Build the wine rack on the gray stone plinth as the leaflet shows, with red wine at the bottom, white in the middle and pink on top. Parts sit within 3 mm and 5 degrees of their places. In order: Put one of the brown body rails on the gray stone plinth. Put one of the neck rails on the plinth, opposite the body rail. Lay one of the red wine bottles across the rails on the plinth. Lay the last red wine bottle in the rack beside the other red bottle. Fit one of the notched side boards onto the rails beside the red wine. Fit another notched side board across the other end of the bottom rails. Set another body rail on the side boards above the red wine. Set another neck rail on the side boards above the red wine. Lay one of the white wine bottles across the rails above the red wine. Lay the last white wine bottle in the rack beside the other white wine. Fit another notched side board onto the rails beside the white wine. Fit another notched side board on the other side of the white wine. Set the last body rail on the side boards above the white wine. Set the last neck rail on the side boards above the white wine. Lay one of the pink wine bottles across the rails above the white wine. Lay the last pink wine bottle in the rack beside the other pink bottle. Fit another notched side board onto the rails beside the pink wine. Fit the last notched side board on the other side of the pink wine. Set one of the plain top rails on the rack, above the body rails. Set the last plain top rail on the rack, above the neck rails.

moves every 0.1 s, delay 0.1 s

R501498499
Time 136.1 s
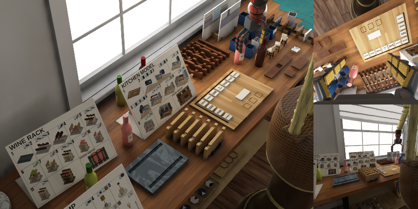C544 R618821685500600501412500452132e650678617

B500500505
B500500518
B500500534
R501499499 B500500549
B500500560
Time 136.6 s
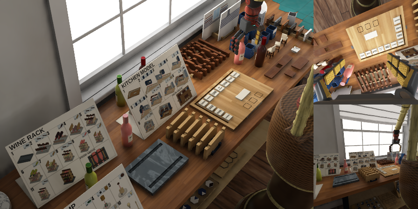C544 R610821681500600500416500446132e648678616

B500500566
B500500567
B500500564
B500500555
B500500541
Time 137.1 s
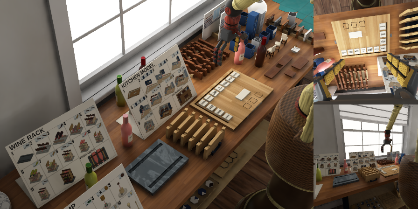C544 R583821661500600501431500428132e636678608

B500500525
hold
hold
hold
hold
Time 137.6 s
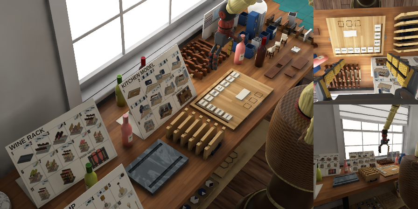C544 R578821656500600501436500423132e632678604

hold
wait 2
Re499504501
R502498500e501507499
Re502509498
R501497500e503510497
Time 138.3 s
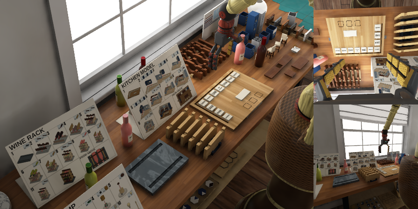C544 R578822656500600501436500424132e633679604

Re504512496
Re504514496
Re504514496
Re504513496
Re503513497
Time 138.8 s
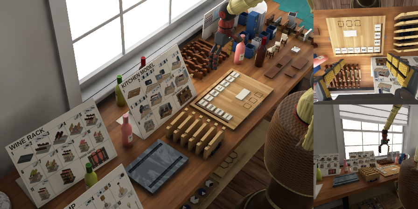C544 R578821656500600501436500424132e637685600

Re502513498
Re503513497
Re503513497
Re502513498
R501499500e502513498
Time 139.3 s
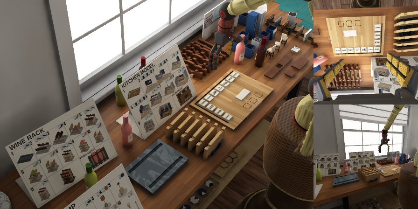C544 R578821656500600501436500424132e640691597

R501500500e502513498
Re502512498
R502499500e500508500
Re498504503
hold
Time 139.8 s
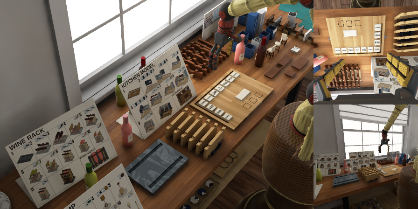C544 R578821656500600501436500424132e643696595

R501499500
hold
hold
R501503509500500500460
R500507521500500500460
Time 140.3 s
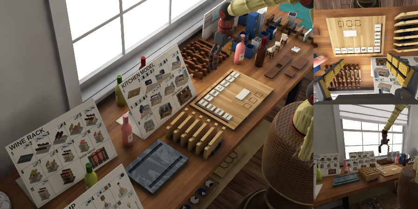C544 R578821656500600501436500424132e643696595

R497513535500500500460
R495518546
R493522553500500500460
R489523555501500500460
R484523554501500501460
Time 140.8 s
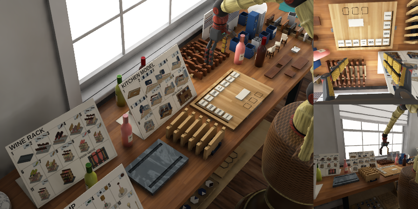C544 R574831679501600499436500424111e634704610

R478523552501500501460
R470524548502500500460
R463525542502500500460
R457524536502500501460
R456524530502500501460
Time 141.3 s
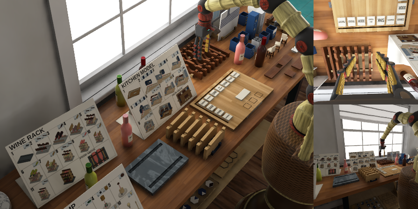C544 R558845705501600499435500424065e619724631

R461524523501500501463
R469523517
R481519510
R491514504
R498506501
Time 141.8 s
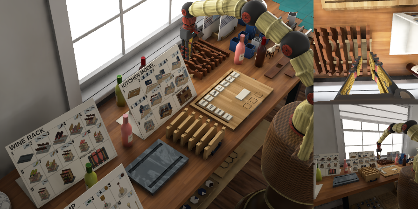C544 R542857715501600499435500424024e606746642

hold
R500498499
R500499499501500500500
hold
hold
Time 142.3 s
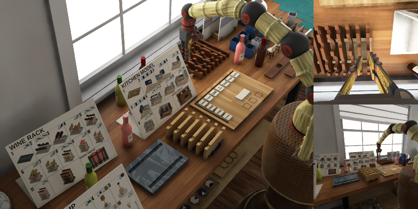C544 R541859715501600500435501424024e606748642

hold
hold
R502497498
R502496498
hold
hold
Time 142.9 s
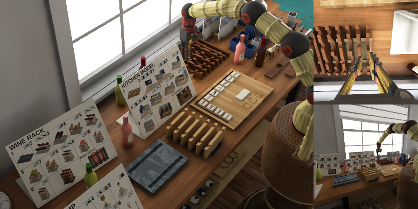C544 R542858715500600501435501424024e606747642

hold
hold
R501505494
R500512490
R500518490
R500520494500500501500
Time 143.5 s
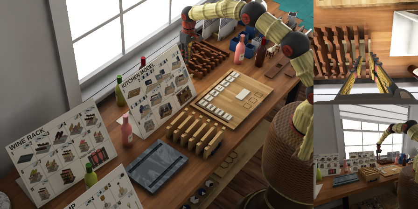C544 R541862713501600500435501424024e605747641

R501522496
R501522499
R501518499
R501513499500500500476
R501505499
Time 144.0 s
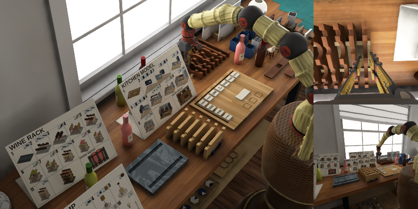C544 R541874712500600500435500424024e604753642

hold
R501498499
hold
hold
hold
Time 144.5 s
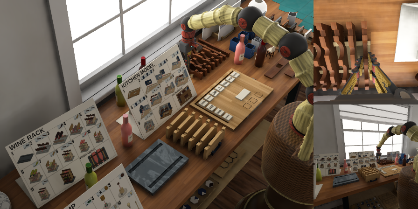C544 R541875712500600500436500424014e603754643

hold
R501497499
R501492499
R501485500
R501478500
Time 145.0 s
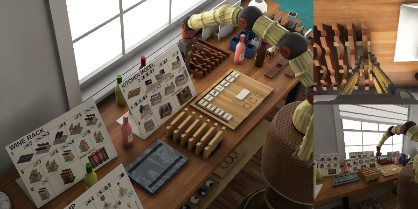C544 R541873712500600500436500424014e604754643

R501475499
R501479499
R501485499
R501492499500500500500
hold
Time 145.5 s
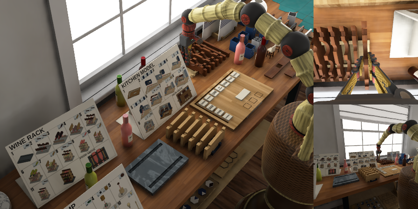C544 R541864712500600500436500424014e605748641

hold
hold
R504490495
R509480488
R517470477
R524466467
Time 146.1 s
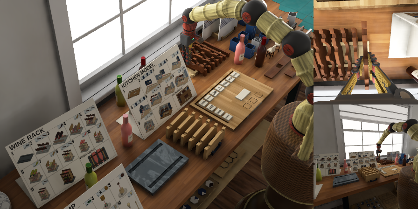C544 R543860710500600500436500424014e607743639

R529465460
R532467455
R533470453
R532471451
R528474448499499499500
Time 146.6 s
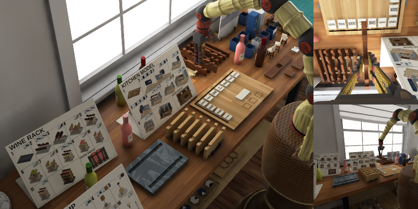C544 R558844688499600502435500424014e620718622

R522476445499497499500
R512481441500492499500
R503486439501488499500
R492493438502484499500
R482498440502480499500
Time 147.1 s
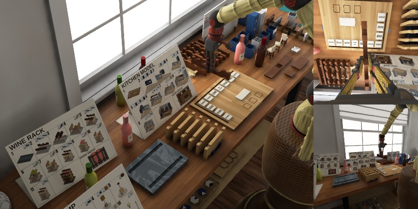C544 R567833658499600503444502417014e633702601

R474504443503478499500
R469507446503478499500
R466508448503477500500
R465509449502477501500
R464510449503478501500
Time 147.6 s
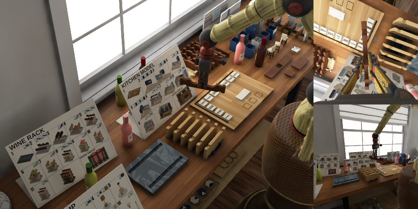C544 R553836628499599510480510403014e629701587

R464510449503477501500
R463511449503477500500
R463511449503477500500
R462511450503477501500
R462512451503478501500
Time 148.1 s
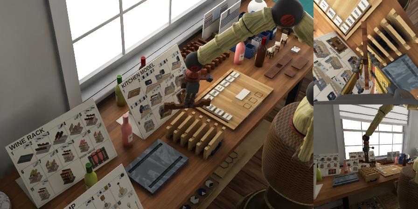C544 R534842600494599516521516404014e617706577

R461513451503478501500
R460513452503477501500
R459514453503477501500
R459516455503478501500
R458518456503482501500
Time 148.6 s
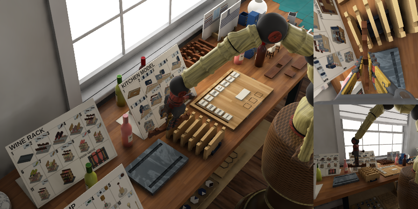C544 R513850574487597518557522421014e603715565

R460520459502486501500
R466521465501490501500
R474521473500494501500
R483518483
R491513492
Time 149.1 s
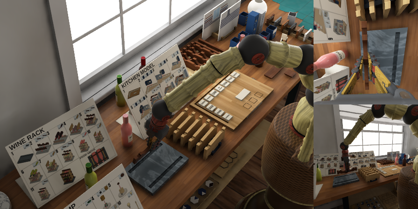C544 R493862554484597519574525437014e588730554

R497507497500499501500
hold
hold
hold
hold
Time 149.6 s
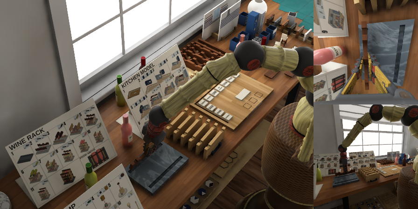C544 R491866552483597519574525438014e585734553

hold
R502498501
R502498501
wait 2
R500502500
R499506500500500501500
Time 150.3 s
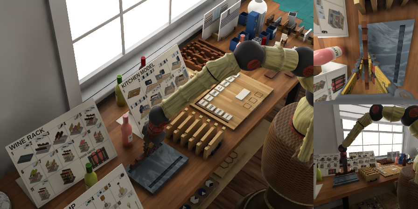C544 R491866552483597519574525438014e585734553

R499508500500501501500
R499506500
R500504499
R500503499
R500501499
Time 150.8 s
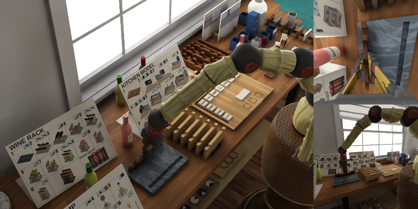C544 R490870552482597519573526437014e583737553

R499499498
R500499498499500501500
R502499499
R503499499499500500500
R503499499498500499500
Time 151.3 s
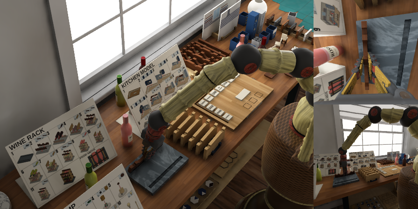C544 R489871551481597518573526437014e583738553

R502499501495500495500
R500500502492500492500
R499501503491500491500
R499501503492500491500
R499501503493500493500
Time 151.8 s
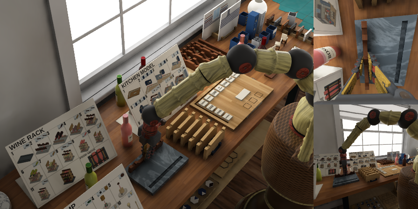C544 R489872552492599508575511435014e579741556

R499500502495500495500
R500499501497500498500
R501499501
hold
hold
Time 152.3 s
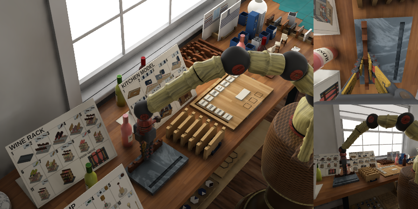C544 R488873553501600500576500435014e576745560

R502499500500500500510
R501499500500500500509
hold
hold
hold
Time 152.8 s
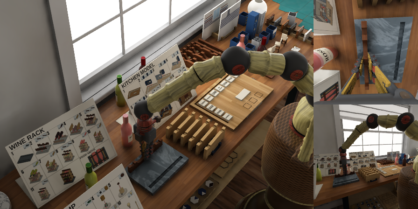C544 R488873553501600500576500435016e576745560

R502498500
R502493500
R502484500
R502472501
R503461502
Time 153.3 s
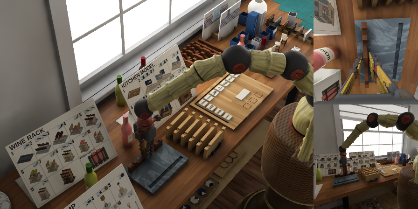C544 R488870553500600500576500435023e576744560

R509458506
R519463512500501500500
R531471521500504500500
R542479530500507500500
R549486535500510499500
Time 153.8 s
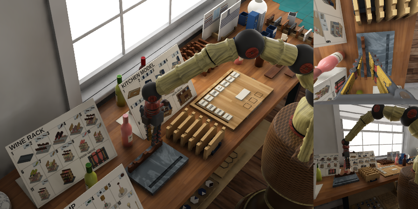C544 R497852560499600500573501432023e586728563

R552491536500513499500
R553495536500515499500
R553498537500516499500
R553499537501516499500
R553499537501516499500
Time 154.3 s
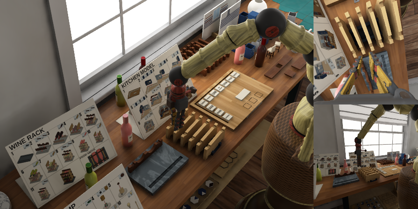C544 R525849580499600500554500416023e604713572

R553499537501516499500
R553499537500516499500
R550499539500516499500
R548499543501517499500
R543499547501517499500
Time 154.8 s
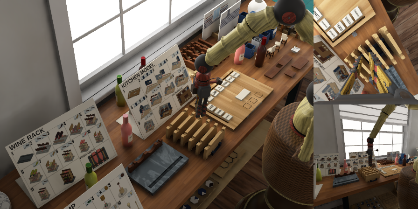C544 R552850600499600499526500404023e621705581

R537499551501516499500
R528499556501516499500
R519499560501516499500
R510499562501516499500
R502500563501516499500
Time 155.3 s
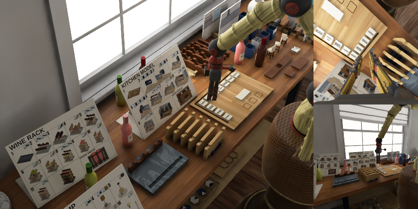C544 R567850629499600499496499400023e629703592

R495500564501516499500
R490499564502516500500
R487499563502517500500
R486499563502517500500
R485499563501516500500
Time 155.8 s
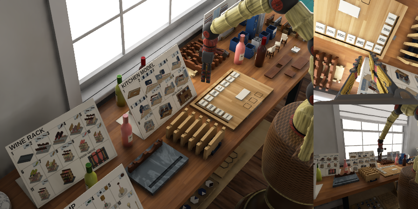C544 R562850663500600500466500406023e623711609

R484499563501516500500
R485500563502516500500
R485502562502514501500
R485505561501512501500
R486509560501510500500
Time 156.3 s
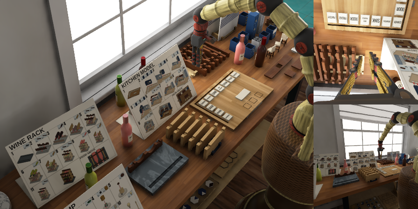C544 R554851696500600500442500419023e615725628

R488515553501506500500
R490520541502503501500
R493521526
R497518513
R499511505
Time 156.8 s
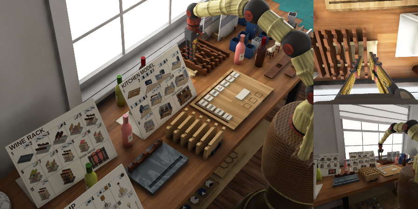C544 R548861719501600500435500424023e609746643

R500505501
hold
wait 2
R500498499
hold
R499497498
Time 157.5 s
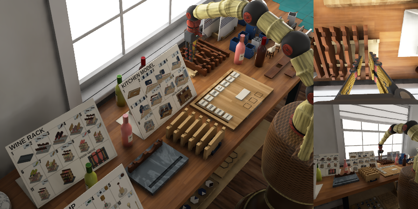C544 R548863720500600501435501424023e609748645

hold
R500498498
hold
hold
R501505499
R501513498
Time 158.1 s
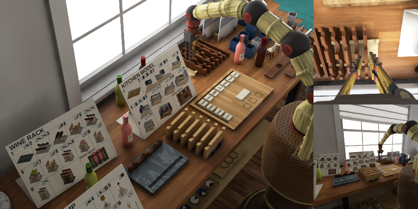C544 R547863719500600501435501424023e608748644

R501520498
R501520499
R501518499
R501512499500500500477
R501505499
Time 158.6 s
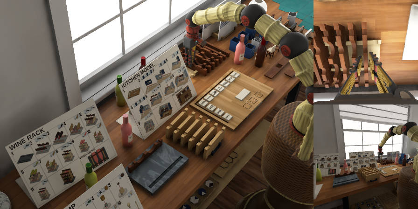C544 R547873719500600501435501424023e607754646

R501500499
hold
hold
hold
hold
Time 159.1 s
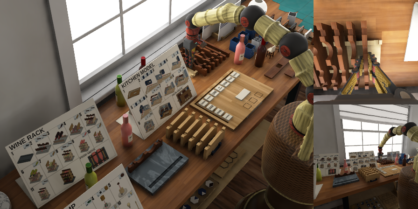C544 R548875719500600501435501424014e607755646

hold
R501497499
R501492499
R501486499
R500478499
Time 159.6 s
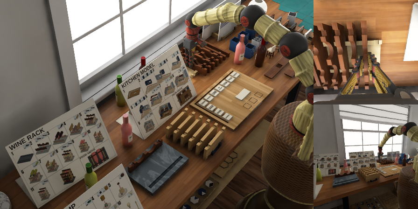C544 R548873719500600501435501424013e607755646

R501475499
R500478499
R501485499
R501492499
hold
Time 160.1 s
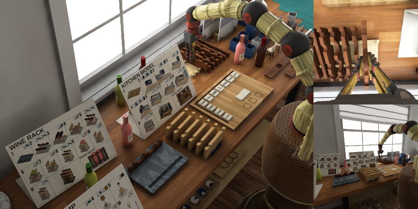C544 R548864719500600501435501424013e608749645

hold
hold
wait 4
R501488499
R501475499
R501458499501499501500
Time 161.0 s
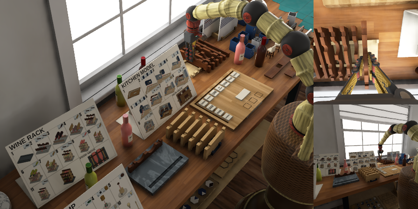C544 R548863719500600500435501424013e608748644

R502448498500498500500
R501439499500496500500
R500436500501493500500
R499435499502491500500
R499434497502490499500
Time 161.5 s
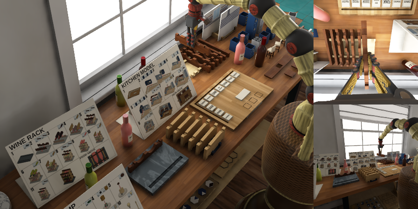C544 R548835719499600502440501420013e613734639

R499435492502489499500
R498438486502488499500
R496447475502488500500
R493458464502488500500
R491473452502488499500
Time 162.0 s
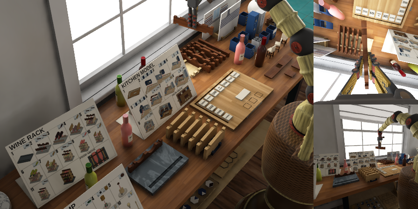C544 R547803713499600506458505409013e617720629

R490485444501488499500
R489499440501488500500
R489506439502488500500
R490512438502487500500
R489513439501487500500
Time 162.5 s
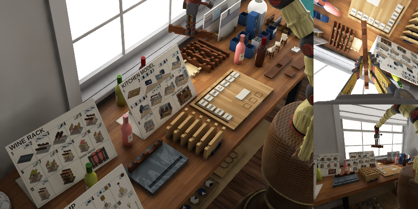C544 R541798684498599511479510403013e622706610

R490513440501487500500
R490513440501488500500
R490514439501488500500
R490514440502487500500
R490513440502487500500
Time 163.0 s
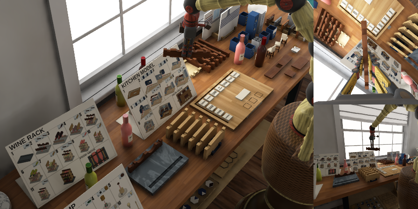C544 R534806650495599514503514401013e625700593

R490513440501488500500
R490513440501488500500
R490514441501487500500
R490514440502487500500
R490514440502487501500
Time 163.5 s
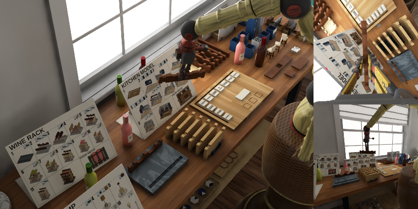C544 R528815618492598517526519405013e625699581

R490514440501487501500
R490513440501487500500
R489513441501488500500
R489514441501488500500
R489514440501487500500
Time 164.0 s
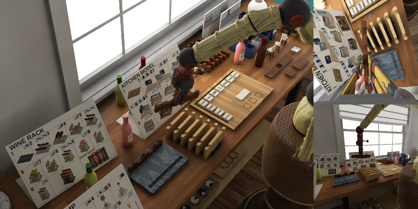C544 R522823585488597519547523415013e621701569

R489514440502487501500
R490517441502488501500
R491521443501488500500
R490528447501489500500
R491536453500491500500
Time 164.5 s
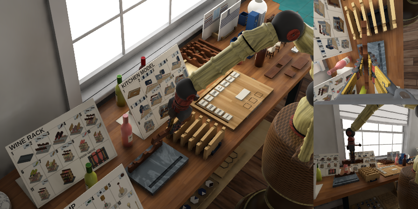C544 R516833553484597520566526429013e613707556

R493544461500494501500
R495549469500496501500
R498547480500497501500
R499540490
R501529497
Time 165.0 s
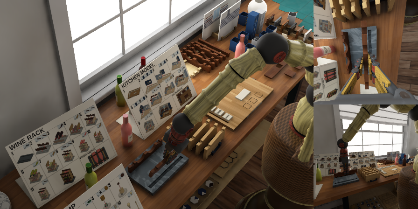C544 R512857533482596520573527437013e601721544

R501518499
R500507500
R501502501
hold
hold
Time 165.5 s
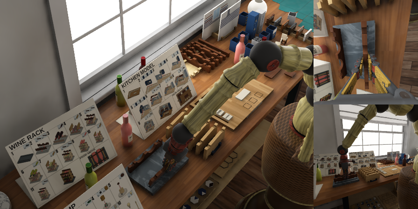C544 R512867531481596519573527437013e597726542

hold
hold
R502498501
hold
R502498501
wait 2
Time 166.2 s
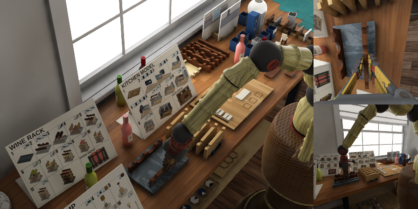C544 R512867532481596519573527437013e597726542

hold
R502503500499500500500
R501507500499500499500
R501507500
R500503500
R501501499
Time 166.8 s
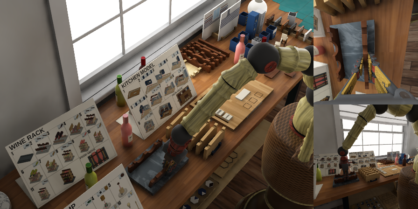C544 R512870532482597519573526437013e595728542

R500499498
R500499499499500501500
R501499500
R502499499498500500500
R503499499498500498500
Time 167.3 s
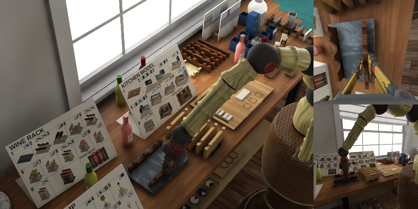C544 R512871531481597517573525437013e595729542

R502499500495500495500
R500500502492500492500
R499501503491500491500
R499502503492500492500
R499501502494500493500
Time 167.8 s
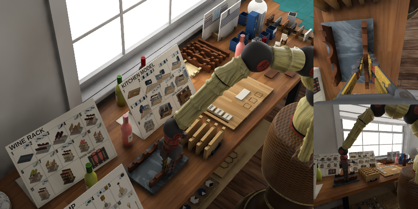C544 R511872532494600506576509435013e591730546

R500500502495500495500
hold
hold
R501499500500500500500
hold
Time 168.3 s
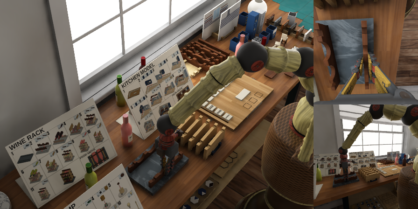C544 R511873533500600500576500435013e587732549

hold
R501499500500500501510
hold
hold
R501499500500500500500
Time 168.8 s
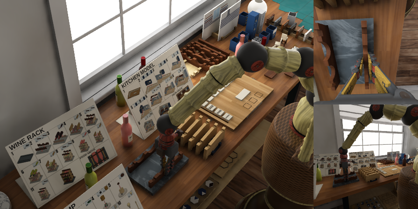C544 R510873533500600500576500435013e587733549

hold
hold
R502496501
R502488501
R502479501
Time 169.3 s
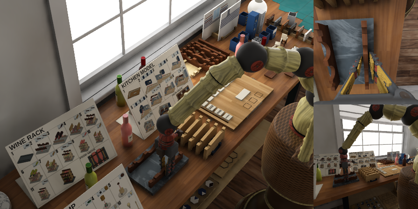C544 R511873533501600500576500435024e587733549

R503470502
R507466507500500500540
R515467519500502499540
R525473532499504498540
R534480543497509497540
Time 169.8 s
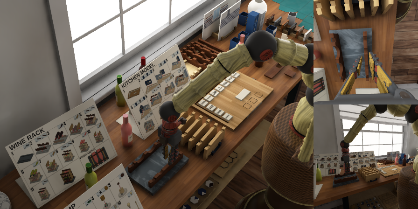C544 R515858538501600500575499434024e594723553

R538484548496513497540
R540488550494518495540
R539489550493523493540
R539490549492526492537
R539490548492527492500
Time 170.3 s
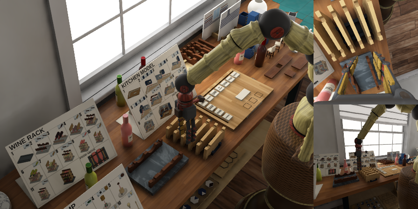C544 R534851565506599488550486414058e606711569

R538490548492527492500
R538490549491527492500
R538491549491527492500
R538491548492527492500
R538491548492527492500
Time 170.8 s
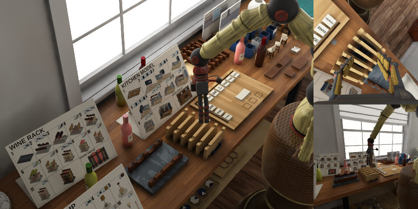C544 R554846591508594467500467406082e617707586

R538490548492527492500
R538490549491527492500
R538491549491527492500
R538492549492527492500
R537491549492526491500
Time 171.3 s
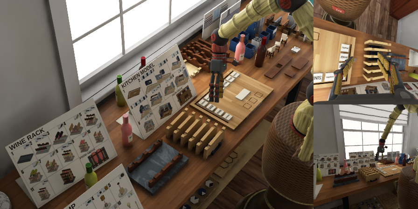C544 R574842617498586449450455426082e628705603

R537490548491526491500
R537491549491527492500
R537492550492527492500
R537491550492527492500
R537491549492527492500
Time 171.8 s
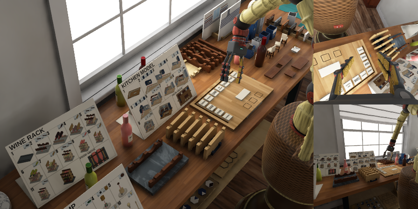C544 R593837644482578440416456468082e640707620

R537491549491526492500
R537491549491526492500
R536492550491527492500
R536492549492527492500
R536491549492527492500
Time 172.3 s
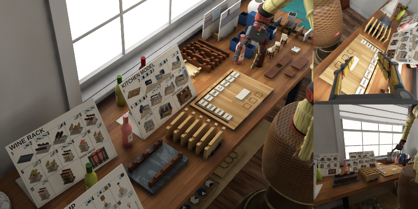C544 R613833671461572442408467520082e655712634

R536491549491527492500
R536492549491527492500
R536492550492527492500
R536491550492526492500
R537491550492524493500
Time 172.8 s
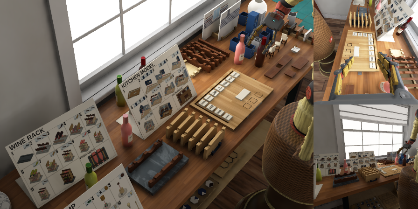C544 R632828698445570454427486567082e669717644

R537492551493521494500
R538493551495517495500
R537495550497512497500
R533500543499507498500
R526505535
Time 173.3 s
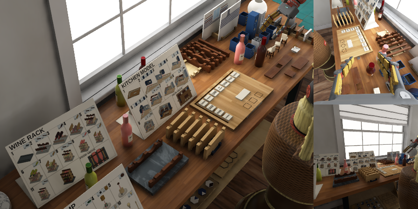C544 R652825726438570465450500587082e682728655

R517507524
R510508514
R504505505
hold
hold
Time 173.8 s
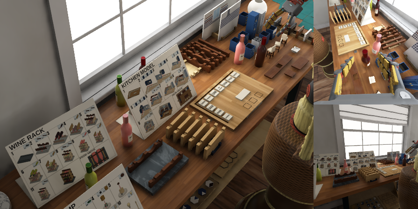C544 R659829736438571466451500587082e686739663

R500498499500501500500
R501499499
R501500499
R499507498
R498516497
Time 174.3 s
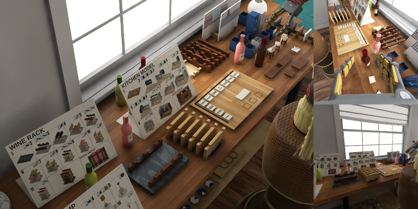C544 R659829736438571466452500588082e687739663

R497525495
R497530495
R497532495
R497531495
R493529494
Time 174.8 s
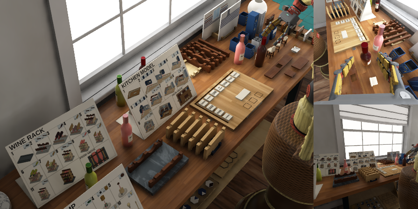C544 R658845734438570466452500588082e686745666

R488527491
R484523489
R482520489
R485515490
R490510493501500500460
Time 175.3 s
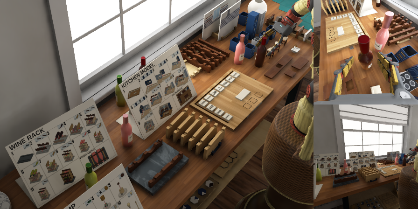C544 R650859730438570466452500588082e683750667

R496503496501500500460
R499500497500500500460
hold
hold
R499498498500500500460
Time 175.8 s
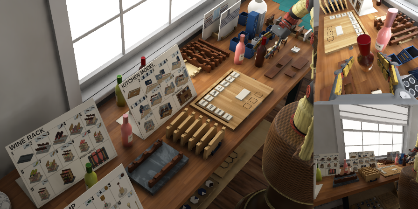C544 R648861729438571466452500588078e682750667

R499498498500500500460
R500498499500500500460
R501498499501500500460
R500498499501500500460
R500497499500500500490
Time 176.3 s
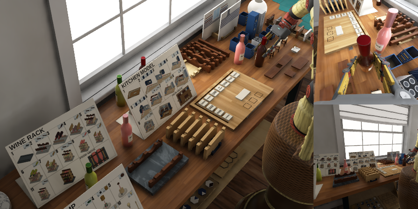C544 R648861729438571466452499588051e682750667

R500489499500500500490
R500479498501500500490
R499463496
R496451493502498500500
R490445488504496500500
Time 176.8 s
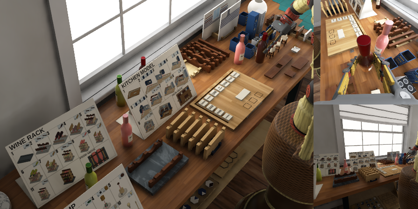C544 R648851728438571467452499588051e682744665

R482446481507494499500
R473454472509492499500
R466462464511490499500
R461474459512489499500
R459482457512489499500
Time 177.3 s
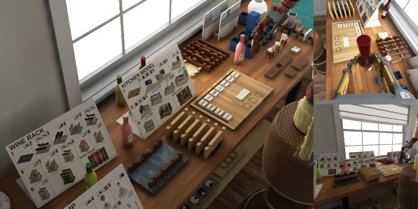C544 R634828715443577472441486579051e673720647

R458489455511489499500
R458493455511489499500
R458495455512489499500
R458495455512489499500
R458495454512490499500
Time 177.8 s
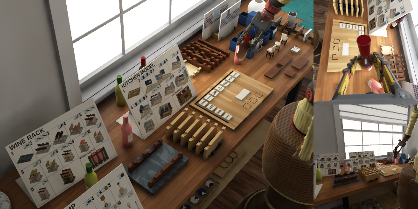C544 R611825691451585479426471561051e662704625

R457495454512490499500
R457495455512490499500
R457495455512489499500
R458495455512489500500
R458495455512489500500
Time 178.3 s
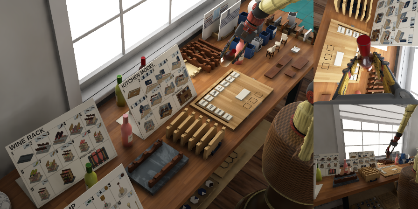C544 R588824666456589491415462537051e655696603

R457495455512490499500
R457496456511490499500
R457495457509491500500
R459495458507493500500
R464495463505495501500
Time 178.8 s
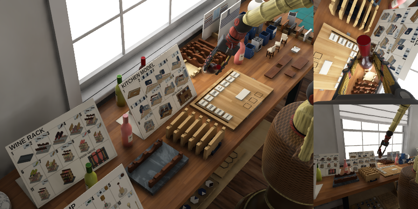C544 R564823642459591502410459514051e652692587

R471496470502497501500
R480496479
R487496487
R494496494
hold
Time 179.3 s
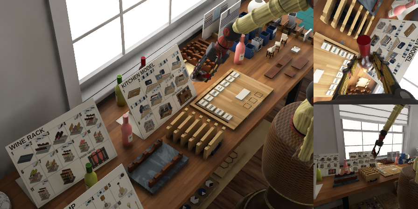C544 R552822629459591504409459509051e648692583

R502497500
hold
hold
hold
B497502500
B489508500
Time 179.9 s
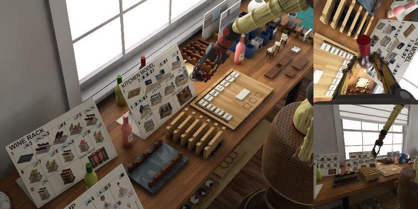C544 R552822629459591503410458509051e648692583

B479517500
B471524501
B466527501
B465527500
B469524500
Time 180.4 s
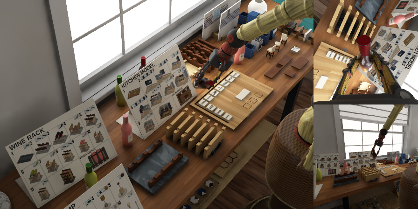C544 R555822614458591503410458509051e652691568

R500499504 B477518500
B488510500
hold
hold
hold
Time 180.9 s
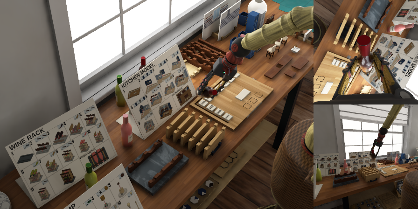C544 R557822602458591504410458509051e653692557

hold
R495499489
R486504482502498500500
R474509474506495499500
R466511467510491499500
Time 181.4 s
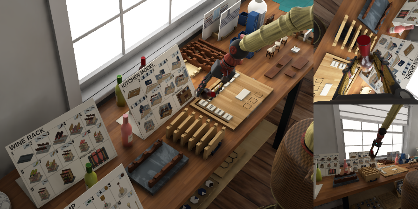C544 R554824598459591504409459508051e651692556

R466511465513489499500
R470509466514488500500
R471508467514488500500
R469509466514488499500
R466510465515487499500
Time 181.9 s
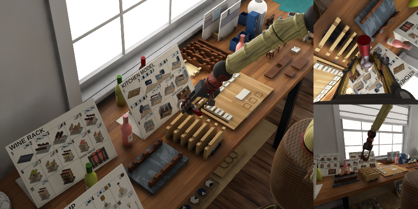C544 R536831581459590517409463481051e638695551

R463511463517485499500
R460512459518484499500
R457514456519483499500
R456515456520483499500
R457519457520483499500
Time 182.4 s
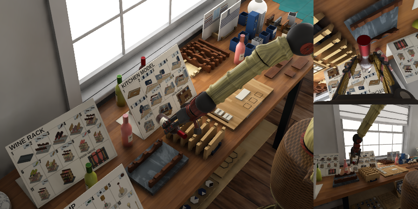C544 R515839559456583534418478448051e622709539

R459522458519483499500
R466526465515486500500
R475528473510491501500
R485525484505495501500
R493519493
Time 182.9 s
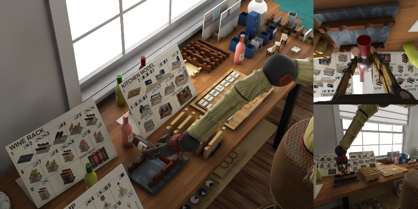C544 R494853538448573545433499425051e604729524

R499510499
hold
hold
R502497500
R501498500501500500500
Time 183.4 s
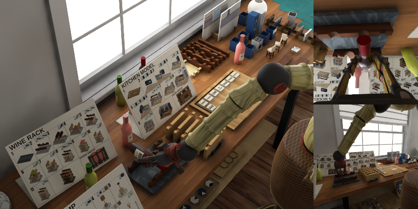C544 R492859536447572545435499424051e601735522

R502503500
R503510501501500501500
R504514501
R503514500501499501500
R502511500
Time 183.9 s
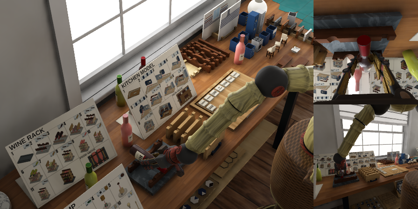C544 R492864536447571546435500424051e600738522

R502509500
R501503500
R502499500
hold
hold
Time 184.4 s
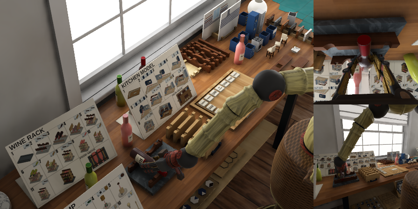C544 R492869536446571546435500424051e599741521

R502499500500500500510
R502499500500500500509
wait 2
Re504513500
R501498501
R501496501
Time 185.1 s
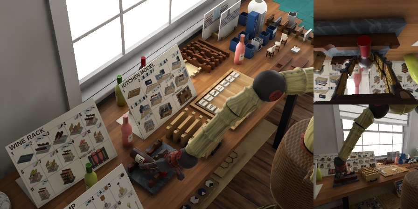C544 R493869536446571546435500424060e599742521

R501489500
R501478500
R502465500e510485502
R503458502500501500522
R504458508499502500500
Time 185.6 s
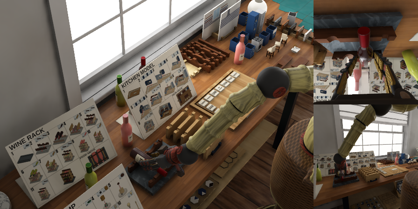C544 R492861536446571546436500424060e603738522

R506461516496504500500
R509464529491509501500
R514466541485515502500
R516467547481519502500
R517469549480520502500
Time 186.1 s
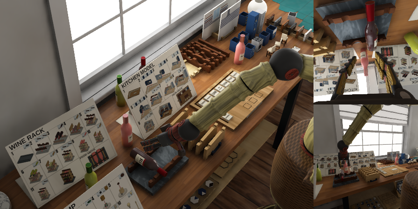C544 R496841548450576543426489433068e612723531

R517471549480520502500
R517473549480520501500
R517472549480521501500
R517472549480521501500
R516472548481520502500
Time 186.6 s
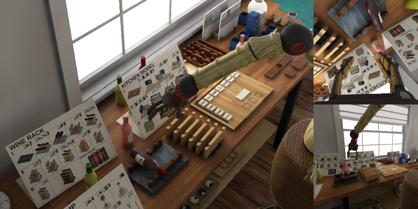C544 R504827574461588528409468472082e620710546

R516473546482518502500
R515476541486513501500
R512480535492508501500
R509486525497504500500
R506490515
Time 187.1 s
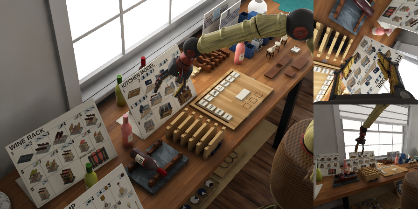C544 R512814597464592512407463507082e627704558

R503494507
R502497502
R502498501
hold
hold
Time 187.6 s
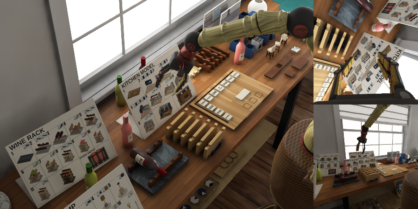C544 R513812601465593512407463509082e627704559

hold
B502499500
B509496500
B519492500
B526488500
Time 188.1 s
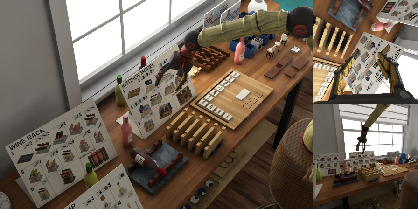C544 R512812603464593513407463508082e627704561

B530486500
B532485500
B530486500
B524489500
B517493500
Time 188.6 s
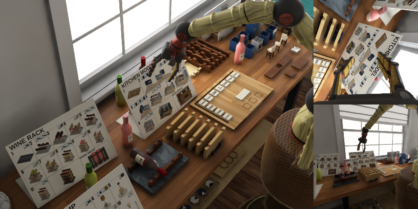C544 R504812620465593512407464509082e619704576

hold
hold
hold
hold
hold
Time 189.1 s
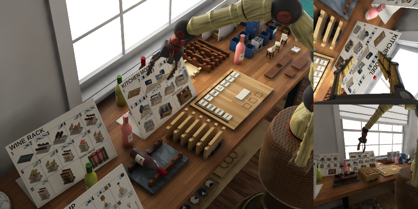C544 R503812622464593513407463508082e618704580

hold
hold
hold
hold
hold
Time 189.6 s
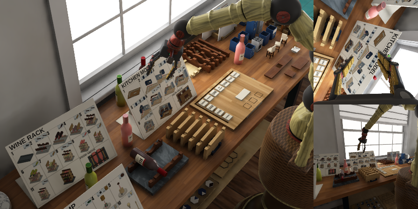C544 R503812622465593512407463509082e617704580

R500491506
R499483515498502500500
R497478530493507501500
R495479543488512502500
R492481552484516502500
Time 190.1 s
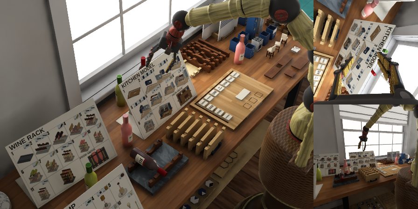C544 R501805631465593509408464517082e617704583

R491483556481518502500
R491485558480520503500
R492487559480520503500
R492492558481520503500
R492500557481520503500
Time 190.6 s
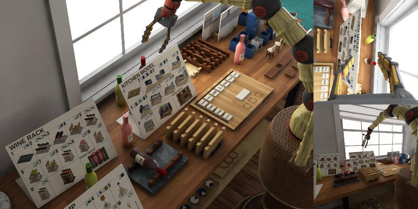C544 R496798662461591488423475558082e607715605

R493513552481519503500
R494526544482518503500
R496539532485517503500
R497547520488514502500
R499546509493509502500
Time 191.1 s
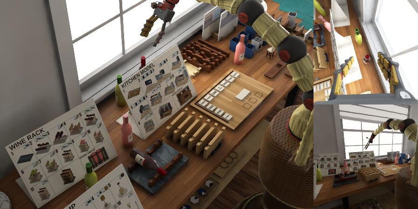C544 R491811685452584473447497585082e599738628

R501541503497504501500
R501530499
R501519499
R501508499
hold
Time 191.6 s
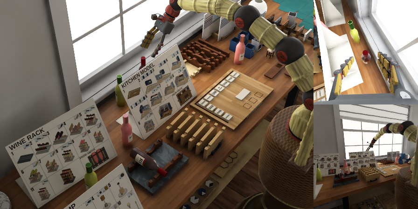C544 R491829687450582472452500588082e598747633

hold
hold
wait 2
R501510499
R501521498500500501500
R500532497
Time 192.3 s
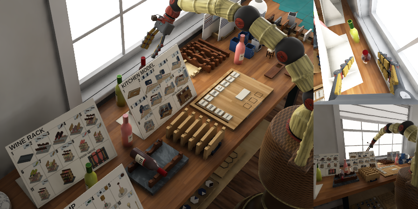C544 R491830687450582472452500588082e597748633

R499533498
R498536497
R496535495500500501500
R490532493
R486528491
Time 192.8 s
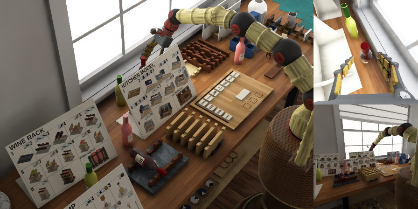C544 R489850686449581472452500587082e594757635

R486521491
R491515493500500500460
R496506496500500501460
R501501498500500501460
hold
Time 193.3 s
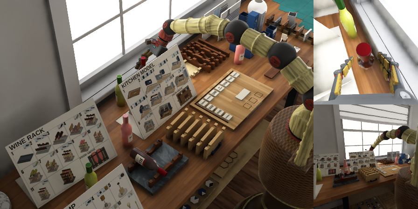C544 R483861682449581471451500587082e590766634

hold
R501499500500501500460
R501499500500500500460
R502498499500500500460
R502497499500500500460
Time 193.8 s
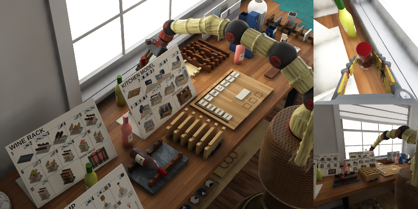C544 R483861683449581472452500587052e590766634

R502497499500500500490
R502497499500500500490
R502492499500500500490
R502487500
R501483500
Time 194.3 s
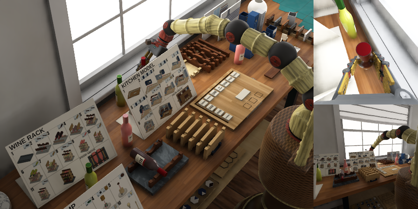C544 R483861682449581472452500588051e590765634

R502485500
R502490500
R502494500
hold
hold
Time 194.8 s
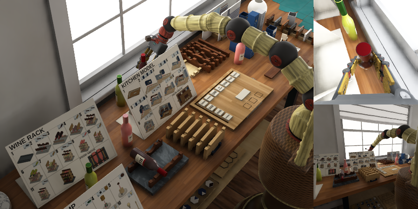C544 R483856683449581472452500588051e591763634

hold
hold
hold
R502487499
R502474498501499500500
R502457497503498500500
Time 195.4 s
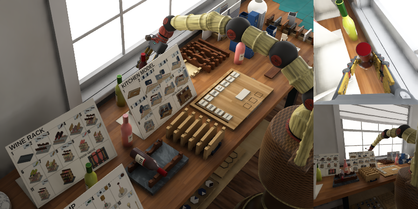C544 R483853682449581472452500588051e591762633

R502447494505496500500
R501439490510492499500
R501437485514488498500
R500438477517485498500
R500441471519484498500
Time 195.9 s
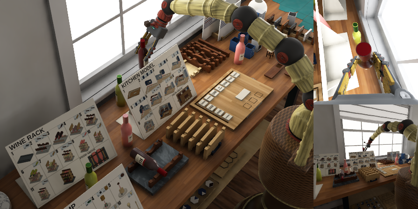C544 R483825677454586480440486579051e594743625

R500445463520483498500
R500449458520483498500
R502456452520483497500
R505461449519483497500
R509466446519483497500
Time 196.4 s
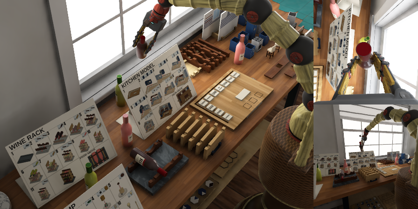C544 R483799655460592500419465547051e599720604

R513472444520483497500
R518483442520483498500
R521493441519483498500
R520505442519484497500
R517515444519484497500
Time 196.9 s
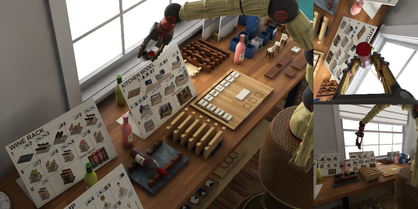C544 R491791624459589523410457505051e615703580

R514525446519483497500
R513530448519483497500
R512533450519484497500
R511535451519484498500
R509537452519483498500
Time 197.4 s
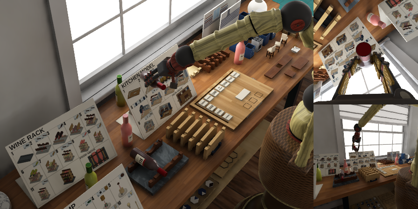C544 R497807596454579541412468464051e622701565

R508538452520483498500
R508539453520483498500
R508539453519484498500
R508539454516486498500
R508540455513488498500
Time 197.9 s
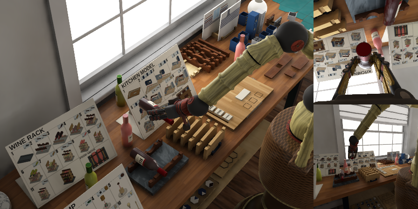C544 R501829570443564552427490432051e618713552

R508541457509492499500
R508542462505495500500
R505541475
R503537488
R503528497
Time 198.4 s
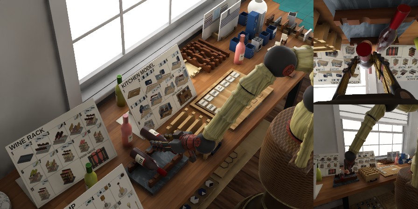C544 R504853551438558553435500424051e609729539

R503517500
R502507501
hold
hold
R502497500
R502498500
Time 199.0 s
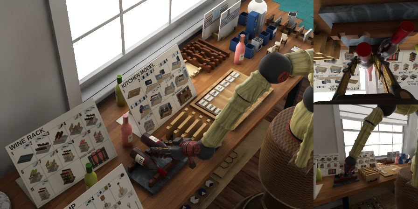C544 R504860551438558552435499424051e605735537

R503505498501500500500
R503512497
R503515498
R502513499500499500500
R502510500
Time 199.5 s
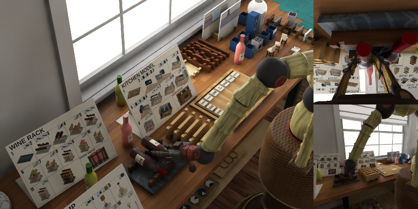C544 R504866550438558553435500424051e603739536

R502507500
hold
R501499500
hold
hold
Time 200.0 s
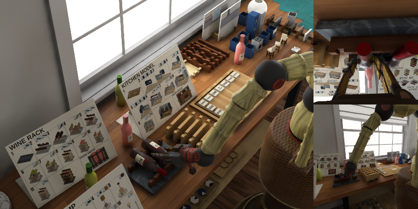C544 R505869550438558553435500424051e602742535

hold
R500499501500500500510
R500499501500500500509
hold
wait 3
R502496500
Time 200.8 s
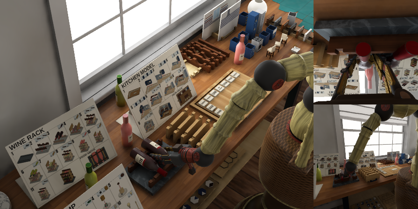C544 R504870550438558553435500424060e602742535

R502488500
R502478500
R501465500
R502458500500500500464
R507459502500499498500
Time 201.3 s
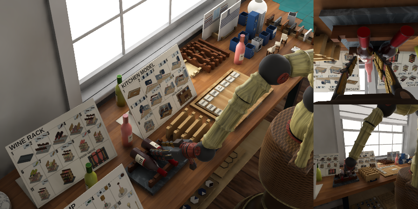C544 R504859550438558552436500423060e605736537

R515467505500496496500
R522477508501490491500
R528486510502484486500
R530491509502480483500
R530493509502479481500
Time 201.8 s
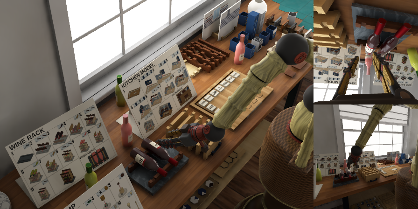C544 R514846553439567542452511413045e618720544

R530495509502479480500
R529496509502478480500
R529496509502478481500
R529497509502479481500
R527498508502481483500
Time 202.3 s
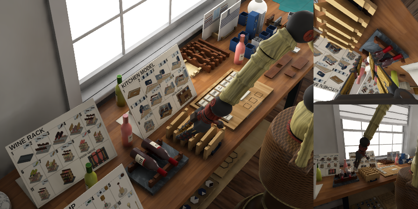C544 R530844558452585523497524403024e626704553

R523499506501483485500
R522499506502485486500
R521499507502485486500
R522499507502485486500
R522499507501485486500
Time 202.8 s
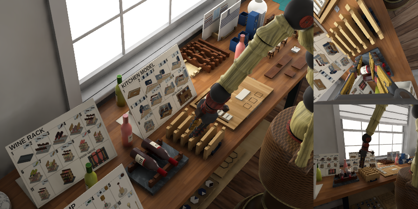C544 R541843562470594514532524409024e623693557

R526499507501482484500
R529499508502479482500
R530499509502478481500
R531501509502479481500
R532503510502481483500
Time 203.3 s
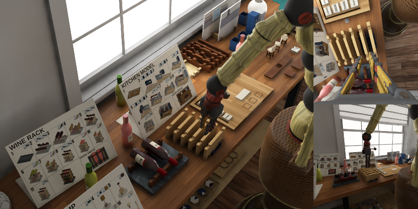C544 R555844567496599512568512428024e623692560

R531505511501485486500
R525508508501491492500
R516510505501497497500
R508506502
hold
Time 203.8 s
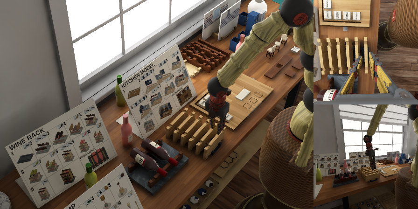C544 R567848571510598514581501442024e620693561

hold
R502507500
R502517500
R501523500
R500524500499500501500
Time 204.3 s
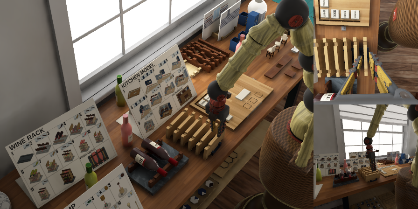C544 R567853571510598514581500441024e616695561

R501525500
R502524500
R502520500
R502515500500500501476
R501507500
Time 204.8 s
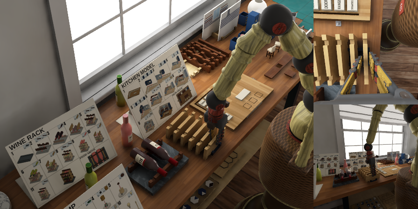C544 R567867571510599514581500441024e605702561

R501501500
hold
hold
hold
hold
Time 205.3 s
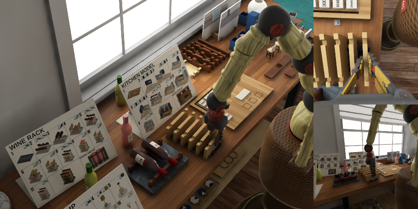C544 R567868571509599514581501441014e603704561

hold
R502497500
R502492500
R501486500
R501479500
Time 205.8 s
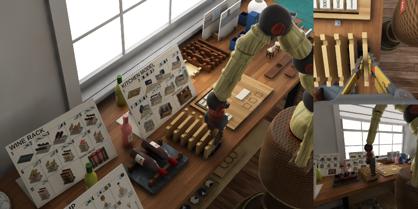C544 R567866571509599514581501441013e604703561

R502476500
R501479500
R501485500
R500492500
hold
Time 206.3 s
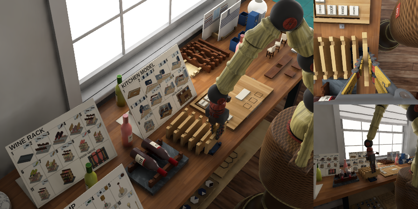C544 R567857571509599514581501441013e612698561

hold
hold
R499488499
R493477496500498500500
R480470489500491500500
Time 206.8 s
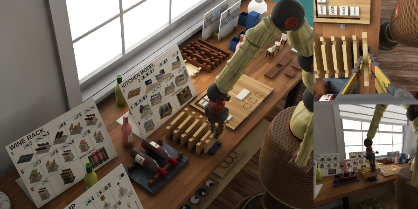C544 R566854570509599514581501442013e614697561

R467470482501484500500
R456474476501478500500
R451479473500473500500
R449484472499471500500
R449487472499471501500
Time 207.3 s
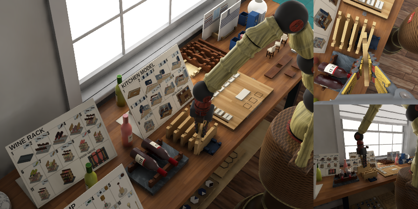C544 R545841558504598517597501476013e615696556

R450489472500471501500
R450489472500470501500
R449490472500470501500
R449491472499471501500
R448493471499471501500
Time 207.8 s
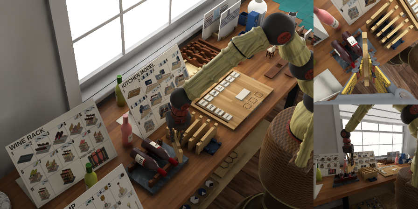C544 R517836543495598517595500530013e604703549

R448497471500471501500
R451506473500472502500
R456515475499475502500
R467524481499482502500
R479529488499490501500
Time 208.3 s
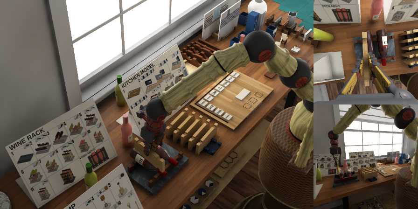C544 R490840528487598513569500572013e589716542

R490526495499496501500
R497518499
R501508501500500502500
hold
R502498501500500500500
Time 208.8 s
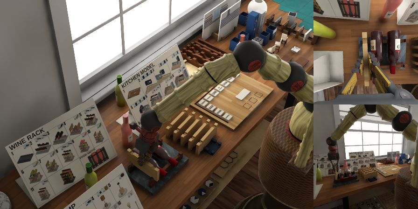C544 R486851525485598511565501576013e582724540

hold
hold
R502498500
hold
hold
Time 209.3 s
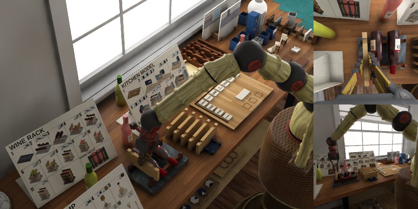C544 R486851525486598511565501576013e582725540

hold
R502497500
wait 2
R502498501
R501501501
R499507502501500501500
R499511502
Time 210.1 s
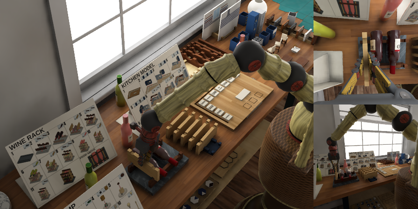C544 R486852526486598511565501576013e582725540

R500511501
R501508500
R502507500
R502505501
R502502501
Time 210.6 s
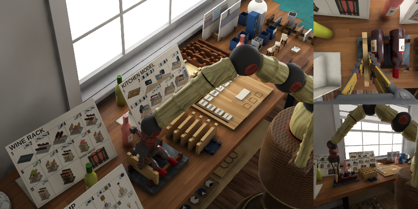C544 R485858526485598512565500576013e579728539

hold
hold
R502499500501500500510
hold
hold
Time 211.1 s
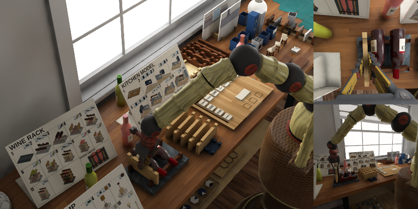C544 R485858526485598512565500576013e579728539

hold
hold
hold
R501493500
R501484500
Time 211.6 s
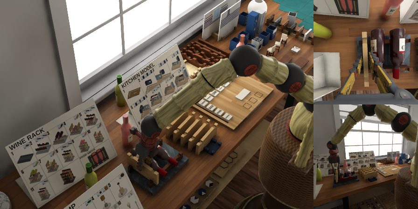C544 R486859526486598512565500576024e579729539

R502473501
R503465502
R510467506499502500500
R523477514499506500500
R534488523500513500500
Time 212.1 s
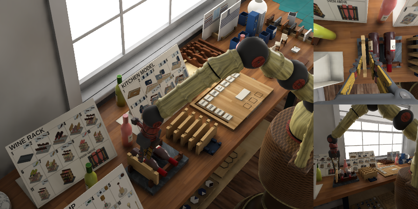C544 R488845528485598512567501575024e584721541

R541494528500522500500
R545498530500528499500
R545501530500530499500
R545502529500530499500
R545503529500530499500
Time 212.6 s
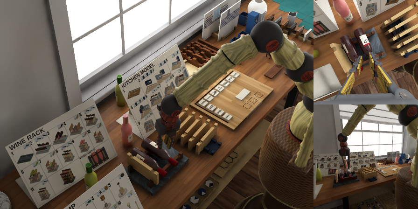C544 R510844543491598516592502539024e595710547

R545504530500530499500
R545504530500530499500
R545504530500530499500
R545504530500530499500
R545505529501530499500
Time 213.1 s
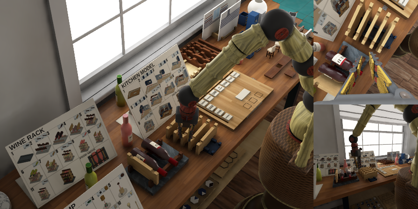C544 R533847560501599517599502484024e604703555

R545507529501530499500
R543509527500525500500
R539511525500518500500
R531512520500511499500
R520513512
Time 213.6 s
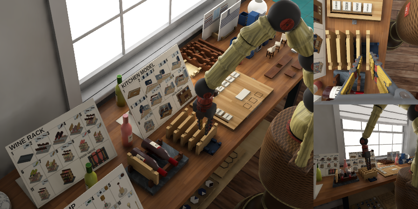C544 R555853574508599514582501443024e611699562

R509509506
hold
R502499500
hold
hold
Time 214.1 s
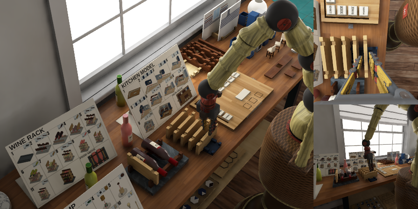C544 R559856577509599514581500441024e610700564

hold
hold
R499499501
hold
hold
hold
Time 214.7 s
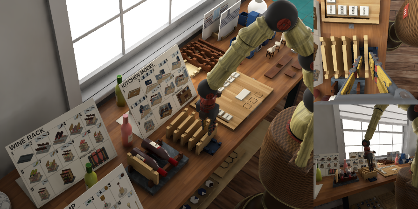C544 R558856577509599514581501441024e609701564

R502505499
R502513499500500501500
R502518500
R502519500
R502516500
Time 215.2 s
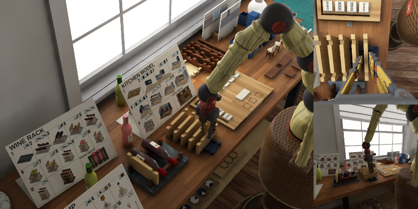C544 R558863577509599514581501441024e606703565

R501512500500500500476
R501505500
hold
R502498500
hold
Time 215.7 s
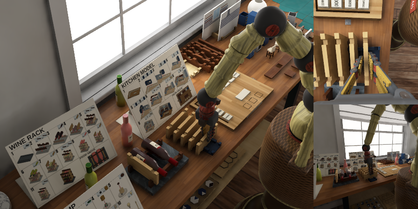C544 R558867577509599514581501441016e601707565

hold
hold
hold
R501497500
R501493500
R501486500
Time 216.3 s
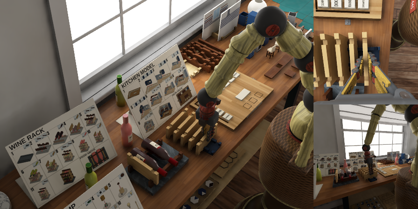C544 R558867577509599514581501441014e601707565

R502479500
R502476500
R501479500
R501485500
R501492500
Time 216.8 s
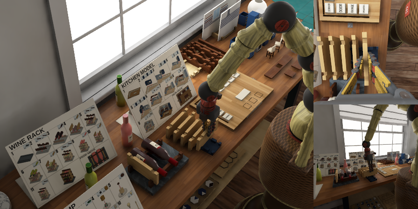C544 R558858577509599514581501441013e608701564

hold
hold
R500488500500503501500
R499477499500506501500
R495471498500513500500
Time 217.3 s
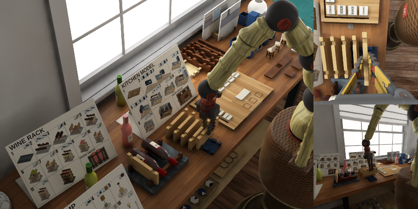C544 R558855577509599514580501440013e611700564

R491472496500521499500
R484476494500526499500
R479480493500528499500
R476485491500529500500
R475490490500529500500
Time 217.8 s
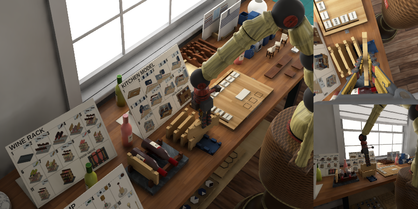C544 R551842574514599509552501414013e613698564

R474495489500528500500
R473499489500528500500
R473501490500528500500
R473502490500528501500
R473503490500529501500
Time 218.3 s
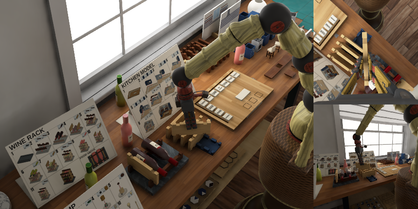C544 R536841568518598501500501400013e603703564

R474504490500529501500
R474505490500528500500
R475507490500527500500
R475509490500523501500
R477511491500518501500
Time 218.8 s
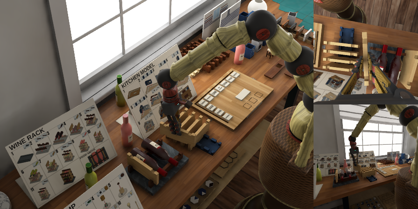C544 R521844563517598492450502414013e593711565

R483512493500511501500
R491512496
R497506499
hold
hold
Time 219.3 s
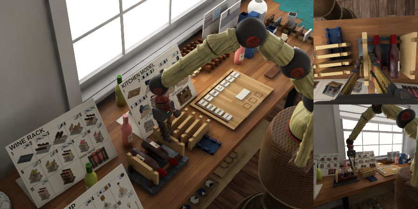C544 R513851559515598489435501424013e586718564

R502498500
hold
hold
hold
hold
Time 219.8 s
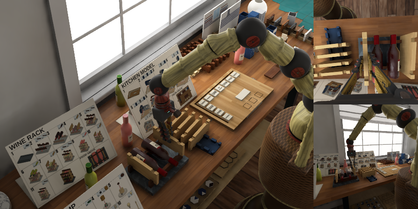C544 R513851559514598489435501424013e586718564

hold
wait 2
R502504500500501501500
R502510500500501502500
R502512500
R501509500
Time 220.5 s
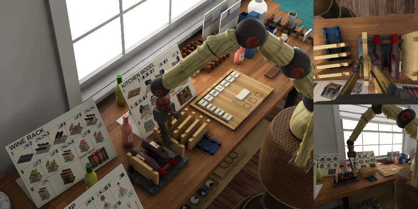C544 R513854559513599489435500424013e586718564

R502508501
R502507501
hold
R502500500500500500500
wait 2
R502499500500500500510
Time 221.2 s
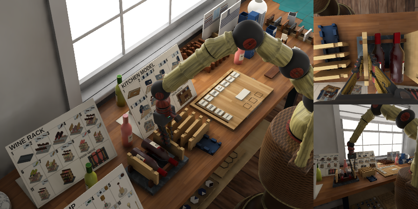C544 R513858559512599489435499424013e584720564

hold
hold
hold
hold
hold
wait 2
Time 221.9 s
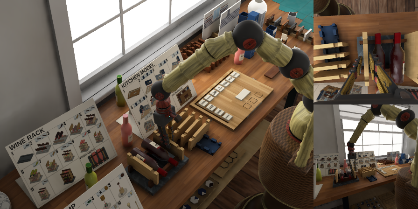C544 R513858559513599489435500424024e584720564

R501493500
R501485500
R502475501
R503468503
R508468509
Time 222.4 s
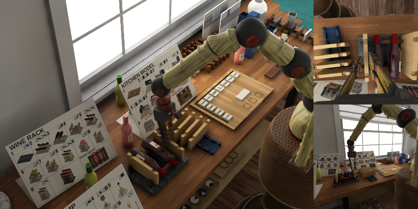C544 R513851560512599489435499424024e587718564

R516476519
R526486531500500500500
R533493542
R538498548501500501500
R540501550502500501500
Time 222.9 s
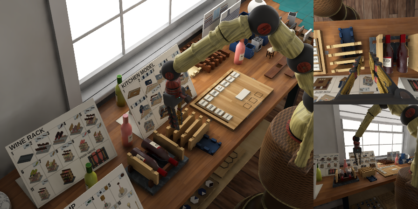C544 R525843575511599489435499424024e597709570

R541502550502500501500
R540503550
R540504550502500501500
R540504550503500501500
R538504551
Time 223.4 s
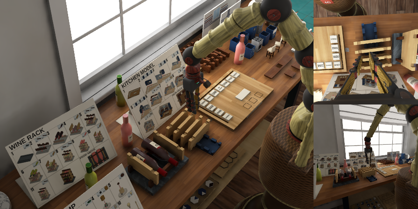C544 R546845603508599491435499424024e609703582

R535504553502499501500
R531504555502499501500
R527504558503500501500
R521505560503500501500
R515505562503500501500
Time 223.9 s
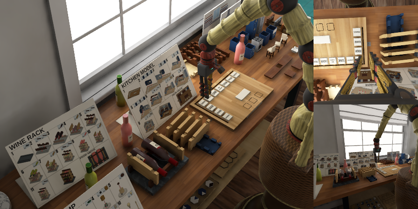C544 R562848632506600494435499424024e617702594

R509505563
R504505564503500501500
R499505564
R494504564503500502500
R491504564
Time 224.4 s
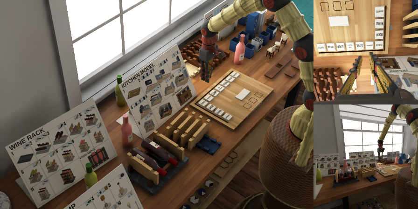C544 R564851666504600496435500424024e616710612

R490504563503500502500
R490505563
R489505563503500502500
R489507562
R489508561503500502500
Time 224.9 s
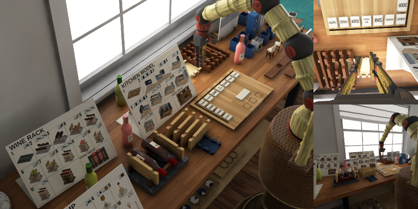C544 R558855700501600498435500424024e612726630

R491510556
R492511547
R494512534
R495512519
R497509509
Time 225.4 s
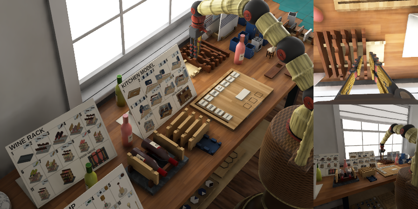C544 R554861725501600499435500424024e609747645

hold
R500499499
hold
hold
hold
hold
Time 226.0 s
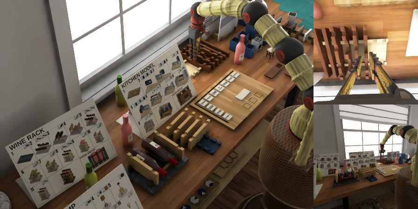C544 R554863727500600500435501424024e608750646

R500498497
R500498497
hold
hold
R500505498500499500500
R500513497
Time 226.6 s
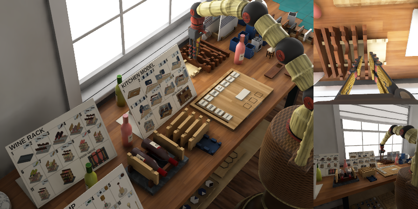C544 R554863726500600501435501424024e608750646

R500519497
R500520498
R501517498
R501511498501500500476
R501505498
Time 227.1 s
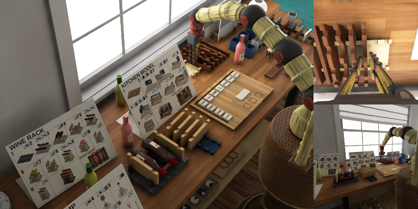C544 R553873726500600500435500424024e607756648

hold
hold
hold
hold
hold
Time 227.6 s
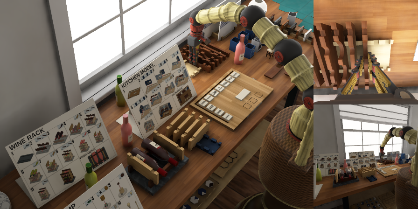C544 R554875726500600501435501424014e607756648

hold
R500497499
R500492499
R500485499
R501478498
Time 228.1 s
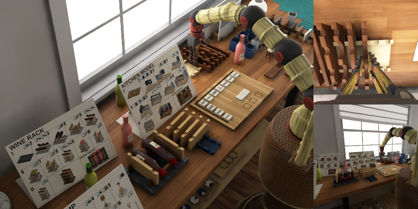C544 R553874726500600501435501424014e607756648

R501475498
R501478499
R500485498499500500500
R500492499
R500495499
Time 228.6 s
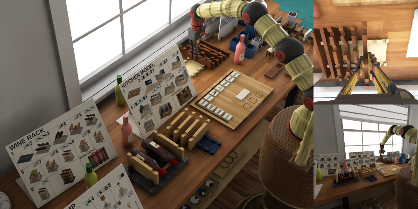C544 R554864726500600501435501424013e608751646

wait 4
R501497499
hold
hold
R501498498
hold
R501496498
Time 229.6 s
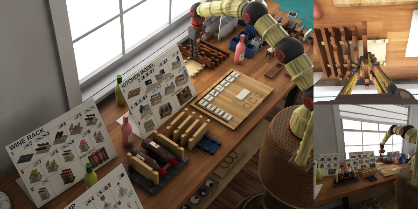C544 R554863726500600500435500424013e608750646

R500487498
R500475499
R500458499500498500500
R501446498500496500500
R500437499500494500500
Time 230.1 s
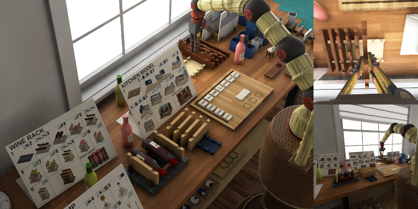C544 R554851726500600501437501422013e610745644

R501435498500492500500
R500433498500490500500
R499433496499488500500
R498435490499487499500
R497438482500486499500
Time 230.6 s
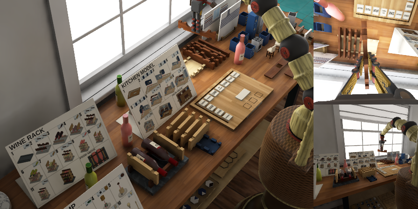C544 R553817725499600501452500412013e613733639

R495448470500486500500
R493460458500487500500
R491477447499487500500
R489489439499486499500
R488502436499486499500
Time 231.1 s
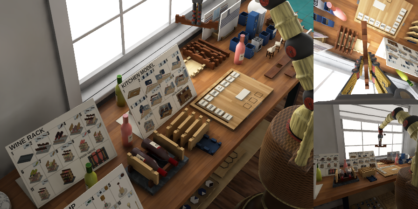C544 R550796705499600501475501403013e617716625

R488509436499486500500
R489514437499486500500
R490514438499486500500
R490514438499486500500
R489514438499486500500
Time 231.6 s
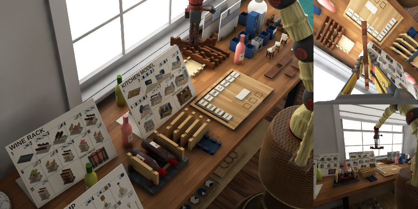C544 R544803671500600501501501400013e619703605

R488515438499486500500
R486515439499486500500
R483514440499486501500
R481514441499486501500
R479515443499486500500
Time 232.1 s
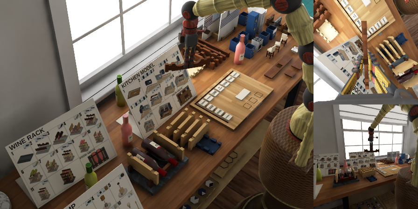C544 R535812637500600501527501404013e619699590

R477515443499486500500
R474515444498486500500
R472514445499486501500
R470514447499486501500
R469515447499486501500
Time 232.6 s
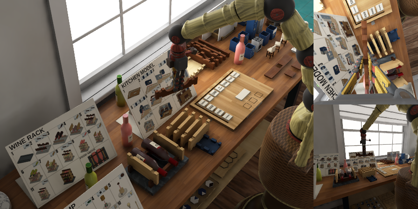C544 R521821607500600501552500414013e611701580

R468515447499486501500
R468515447499487501500
R468515447499488501500
R468515447499489501500
R468517448499492501500
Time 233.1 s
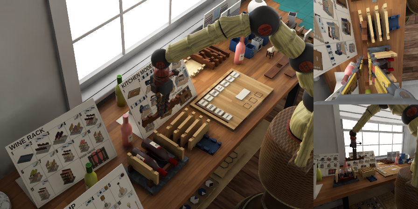C544 R503830577501600500571500429013e597709570

R469518451499495501500
R474520458499497501500
R479519467
R487516478
R493512488
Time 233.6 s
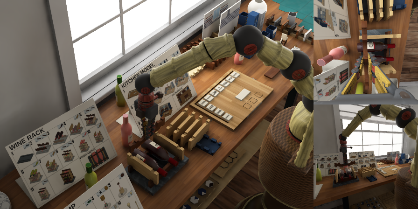C544 R489841554501600500576499435013e584722559

R498505496
R500500499
hold
hold
hold
hold
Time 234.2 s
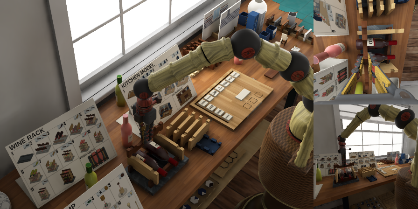C544 R488844552500600499576500435013e581725557

R502498502
hold
hold
hold
R502504501500499500500
R502510501501499500500
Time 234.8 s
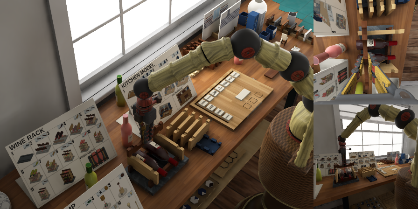C544 R488844553500600499576500435013e581725557

R502513501
R501510500
R502509500
R502507500500500500500
R502504501
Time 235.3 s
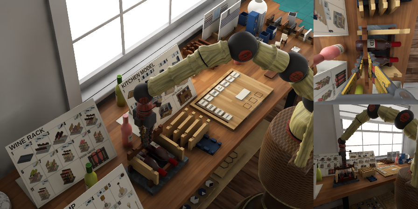C544 R488850553500600500576500435014e579727557

hold
hold
R501499501500500500510
hold
hold
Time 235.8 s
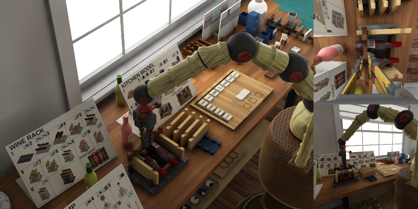C544 R488852553501600500576499435013e579728557

hold
hold
R502498500
R502496499
R502489499
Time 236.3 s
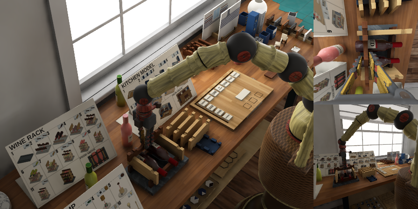C544 R488852553501600500576499435024e578728557

R502480500
R502470501
R504467504
R513472512
R522481522500501500500
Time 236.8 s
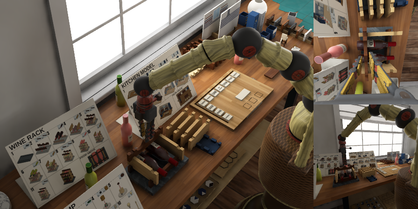C544 R489840554500600500576500435024e582723558

R532489533500504500500
R539495540500507500500
R544500544500510499500
R544502545500513499500
R544504545501515499500
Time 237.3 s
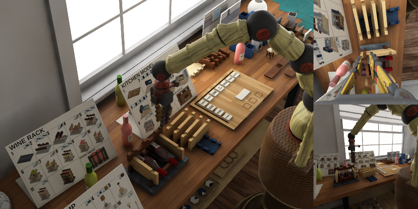C544 R508837574500600500568500426024e595712566

R544505545501516500500
R544505544501517500500
R544504545501517499500
R543504545501516499500
R542505546501516499500
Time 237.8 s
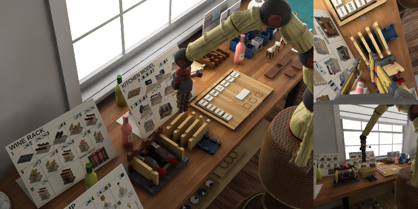C544 R530841599500600500543500409024e608705576

R540505547501517500500
R539505549501517500500
R535505552501516499500
R530506554501516499500
R525506557501516499500
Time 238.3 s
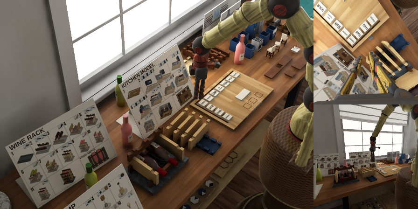C544 R550844625500600500513500401024e617702588

R521506558501517500500
R516505560501517500500
R513506561501516499500
R508505563501516499500
R504506563501516500500
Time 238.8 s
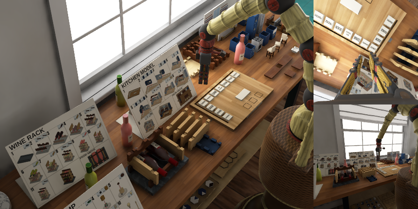C544 R559848657500600499483499402024e618708604

R502505563502516500500
R502506562502517500500
R501505563502517500500
R501505563501516500500
R501506562501515500500
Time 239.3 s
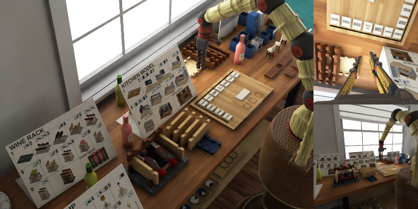C544 R560852691501600500453500411024e615720623

R501507562502514500500
R501508561502511501500
R501509558501508501500
R501512549501505500500
R500513539
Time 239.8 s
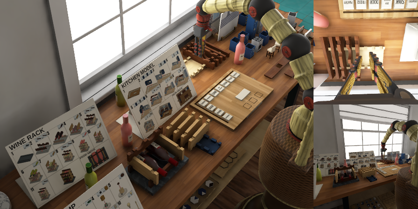C544 R560857724500600499436500423024e613741642

R499513525
R499510514502500501500
R500505504
hold
hold
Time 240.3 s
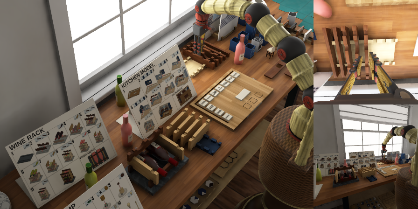C544 R560863734500600500435500424024e612754650

hold
hold
hold
R499498498
R499498497
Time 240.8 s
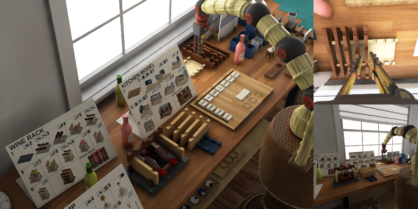C544 R560863734500600501435500424024e612754650

R499498497
hold
hold
R500506497
R500514497501500499500
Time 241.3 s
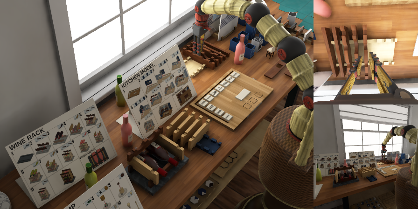C544 R560863734500600501435501424024e612754650

R500520497
R500519499
R501517499
R501512499500500500476
R501505498
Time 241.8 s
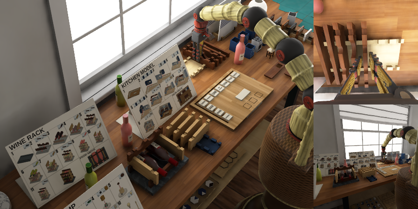C544 R560874733501600501435501424024e610760651

hold
hold
hold
hold
hold
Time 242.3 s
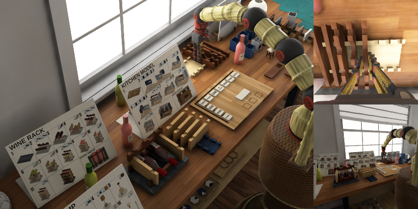C544 R560875733501600501435501424014e610761651

hold
R500497499
R500489499
R500479498
R501466497
R502458494
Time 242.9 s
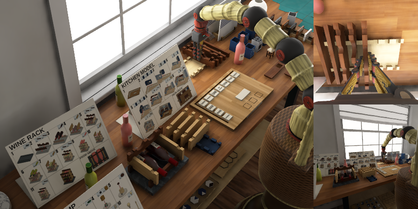C544 R560871733501600501435501424013e611758650

R507458485500498500500
R512463472500496500500
R518470458499493500500
R522475448499490500500
R524482443499488499500
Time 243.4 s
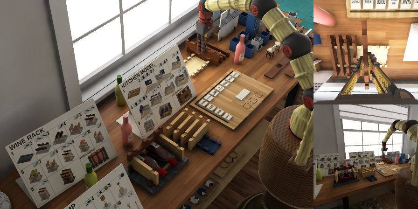C544 R565852722500600502440502420013e616736641

R524486442499488499500
R522489441499488499500
R518490439498487499500
R511490438498487499500
R504490438499487500500
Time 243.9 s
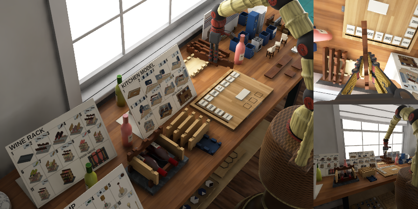C544 R577846692500600502460502409013e625714621

R494490438499487500500
R485490439498487499500
R476490443498487499500
R469490446499487500500
R463491450499487500500
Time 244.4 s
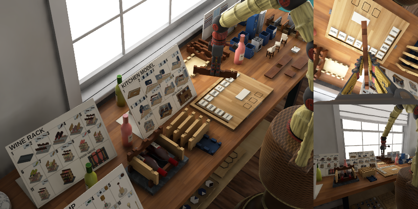C544 R572841659500600502483502402013e627703602

R460491453499487500500
R458491455498488501500
R458491457498490501500
R463492463499493501500
R470493469499496501500
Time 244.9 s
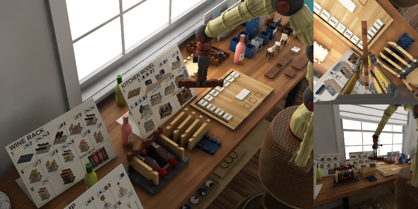C544 R551837634501600501505501400013e621702590

R478495478
R486496486
R494497494
hold
hold
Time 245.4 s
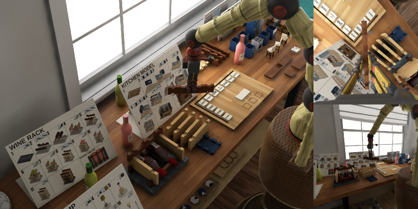C544 R540835623500600501508501400013e616702586

hold
hold
hold
R502499501
hold
hold
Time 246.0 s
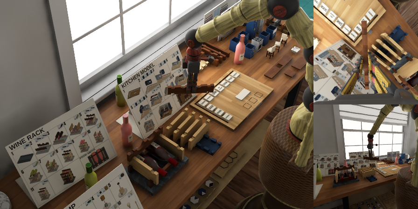C544 R540835623500600500508500400013e616703586

Re494497502
hold
B500504500
B501516500
B503531500
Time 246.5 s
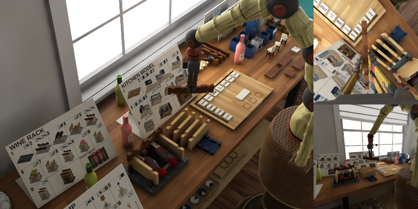C544 R540835623500600500508500400013e615702586

B504541500
R497499496 B504545500
B503540500
B502528500
hold
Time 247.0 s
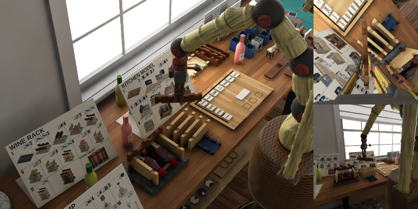C544 R524836607501600501508501400013e601702572

hold
hold
hold
hold
hold
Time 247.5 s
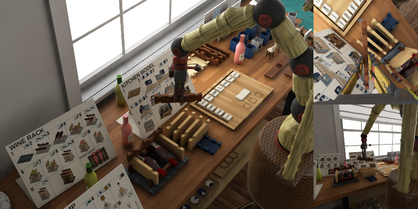C544 R524835607500600500508500400013e600702570

hold
hold
hold
hold
R499499491
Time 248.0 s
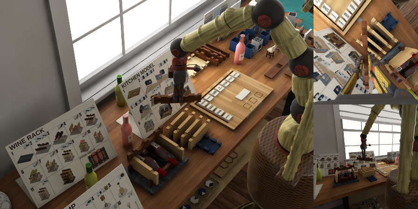C544 R524835607500600500508500400013e599702570

R497499480500498500500
R495499467500493500500
R494499457500488500500
R493500449500484500500
R491501444499481500500
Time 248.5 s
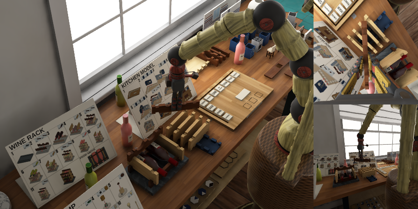C544 R521836591500600501521501402013e599701564

R490500443499479500500
R491500443499478500500
R491501443498479500500
R491502443498479500500
R491504444499479500500
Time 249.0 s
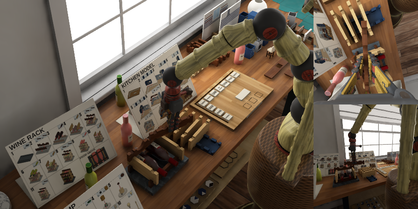C544 R516837560501600501556501417013e597701552

R491505447499481501500
R493507455498486501500
R495509465498491500500
R497510478499496500500
R498509488
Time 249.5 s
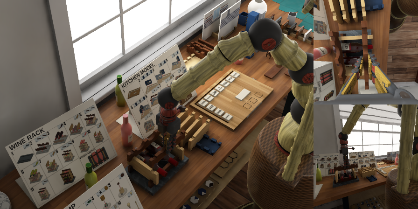C544 R511842535501600501576500435013e592704541

R500505495
hold
hold
hold
R501505500
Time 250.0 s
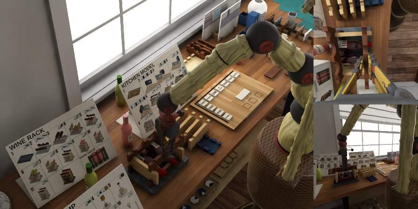C544 R511844533500600500576500435013e590705540

R500511499
R501513499
R501510499
R502508500
R502506501
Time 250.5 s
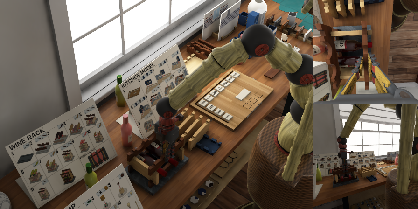C544 R510850533500600500576500435013e587708539

R502503501
hold
hold
R501499500500500500510
hold
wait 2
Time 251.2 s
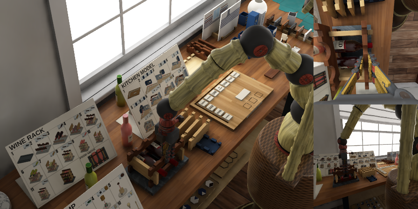C544 R511852533500600500576500435013e585709539

hold
hold
hold
hold
R502493500
R502485500
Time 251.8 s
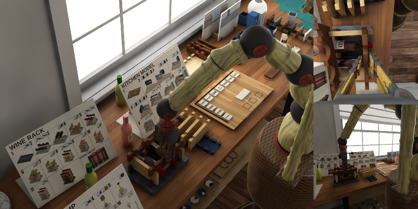C544 R510852533500600500576500435023e585709539

R501472500500501500540
R501458500500502500540
R501447500499507499540
R501440501497515496540
R499441502495522495540
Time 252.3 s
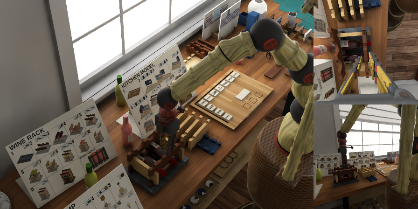C544 R511836533500600499573499431024e594702540

R497448503494526494540
R495456505494528493540
R491460507494528493540
R487463510494528493534
R484467514493528493500
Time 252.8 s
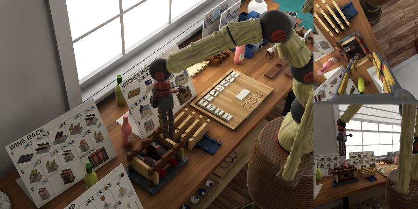C544 R508809535508599487534485407057e599698545

R480472517493528493500
R476477520494528493500
R474482522494528494500
R472487523494528494500
R471492524494528494500
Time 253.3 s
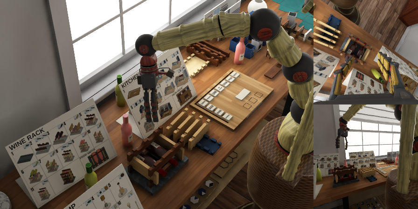C544 R496795544509595471481473406082e591701552

R470496524494528494500
R471498524494528494500
R471500525494528494500
R472500526494528495500
R473501527494527495500
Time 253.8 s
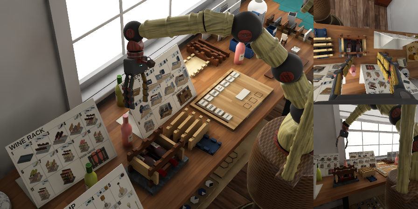C544 R479794557502591458434469432082e579711562

R474501528494527495500
R475501529494528494500
R478501531494528494500
R481501533495528495500
R483501535495528495500
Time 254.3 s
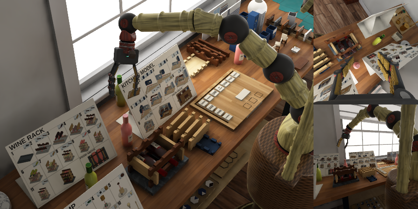C544 R465795572489586450406474477082e572720572

R486500536494528495500
R489501537494528495500
R492501538495528495500
R495500540495528494500
R498501542494528494500
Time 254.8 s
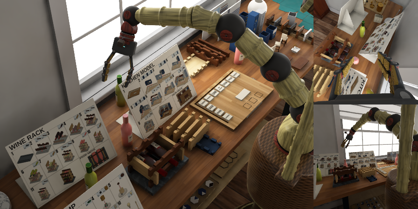C544 R456796592472583451406485529082e572724581

R501501547495526495500
R505502555495524495500
R508503560496519496500
R510506562498511498500
R511513560500505500500
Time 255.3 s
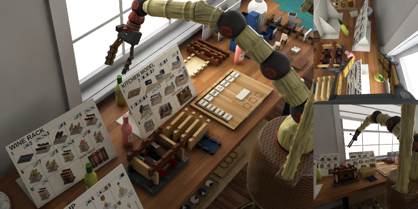C544 R457798619460582459427499569082e574728592

R511521557
R510530549
R508541540
R507545528
R505543515
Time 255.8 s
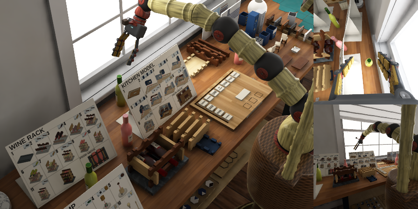C544 R461812648459582460430500572082e571747609

R504534507
R503524502
R503513500
R502504499
hold
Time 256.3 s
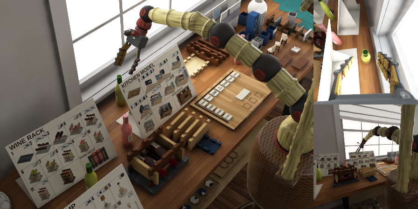C544 R462829653459582460430500572082e570755613

hold
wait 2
R503498499
hold
R503497499
hold
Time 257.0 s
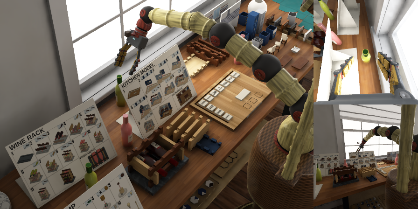C544 R462829653459582460431500572082e570755613

R503498499
hold
R502504499
R501514498500501500500
R501525497
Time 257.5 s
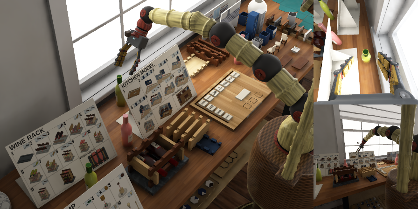C544 R462830653458582461431499572082e570755612

R501532497
R500535497500501500500
R498535496
R495533492500501501500
R490530488
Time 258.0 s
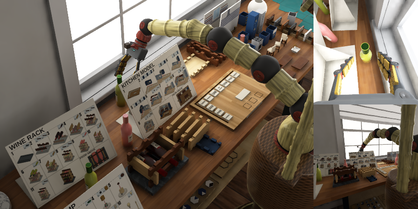C544 R460847651459582461432500573082e568762613

R489524487
R491518490
R496510494501500500460
R500503497500500500460
R502498499500501501460
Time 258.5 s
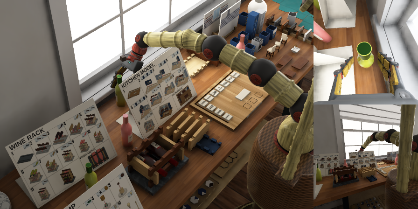C544 R455860646458582461432500573082e564770611

hold
R503497500500500500500
R502498500500500500460
R502498500500500500460
R502498499500500500460
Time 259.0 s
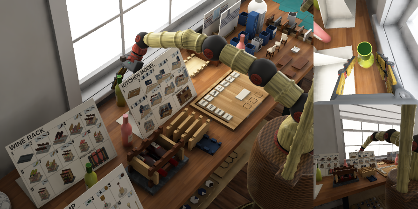C544 R455860646457582461432499574064e564770611

R502498499500500500460
R502498499500500500490
R502498499500500500490
R502498499500500500490
R502495499
R502490499
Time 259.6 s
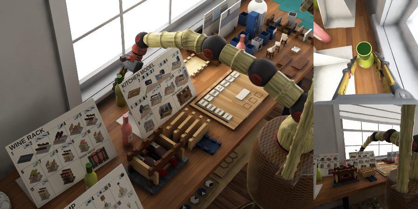C544 R455860646458582462432500574051e564770611

R502485499
R503483500
R503486500
hold
hold
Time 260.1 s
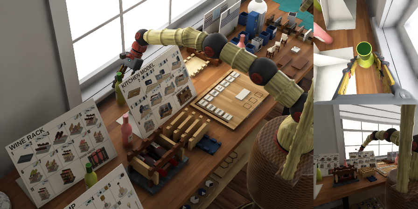C544 R455856646458582462432500574051e565766611

hold
hold
R503486499
R503473499501499501500
R502457499504497501500
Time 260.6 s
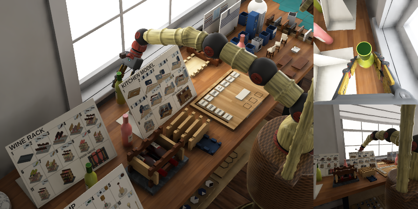C544 R455855646458582461432500574051e565766611

R503447497506495500500
R502440493511491500500
R502437489516488500500
R503437482519485500500
R504439476521484500500
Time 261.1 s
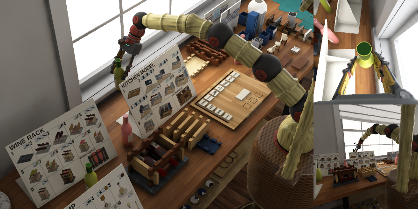C544 R455828644461587471424488564051e567747603

R504444468521484500500
R504449460521484500500
R506457454522483500500
R508462449522483500500
R512469445521484500500
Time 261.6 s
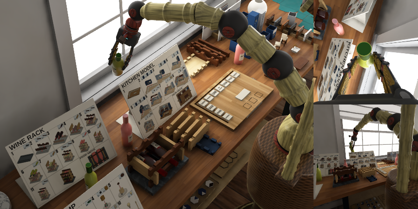C544 R457801626465594496410468530051e575721582

R515475443521484500500
R520487443521484499500
R522497443521484499500
R524509445521484499500
R524518447521484500500e517487469
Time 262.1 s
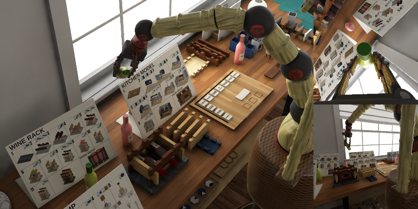C544 R465792595462589524408464488051e591702558

R525525450520484500500e513493473
R524528452520483499500e508499475
R524532454521484499500e502505475
R523533454521484500500
R523535455521484500500
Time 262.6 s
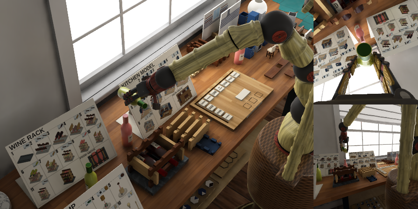C544 R477806568451576544417476449051e601698542

R523535456520485500500
R522536458516487500500
R521537460512490500500
R518534467507494500500
R514529475504497500500
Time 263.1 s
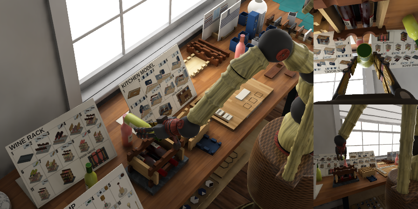C544 R489827545439559553433497426051e598707529

R509522484
R506516492
R504506497
R502499500
hold
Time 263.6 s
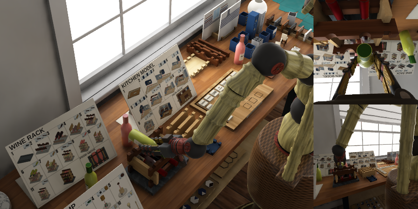C544 R493839537438557553435500424051e593714522

hold
hold
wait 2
R501497501
hold
hold
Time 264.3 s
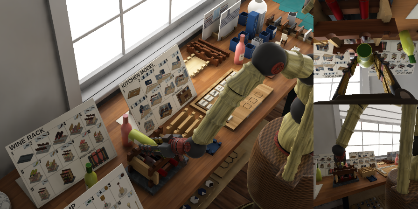C544 R492839537438558553435499424051e593714523

hold
R503505498501500502500
R504512496502500503500
R503515497
R502514499
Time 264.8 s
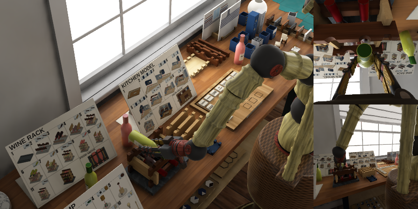C544 R493842536437556554435499424051e592717521

R502510500
R503507501
R502502500
R502499500
hold
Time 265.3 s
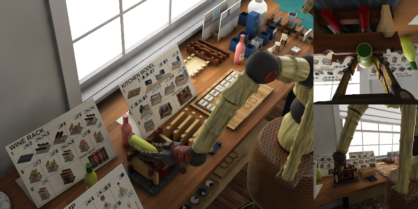C544 R493848536436555554435499424051e589721520

R502498500
R502499500500500500510
R502499500500500500509
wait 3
R501498500
R501496500
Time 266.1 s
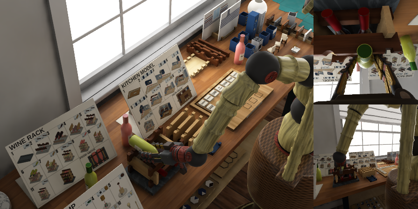C544 R493848536436555554435499424060e589721520

R501489500
R501480500
R501468501
R501460501500500500522
R496461499498501499500
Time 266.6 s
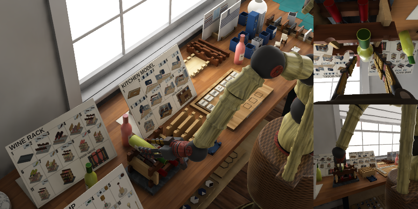C544 R493838536436555554435499424060e593716521

R490468497495503498500
R482479496489506497500
R478488496483509495500
R477493495478510494500
R478494495476511493500
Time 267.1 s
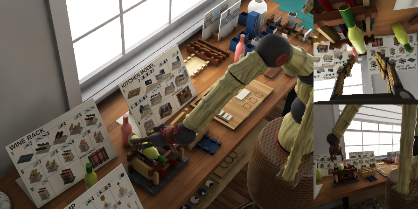C544 R484827534445569547428489432076e596708526

R479494495475511493500
R479495494475511493500
R479496494475511493500
R478497493475511493500
R478497493475512493500
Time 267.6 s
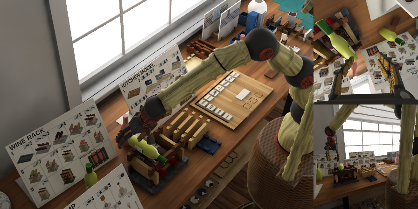C544 R472825531464591520413475457082e587707532

R479497494475512493500
R479497494475511494500
R479498494474511494500
R479498493474511493500
R479499493475511493500
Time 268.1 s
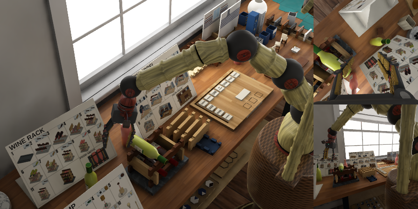C544 R459824527477596483404475489082e574715541

R479499494475511493500
R479499494474512493500
R479499494475512493500
R480501494476511493500
R478504494479509495500
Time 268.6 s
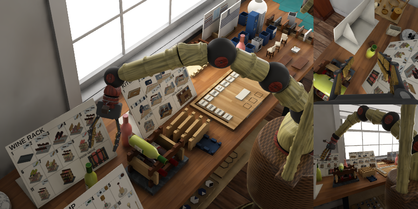C544 R446824524481582446402490518082e560730552

R479507494483507496500
R485510495490505497500
R492510497495502499500
R498505498498501500500
hold
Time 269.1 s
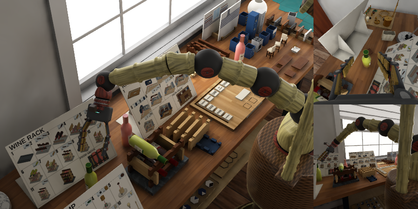C544 R436829521481571432404500527082e551746557

hold
hold
hold
R502499500
R503499500
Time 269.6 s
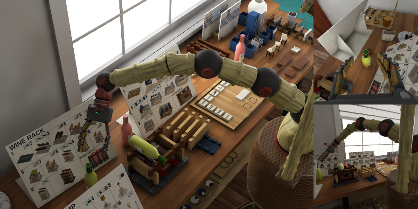C544 R436829521480571432404500528082e550747557

R503499500
hold
hold
R502506499
R502516498
R502525498
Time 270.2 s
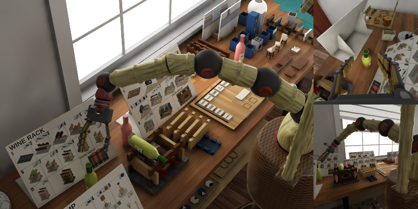C544 R436830521480571432404500528082e550747557

R501528498500501501500
R501531497
R501530496
R500528492
R498526487501501501500
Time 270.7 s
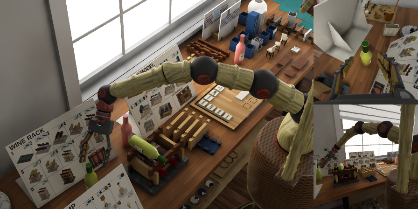C544 R436847520480571432404500529082e547755556

R496523482
R496520481
R497514485
R499509489500500500460
R500503495500500500460
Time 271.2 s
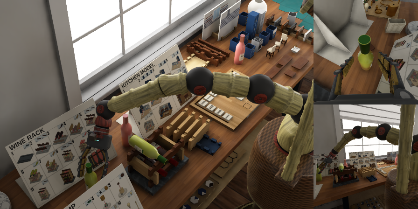C544 R433860511479571433404499529082e544764552

R502499499500500501460
R502497500
hold
R502498500500500500460
R502498500500500500460
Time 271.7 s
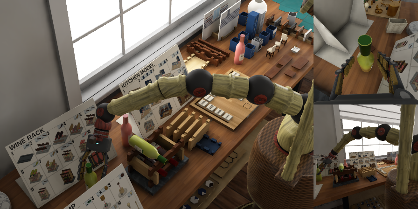C544 R433861510478571433404499529074e543765551

R502498501500500500460
R502497501500500500460
R502497500500500500490
R502497500500500500490
R502492500500500500490
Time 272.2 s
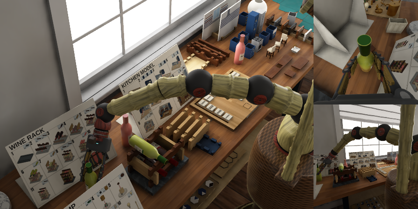C544 R433861510479571433404499529051e543766551

R502487500
R502483500
R502485500
R502490500
hold
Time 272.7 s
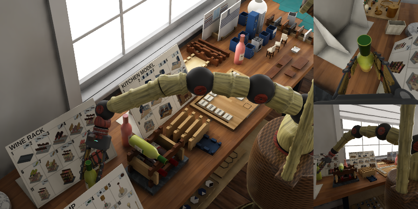C544 R433857510479571433404499529051e544763551

R502496501
R502496501
hold
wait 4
R502496500
R502495500
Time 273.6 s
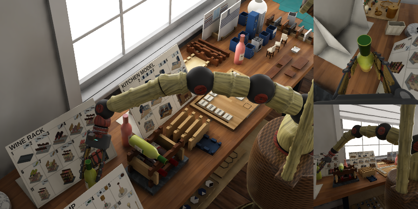C544 R433856510479571433404499529051e544762551

hold
hold
hold
R503487501
R504476502502499501500
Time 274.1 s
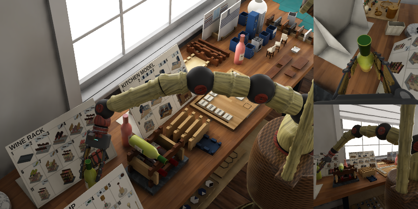C544 R433855510479571433404499529051e544762551

R507463504508496503500
R512457505514492504500
R518456508519489505500
R523462511522487506500
R528469515523486506500
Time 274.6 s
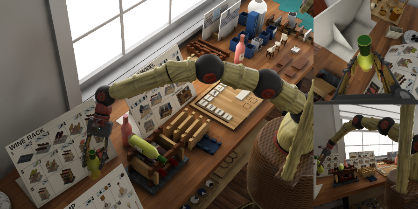C544 R438837513481583448402487516051e551745548

R532474517524486506500
R536479519524486506500
R538484520524486506500
R539489521525486506500
R539492521525486506500
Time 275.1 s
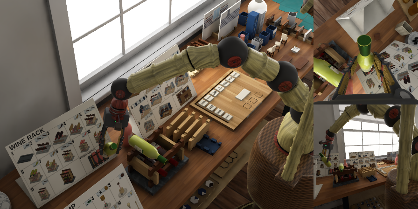C544 R455826523477596482405474483051e567722541

R540495521525487505500
R540497521525487505500
R540497521524486506500
R540497521524486506500
R540497522525487506500
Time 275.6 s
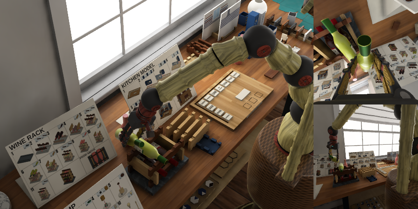C544 R476825535465592518417478449051e587707536

R539498521525487506500e524491492
R541499521524487506500e522493494
R542502521522488505500
R540506519516491504500
R535510517510494502500
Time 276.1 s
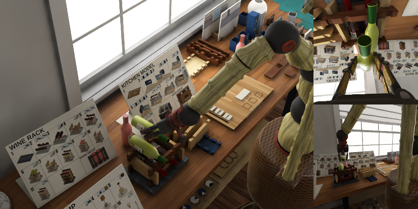C544 R497826546448574543433496426051e604700534

R524518512
R512525506502500500500
R504523501
R502516499
R503506500
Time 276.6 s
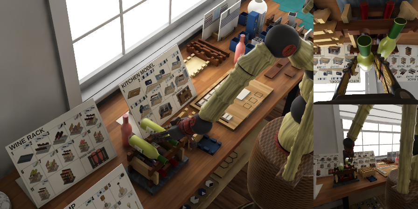C544 R504837550446570546435500424051e604705534

hold
hold
R502497500
hold
hold
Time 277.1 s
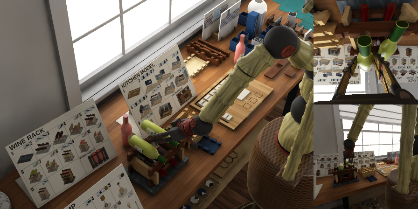C544 R505839551446571546435500424051e603706534

hold
R501498500
hold
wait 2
R502505499501499501500
R502513498501499502500
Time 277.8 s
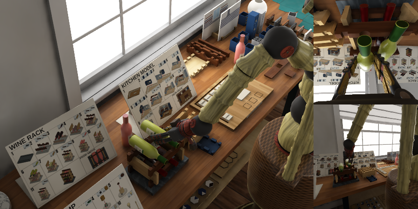C544 R504839551446571546435500424051e603706534

R502516499
R501513500
R501509500
R502506500
R502502500
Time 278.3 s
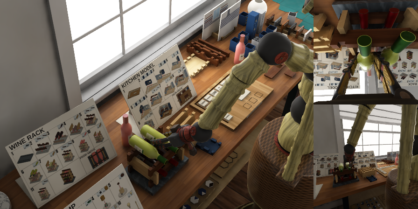C544 R504847550445570546436500423051e599711532

hold
hold
R502500500500500500510
R502500500500500500509
hold
hold
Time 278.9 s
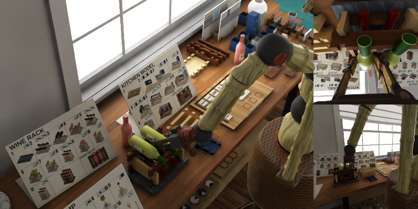C544 R504848550444569546436499424051e598712532

hold
hold
R502492500
R501484500
R501472500
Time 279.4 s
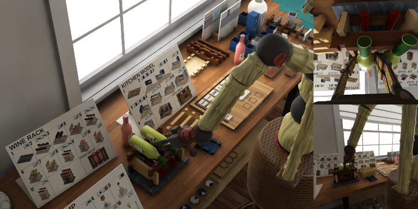C544 R505848550445569546436499423060e599712532

R502461501
R504459502500501500464
R508466505499502499500
R515479511496506499500
R522492517492513499500
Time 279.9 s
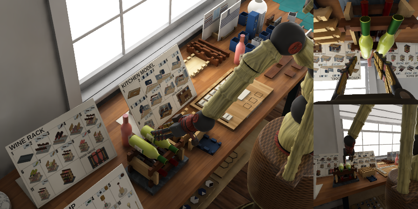C544 R506830551445570546435499424060e610702535

R528501520489519499500
R529506520486524498500
R529508520485526497500
R528509519485526497500
R529510519484526498500
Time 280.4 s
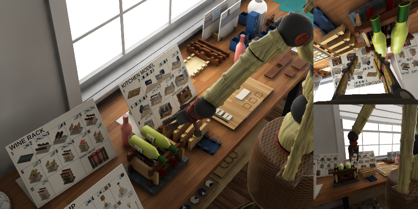C544 R519831561463581545413487452050e614697540

R529510519484526498500
R528510519485525498500
R528511518485525498500
R527513518484526497500
R526513517484526497500
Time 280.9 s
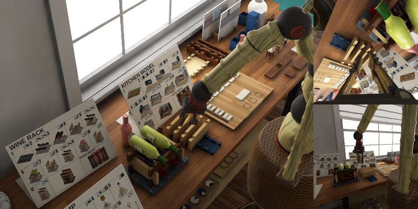C544 R534837571485594532401484501024e615695547

R525515516485525498500
R525517515485525498500
R523520514486523498500
R519524512489519499500
R514524509492512499500
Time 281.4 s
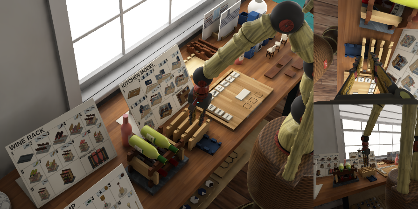C544 R546847580499600506413496549024e611697557

R509520505496506499500
R505512502
hold
hold
hold
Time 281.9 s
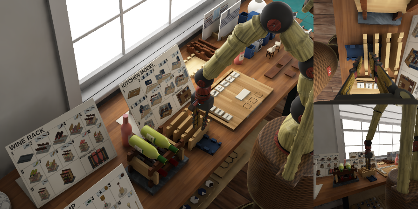C544 R550857583500600499419501559024e605701562

hold
hold
R501506501500500501500
R502514502
R503519502501500501500
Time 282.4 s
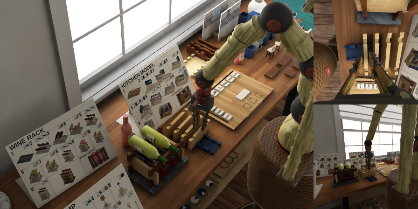C544 R550859583500600499419500559024e604701563

R501520501
R501518500
R501512500500500501476
R502506500
hold
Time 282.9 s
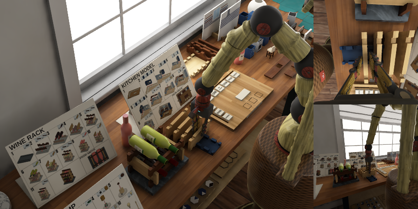C544 R550868583499600500419499559024e598707565

hold
hold
hold
R501497500
R501492500
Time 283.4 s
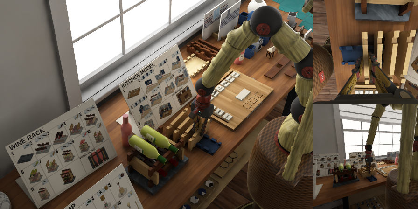C544 R550868583499600500419499559014e597707566

R501485500
R501479500
R502475500
R501478501
R501485501
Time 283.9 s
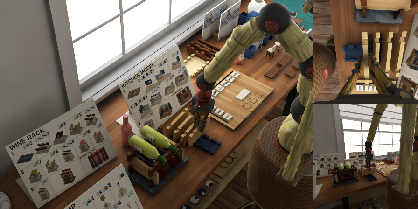C544 R550859583498600500419498559013e603703563

R501492500
hold
hold
hold
R501487500
R499474499500498500500
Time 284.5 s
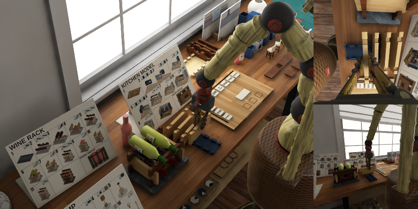C544 R550857583499600500419499559013e606701562

R495459495500492500500
R490450489500485500500
R479446482500478500500
R470449475500472499500
R463458468499470499500e493494489
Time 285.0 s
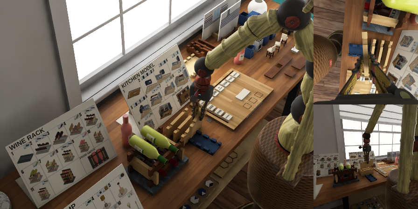C544 R545836579498600501409498541013e617693556

R458467463499470500500
R454476459499470500500
R453482457499469500500
R452484457499469501500
R452486457499470501500
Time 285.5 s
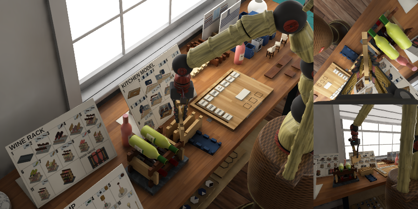C544 R522820559500600501401500486013e610693549

R452489456499470501500
R452494456499470501500
R454502458499472501500
R458512462500475501500
R469523471500483501500
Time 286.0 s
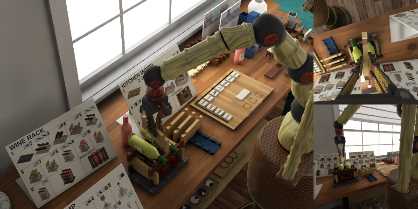C544 R496817536500600500422500437013e591701541

R481530480499490501500
R491527490
R497518496
R501508499
R502502499500499501500
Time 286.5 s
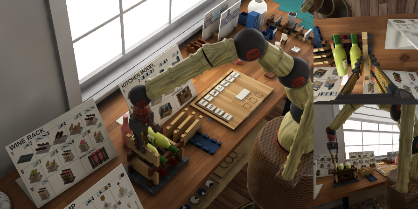C544 R486830526500600500434500424013e579711537

hold
hold
R500505501
R499510501
R499512501
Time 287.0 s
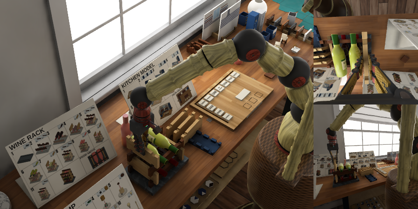C544 R486831526499600500435499424013e579711537

R500510500500500500500
R502509500
R503507500
R502504500
hold
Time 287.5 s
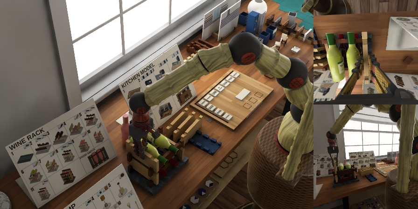C544 R485838526500600500435500424013e576714536

hold
R502501500500500500510
hold
hold
hold
hold
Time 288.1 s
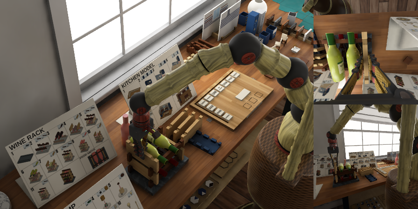C544 R485838526499600500435500424014e576714536

hold
hold
hold
R502493500
R501485500
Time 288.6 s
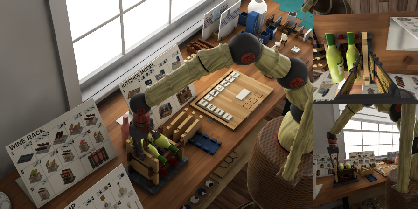C544 R485839526500600500435500424024e576715536

R501475500
R502468501
R507470506500502500500
R514479514500506500500
R521490522500512500500
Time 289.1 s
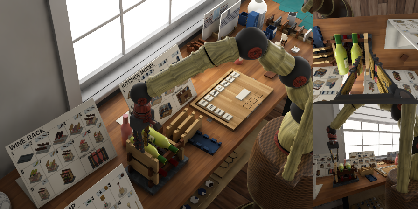C544 R487826528499600500433499425024e581710537

R526498528500519499500
R528503529500525499500
R528505529500527500500
R528506528500528500500
R528507528500528500500
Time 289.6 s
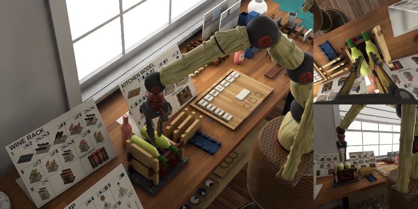C544 R500827543499600499409499458024e590703544

R527508528501528499500
R527509528501527499500
R527509528500527500500
R527508528500528500500
R528508528500528500500
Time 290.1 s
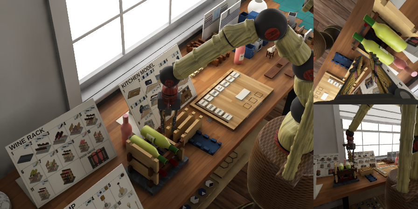C544 R514833558499600499400499509024e597700550

R527509528501527500500
R529511530501526499500
R532514533500525499500
R534518536500519500500
R535522538501509500500
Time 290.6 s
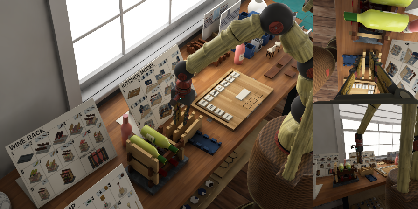C544 R529840575499600499416500555024e603698556

R532526533501503500500
R525528525
R516525515
R509520507
R504512503
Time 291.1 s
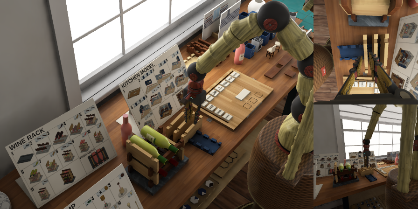C544 R541854589499600499420500559024e603702565

hold
R502499500
hold
hold
R501506500
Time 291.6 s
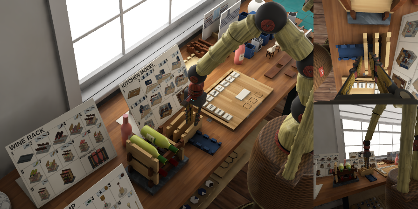C544 R542856589499600500419499559024e601703565

R501514500500499500500
R502519500
R501519501500500500500
R502517500
R502513500500500500476
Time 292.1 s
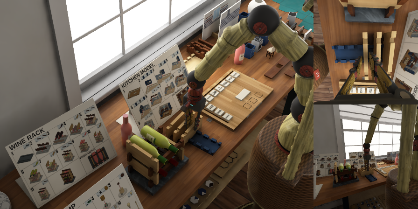C544 R542865590500600500419500559024e596708568

R501505500
R501500500500500501500
hold
hold
hold
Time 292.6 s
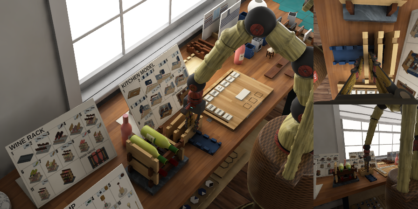C544 R542868589499600500419500558014e594710569

hold
hold
R501497500
R501492500
R501486500
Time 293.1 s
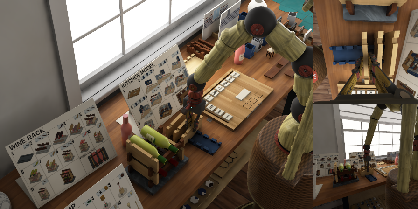C544 R542868590499600500419500559014e594710569

R501479500
R502475500
R502478500
R501485500
R501492501
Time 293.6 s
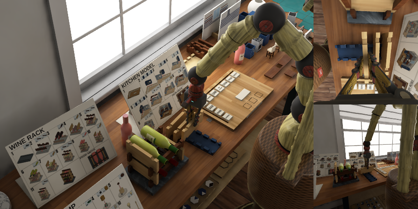C544 R542858589499600500419499559013e600704566

hold
hold
hold
hold
hold
R500488499500497500500
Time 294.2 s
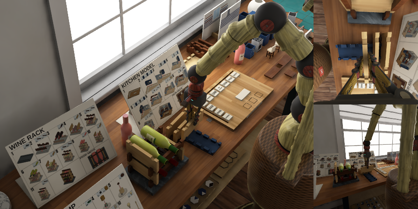C544 R542857590499600500419500559013e601704566

R499477498500493500500
R497469496500486500500
R496468494500479500500
R491468491500473500500
R488471488500471500500
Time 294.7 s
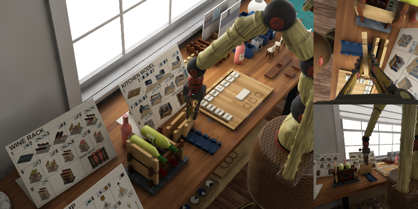C544 R540844587499600500407499536013e607699562

R485474485500471500500
R484478482499471500500
R482480481499471500500
R481483480500471500500
R480486478500471500500
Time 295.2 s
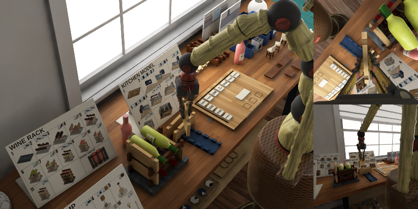C544 R531832578500600500402500482013e609696557

R479488477500471500500
R479490478499471501500
R479492478499472501500
R479495478500476500500
R480499478500481500500
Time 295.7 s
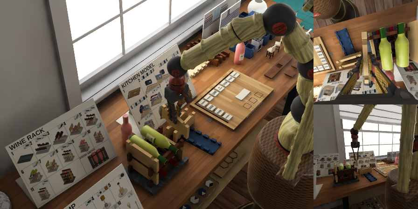C544 R519828566500600500425500434013e604697553

R486504483499488501500
R492507491
R499505497
R501500499500500500500
hold
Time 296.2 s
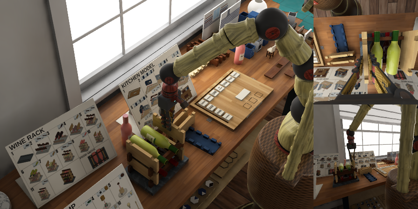C544 R513831559500600500435500424013e598700551

hold
hold
hold
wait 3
R502504500
R503509500
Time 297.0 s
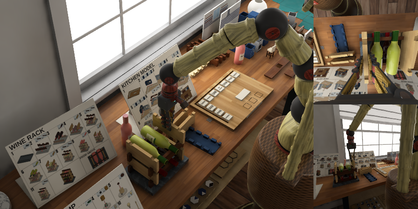C544 R513831559500600500435500424013e598700550

R503511500
R502509500
R502508500
R502507500
hold
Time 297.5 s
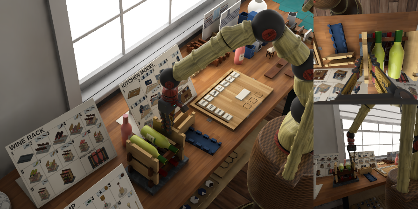C544 R513837559500600500435500424013e595702551

R502500500
hold
hold
R502499500501500501510
hold
R502499500500500500500
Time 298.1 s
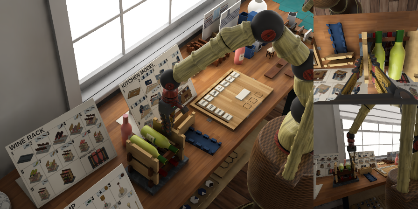C544 R513838559499600501435500424013e595702551

hold
hold
hold
hold
hold
R501494500
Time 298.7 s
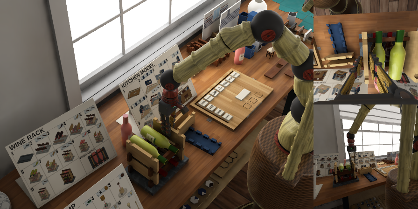C544 R513838559500600501435500424024e595702551

R501485500
R501475501
R503468502
R507471509
R512479521
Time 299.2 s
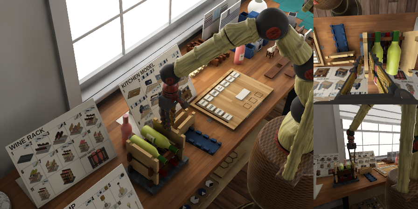C544 R514829560499600501435500424024e600699550

R518490535
R524498546
R528503552
R530507554
R530509555
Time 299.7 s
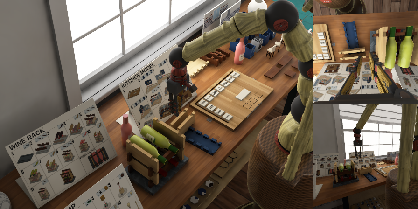C544 R523825579499600500435500424024e607696557

R530510555
R529510555
R529510555
R529510555
R528510556
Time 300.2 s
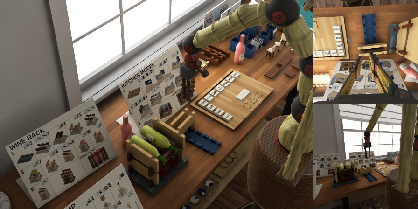C544 R538831609499600500435499424024e611697568

R526510557
R525511557
R523511558
R521511559
R518510560
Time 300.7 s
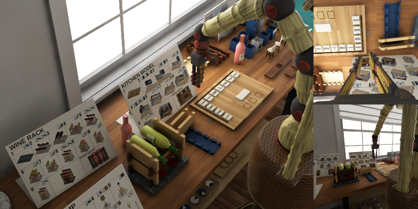C544 R551837640499600500435499424024e611702583

R516511560
R514511561
R511511561
R509510561
R508510561
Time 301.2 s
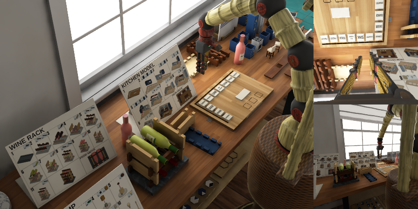C544 R559844672500600500435500424024e609713603

R507511562
R506511562
R506511561
R506511561
R506513560
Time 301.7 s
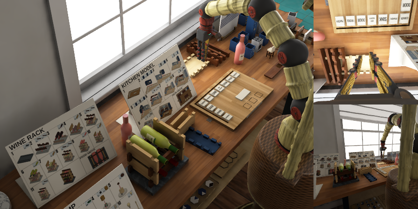C544 R563850706500600500435500424024e607731624

R505514559
R505515553
R504516544
R502516530
R501514517
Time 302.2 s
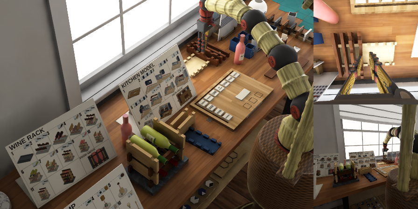C544 R566858736500600500435500424024e607761642

R500509507
R500503501
hold
hold
hold
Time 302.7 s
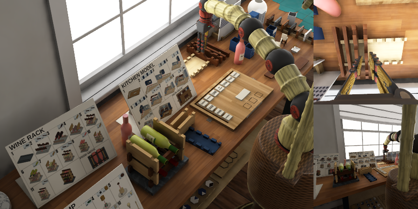C544 R566863741500600501435501424024e607770646

hold
hold
R500498496
hold
hold
hold
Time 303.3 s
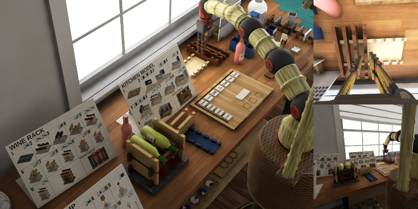C544 R566863741500600501435501424024e607770645

R501505497
R502512496500499499500
R502519496
R501519497500500500500
R501517497
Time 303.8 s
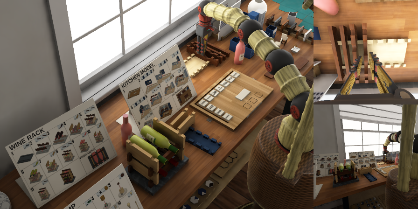C544 R566870740501600501436501423024e606773646

R501511498501500500476
hold
R501500497
hold
hold
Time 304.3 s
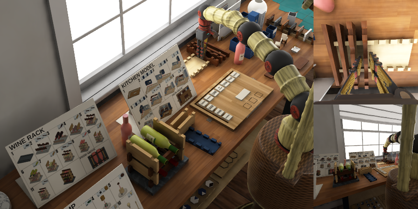C544 R566874740501600501436501424022e606776646

hold
hold
hold
R500497498
R500492498
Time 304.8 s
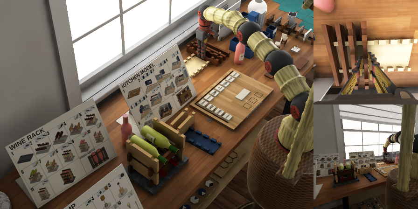C544 R566874740501600501436501424014e606776646

R500485497
R501477497
R501474497
R501478498
R501485498
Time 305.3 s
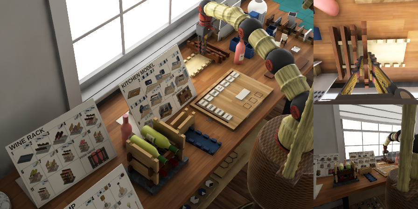C544 R566866740501600501436502424013e607771645

R501492498
hold
hold
R501487496
R501474492
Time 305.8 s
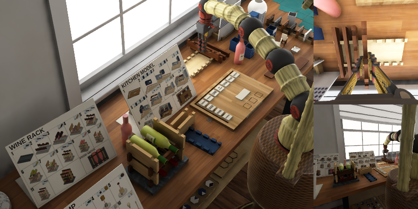C544 R566864740501600501436501424014e607770645

R502461482500498500500
R504457469499497500500
R506461458500495500500
R507469452499493500500
R507477445499490500500
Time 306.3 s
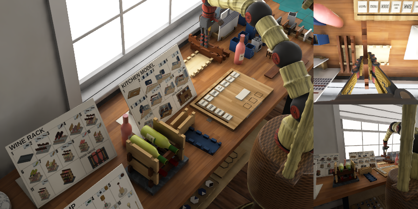C544 R568845726500600502440502420014e609745636

R507482440499488499500
R508487435499486499500
R508489434499485499500
R509490434498485500500
R509490434498485500500
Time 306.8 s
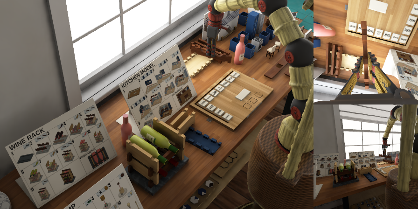C544 R573838694500600503461503408014e615718614

R509490434499485499500
R508491434499485499500
R507491434498485499500
R507491434498485500500
R504490434499485500500
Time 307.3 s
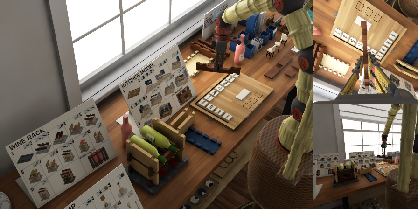C544 R577834659500600502488502401014e622701590

R499490434499485500500
R491490436499485499500
R483490438498485499500
R474490441498485500500
R467490444498485501500
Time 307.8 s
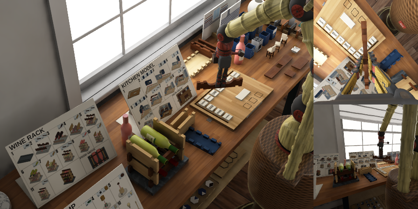C544 R573830625501600503516503401014e629693568

R461490449498485501500
R455491454498485500500
R450491458499485500500
R448491460499486501500
R448490461498486501500
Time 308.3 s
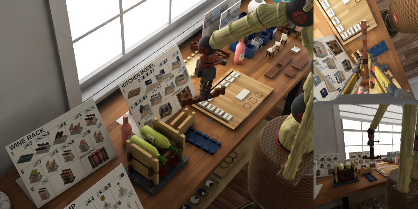C544 R550825599501600503542502409014e624692559

R448490461498485501500
R447491461499485501500
R446491461499485501500
R446491461499486501500
R447491461499487502500
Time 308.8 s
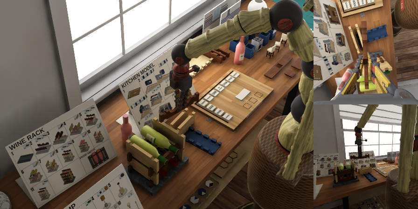C544 R522821577501600502565501424014e610695556

R447492461499489502500
R448494462499492501500
R452498465499495501500
R459502470
R470505478
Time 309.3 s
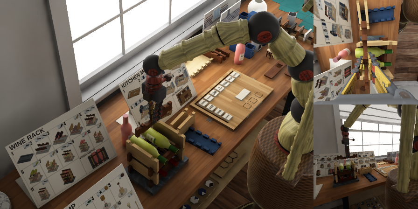C544 R495820557500600502576501435014e592703550

R481507486
R491506493
hold
hold
hold
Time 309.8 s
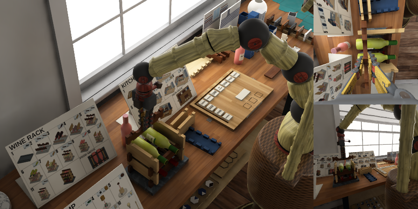C544 R488823552499600501576502435014e584708547

R501499500500499500500
hold
hold
hold
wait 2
R502504501500501500500
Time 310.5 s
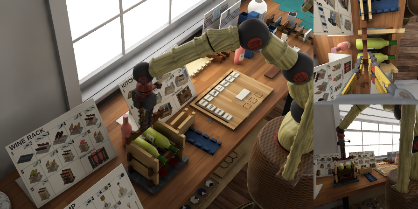C544 R488823552499600501576502435013e584708547

R502510502
R502513502
R502511501
R502509500
R502507499
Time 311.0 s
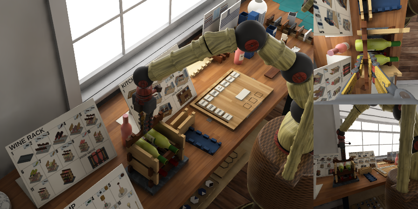C544 R488829553499600501576501435014e582710548

hold
hold
R502499500500500500510
hold
hold
hold
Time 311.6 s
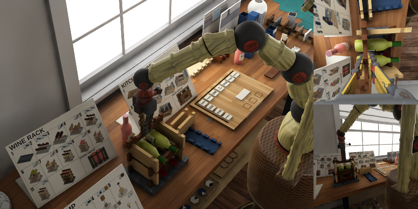C544 R488831552499600501576501435014e581711548

hold
hold
hold
R501492501
R501483500
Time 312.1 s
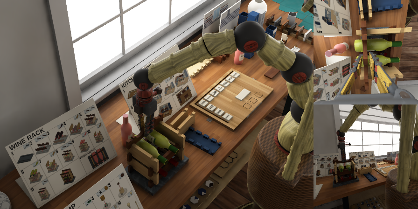C544 R488831552499600501576501435024e581711548

R502474501
R504469503
R510472512
R517481524500501500500
R525491537500503500500
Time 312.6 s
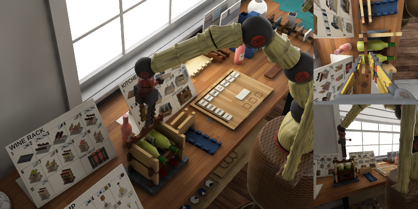C544 R490818556499600501576502435024e586706548

R531498546500506501500
R535503550500509501500
R536506551500511501500
R535507551500513501500
R535508551501515501500
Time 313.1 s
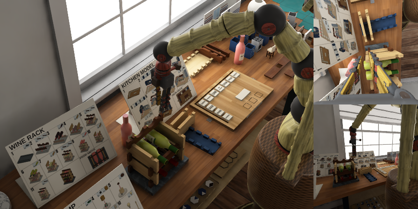C544 R507820582497600501565503424024e598700557

R534508551501515502500
R535509550501515502500
R535509551501515501500
R535508552501516501500
R534509552500516502500
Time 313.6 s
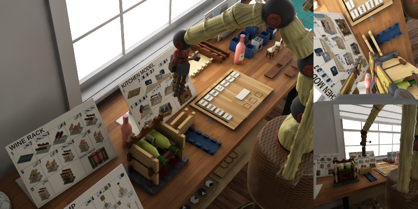C544 R525825609494600502541504409024e607699566

R533509552501515502500
R532509553501515501500
R530509554501515501500
R528509556501515502500
R526509557501516502500
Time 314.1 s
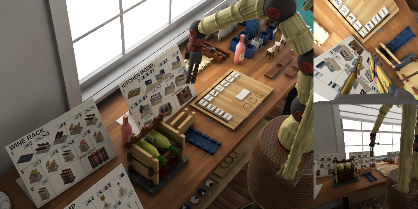C544 R541831638491600503514504401024e611700578

R525509557501516501500
R523509558501515501500
R520509558501515502500
R518509559501516502500
R517508560501516502500
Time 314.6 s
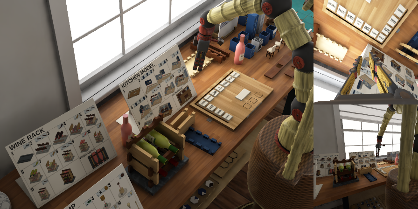C544 R553836669489599505485504401024e612707594

R516508560501515502500
R516509560501515502500
R516509560501516502500
R515509559501516502500
R515509559501515502500
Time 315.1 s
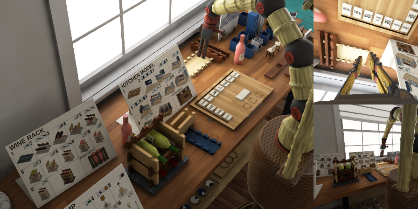C544 R562842702488599508457502410024e613719614

R515510559502514501500
R514512559502513501500
R513515556501511501500
R513519554501508501500
R511524545502505501500
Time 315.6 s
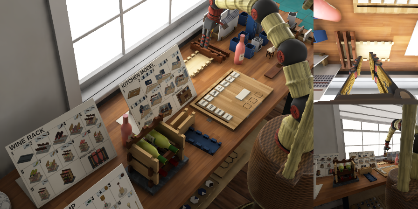C544 R570849734488599510438500422024e614739633

R508527533
R504523519
R501517509
R499509502
hold
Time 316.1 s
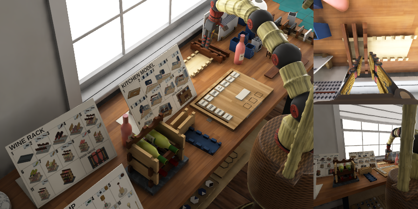C544 R573861748487599512436501424024e615759644

hold
hold
R500506498
R500514497501501500500
R501520497
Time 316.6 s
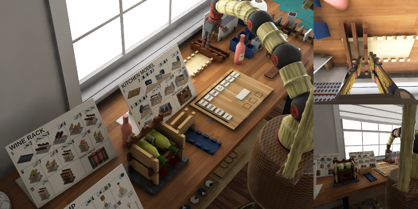C544 R573864748487598512435501424024e615761645

R500519498
R501516499
R500512499500500500476
R500505498
hold
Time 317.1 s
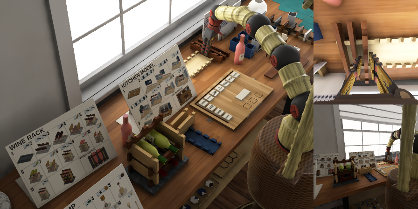C544 R573874748488598513435502424024e614766646

R501497498
hold
hold
hold
hold
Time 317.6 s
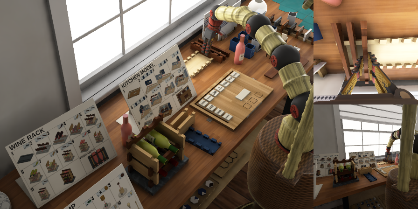C544 R573874748488598513435502424014e614766646

R500497498
R500490498
R500482498
R500478498
R500481498
R500489498
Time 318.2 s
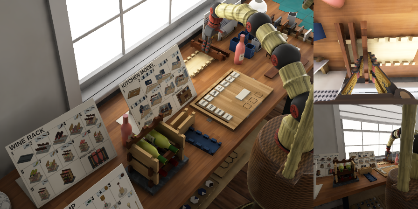C544 R573869747488598513435502424013e615763645

R500495499
hold
hold
hold
hold
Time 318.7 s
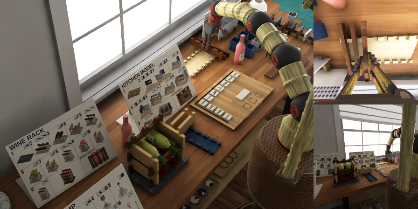C544 R573866748488598513435502424013e615762645

R501497498
R501497498
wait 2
R500487497
R500476494
R501463484501498500500
R502458471500497500500
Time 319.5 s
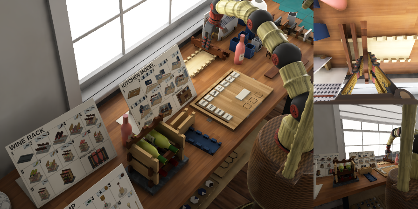C544 R573862747487598513435502424013e615758643

R502458458500495500500
R502465448499492500500
R502476441499489500500
R502482438498487499500
R502487436498486499500
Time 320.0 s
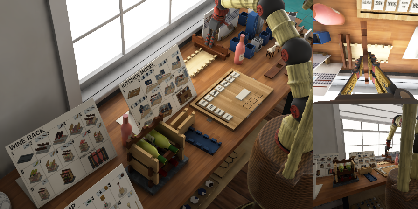C544 R574844724485598513444503417013e619730627

R502489436498486499500
R502491436499486500500
R502491436499486500500
R503490435498486499500
R503490435498485499500
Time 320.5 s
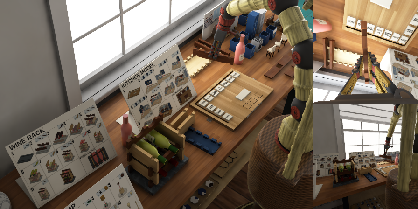C544 R575839691483598509467503406013e623711605

R502491436499485500500
R501491436499486500500
R499491436498486499500
R496490436498485499500
R493491437498485500500
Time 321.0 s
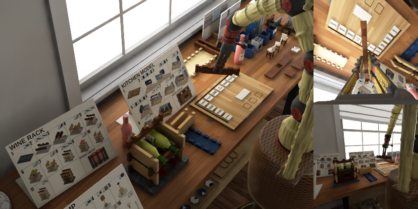C544 R576834657483598504493503400013e628699584

R490491438499486500500
R486490438499486500500
R481490440498485500500
R477490442498485500500
R473490444498485500500
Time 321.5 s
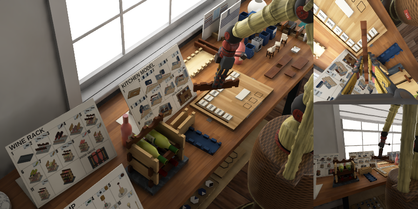C544 R570830623483599500519503402013e633693565

R470490445499485501500
R467491447499486501500
R466491448498486501500
R464490449498485500500
R464490449498485500500
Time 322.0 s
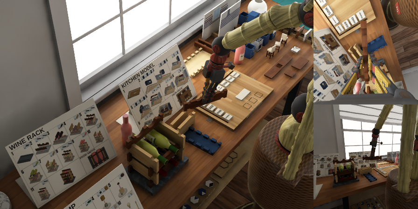C544 R553826594484599495544503410013e633691555

R464490448498486501500
R464490448498486501500
R464490449499486501500
R464491449499487501500
R465492449498489501500
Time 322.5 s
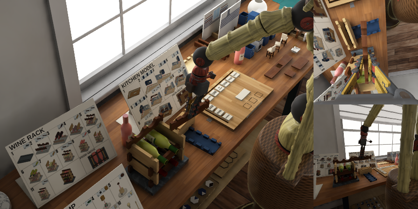C544 R534822566487599491566502425013e626692551

R465493449498491500500
R465494451499494501500
R470499457499497501500
R476503464
R483506476499499501500
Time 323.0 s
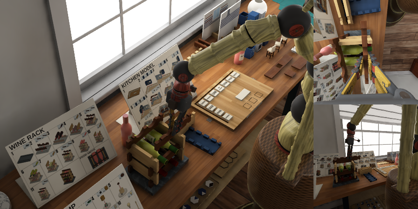C544 R516820540489599489575501434013e613695546

R490507486
R496504493
hold
R501498500
hold
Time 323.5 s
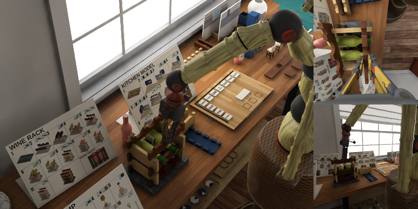C544 R511823532488599488576501435013e607697544

hold
hold
R501498501
R502499502
R502499502
hold
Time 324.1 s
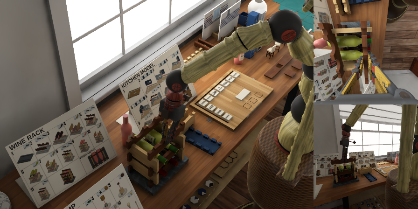C544 R511823533488599488576501435013e607697544

hold
R502499500
R502503501499501501500
R502509501
R502510501499500501500
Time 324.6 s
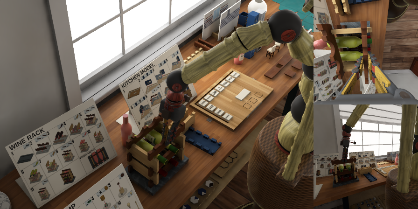C544 R511825533487598488575501434013e607697544

R501509500
R501508500
R502507500
R502504500
R502500500
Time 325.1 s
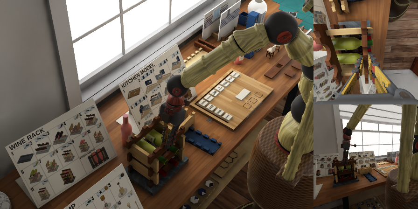C544 R511830533487598487576501435013e604699544

hold
hold
R502500500500500500510
hold
hold
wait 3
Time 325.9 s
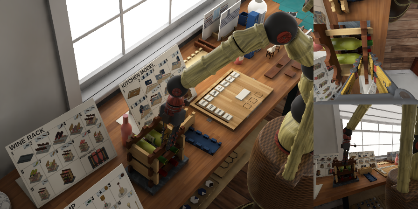C544 R511831533487598487576501435023e604699544

R502493500
R502486500
R501476500
R500469501
R494468505501500499540
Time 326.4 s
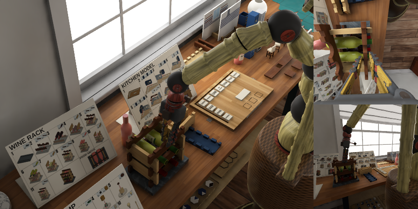C544 R511824533487598487576502435024e607698544

R485476513502500498540
R472486522506499495540
R461493530511498490540
R455496534514498488540
R453499536516498487540
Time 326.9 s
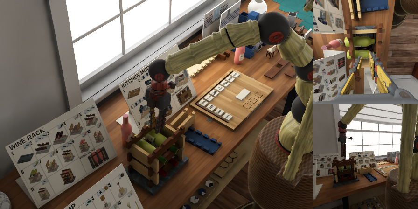C544 R497815544497600498577501436024e598700545

R456501535516498488540
R460503533515498489540
R463504531514498490540
R466508529513498491540
R468512526512498492540
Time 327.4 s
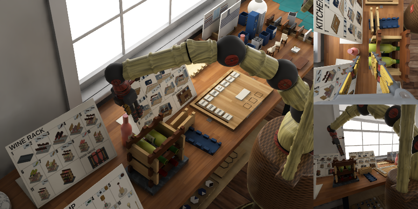C544 R473816561519595524579500439042e566723545

R472516523511498493536
R478522519508498495500
R486524513505499497500
R495519507503499499500
R501512502
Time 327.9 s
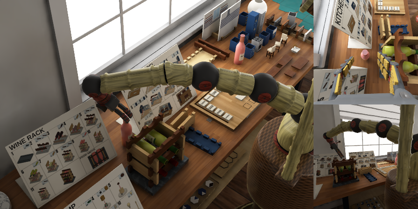C544 R460827571529588537580499441082e547752545

R503504500
hold
hold
hold
hold
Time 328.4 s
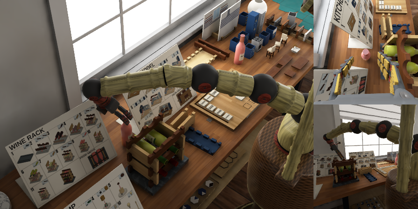C544 R460830571528588538581500441082e546754545

hold
R504497500
hold
R504498500
hold
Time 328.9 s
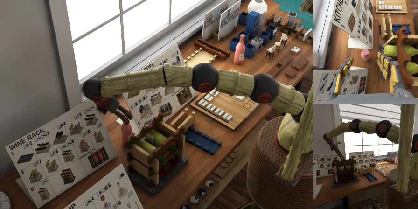C544 R460829571528588538581500441082e546753545

hold
R503508501
R504519502500501500500
R504529503
R504532503500501501500
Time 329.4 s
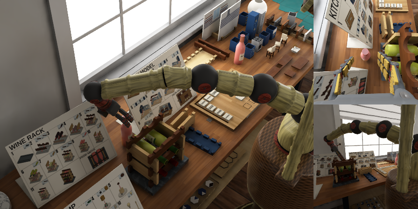C544 R461835572528588538580500440082e546755545

R506533504
R508532506
R509531509
R511529511
R510523510
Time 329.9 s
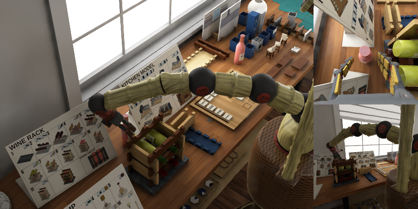C544 R463854575528588538580500440082e545760547

R508515508500501500460
R504506504500501500460
R502500501500500501460
hold
R503497500500500500460
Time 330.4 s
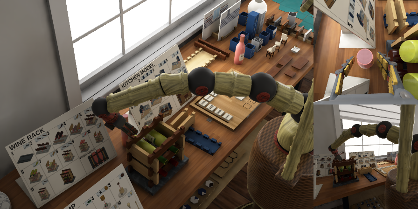C544 R465860578528588537580500439073e545761548

R503498500500500500460
R502499500500500500460
R502498500500500500460
R502498500500500500490
R502498500500500500490
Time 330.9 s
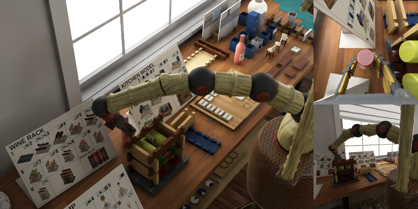C544 R465860578528588537580500439051e545761548

R502497500500500500490
R502489500
R502479500
R502473500
R502476500
R502484500
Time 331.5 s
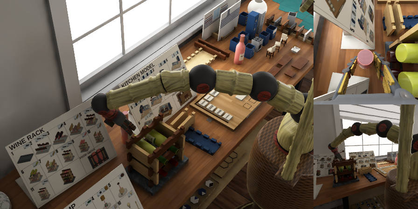C544 R465854578528588537580500439051e546757548

hold
hold
hold
hold
R502486500
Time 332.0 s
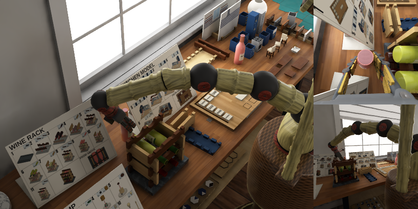C544 R465851578529588537580500439051e546756548

R502475500500500501500
R504460499499503505500
R508452497499508509500
R512450496499513515500
R516457494498516518500
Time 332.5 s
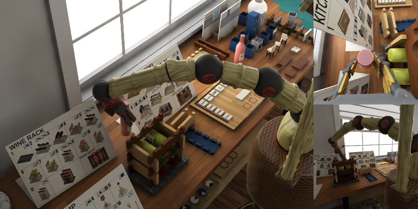C544 R466838577524590535576505435051e552744549

R521464492497517520500
R524467490497518521500
R528471489498519521500
R530473488497518521500
R529476485497518521500
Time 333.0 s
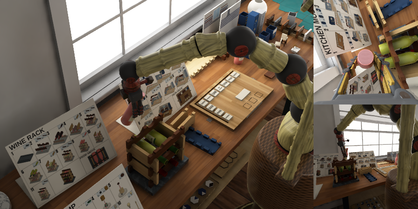C544 R477819573497596528545526415051e578714549

R527475482497518520500
R524475478498518520500
R520475475498518521500
R515475472497518521500
R511476470497518521500
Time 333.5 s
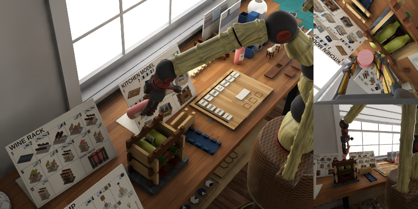C544 R490808563468590529503532405051e607698544

R506478468497518521500
R503483466497518521500
R501492467497517520500
R501505470498516519500
R501520477498516519500
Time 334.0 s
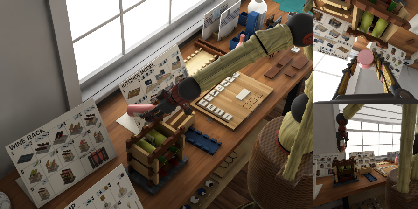C544 R493799545447575539461519410051e620698538

R501530484498516520500
R502536491498512516500
R503536495498508511500
R503528499499504506500
R503518500
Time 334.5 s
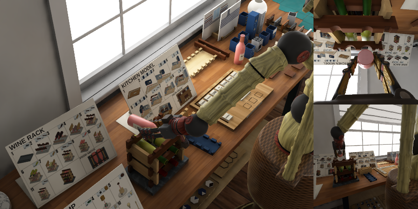C544 R493816537439560551437502423051e614711531

hold
R503501501
hold
hold
hold
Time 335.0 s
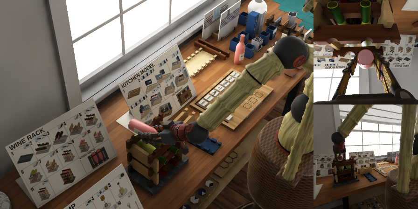C544 R493821537438559552436500423051e612713530

hold
R501497500
hold
R501497500500501501500
hold
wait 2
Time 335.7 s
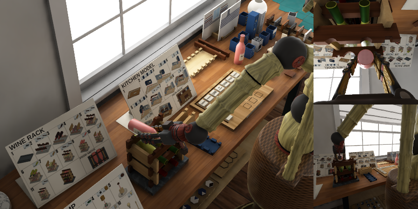C544 R493821537438559552435500424051e611714530

R503502498502499503500
R503508496504499505500
R503512497
R501513498
R501511500
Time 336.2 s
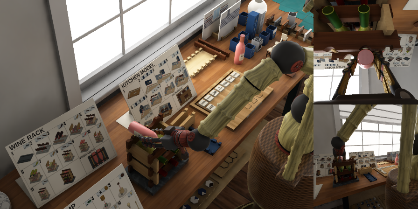C544 R493826536435554554436500423051e610717528

R503509500
R503507501
hold
R502507500
hold
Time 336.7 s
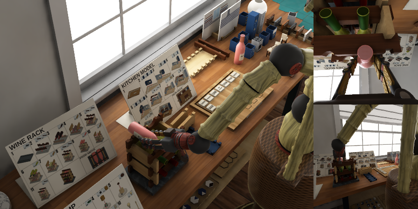C544 R493827536435553554436499423051e609719528

hold
hold
hold
R503507501
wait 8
R503502501
R503499501499500498510
R502499501499500498509
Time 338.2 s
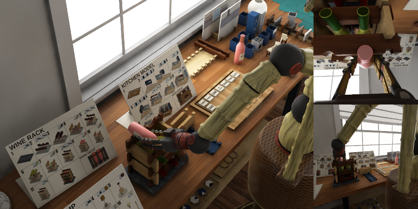C544 R493827536435553554436499423051e609719528

R503499501499500499500
R503498501
hold
hold
R501497500
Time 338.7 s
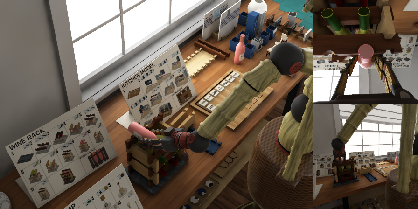C544 R493827536435554554436499423060e609718528

R501490500
R502480500
R502467500
R502461500
R501472500
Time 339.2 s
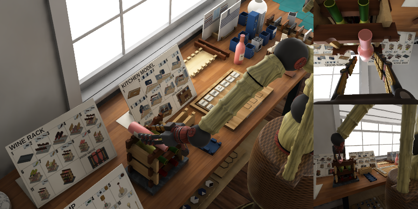C544 R493817536435554554436499423060e613714529

hold
hold
hold
Re517529507
hold
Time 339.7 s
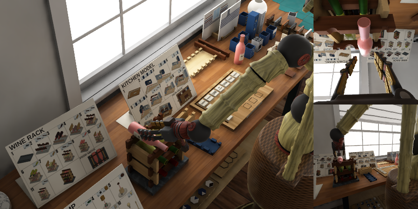C544 R493813536436554554436500423060e615712530

R504493503500500500522
R508483509
R515478519499501501500
R524483533497502501500
R532492545495504501500
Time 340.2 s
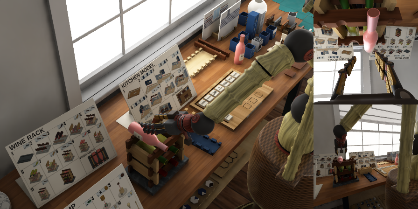C544 R497807541435555554435498424070e620709533

R536497550492506502500
R537500551488509503500
R537502551485512503500
R537504551484513503500
R537504551483514503500
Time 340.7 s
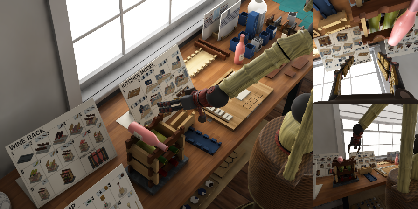C544 R516807569440563550426480436082e641705544

R538503551482514504500
R538503551482514504500
R537503549483514503500
R533503546484514503500
R530503542486512503500
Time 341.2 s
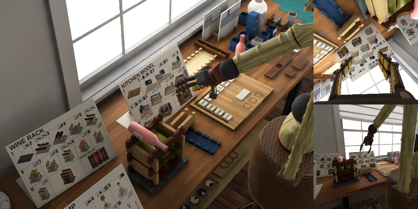C544 R535810596446574541416458466082e654700544

R525503534489510502500
R520501526491508501500
R517500522493506501500
R516501522493506501500
R518501525492507501500
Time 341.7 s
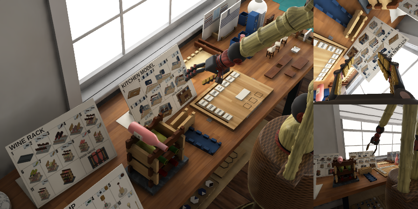C544 R546812612449579534415449488082e645685548

R523501531489507502500e516531491
R526500536487507503500
R535500540481508504500
R537497551475510510500
R537503561471512513500
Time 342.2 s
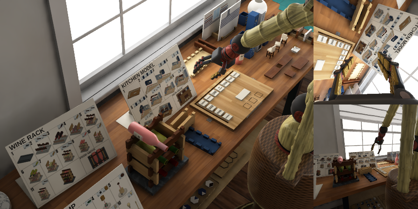C544 R558813626457584534413452508082e645686549

R536502569472514515500
R537500568477516512500
R538503557482515506500
R537503548483514503500
R537503548483514503500
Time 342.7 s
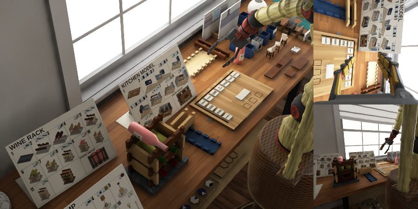C544 R577816658447584508429450550082e641697569

R536503550483514504500
R535504551483514504500
R535504551483514503500
R536504550483514503500
R535503549483514504500
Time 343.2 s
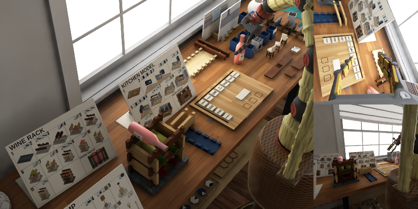C544 R596818686441581494448468580082e644705598

R535503549483513504500
R534503550484513504500
R534504550486512503500
R533504549488510503500
R532505546492507502500
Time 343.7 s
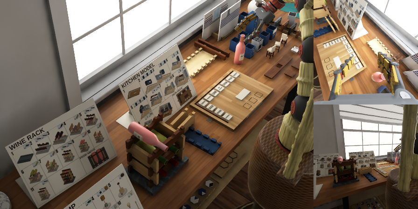C544 R615821714434573484470493595082e654724626

R529508543495505502500
R525510537498503501500
R519512530
R512511520501501500500
R506509510
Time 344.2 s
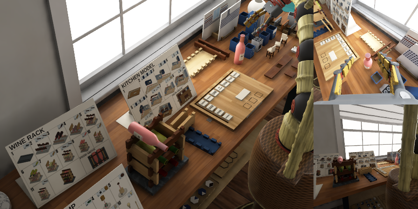C544 R630827735432571482475500597082e663749645

R501504503
hold
hold
hold
Re500521503
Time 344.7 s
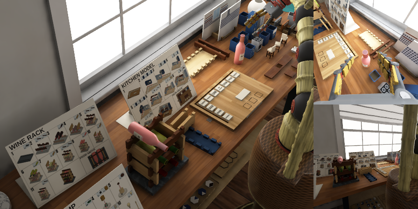C544 R631829737431571483476500597082e664754647

hold
Re500519503
hold
R500498498
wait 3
R499498497
R499498496
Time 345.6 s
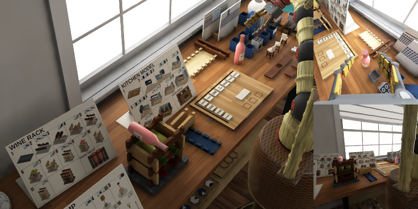C544 R631829737431571483476500597082e664755647

hold
R500497497
R500497498
hold
hold
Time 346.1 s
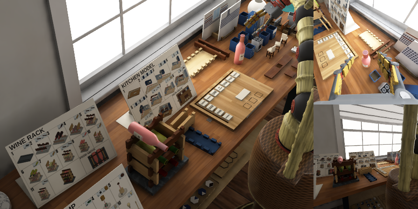C544 R630829737431571483476500597082e664754647

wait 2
R500506497
R499516497
R499525497500501500500
R499528498
R499530497
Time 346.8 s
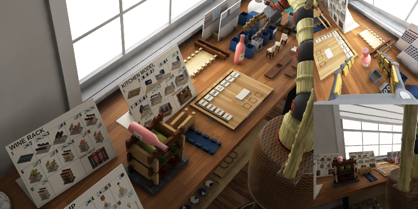C544 R630836737431571483476500597082e664757647

R497530496
R493528496501501500500
R487526495
R483522494
R481520493
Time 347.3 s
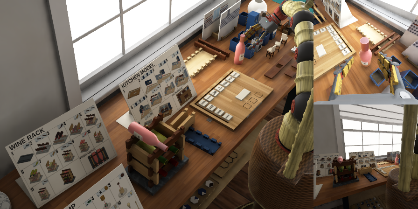C544 R627852736431571484477499597082e663764649

R484514495
R489509496500501500460
R495504497500501500460
R499500498500500500460
hold
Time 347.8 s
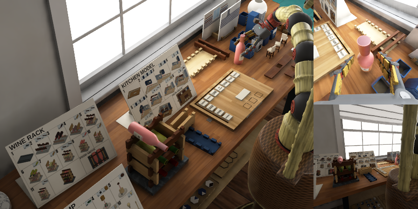C544 R619860734431571485478500598082e659766649

hold
R500498498501500500460
R500498498501500500460
R500497498500500500460
R500497498500500500460
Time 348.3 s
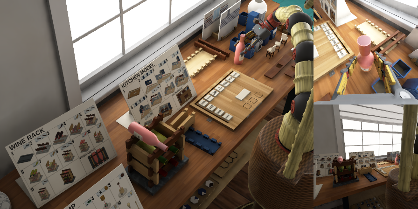C544 R619860734431571485478499597054e659765649

R500498498500500500490
R500497498500500500490
R500492498500500500490
R500487498
R500484499
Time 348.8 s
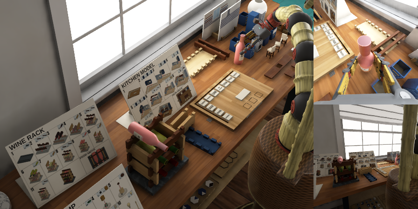C544 R619860734431571485478499597051e659765649

R501485499
R501489499
hold
hold
hold
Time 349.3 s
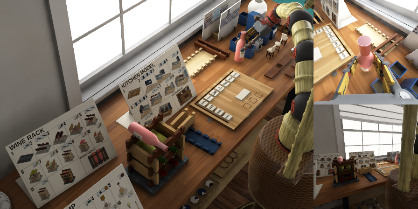C544 R620855734431571485478499597051e659762648

hold
R499486497
R498474494
R493461486502498500500
R486456475504496499500
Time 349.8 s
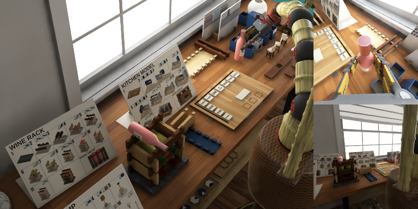C544 R619851733431571485478499598051e659758647

R478456464507493498500
R473461455509490497500
R470469450512487497500
R468476448514485496500
R468482446516484496500
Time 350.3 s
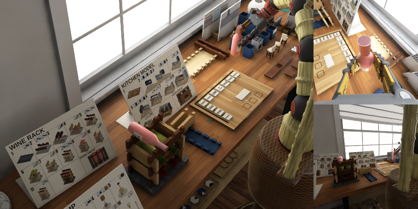C544 R607831714436576488465485592051e651730629

R468483445516484496500
R468483445516484496500
R468484445516484495500
R467484446516484495500
R467484446516484496500
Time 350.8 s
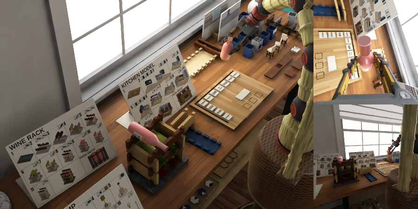C544 R590824685445583496439463570051e641708601

R467484446516484496500
R468484446516484496500
R468483446516484496500
R468484446515483496500
R467484446516483496500
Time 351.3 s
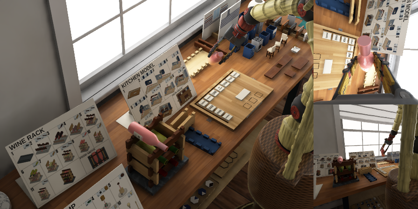C544 R572816656452587508419453535051e639697571

R467485447516484496500
R468484447516484497500
R468484447515484497500
R468484447515484496500
R468484448516484496500
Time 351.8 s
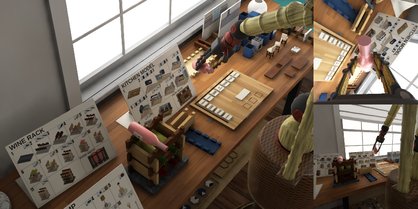C544 R554809627455587522411455495051e646693549

R468484449516484497500
R468485449515484497500
R468485448515484496500
R468484448515484496500
R467484448516484497500
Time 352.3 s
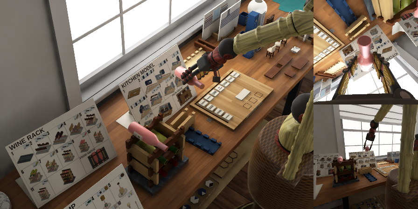C544 R536802599454582534415470458051e652692544

R467485448516484497500
R467487448515485497500
R467489448513486497500
R468496448511488497500
R470503450508491498500
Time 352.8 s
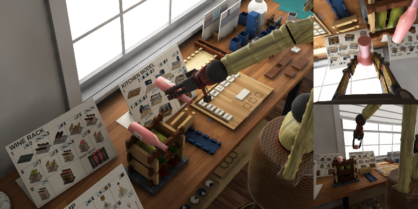C544 R517796570448574544429492430051e645696545

R475516459505495500500
R482527470502497500500
R491536483501498500500
R498537494
R502530500
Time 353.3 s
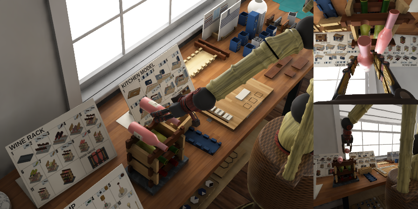C544 R505807550447571546435501424051e628701539

R503520502
R503509502
hold
R502498500
hold
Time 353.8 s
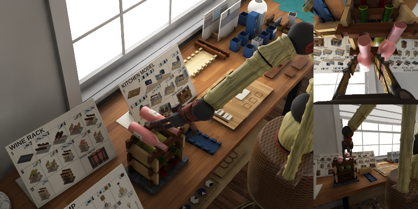C544 R505817550446571545436500424051e623705538

hold
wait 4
R502497501
R503497502
hold
hold
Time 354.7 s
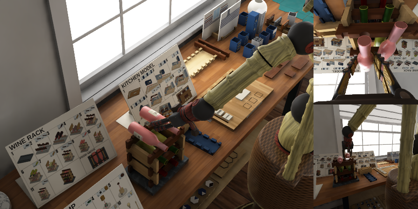C544 R505818550446571545435500424051e624705538

R502497500
hold
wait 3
R502505499500500501500
R502513498500500502500
R502516499
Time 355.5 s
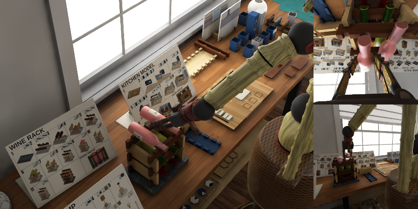C544 R505818550446571545435500424051e623705538

R501512500
R502509500
R502507500
hold
hold
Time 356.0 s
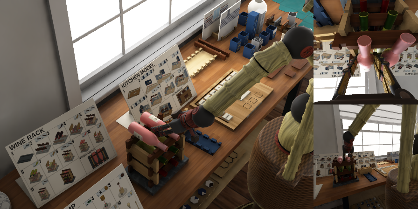C544 R505826550445570545435499424051e620709538

R502498500e504512500
Re504512500
Re504512500
Re504512500
Re504512500
Re504512500
Re504512500
R502498500500500500510
R502498500500500500509
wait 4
R501497500
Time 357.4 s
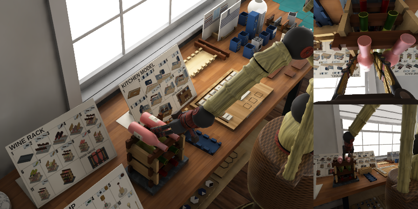C544 R505826550445570545435499424059e620709537

R501490500
R501481500
R502469500
R502461501500500500464
R504462504
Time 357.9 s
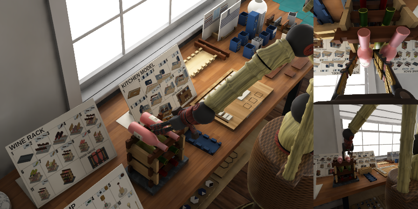C544 R505819550445570545436499423060e623706538

R506470509499502499500
R513482520497507499500
R519492530493512499500
R523500535490517499500
R524503536487522499500
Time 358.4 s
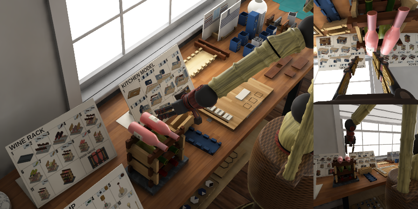C544 R510807558450573546429496430043e632700542

R523506535486524498500
R522507535486524498500
R523511534486524498500
R523513533486524498500
R522518530486524498500
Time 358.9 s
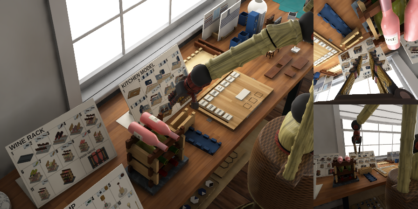C544 R521811577471586542407484468024e631698546

R519522528486524498500
R517528524486524498500
R515532521486524498500
R513534516486524498500
R511536512486524499500
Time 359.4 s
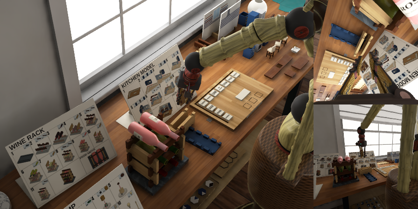C544 R530825591490596525402486516024e621700553

R508538509487523499500
R506539506488521499500
R504539503490517499500
R504536501493511500500
R503527500497506500500
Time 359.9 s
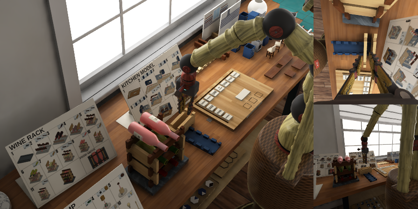C544 R533847596499600503416498555024e607709563

R502517500
R501507500
R502501500
hold
hold
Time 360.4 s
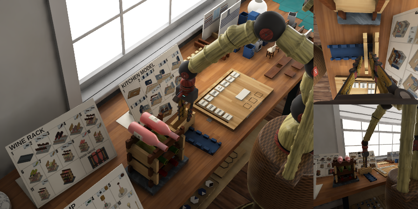C544 R533856596500600500419500559024e602713566

R501506500
R500514500499499501500
R500519500
R501520501
R501517500
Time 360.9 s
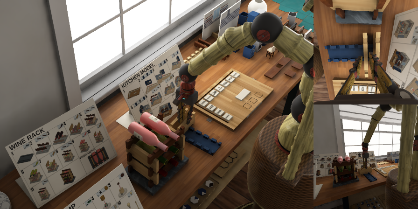C544 R533862596499600499419500558024e599716568

R502512499500500500476
R502505500
R502501500
hold
hold
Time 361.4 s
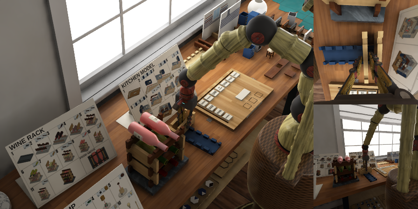C544 R533868596499600499419500558024e596719569

hold
hold
hold
R501497500
R501492500
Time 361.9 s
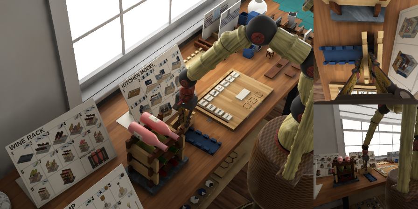C544 R533868596499600499419500558014e596719569

R501485500
R501478500
R502475500
R502479500
R501485501
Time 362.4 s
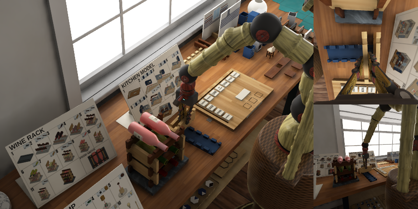C544 R534860596499600499419500558013e600715567

R501492501500500500500
hold
hold
hold
R501488499500499500500
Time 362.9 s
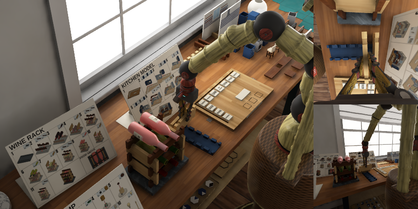C544 R533857596499600499419500558013e602713567

R501477499500497500500
R500462499500492500500
R499452497500486500500
R495444493500480500500
R493444488500475500500
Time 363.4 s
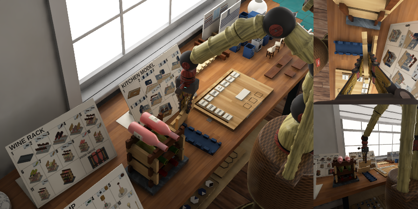C544 R533840595499600500411499545013e608707563

R488446483500472499500
R484449478500472499500
R480454473500472499500
R479458468499472499500
R476463464499472500500
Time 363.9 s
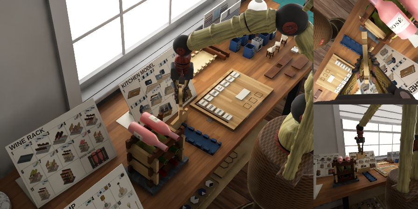C544 R524814583500600501400500496013e615699556

R474467461499472500500
R473471459499472500500
R471474458499472500500
R471475457500472500500
R471475456500473500500
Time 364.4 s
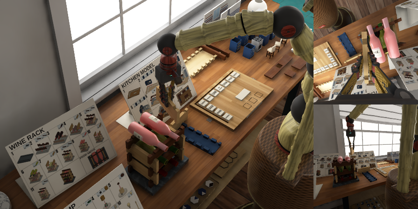C544 R510798561501600501416501446013e610698550

R470476454499478501500
R469480454499485501500
R470490456499492500500
R473501459
R478515466
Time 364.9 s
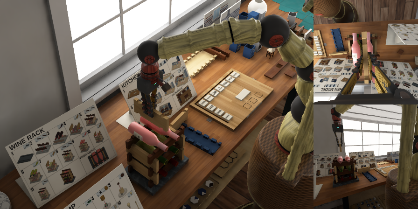C544 R493790537501600501435501424013e598702543

R484526474
R491533484
R496534492
R500528497
R501518499
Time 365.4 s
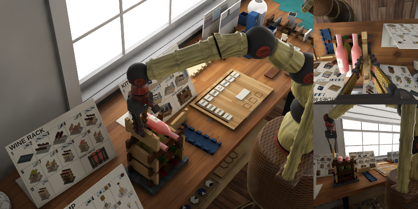C544 R486805526501600500435501424013e587709538

R502508500500500501500
R502502500
hold
hold
R500504501
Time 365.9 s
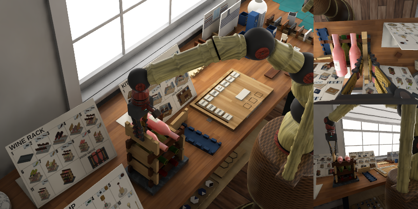C544 R486809526500600500435500424013e587710537

R500510501
R500512501
R501510501500501501500
R503508501
R503507500
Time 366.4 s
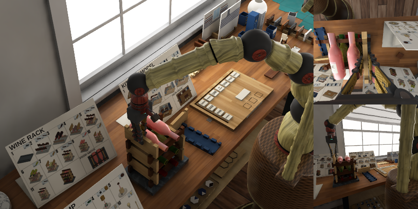C544 R485815526500600500435500424013e585712537

R502503500
R502500500
hold
hold
R502500500500500500510
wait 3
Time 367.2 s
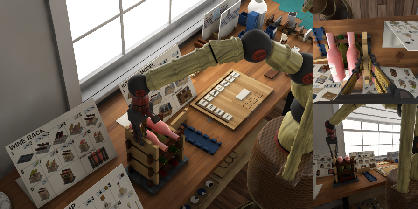C544 R485817526500600500435500424013e584712537

hold
hold
R502493500
R502485500
R502475501
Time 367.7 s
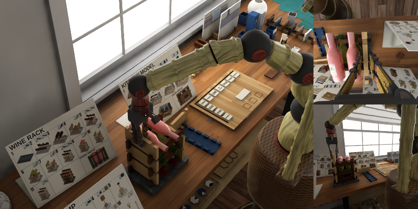C544 R485817526500600500435500424024e585712537

R502467502
R506469509500501500500
R512479520500503500500
R520491534500508500500
R526498547500516500500
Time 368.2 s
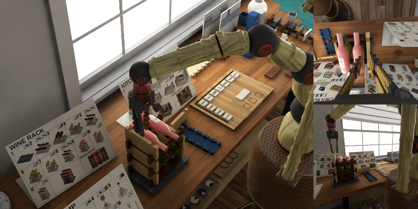C544 R487804530499600500433500426024e590707540

R530504553500522500500
R531507555500526500500
R532509554500528499500
R531509554501529499500
R531512554501528499500
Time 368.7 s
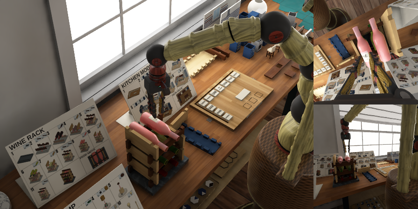C544 R502806558499600499409499458024e601702550

R531513554501528500500
R530518552501528500500
R529525550501529500500
R525534545500529499500
R522543538500528499500
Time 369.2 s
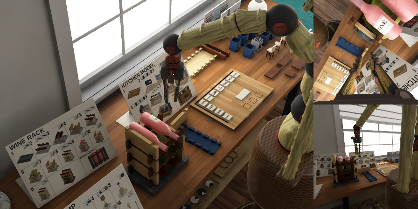C544 R517816587499600499401499510024e608701559

R517550530501527500500
R513556521501526500500
R509554512501520500500
R505547506501512500500
R503536502501506501500
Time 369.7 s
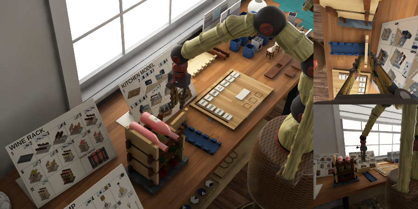C544 R525844601500600498416501554024e600709568

R502525500501502501500
R502514500
hold
R501499500
hold
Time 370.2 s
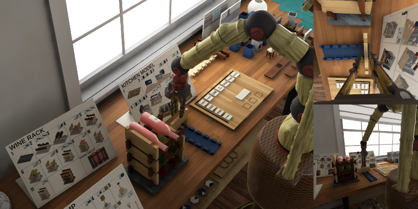C544 R525856602499600499419500559024e595715570

hold
hold
R500506501
R500514501
R501520500
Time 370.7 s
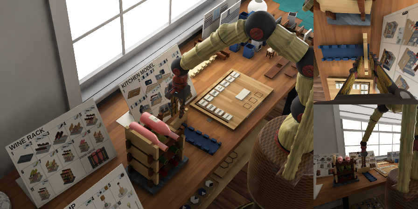C544 R525858602499600499419500559024e595715571

R501520500
R501517500
R501512500500500501476
R501505500
R502501500
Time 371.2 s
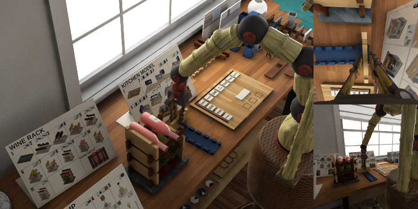C544 R525868602499600499419500559024e590721573

hold
hold
R501498500
hold
hold
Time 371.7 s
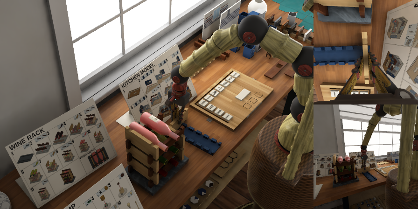C544 R525868602499600499419500559014e590721573

R501497500
R501493500
R502488500
R502486500
R501487500
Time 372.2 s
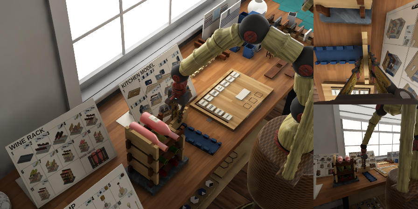C544 R525865602499600499419500559013e591720572

R501491500
hold
hold
hold
R501488499500499500500
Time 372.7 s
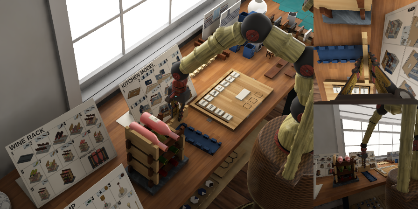C544 R525863602499600499419500559013e592718572

R501478497500497500500
R500467491500489500500
R500462485500481500500
R499459481500476500500
R499461479500474499500
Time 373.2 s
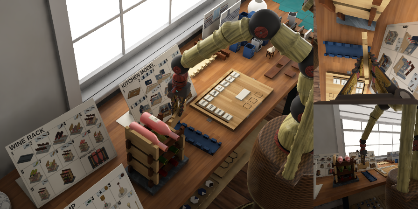C544 R524849597499600500409499541013e598712568

R499463477500472499500
R498463477500472500500
R499463477499472500500
R500463477499472500500
R500462476499472500500
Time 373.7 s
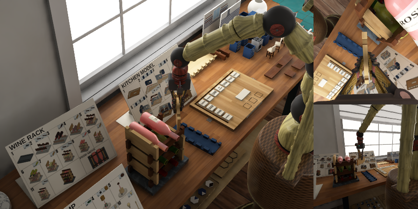C544 R523830585499600500400499491013e607703559

R500463476500472499500
R497464475500472499500
R494467473500472500500
R489470473499473500500
R486476473499475499500
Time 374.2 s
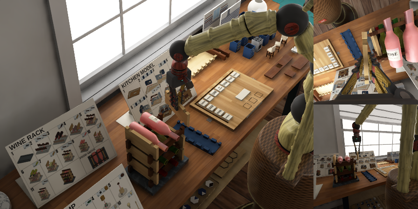C544 R521812571499600501418500443013e614697553

R483485473499481500500
R483494476500488500500
R489502484500494500500
R495508492
R500506498
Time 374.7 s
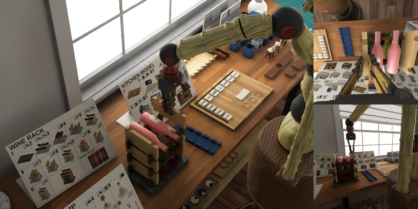C544 R513808560501600501435501424013e610698549

R502501500
hold
hold
hold
Re499506500
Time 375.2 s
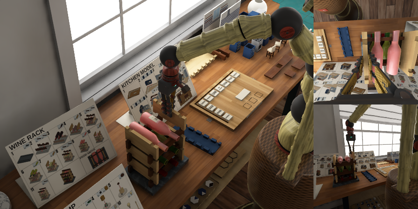C544 R513810559500600500435500424013e609698549

Re500507500
hold
hold
R502503500
R502508499500500501500
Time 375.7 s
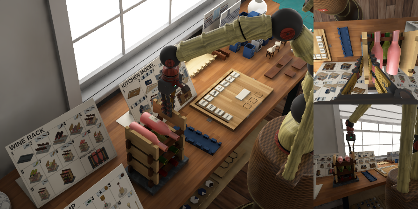C544 R513810559500600500435500424013e610699549

R502511499
R501509500
R502508500
R502507500
hold
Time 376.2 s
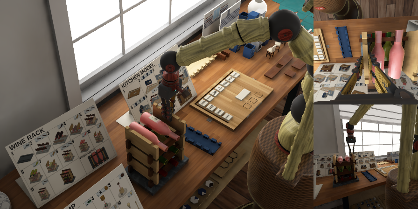C544 R513816559499600500435500424013e608701549

R502499501
hold
hold
R502499500500500500510
hold
hold
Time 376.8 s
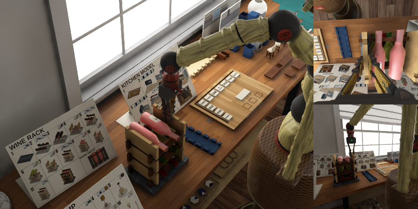C544 R513817559499600500435499424013e608701550

hold
hold
hold
R501496500
R501489500
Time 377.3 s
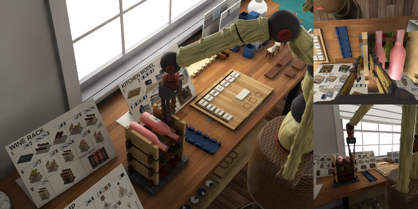C544 R513817559500600500435500424024e608701549

R502480500
R502471502
R504468506
R507476517
R512488530
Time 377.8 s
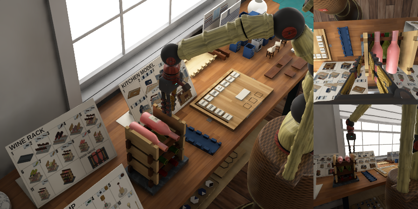C544 R514806560499600500435499424024e612698549

R517499544
R521506553501500500500
R523511557502500501500
R523513558
R523514558502500501500
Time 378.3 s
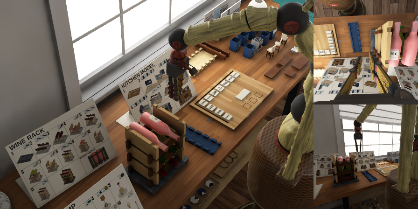C544 R522807584499600500435499424024e616697555

R522515558502500501500
R522516558503500501500
R523516558503500501500
R523516558503500502500
R523516558
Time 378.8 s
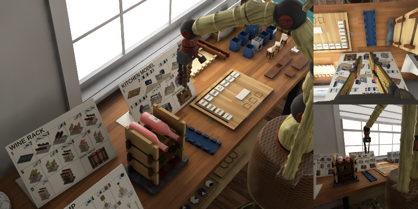C544 R533816615497600502435500424024e616699565

R522515558502500501500
R522516558503500501500
R522516558503500501500
R522516558503500502500
R522515559
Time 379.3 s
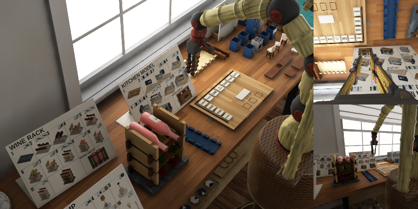C544 R544825647494600505435500424024e615705580

R523516558503500501500
R522516558503500501500
R521516558503500501500
R521516558503500502500
R522516558
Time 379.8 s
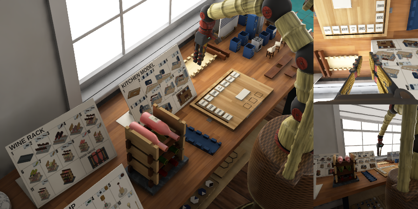C544 R556834678492599507435500424024e614714598

R522515558503500501500
R521516558503500501500
R520516558503500502500
R521516557503500502500
R521516557
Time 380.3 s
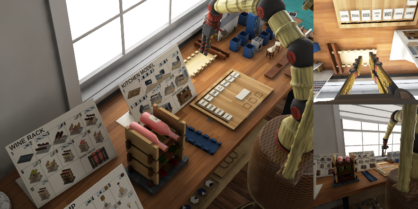C544 R567843710489599509435500424024e615728618

R520516557503500501500
R519518556503500501500
R519519553
R516521545
R512520535
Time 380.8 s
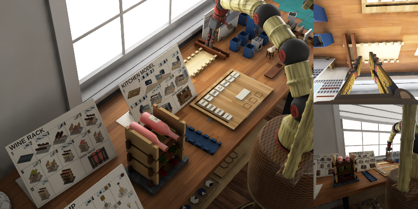C544 R578853741488599511435501424024e619750638

R508517522
R504512512
R501506504
Re498515502
hold
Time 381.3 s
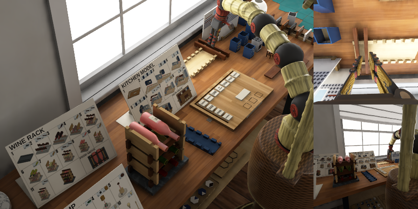C544 R582862753488598512435501424024e620766646

hold
hold
hold
R500498497
R499498496
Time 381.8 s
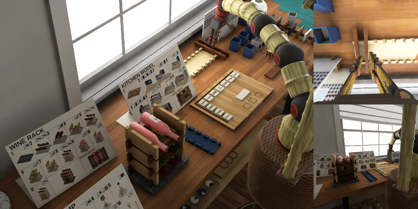C544 R582862753488598513435502424024e620766646

hold
hold
hold
R501507497
R501516496
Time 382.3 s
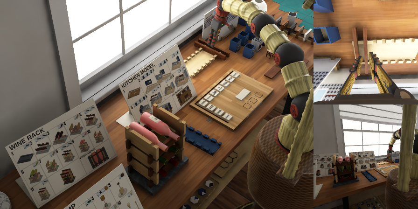C544 R582862753488598513435502424024e620766646

R501523496
R500522498
R500519498
R501515498501500500476
R501506498
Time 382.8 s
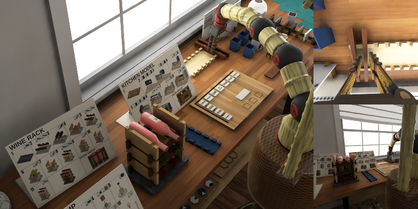C544 R582874752488598512435501424024e619772647

hold
R500497498
R500498498
hold
hold
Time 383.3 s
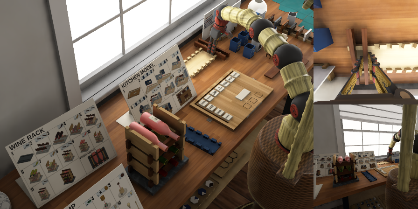C544 R582876752488598513435502424014e619773647

hold
R500496498
R500488498
R500479498
R501474498
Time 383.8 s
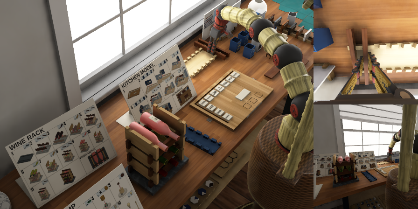C544 R582875752488598513435502424013e619772647

R501478497
R501486498
R500494499
hold
hold
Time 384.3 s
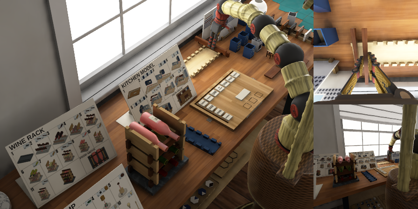C544 R582866752488598513435502424013e620767646

hold
hold
R501496497
hold
hold
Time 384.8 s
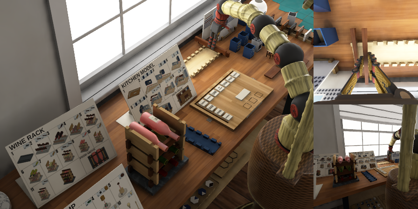C544 R582866752488598513435502424013e620767646

hold
R500487497
R500475494
R499461484500498501500
R498456472499497500500
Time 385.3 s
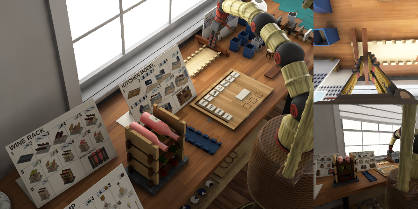C544 R582862751488598513435502424013e620763645

R496456462500495500500
R495462454499493500500
R494470446499490499500
R494475442499488499500
R493479438498486500500
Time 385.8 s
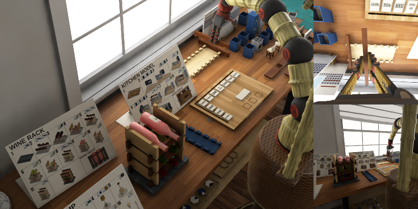C544 R580842731486598513444503417013e622735629

R493481437498485500500
R493483437498486500500
R493483436498486500500
R493483436499485499500
R493483436499485499500
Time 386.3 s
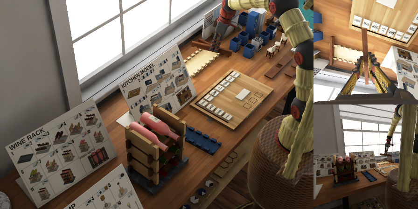C544 R576833698483598509467502406013e624715607

R493484437498486500500
R493484437498486500500
R491483437498485500500
R488483437498485500500
R484483438499485500500
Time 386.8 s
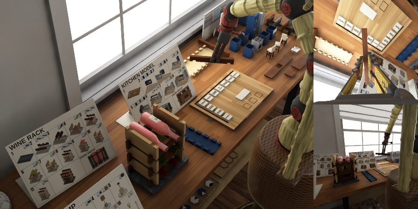C544 R572825665482598504493503400013e629703584

R481483440499486499500
R477483442498486499500
R473483444498485500500
R469483446498485501500
R466482448499486501500
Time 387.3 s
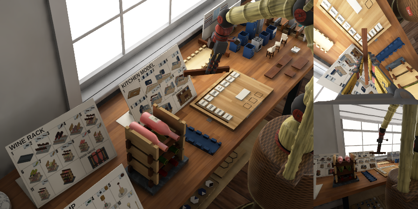C544 R561816634483599499519502402013e633696565

R462482451499486500500
R459483453498485500500
R457484455498485501500
R458484456499485501500
R458483455499486501500
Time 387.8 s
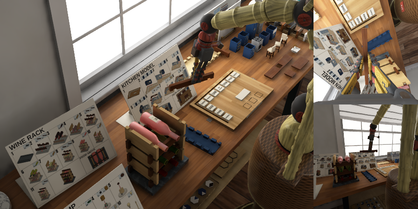C544 R541808607484599494544502410013e630694559

R458483455499486501500
R457483455498486501500
R457483456498486501500
R457484456499487501500
R457486455499488501500
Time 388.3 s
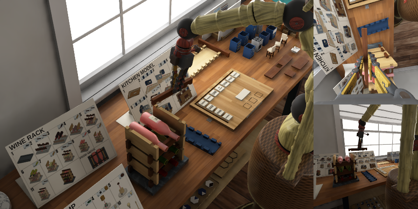C544 R518800583486599490565501424013e620695556

R457489455499491501500
R458494457499494501500
R464502463499497501500
R473511470499498501500
R483514481
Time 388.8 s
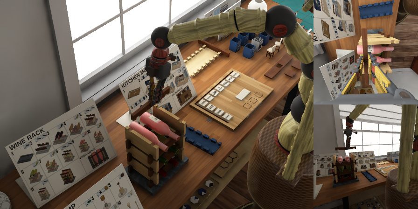C544 R495797560488599488576501434013e604699553

R492513491
R498508497
R501503499
hold
Re495511501
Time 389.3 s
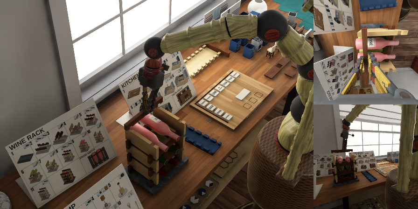C544 R490803555488598487576501435013e599702551

hold
hold
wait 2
R502498501
R503499502
R503499502
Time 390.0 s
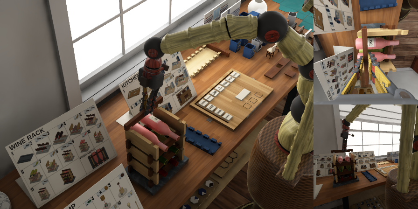C544 R490803555488598487576501435013e599703551

hold
hold
R502504501
R502511501501500499500
R501513501
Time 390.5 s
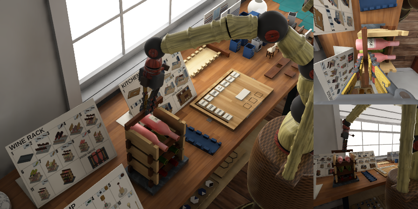C544 R490804556488598487576501435013e599703552

R501510500
R502509500
R503507500
R503504500
hold
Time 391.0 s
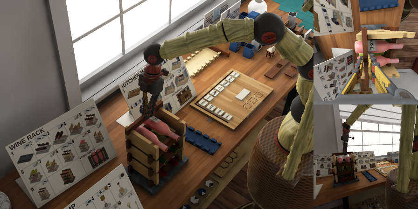C544 R491811556489599488576501435013e597705552

hold
hold
R501499500500500500510
hold
hold
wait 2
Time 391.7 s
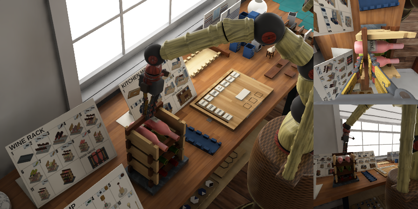C544 R491811556488598487576501435013e597705552

hold
R502495500
R502488500
R502479501
R504473505
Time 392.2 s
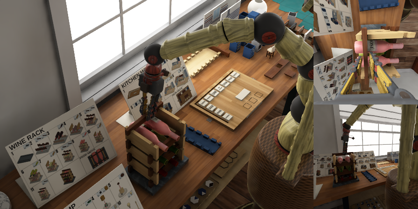C544 R491810556488599488576501435023e597705552

R507472510
R513479523500501500500
R519490537500503500500
R525502549500505500500
R528508555500507500500
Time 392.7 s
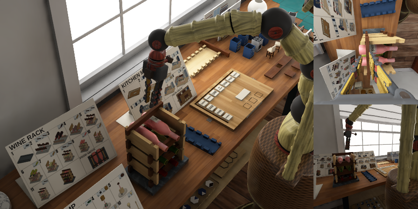C544 R495799565488598488575501434023e603701554

R530511557500510499500
R530512557501513499500
R529513557501514500500
R530514557501515500500
R530514557501515500500
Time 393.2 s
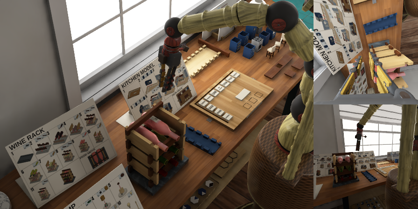C544 R510806596486598490560500420023e610700563

R529514557501515500500
R529514557501516499500
R529514557501516499500
R529514557502515500500
R529514557502515500500
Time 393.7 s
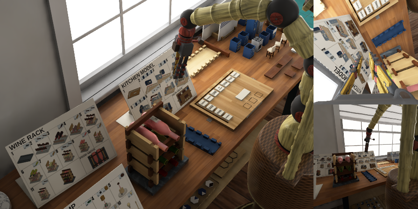C544 R525814627484598494536500407023e612702574

R529513557501516500500
R529514558501516500500
R529514558501515500500
R529514558501515499500
R529514558501515499500
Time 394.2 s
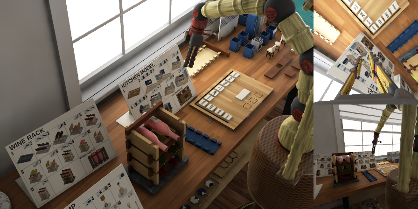C544 R540822658482598499508500400023e614708588

R529514557502515500500
R529514557502516500500
R528514557501516500500
R528514557501515500500
R528515557502515500500
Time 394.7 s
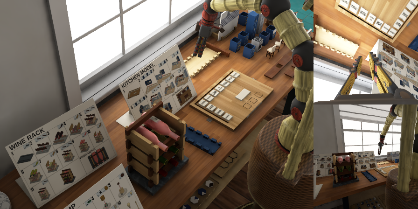C544 R555830690483598504480500402023e615717605

R528514557502516500500
R528514556501516500500
R528513557501515500500
R527514557502515499500
R527515556502514499500
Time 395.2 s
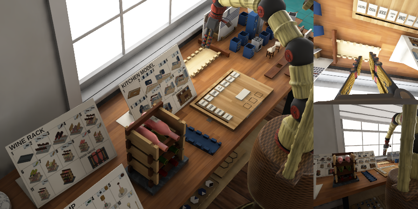C544 R570839721485599508454500411023e618732625

R526517554502513500500
R525520551502510500500
R523523548502507500500
R519526540502504500500
R515529530501502500500
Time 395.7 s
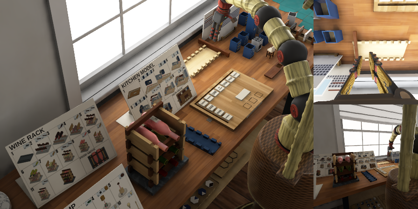C544 R584850750487599511437501423023e621756644

R508525517
R504519508
R501509501
R500502498
Re498519500
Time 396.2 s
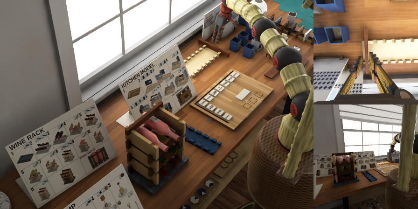C544 R588862760487599511435501424023e623775651

hold
Re499517501
hold
hold
hold
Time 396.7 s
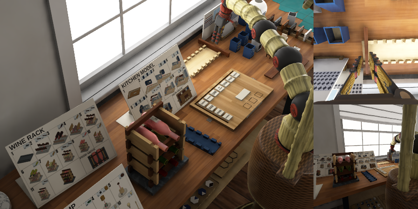C544 R588862760487598512435501424023e623777651

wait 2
R500498495
R499497494
hold
R500497496
hold
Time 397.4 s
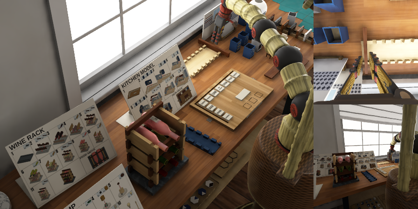C544 R588862760487598512435501424023e623775650

hold
R502507497501501500500
R503516497
R502522497
R501523498
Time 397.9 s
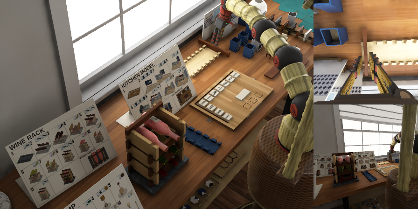C544 R588866759488598513435502424023e623776650

R500520498
R500515497500500500477
R500506497
hold
R501497497
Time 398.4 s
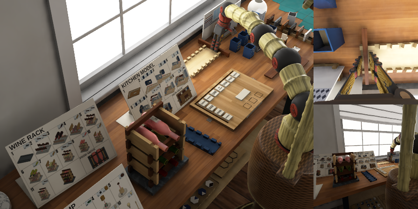C544 R588876759488598512435501424023e623783651

hold
hold
hold
hold
hold
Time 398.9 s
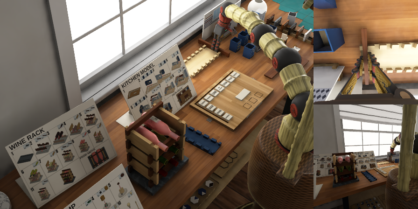C544 R588876759488598513435501424013e623782651

R501493497
R501488497
R500484498
R500486497
R500490497
hold
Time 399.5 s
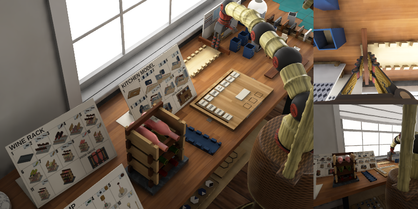C544 R588871759488598513435502424013e623779651

hold
hold
R500487497
R500474495501499500500
R499458490501498500500
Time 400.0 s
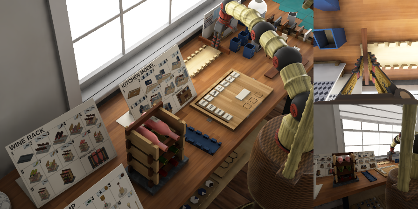C544 R588870759488598512435501424013e623778650

R498449482500497500500
R496446473499496500500
R494449464499494500500
R492457456499491500500
R491465450499489500500
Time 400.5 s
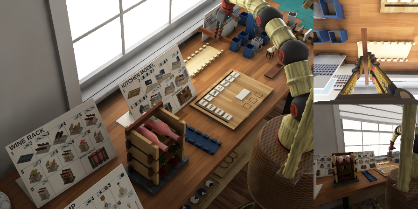C544 R587846749486598513440502420013e624751641

R490473445499488499500
R489478440499487499500
R488481437498487500500
R488484436498486500500
R488485436498486500500
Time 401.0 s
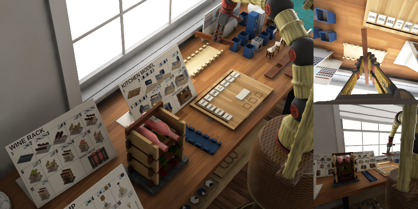C544 R581832720484598510459503409013e624725619

R488485436498486500500
R488484436498486500500
R488485436499486499500
R488485436499487499500
R488485436498487500500
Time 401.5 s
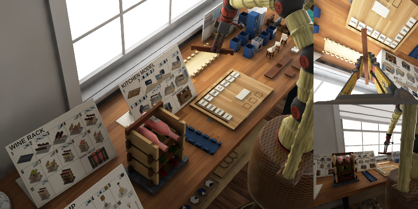C544 R575825686483598506483503402013e626709597

R487485436498486500500
R485485437498486500500
R483485438499486500500
R482485438499486500500
R481485438498486500500
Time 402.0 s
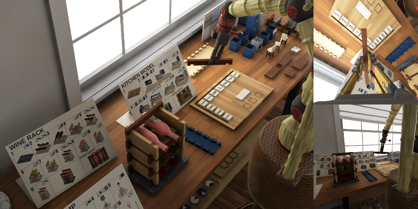C544 R568818653483598501507503400013e631700575

R479485440498486500500
R476485441498486500500
R475485442498486500500
R474485442499486501500
R473485443499486501500
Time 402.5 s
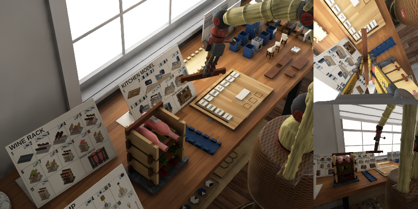C544 R556811621484599497532502405013e635695559

R472484443498486500500
R471485444498487500500
R471485444498487501500
R471485444498486501500
R472484443498486501500
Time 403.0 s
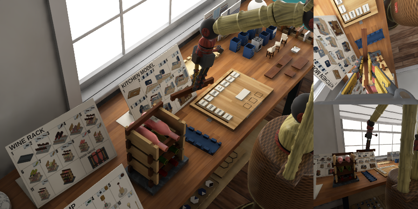C544 R541804590486599493554502416013e637693552

R472485443498487501500
R472485443499488500500
R471487444499490500500
R471490444498492501500
R472495445498494501500
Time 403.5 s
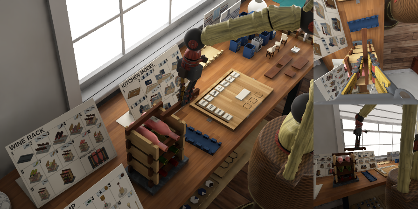C544 R526797560488599490571501430013e631693549

R476503452499496501500
R481511462
R489515475
R495514487
R499509495
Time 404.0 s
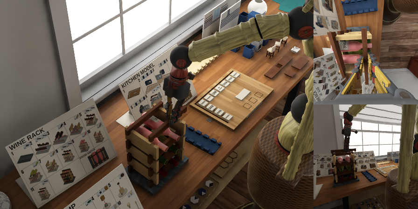C544 R514801537489599488576501435013e620695545

hold
R501499499
hold
hold
hold
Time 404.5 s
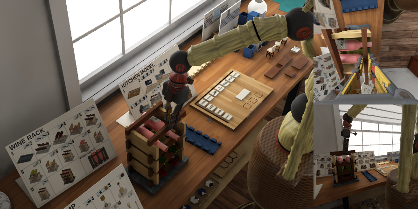C544 R513803536488598488576501435013e619696545

R502498501
R502498503
R502498503
R502499502
hold
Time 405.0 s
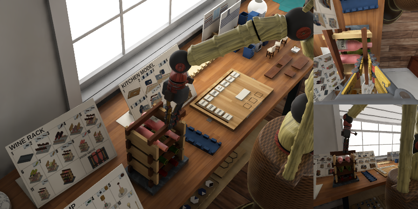C544 R513803536488598487576501435013e619696545

hold
hold
R502503500
R501509500
R501512500
R501510500
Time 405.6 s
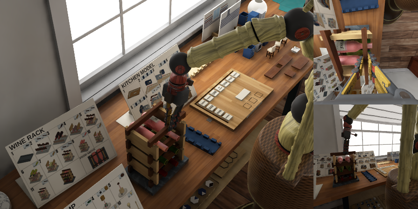C544 R513807536488599488576501435013e618696545

R503509500
R503507500
R502504500
R502500500
hold
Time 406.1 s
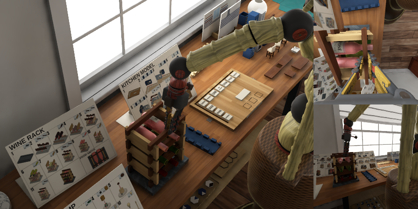C544 R513811536488598488576501435013e617697545

hold
R502499500500500500510
hold
hold
hold
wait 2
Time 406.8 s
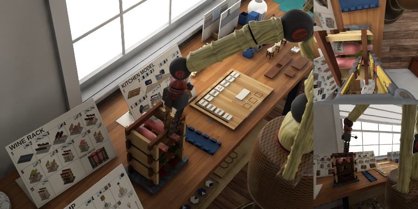C544 R513811536488598488576501435023e617697545

R502493501
R501485501
R501474500500500500540
R501462500500500500540
R504455498500500500540
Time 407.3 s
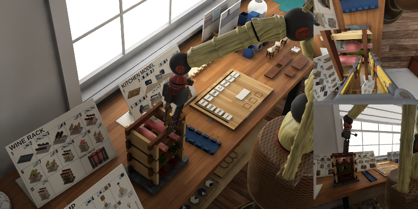C544 R514804536488599488576501435023e619696545

R508455494500500500540
R517461486500500500540
R528467477500500500539
R534474472
R534480473
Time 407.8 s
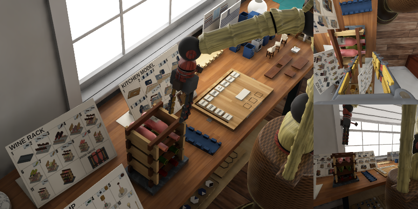C544 R522783529487598488576502434052e631691544

R527487478
R518492485
R510496491
R505497497
R503498499
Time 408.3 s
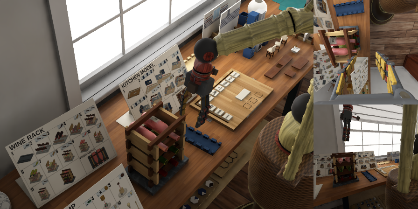C544 R532779520487598488575502434070e642689544

hold
hold
hold
hold
hold
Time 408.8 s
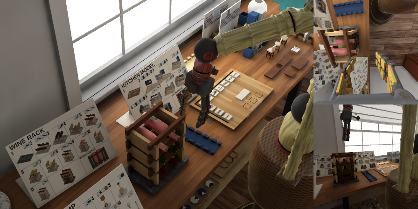C544 R533779520488598487576501435070e643689544

hold
hold
hold
hold
hold
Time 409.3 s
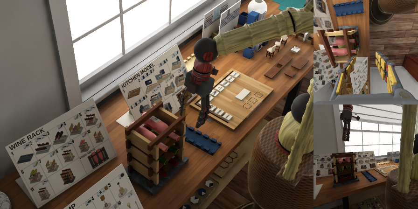C544 R532779520488598487576501435070e643689544

done
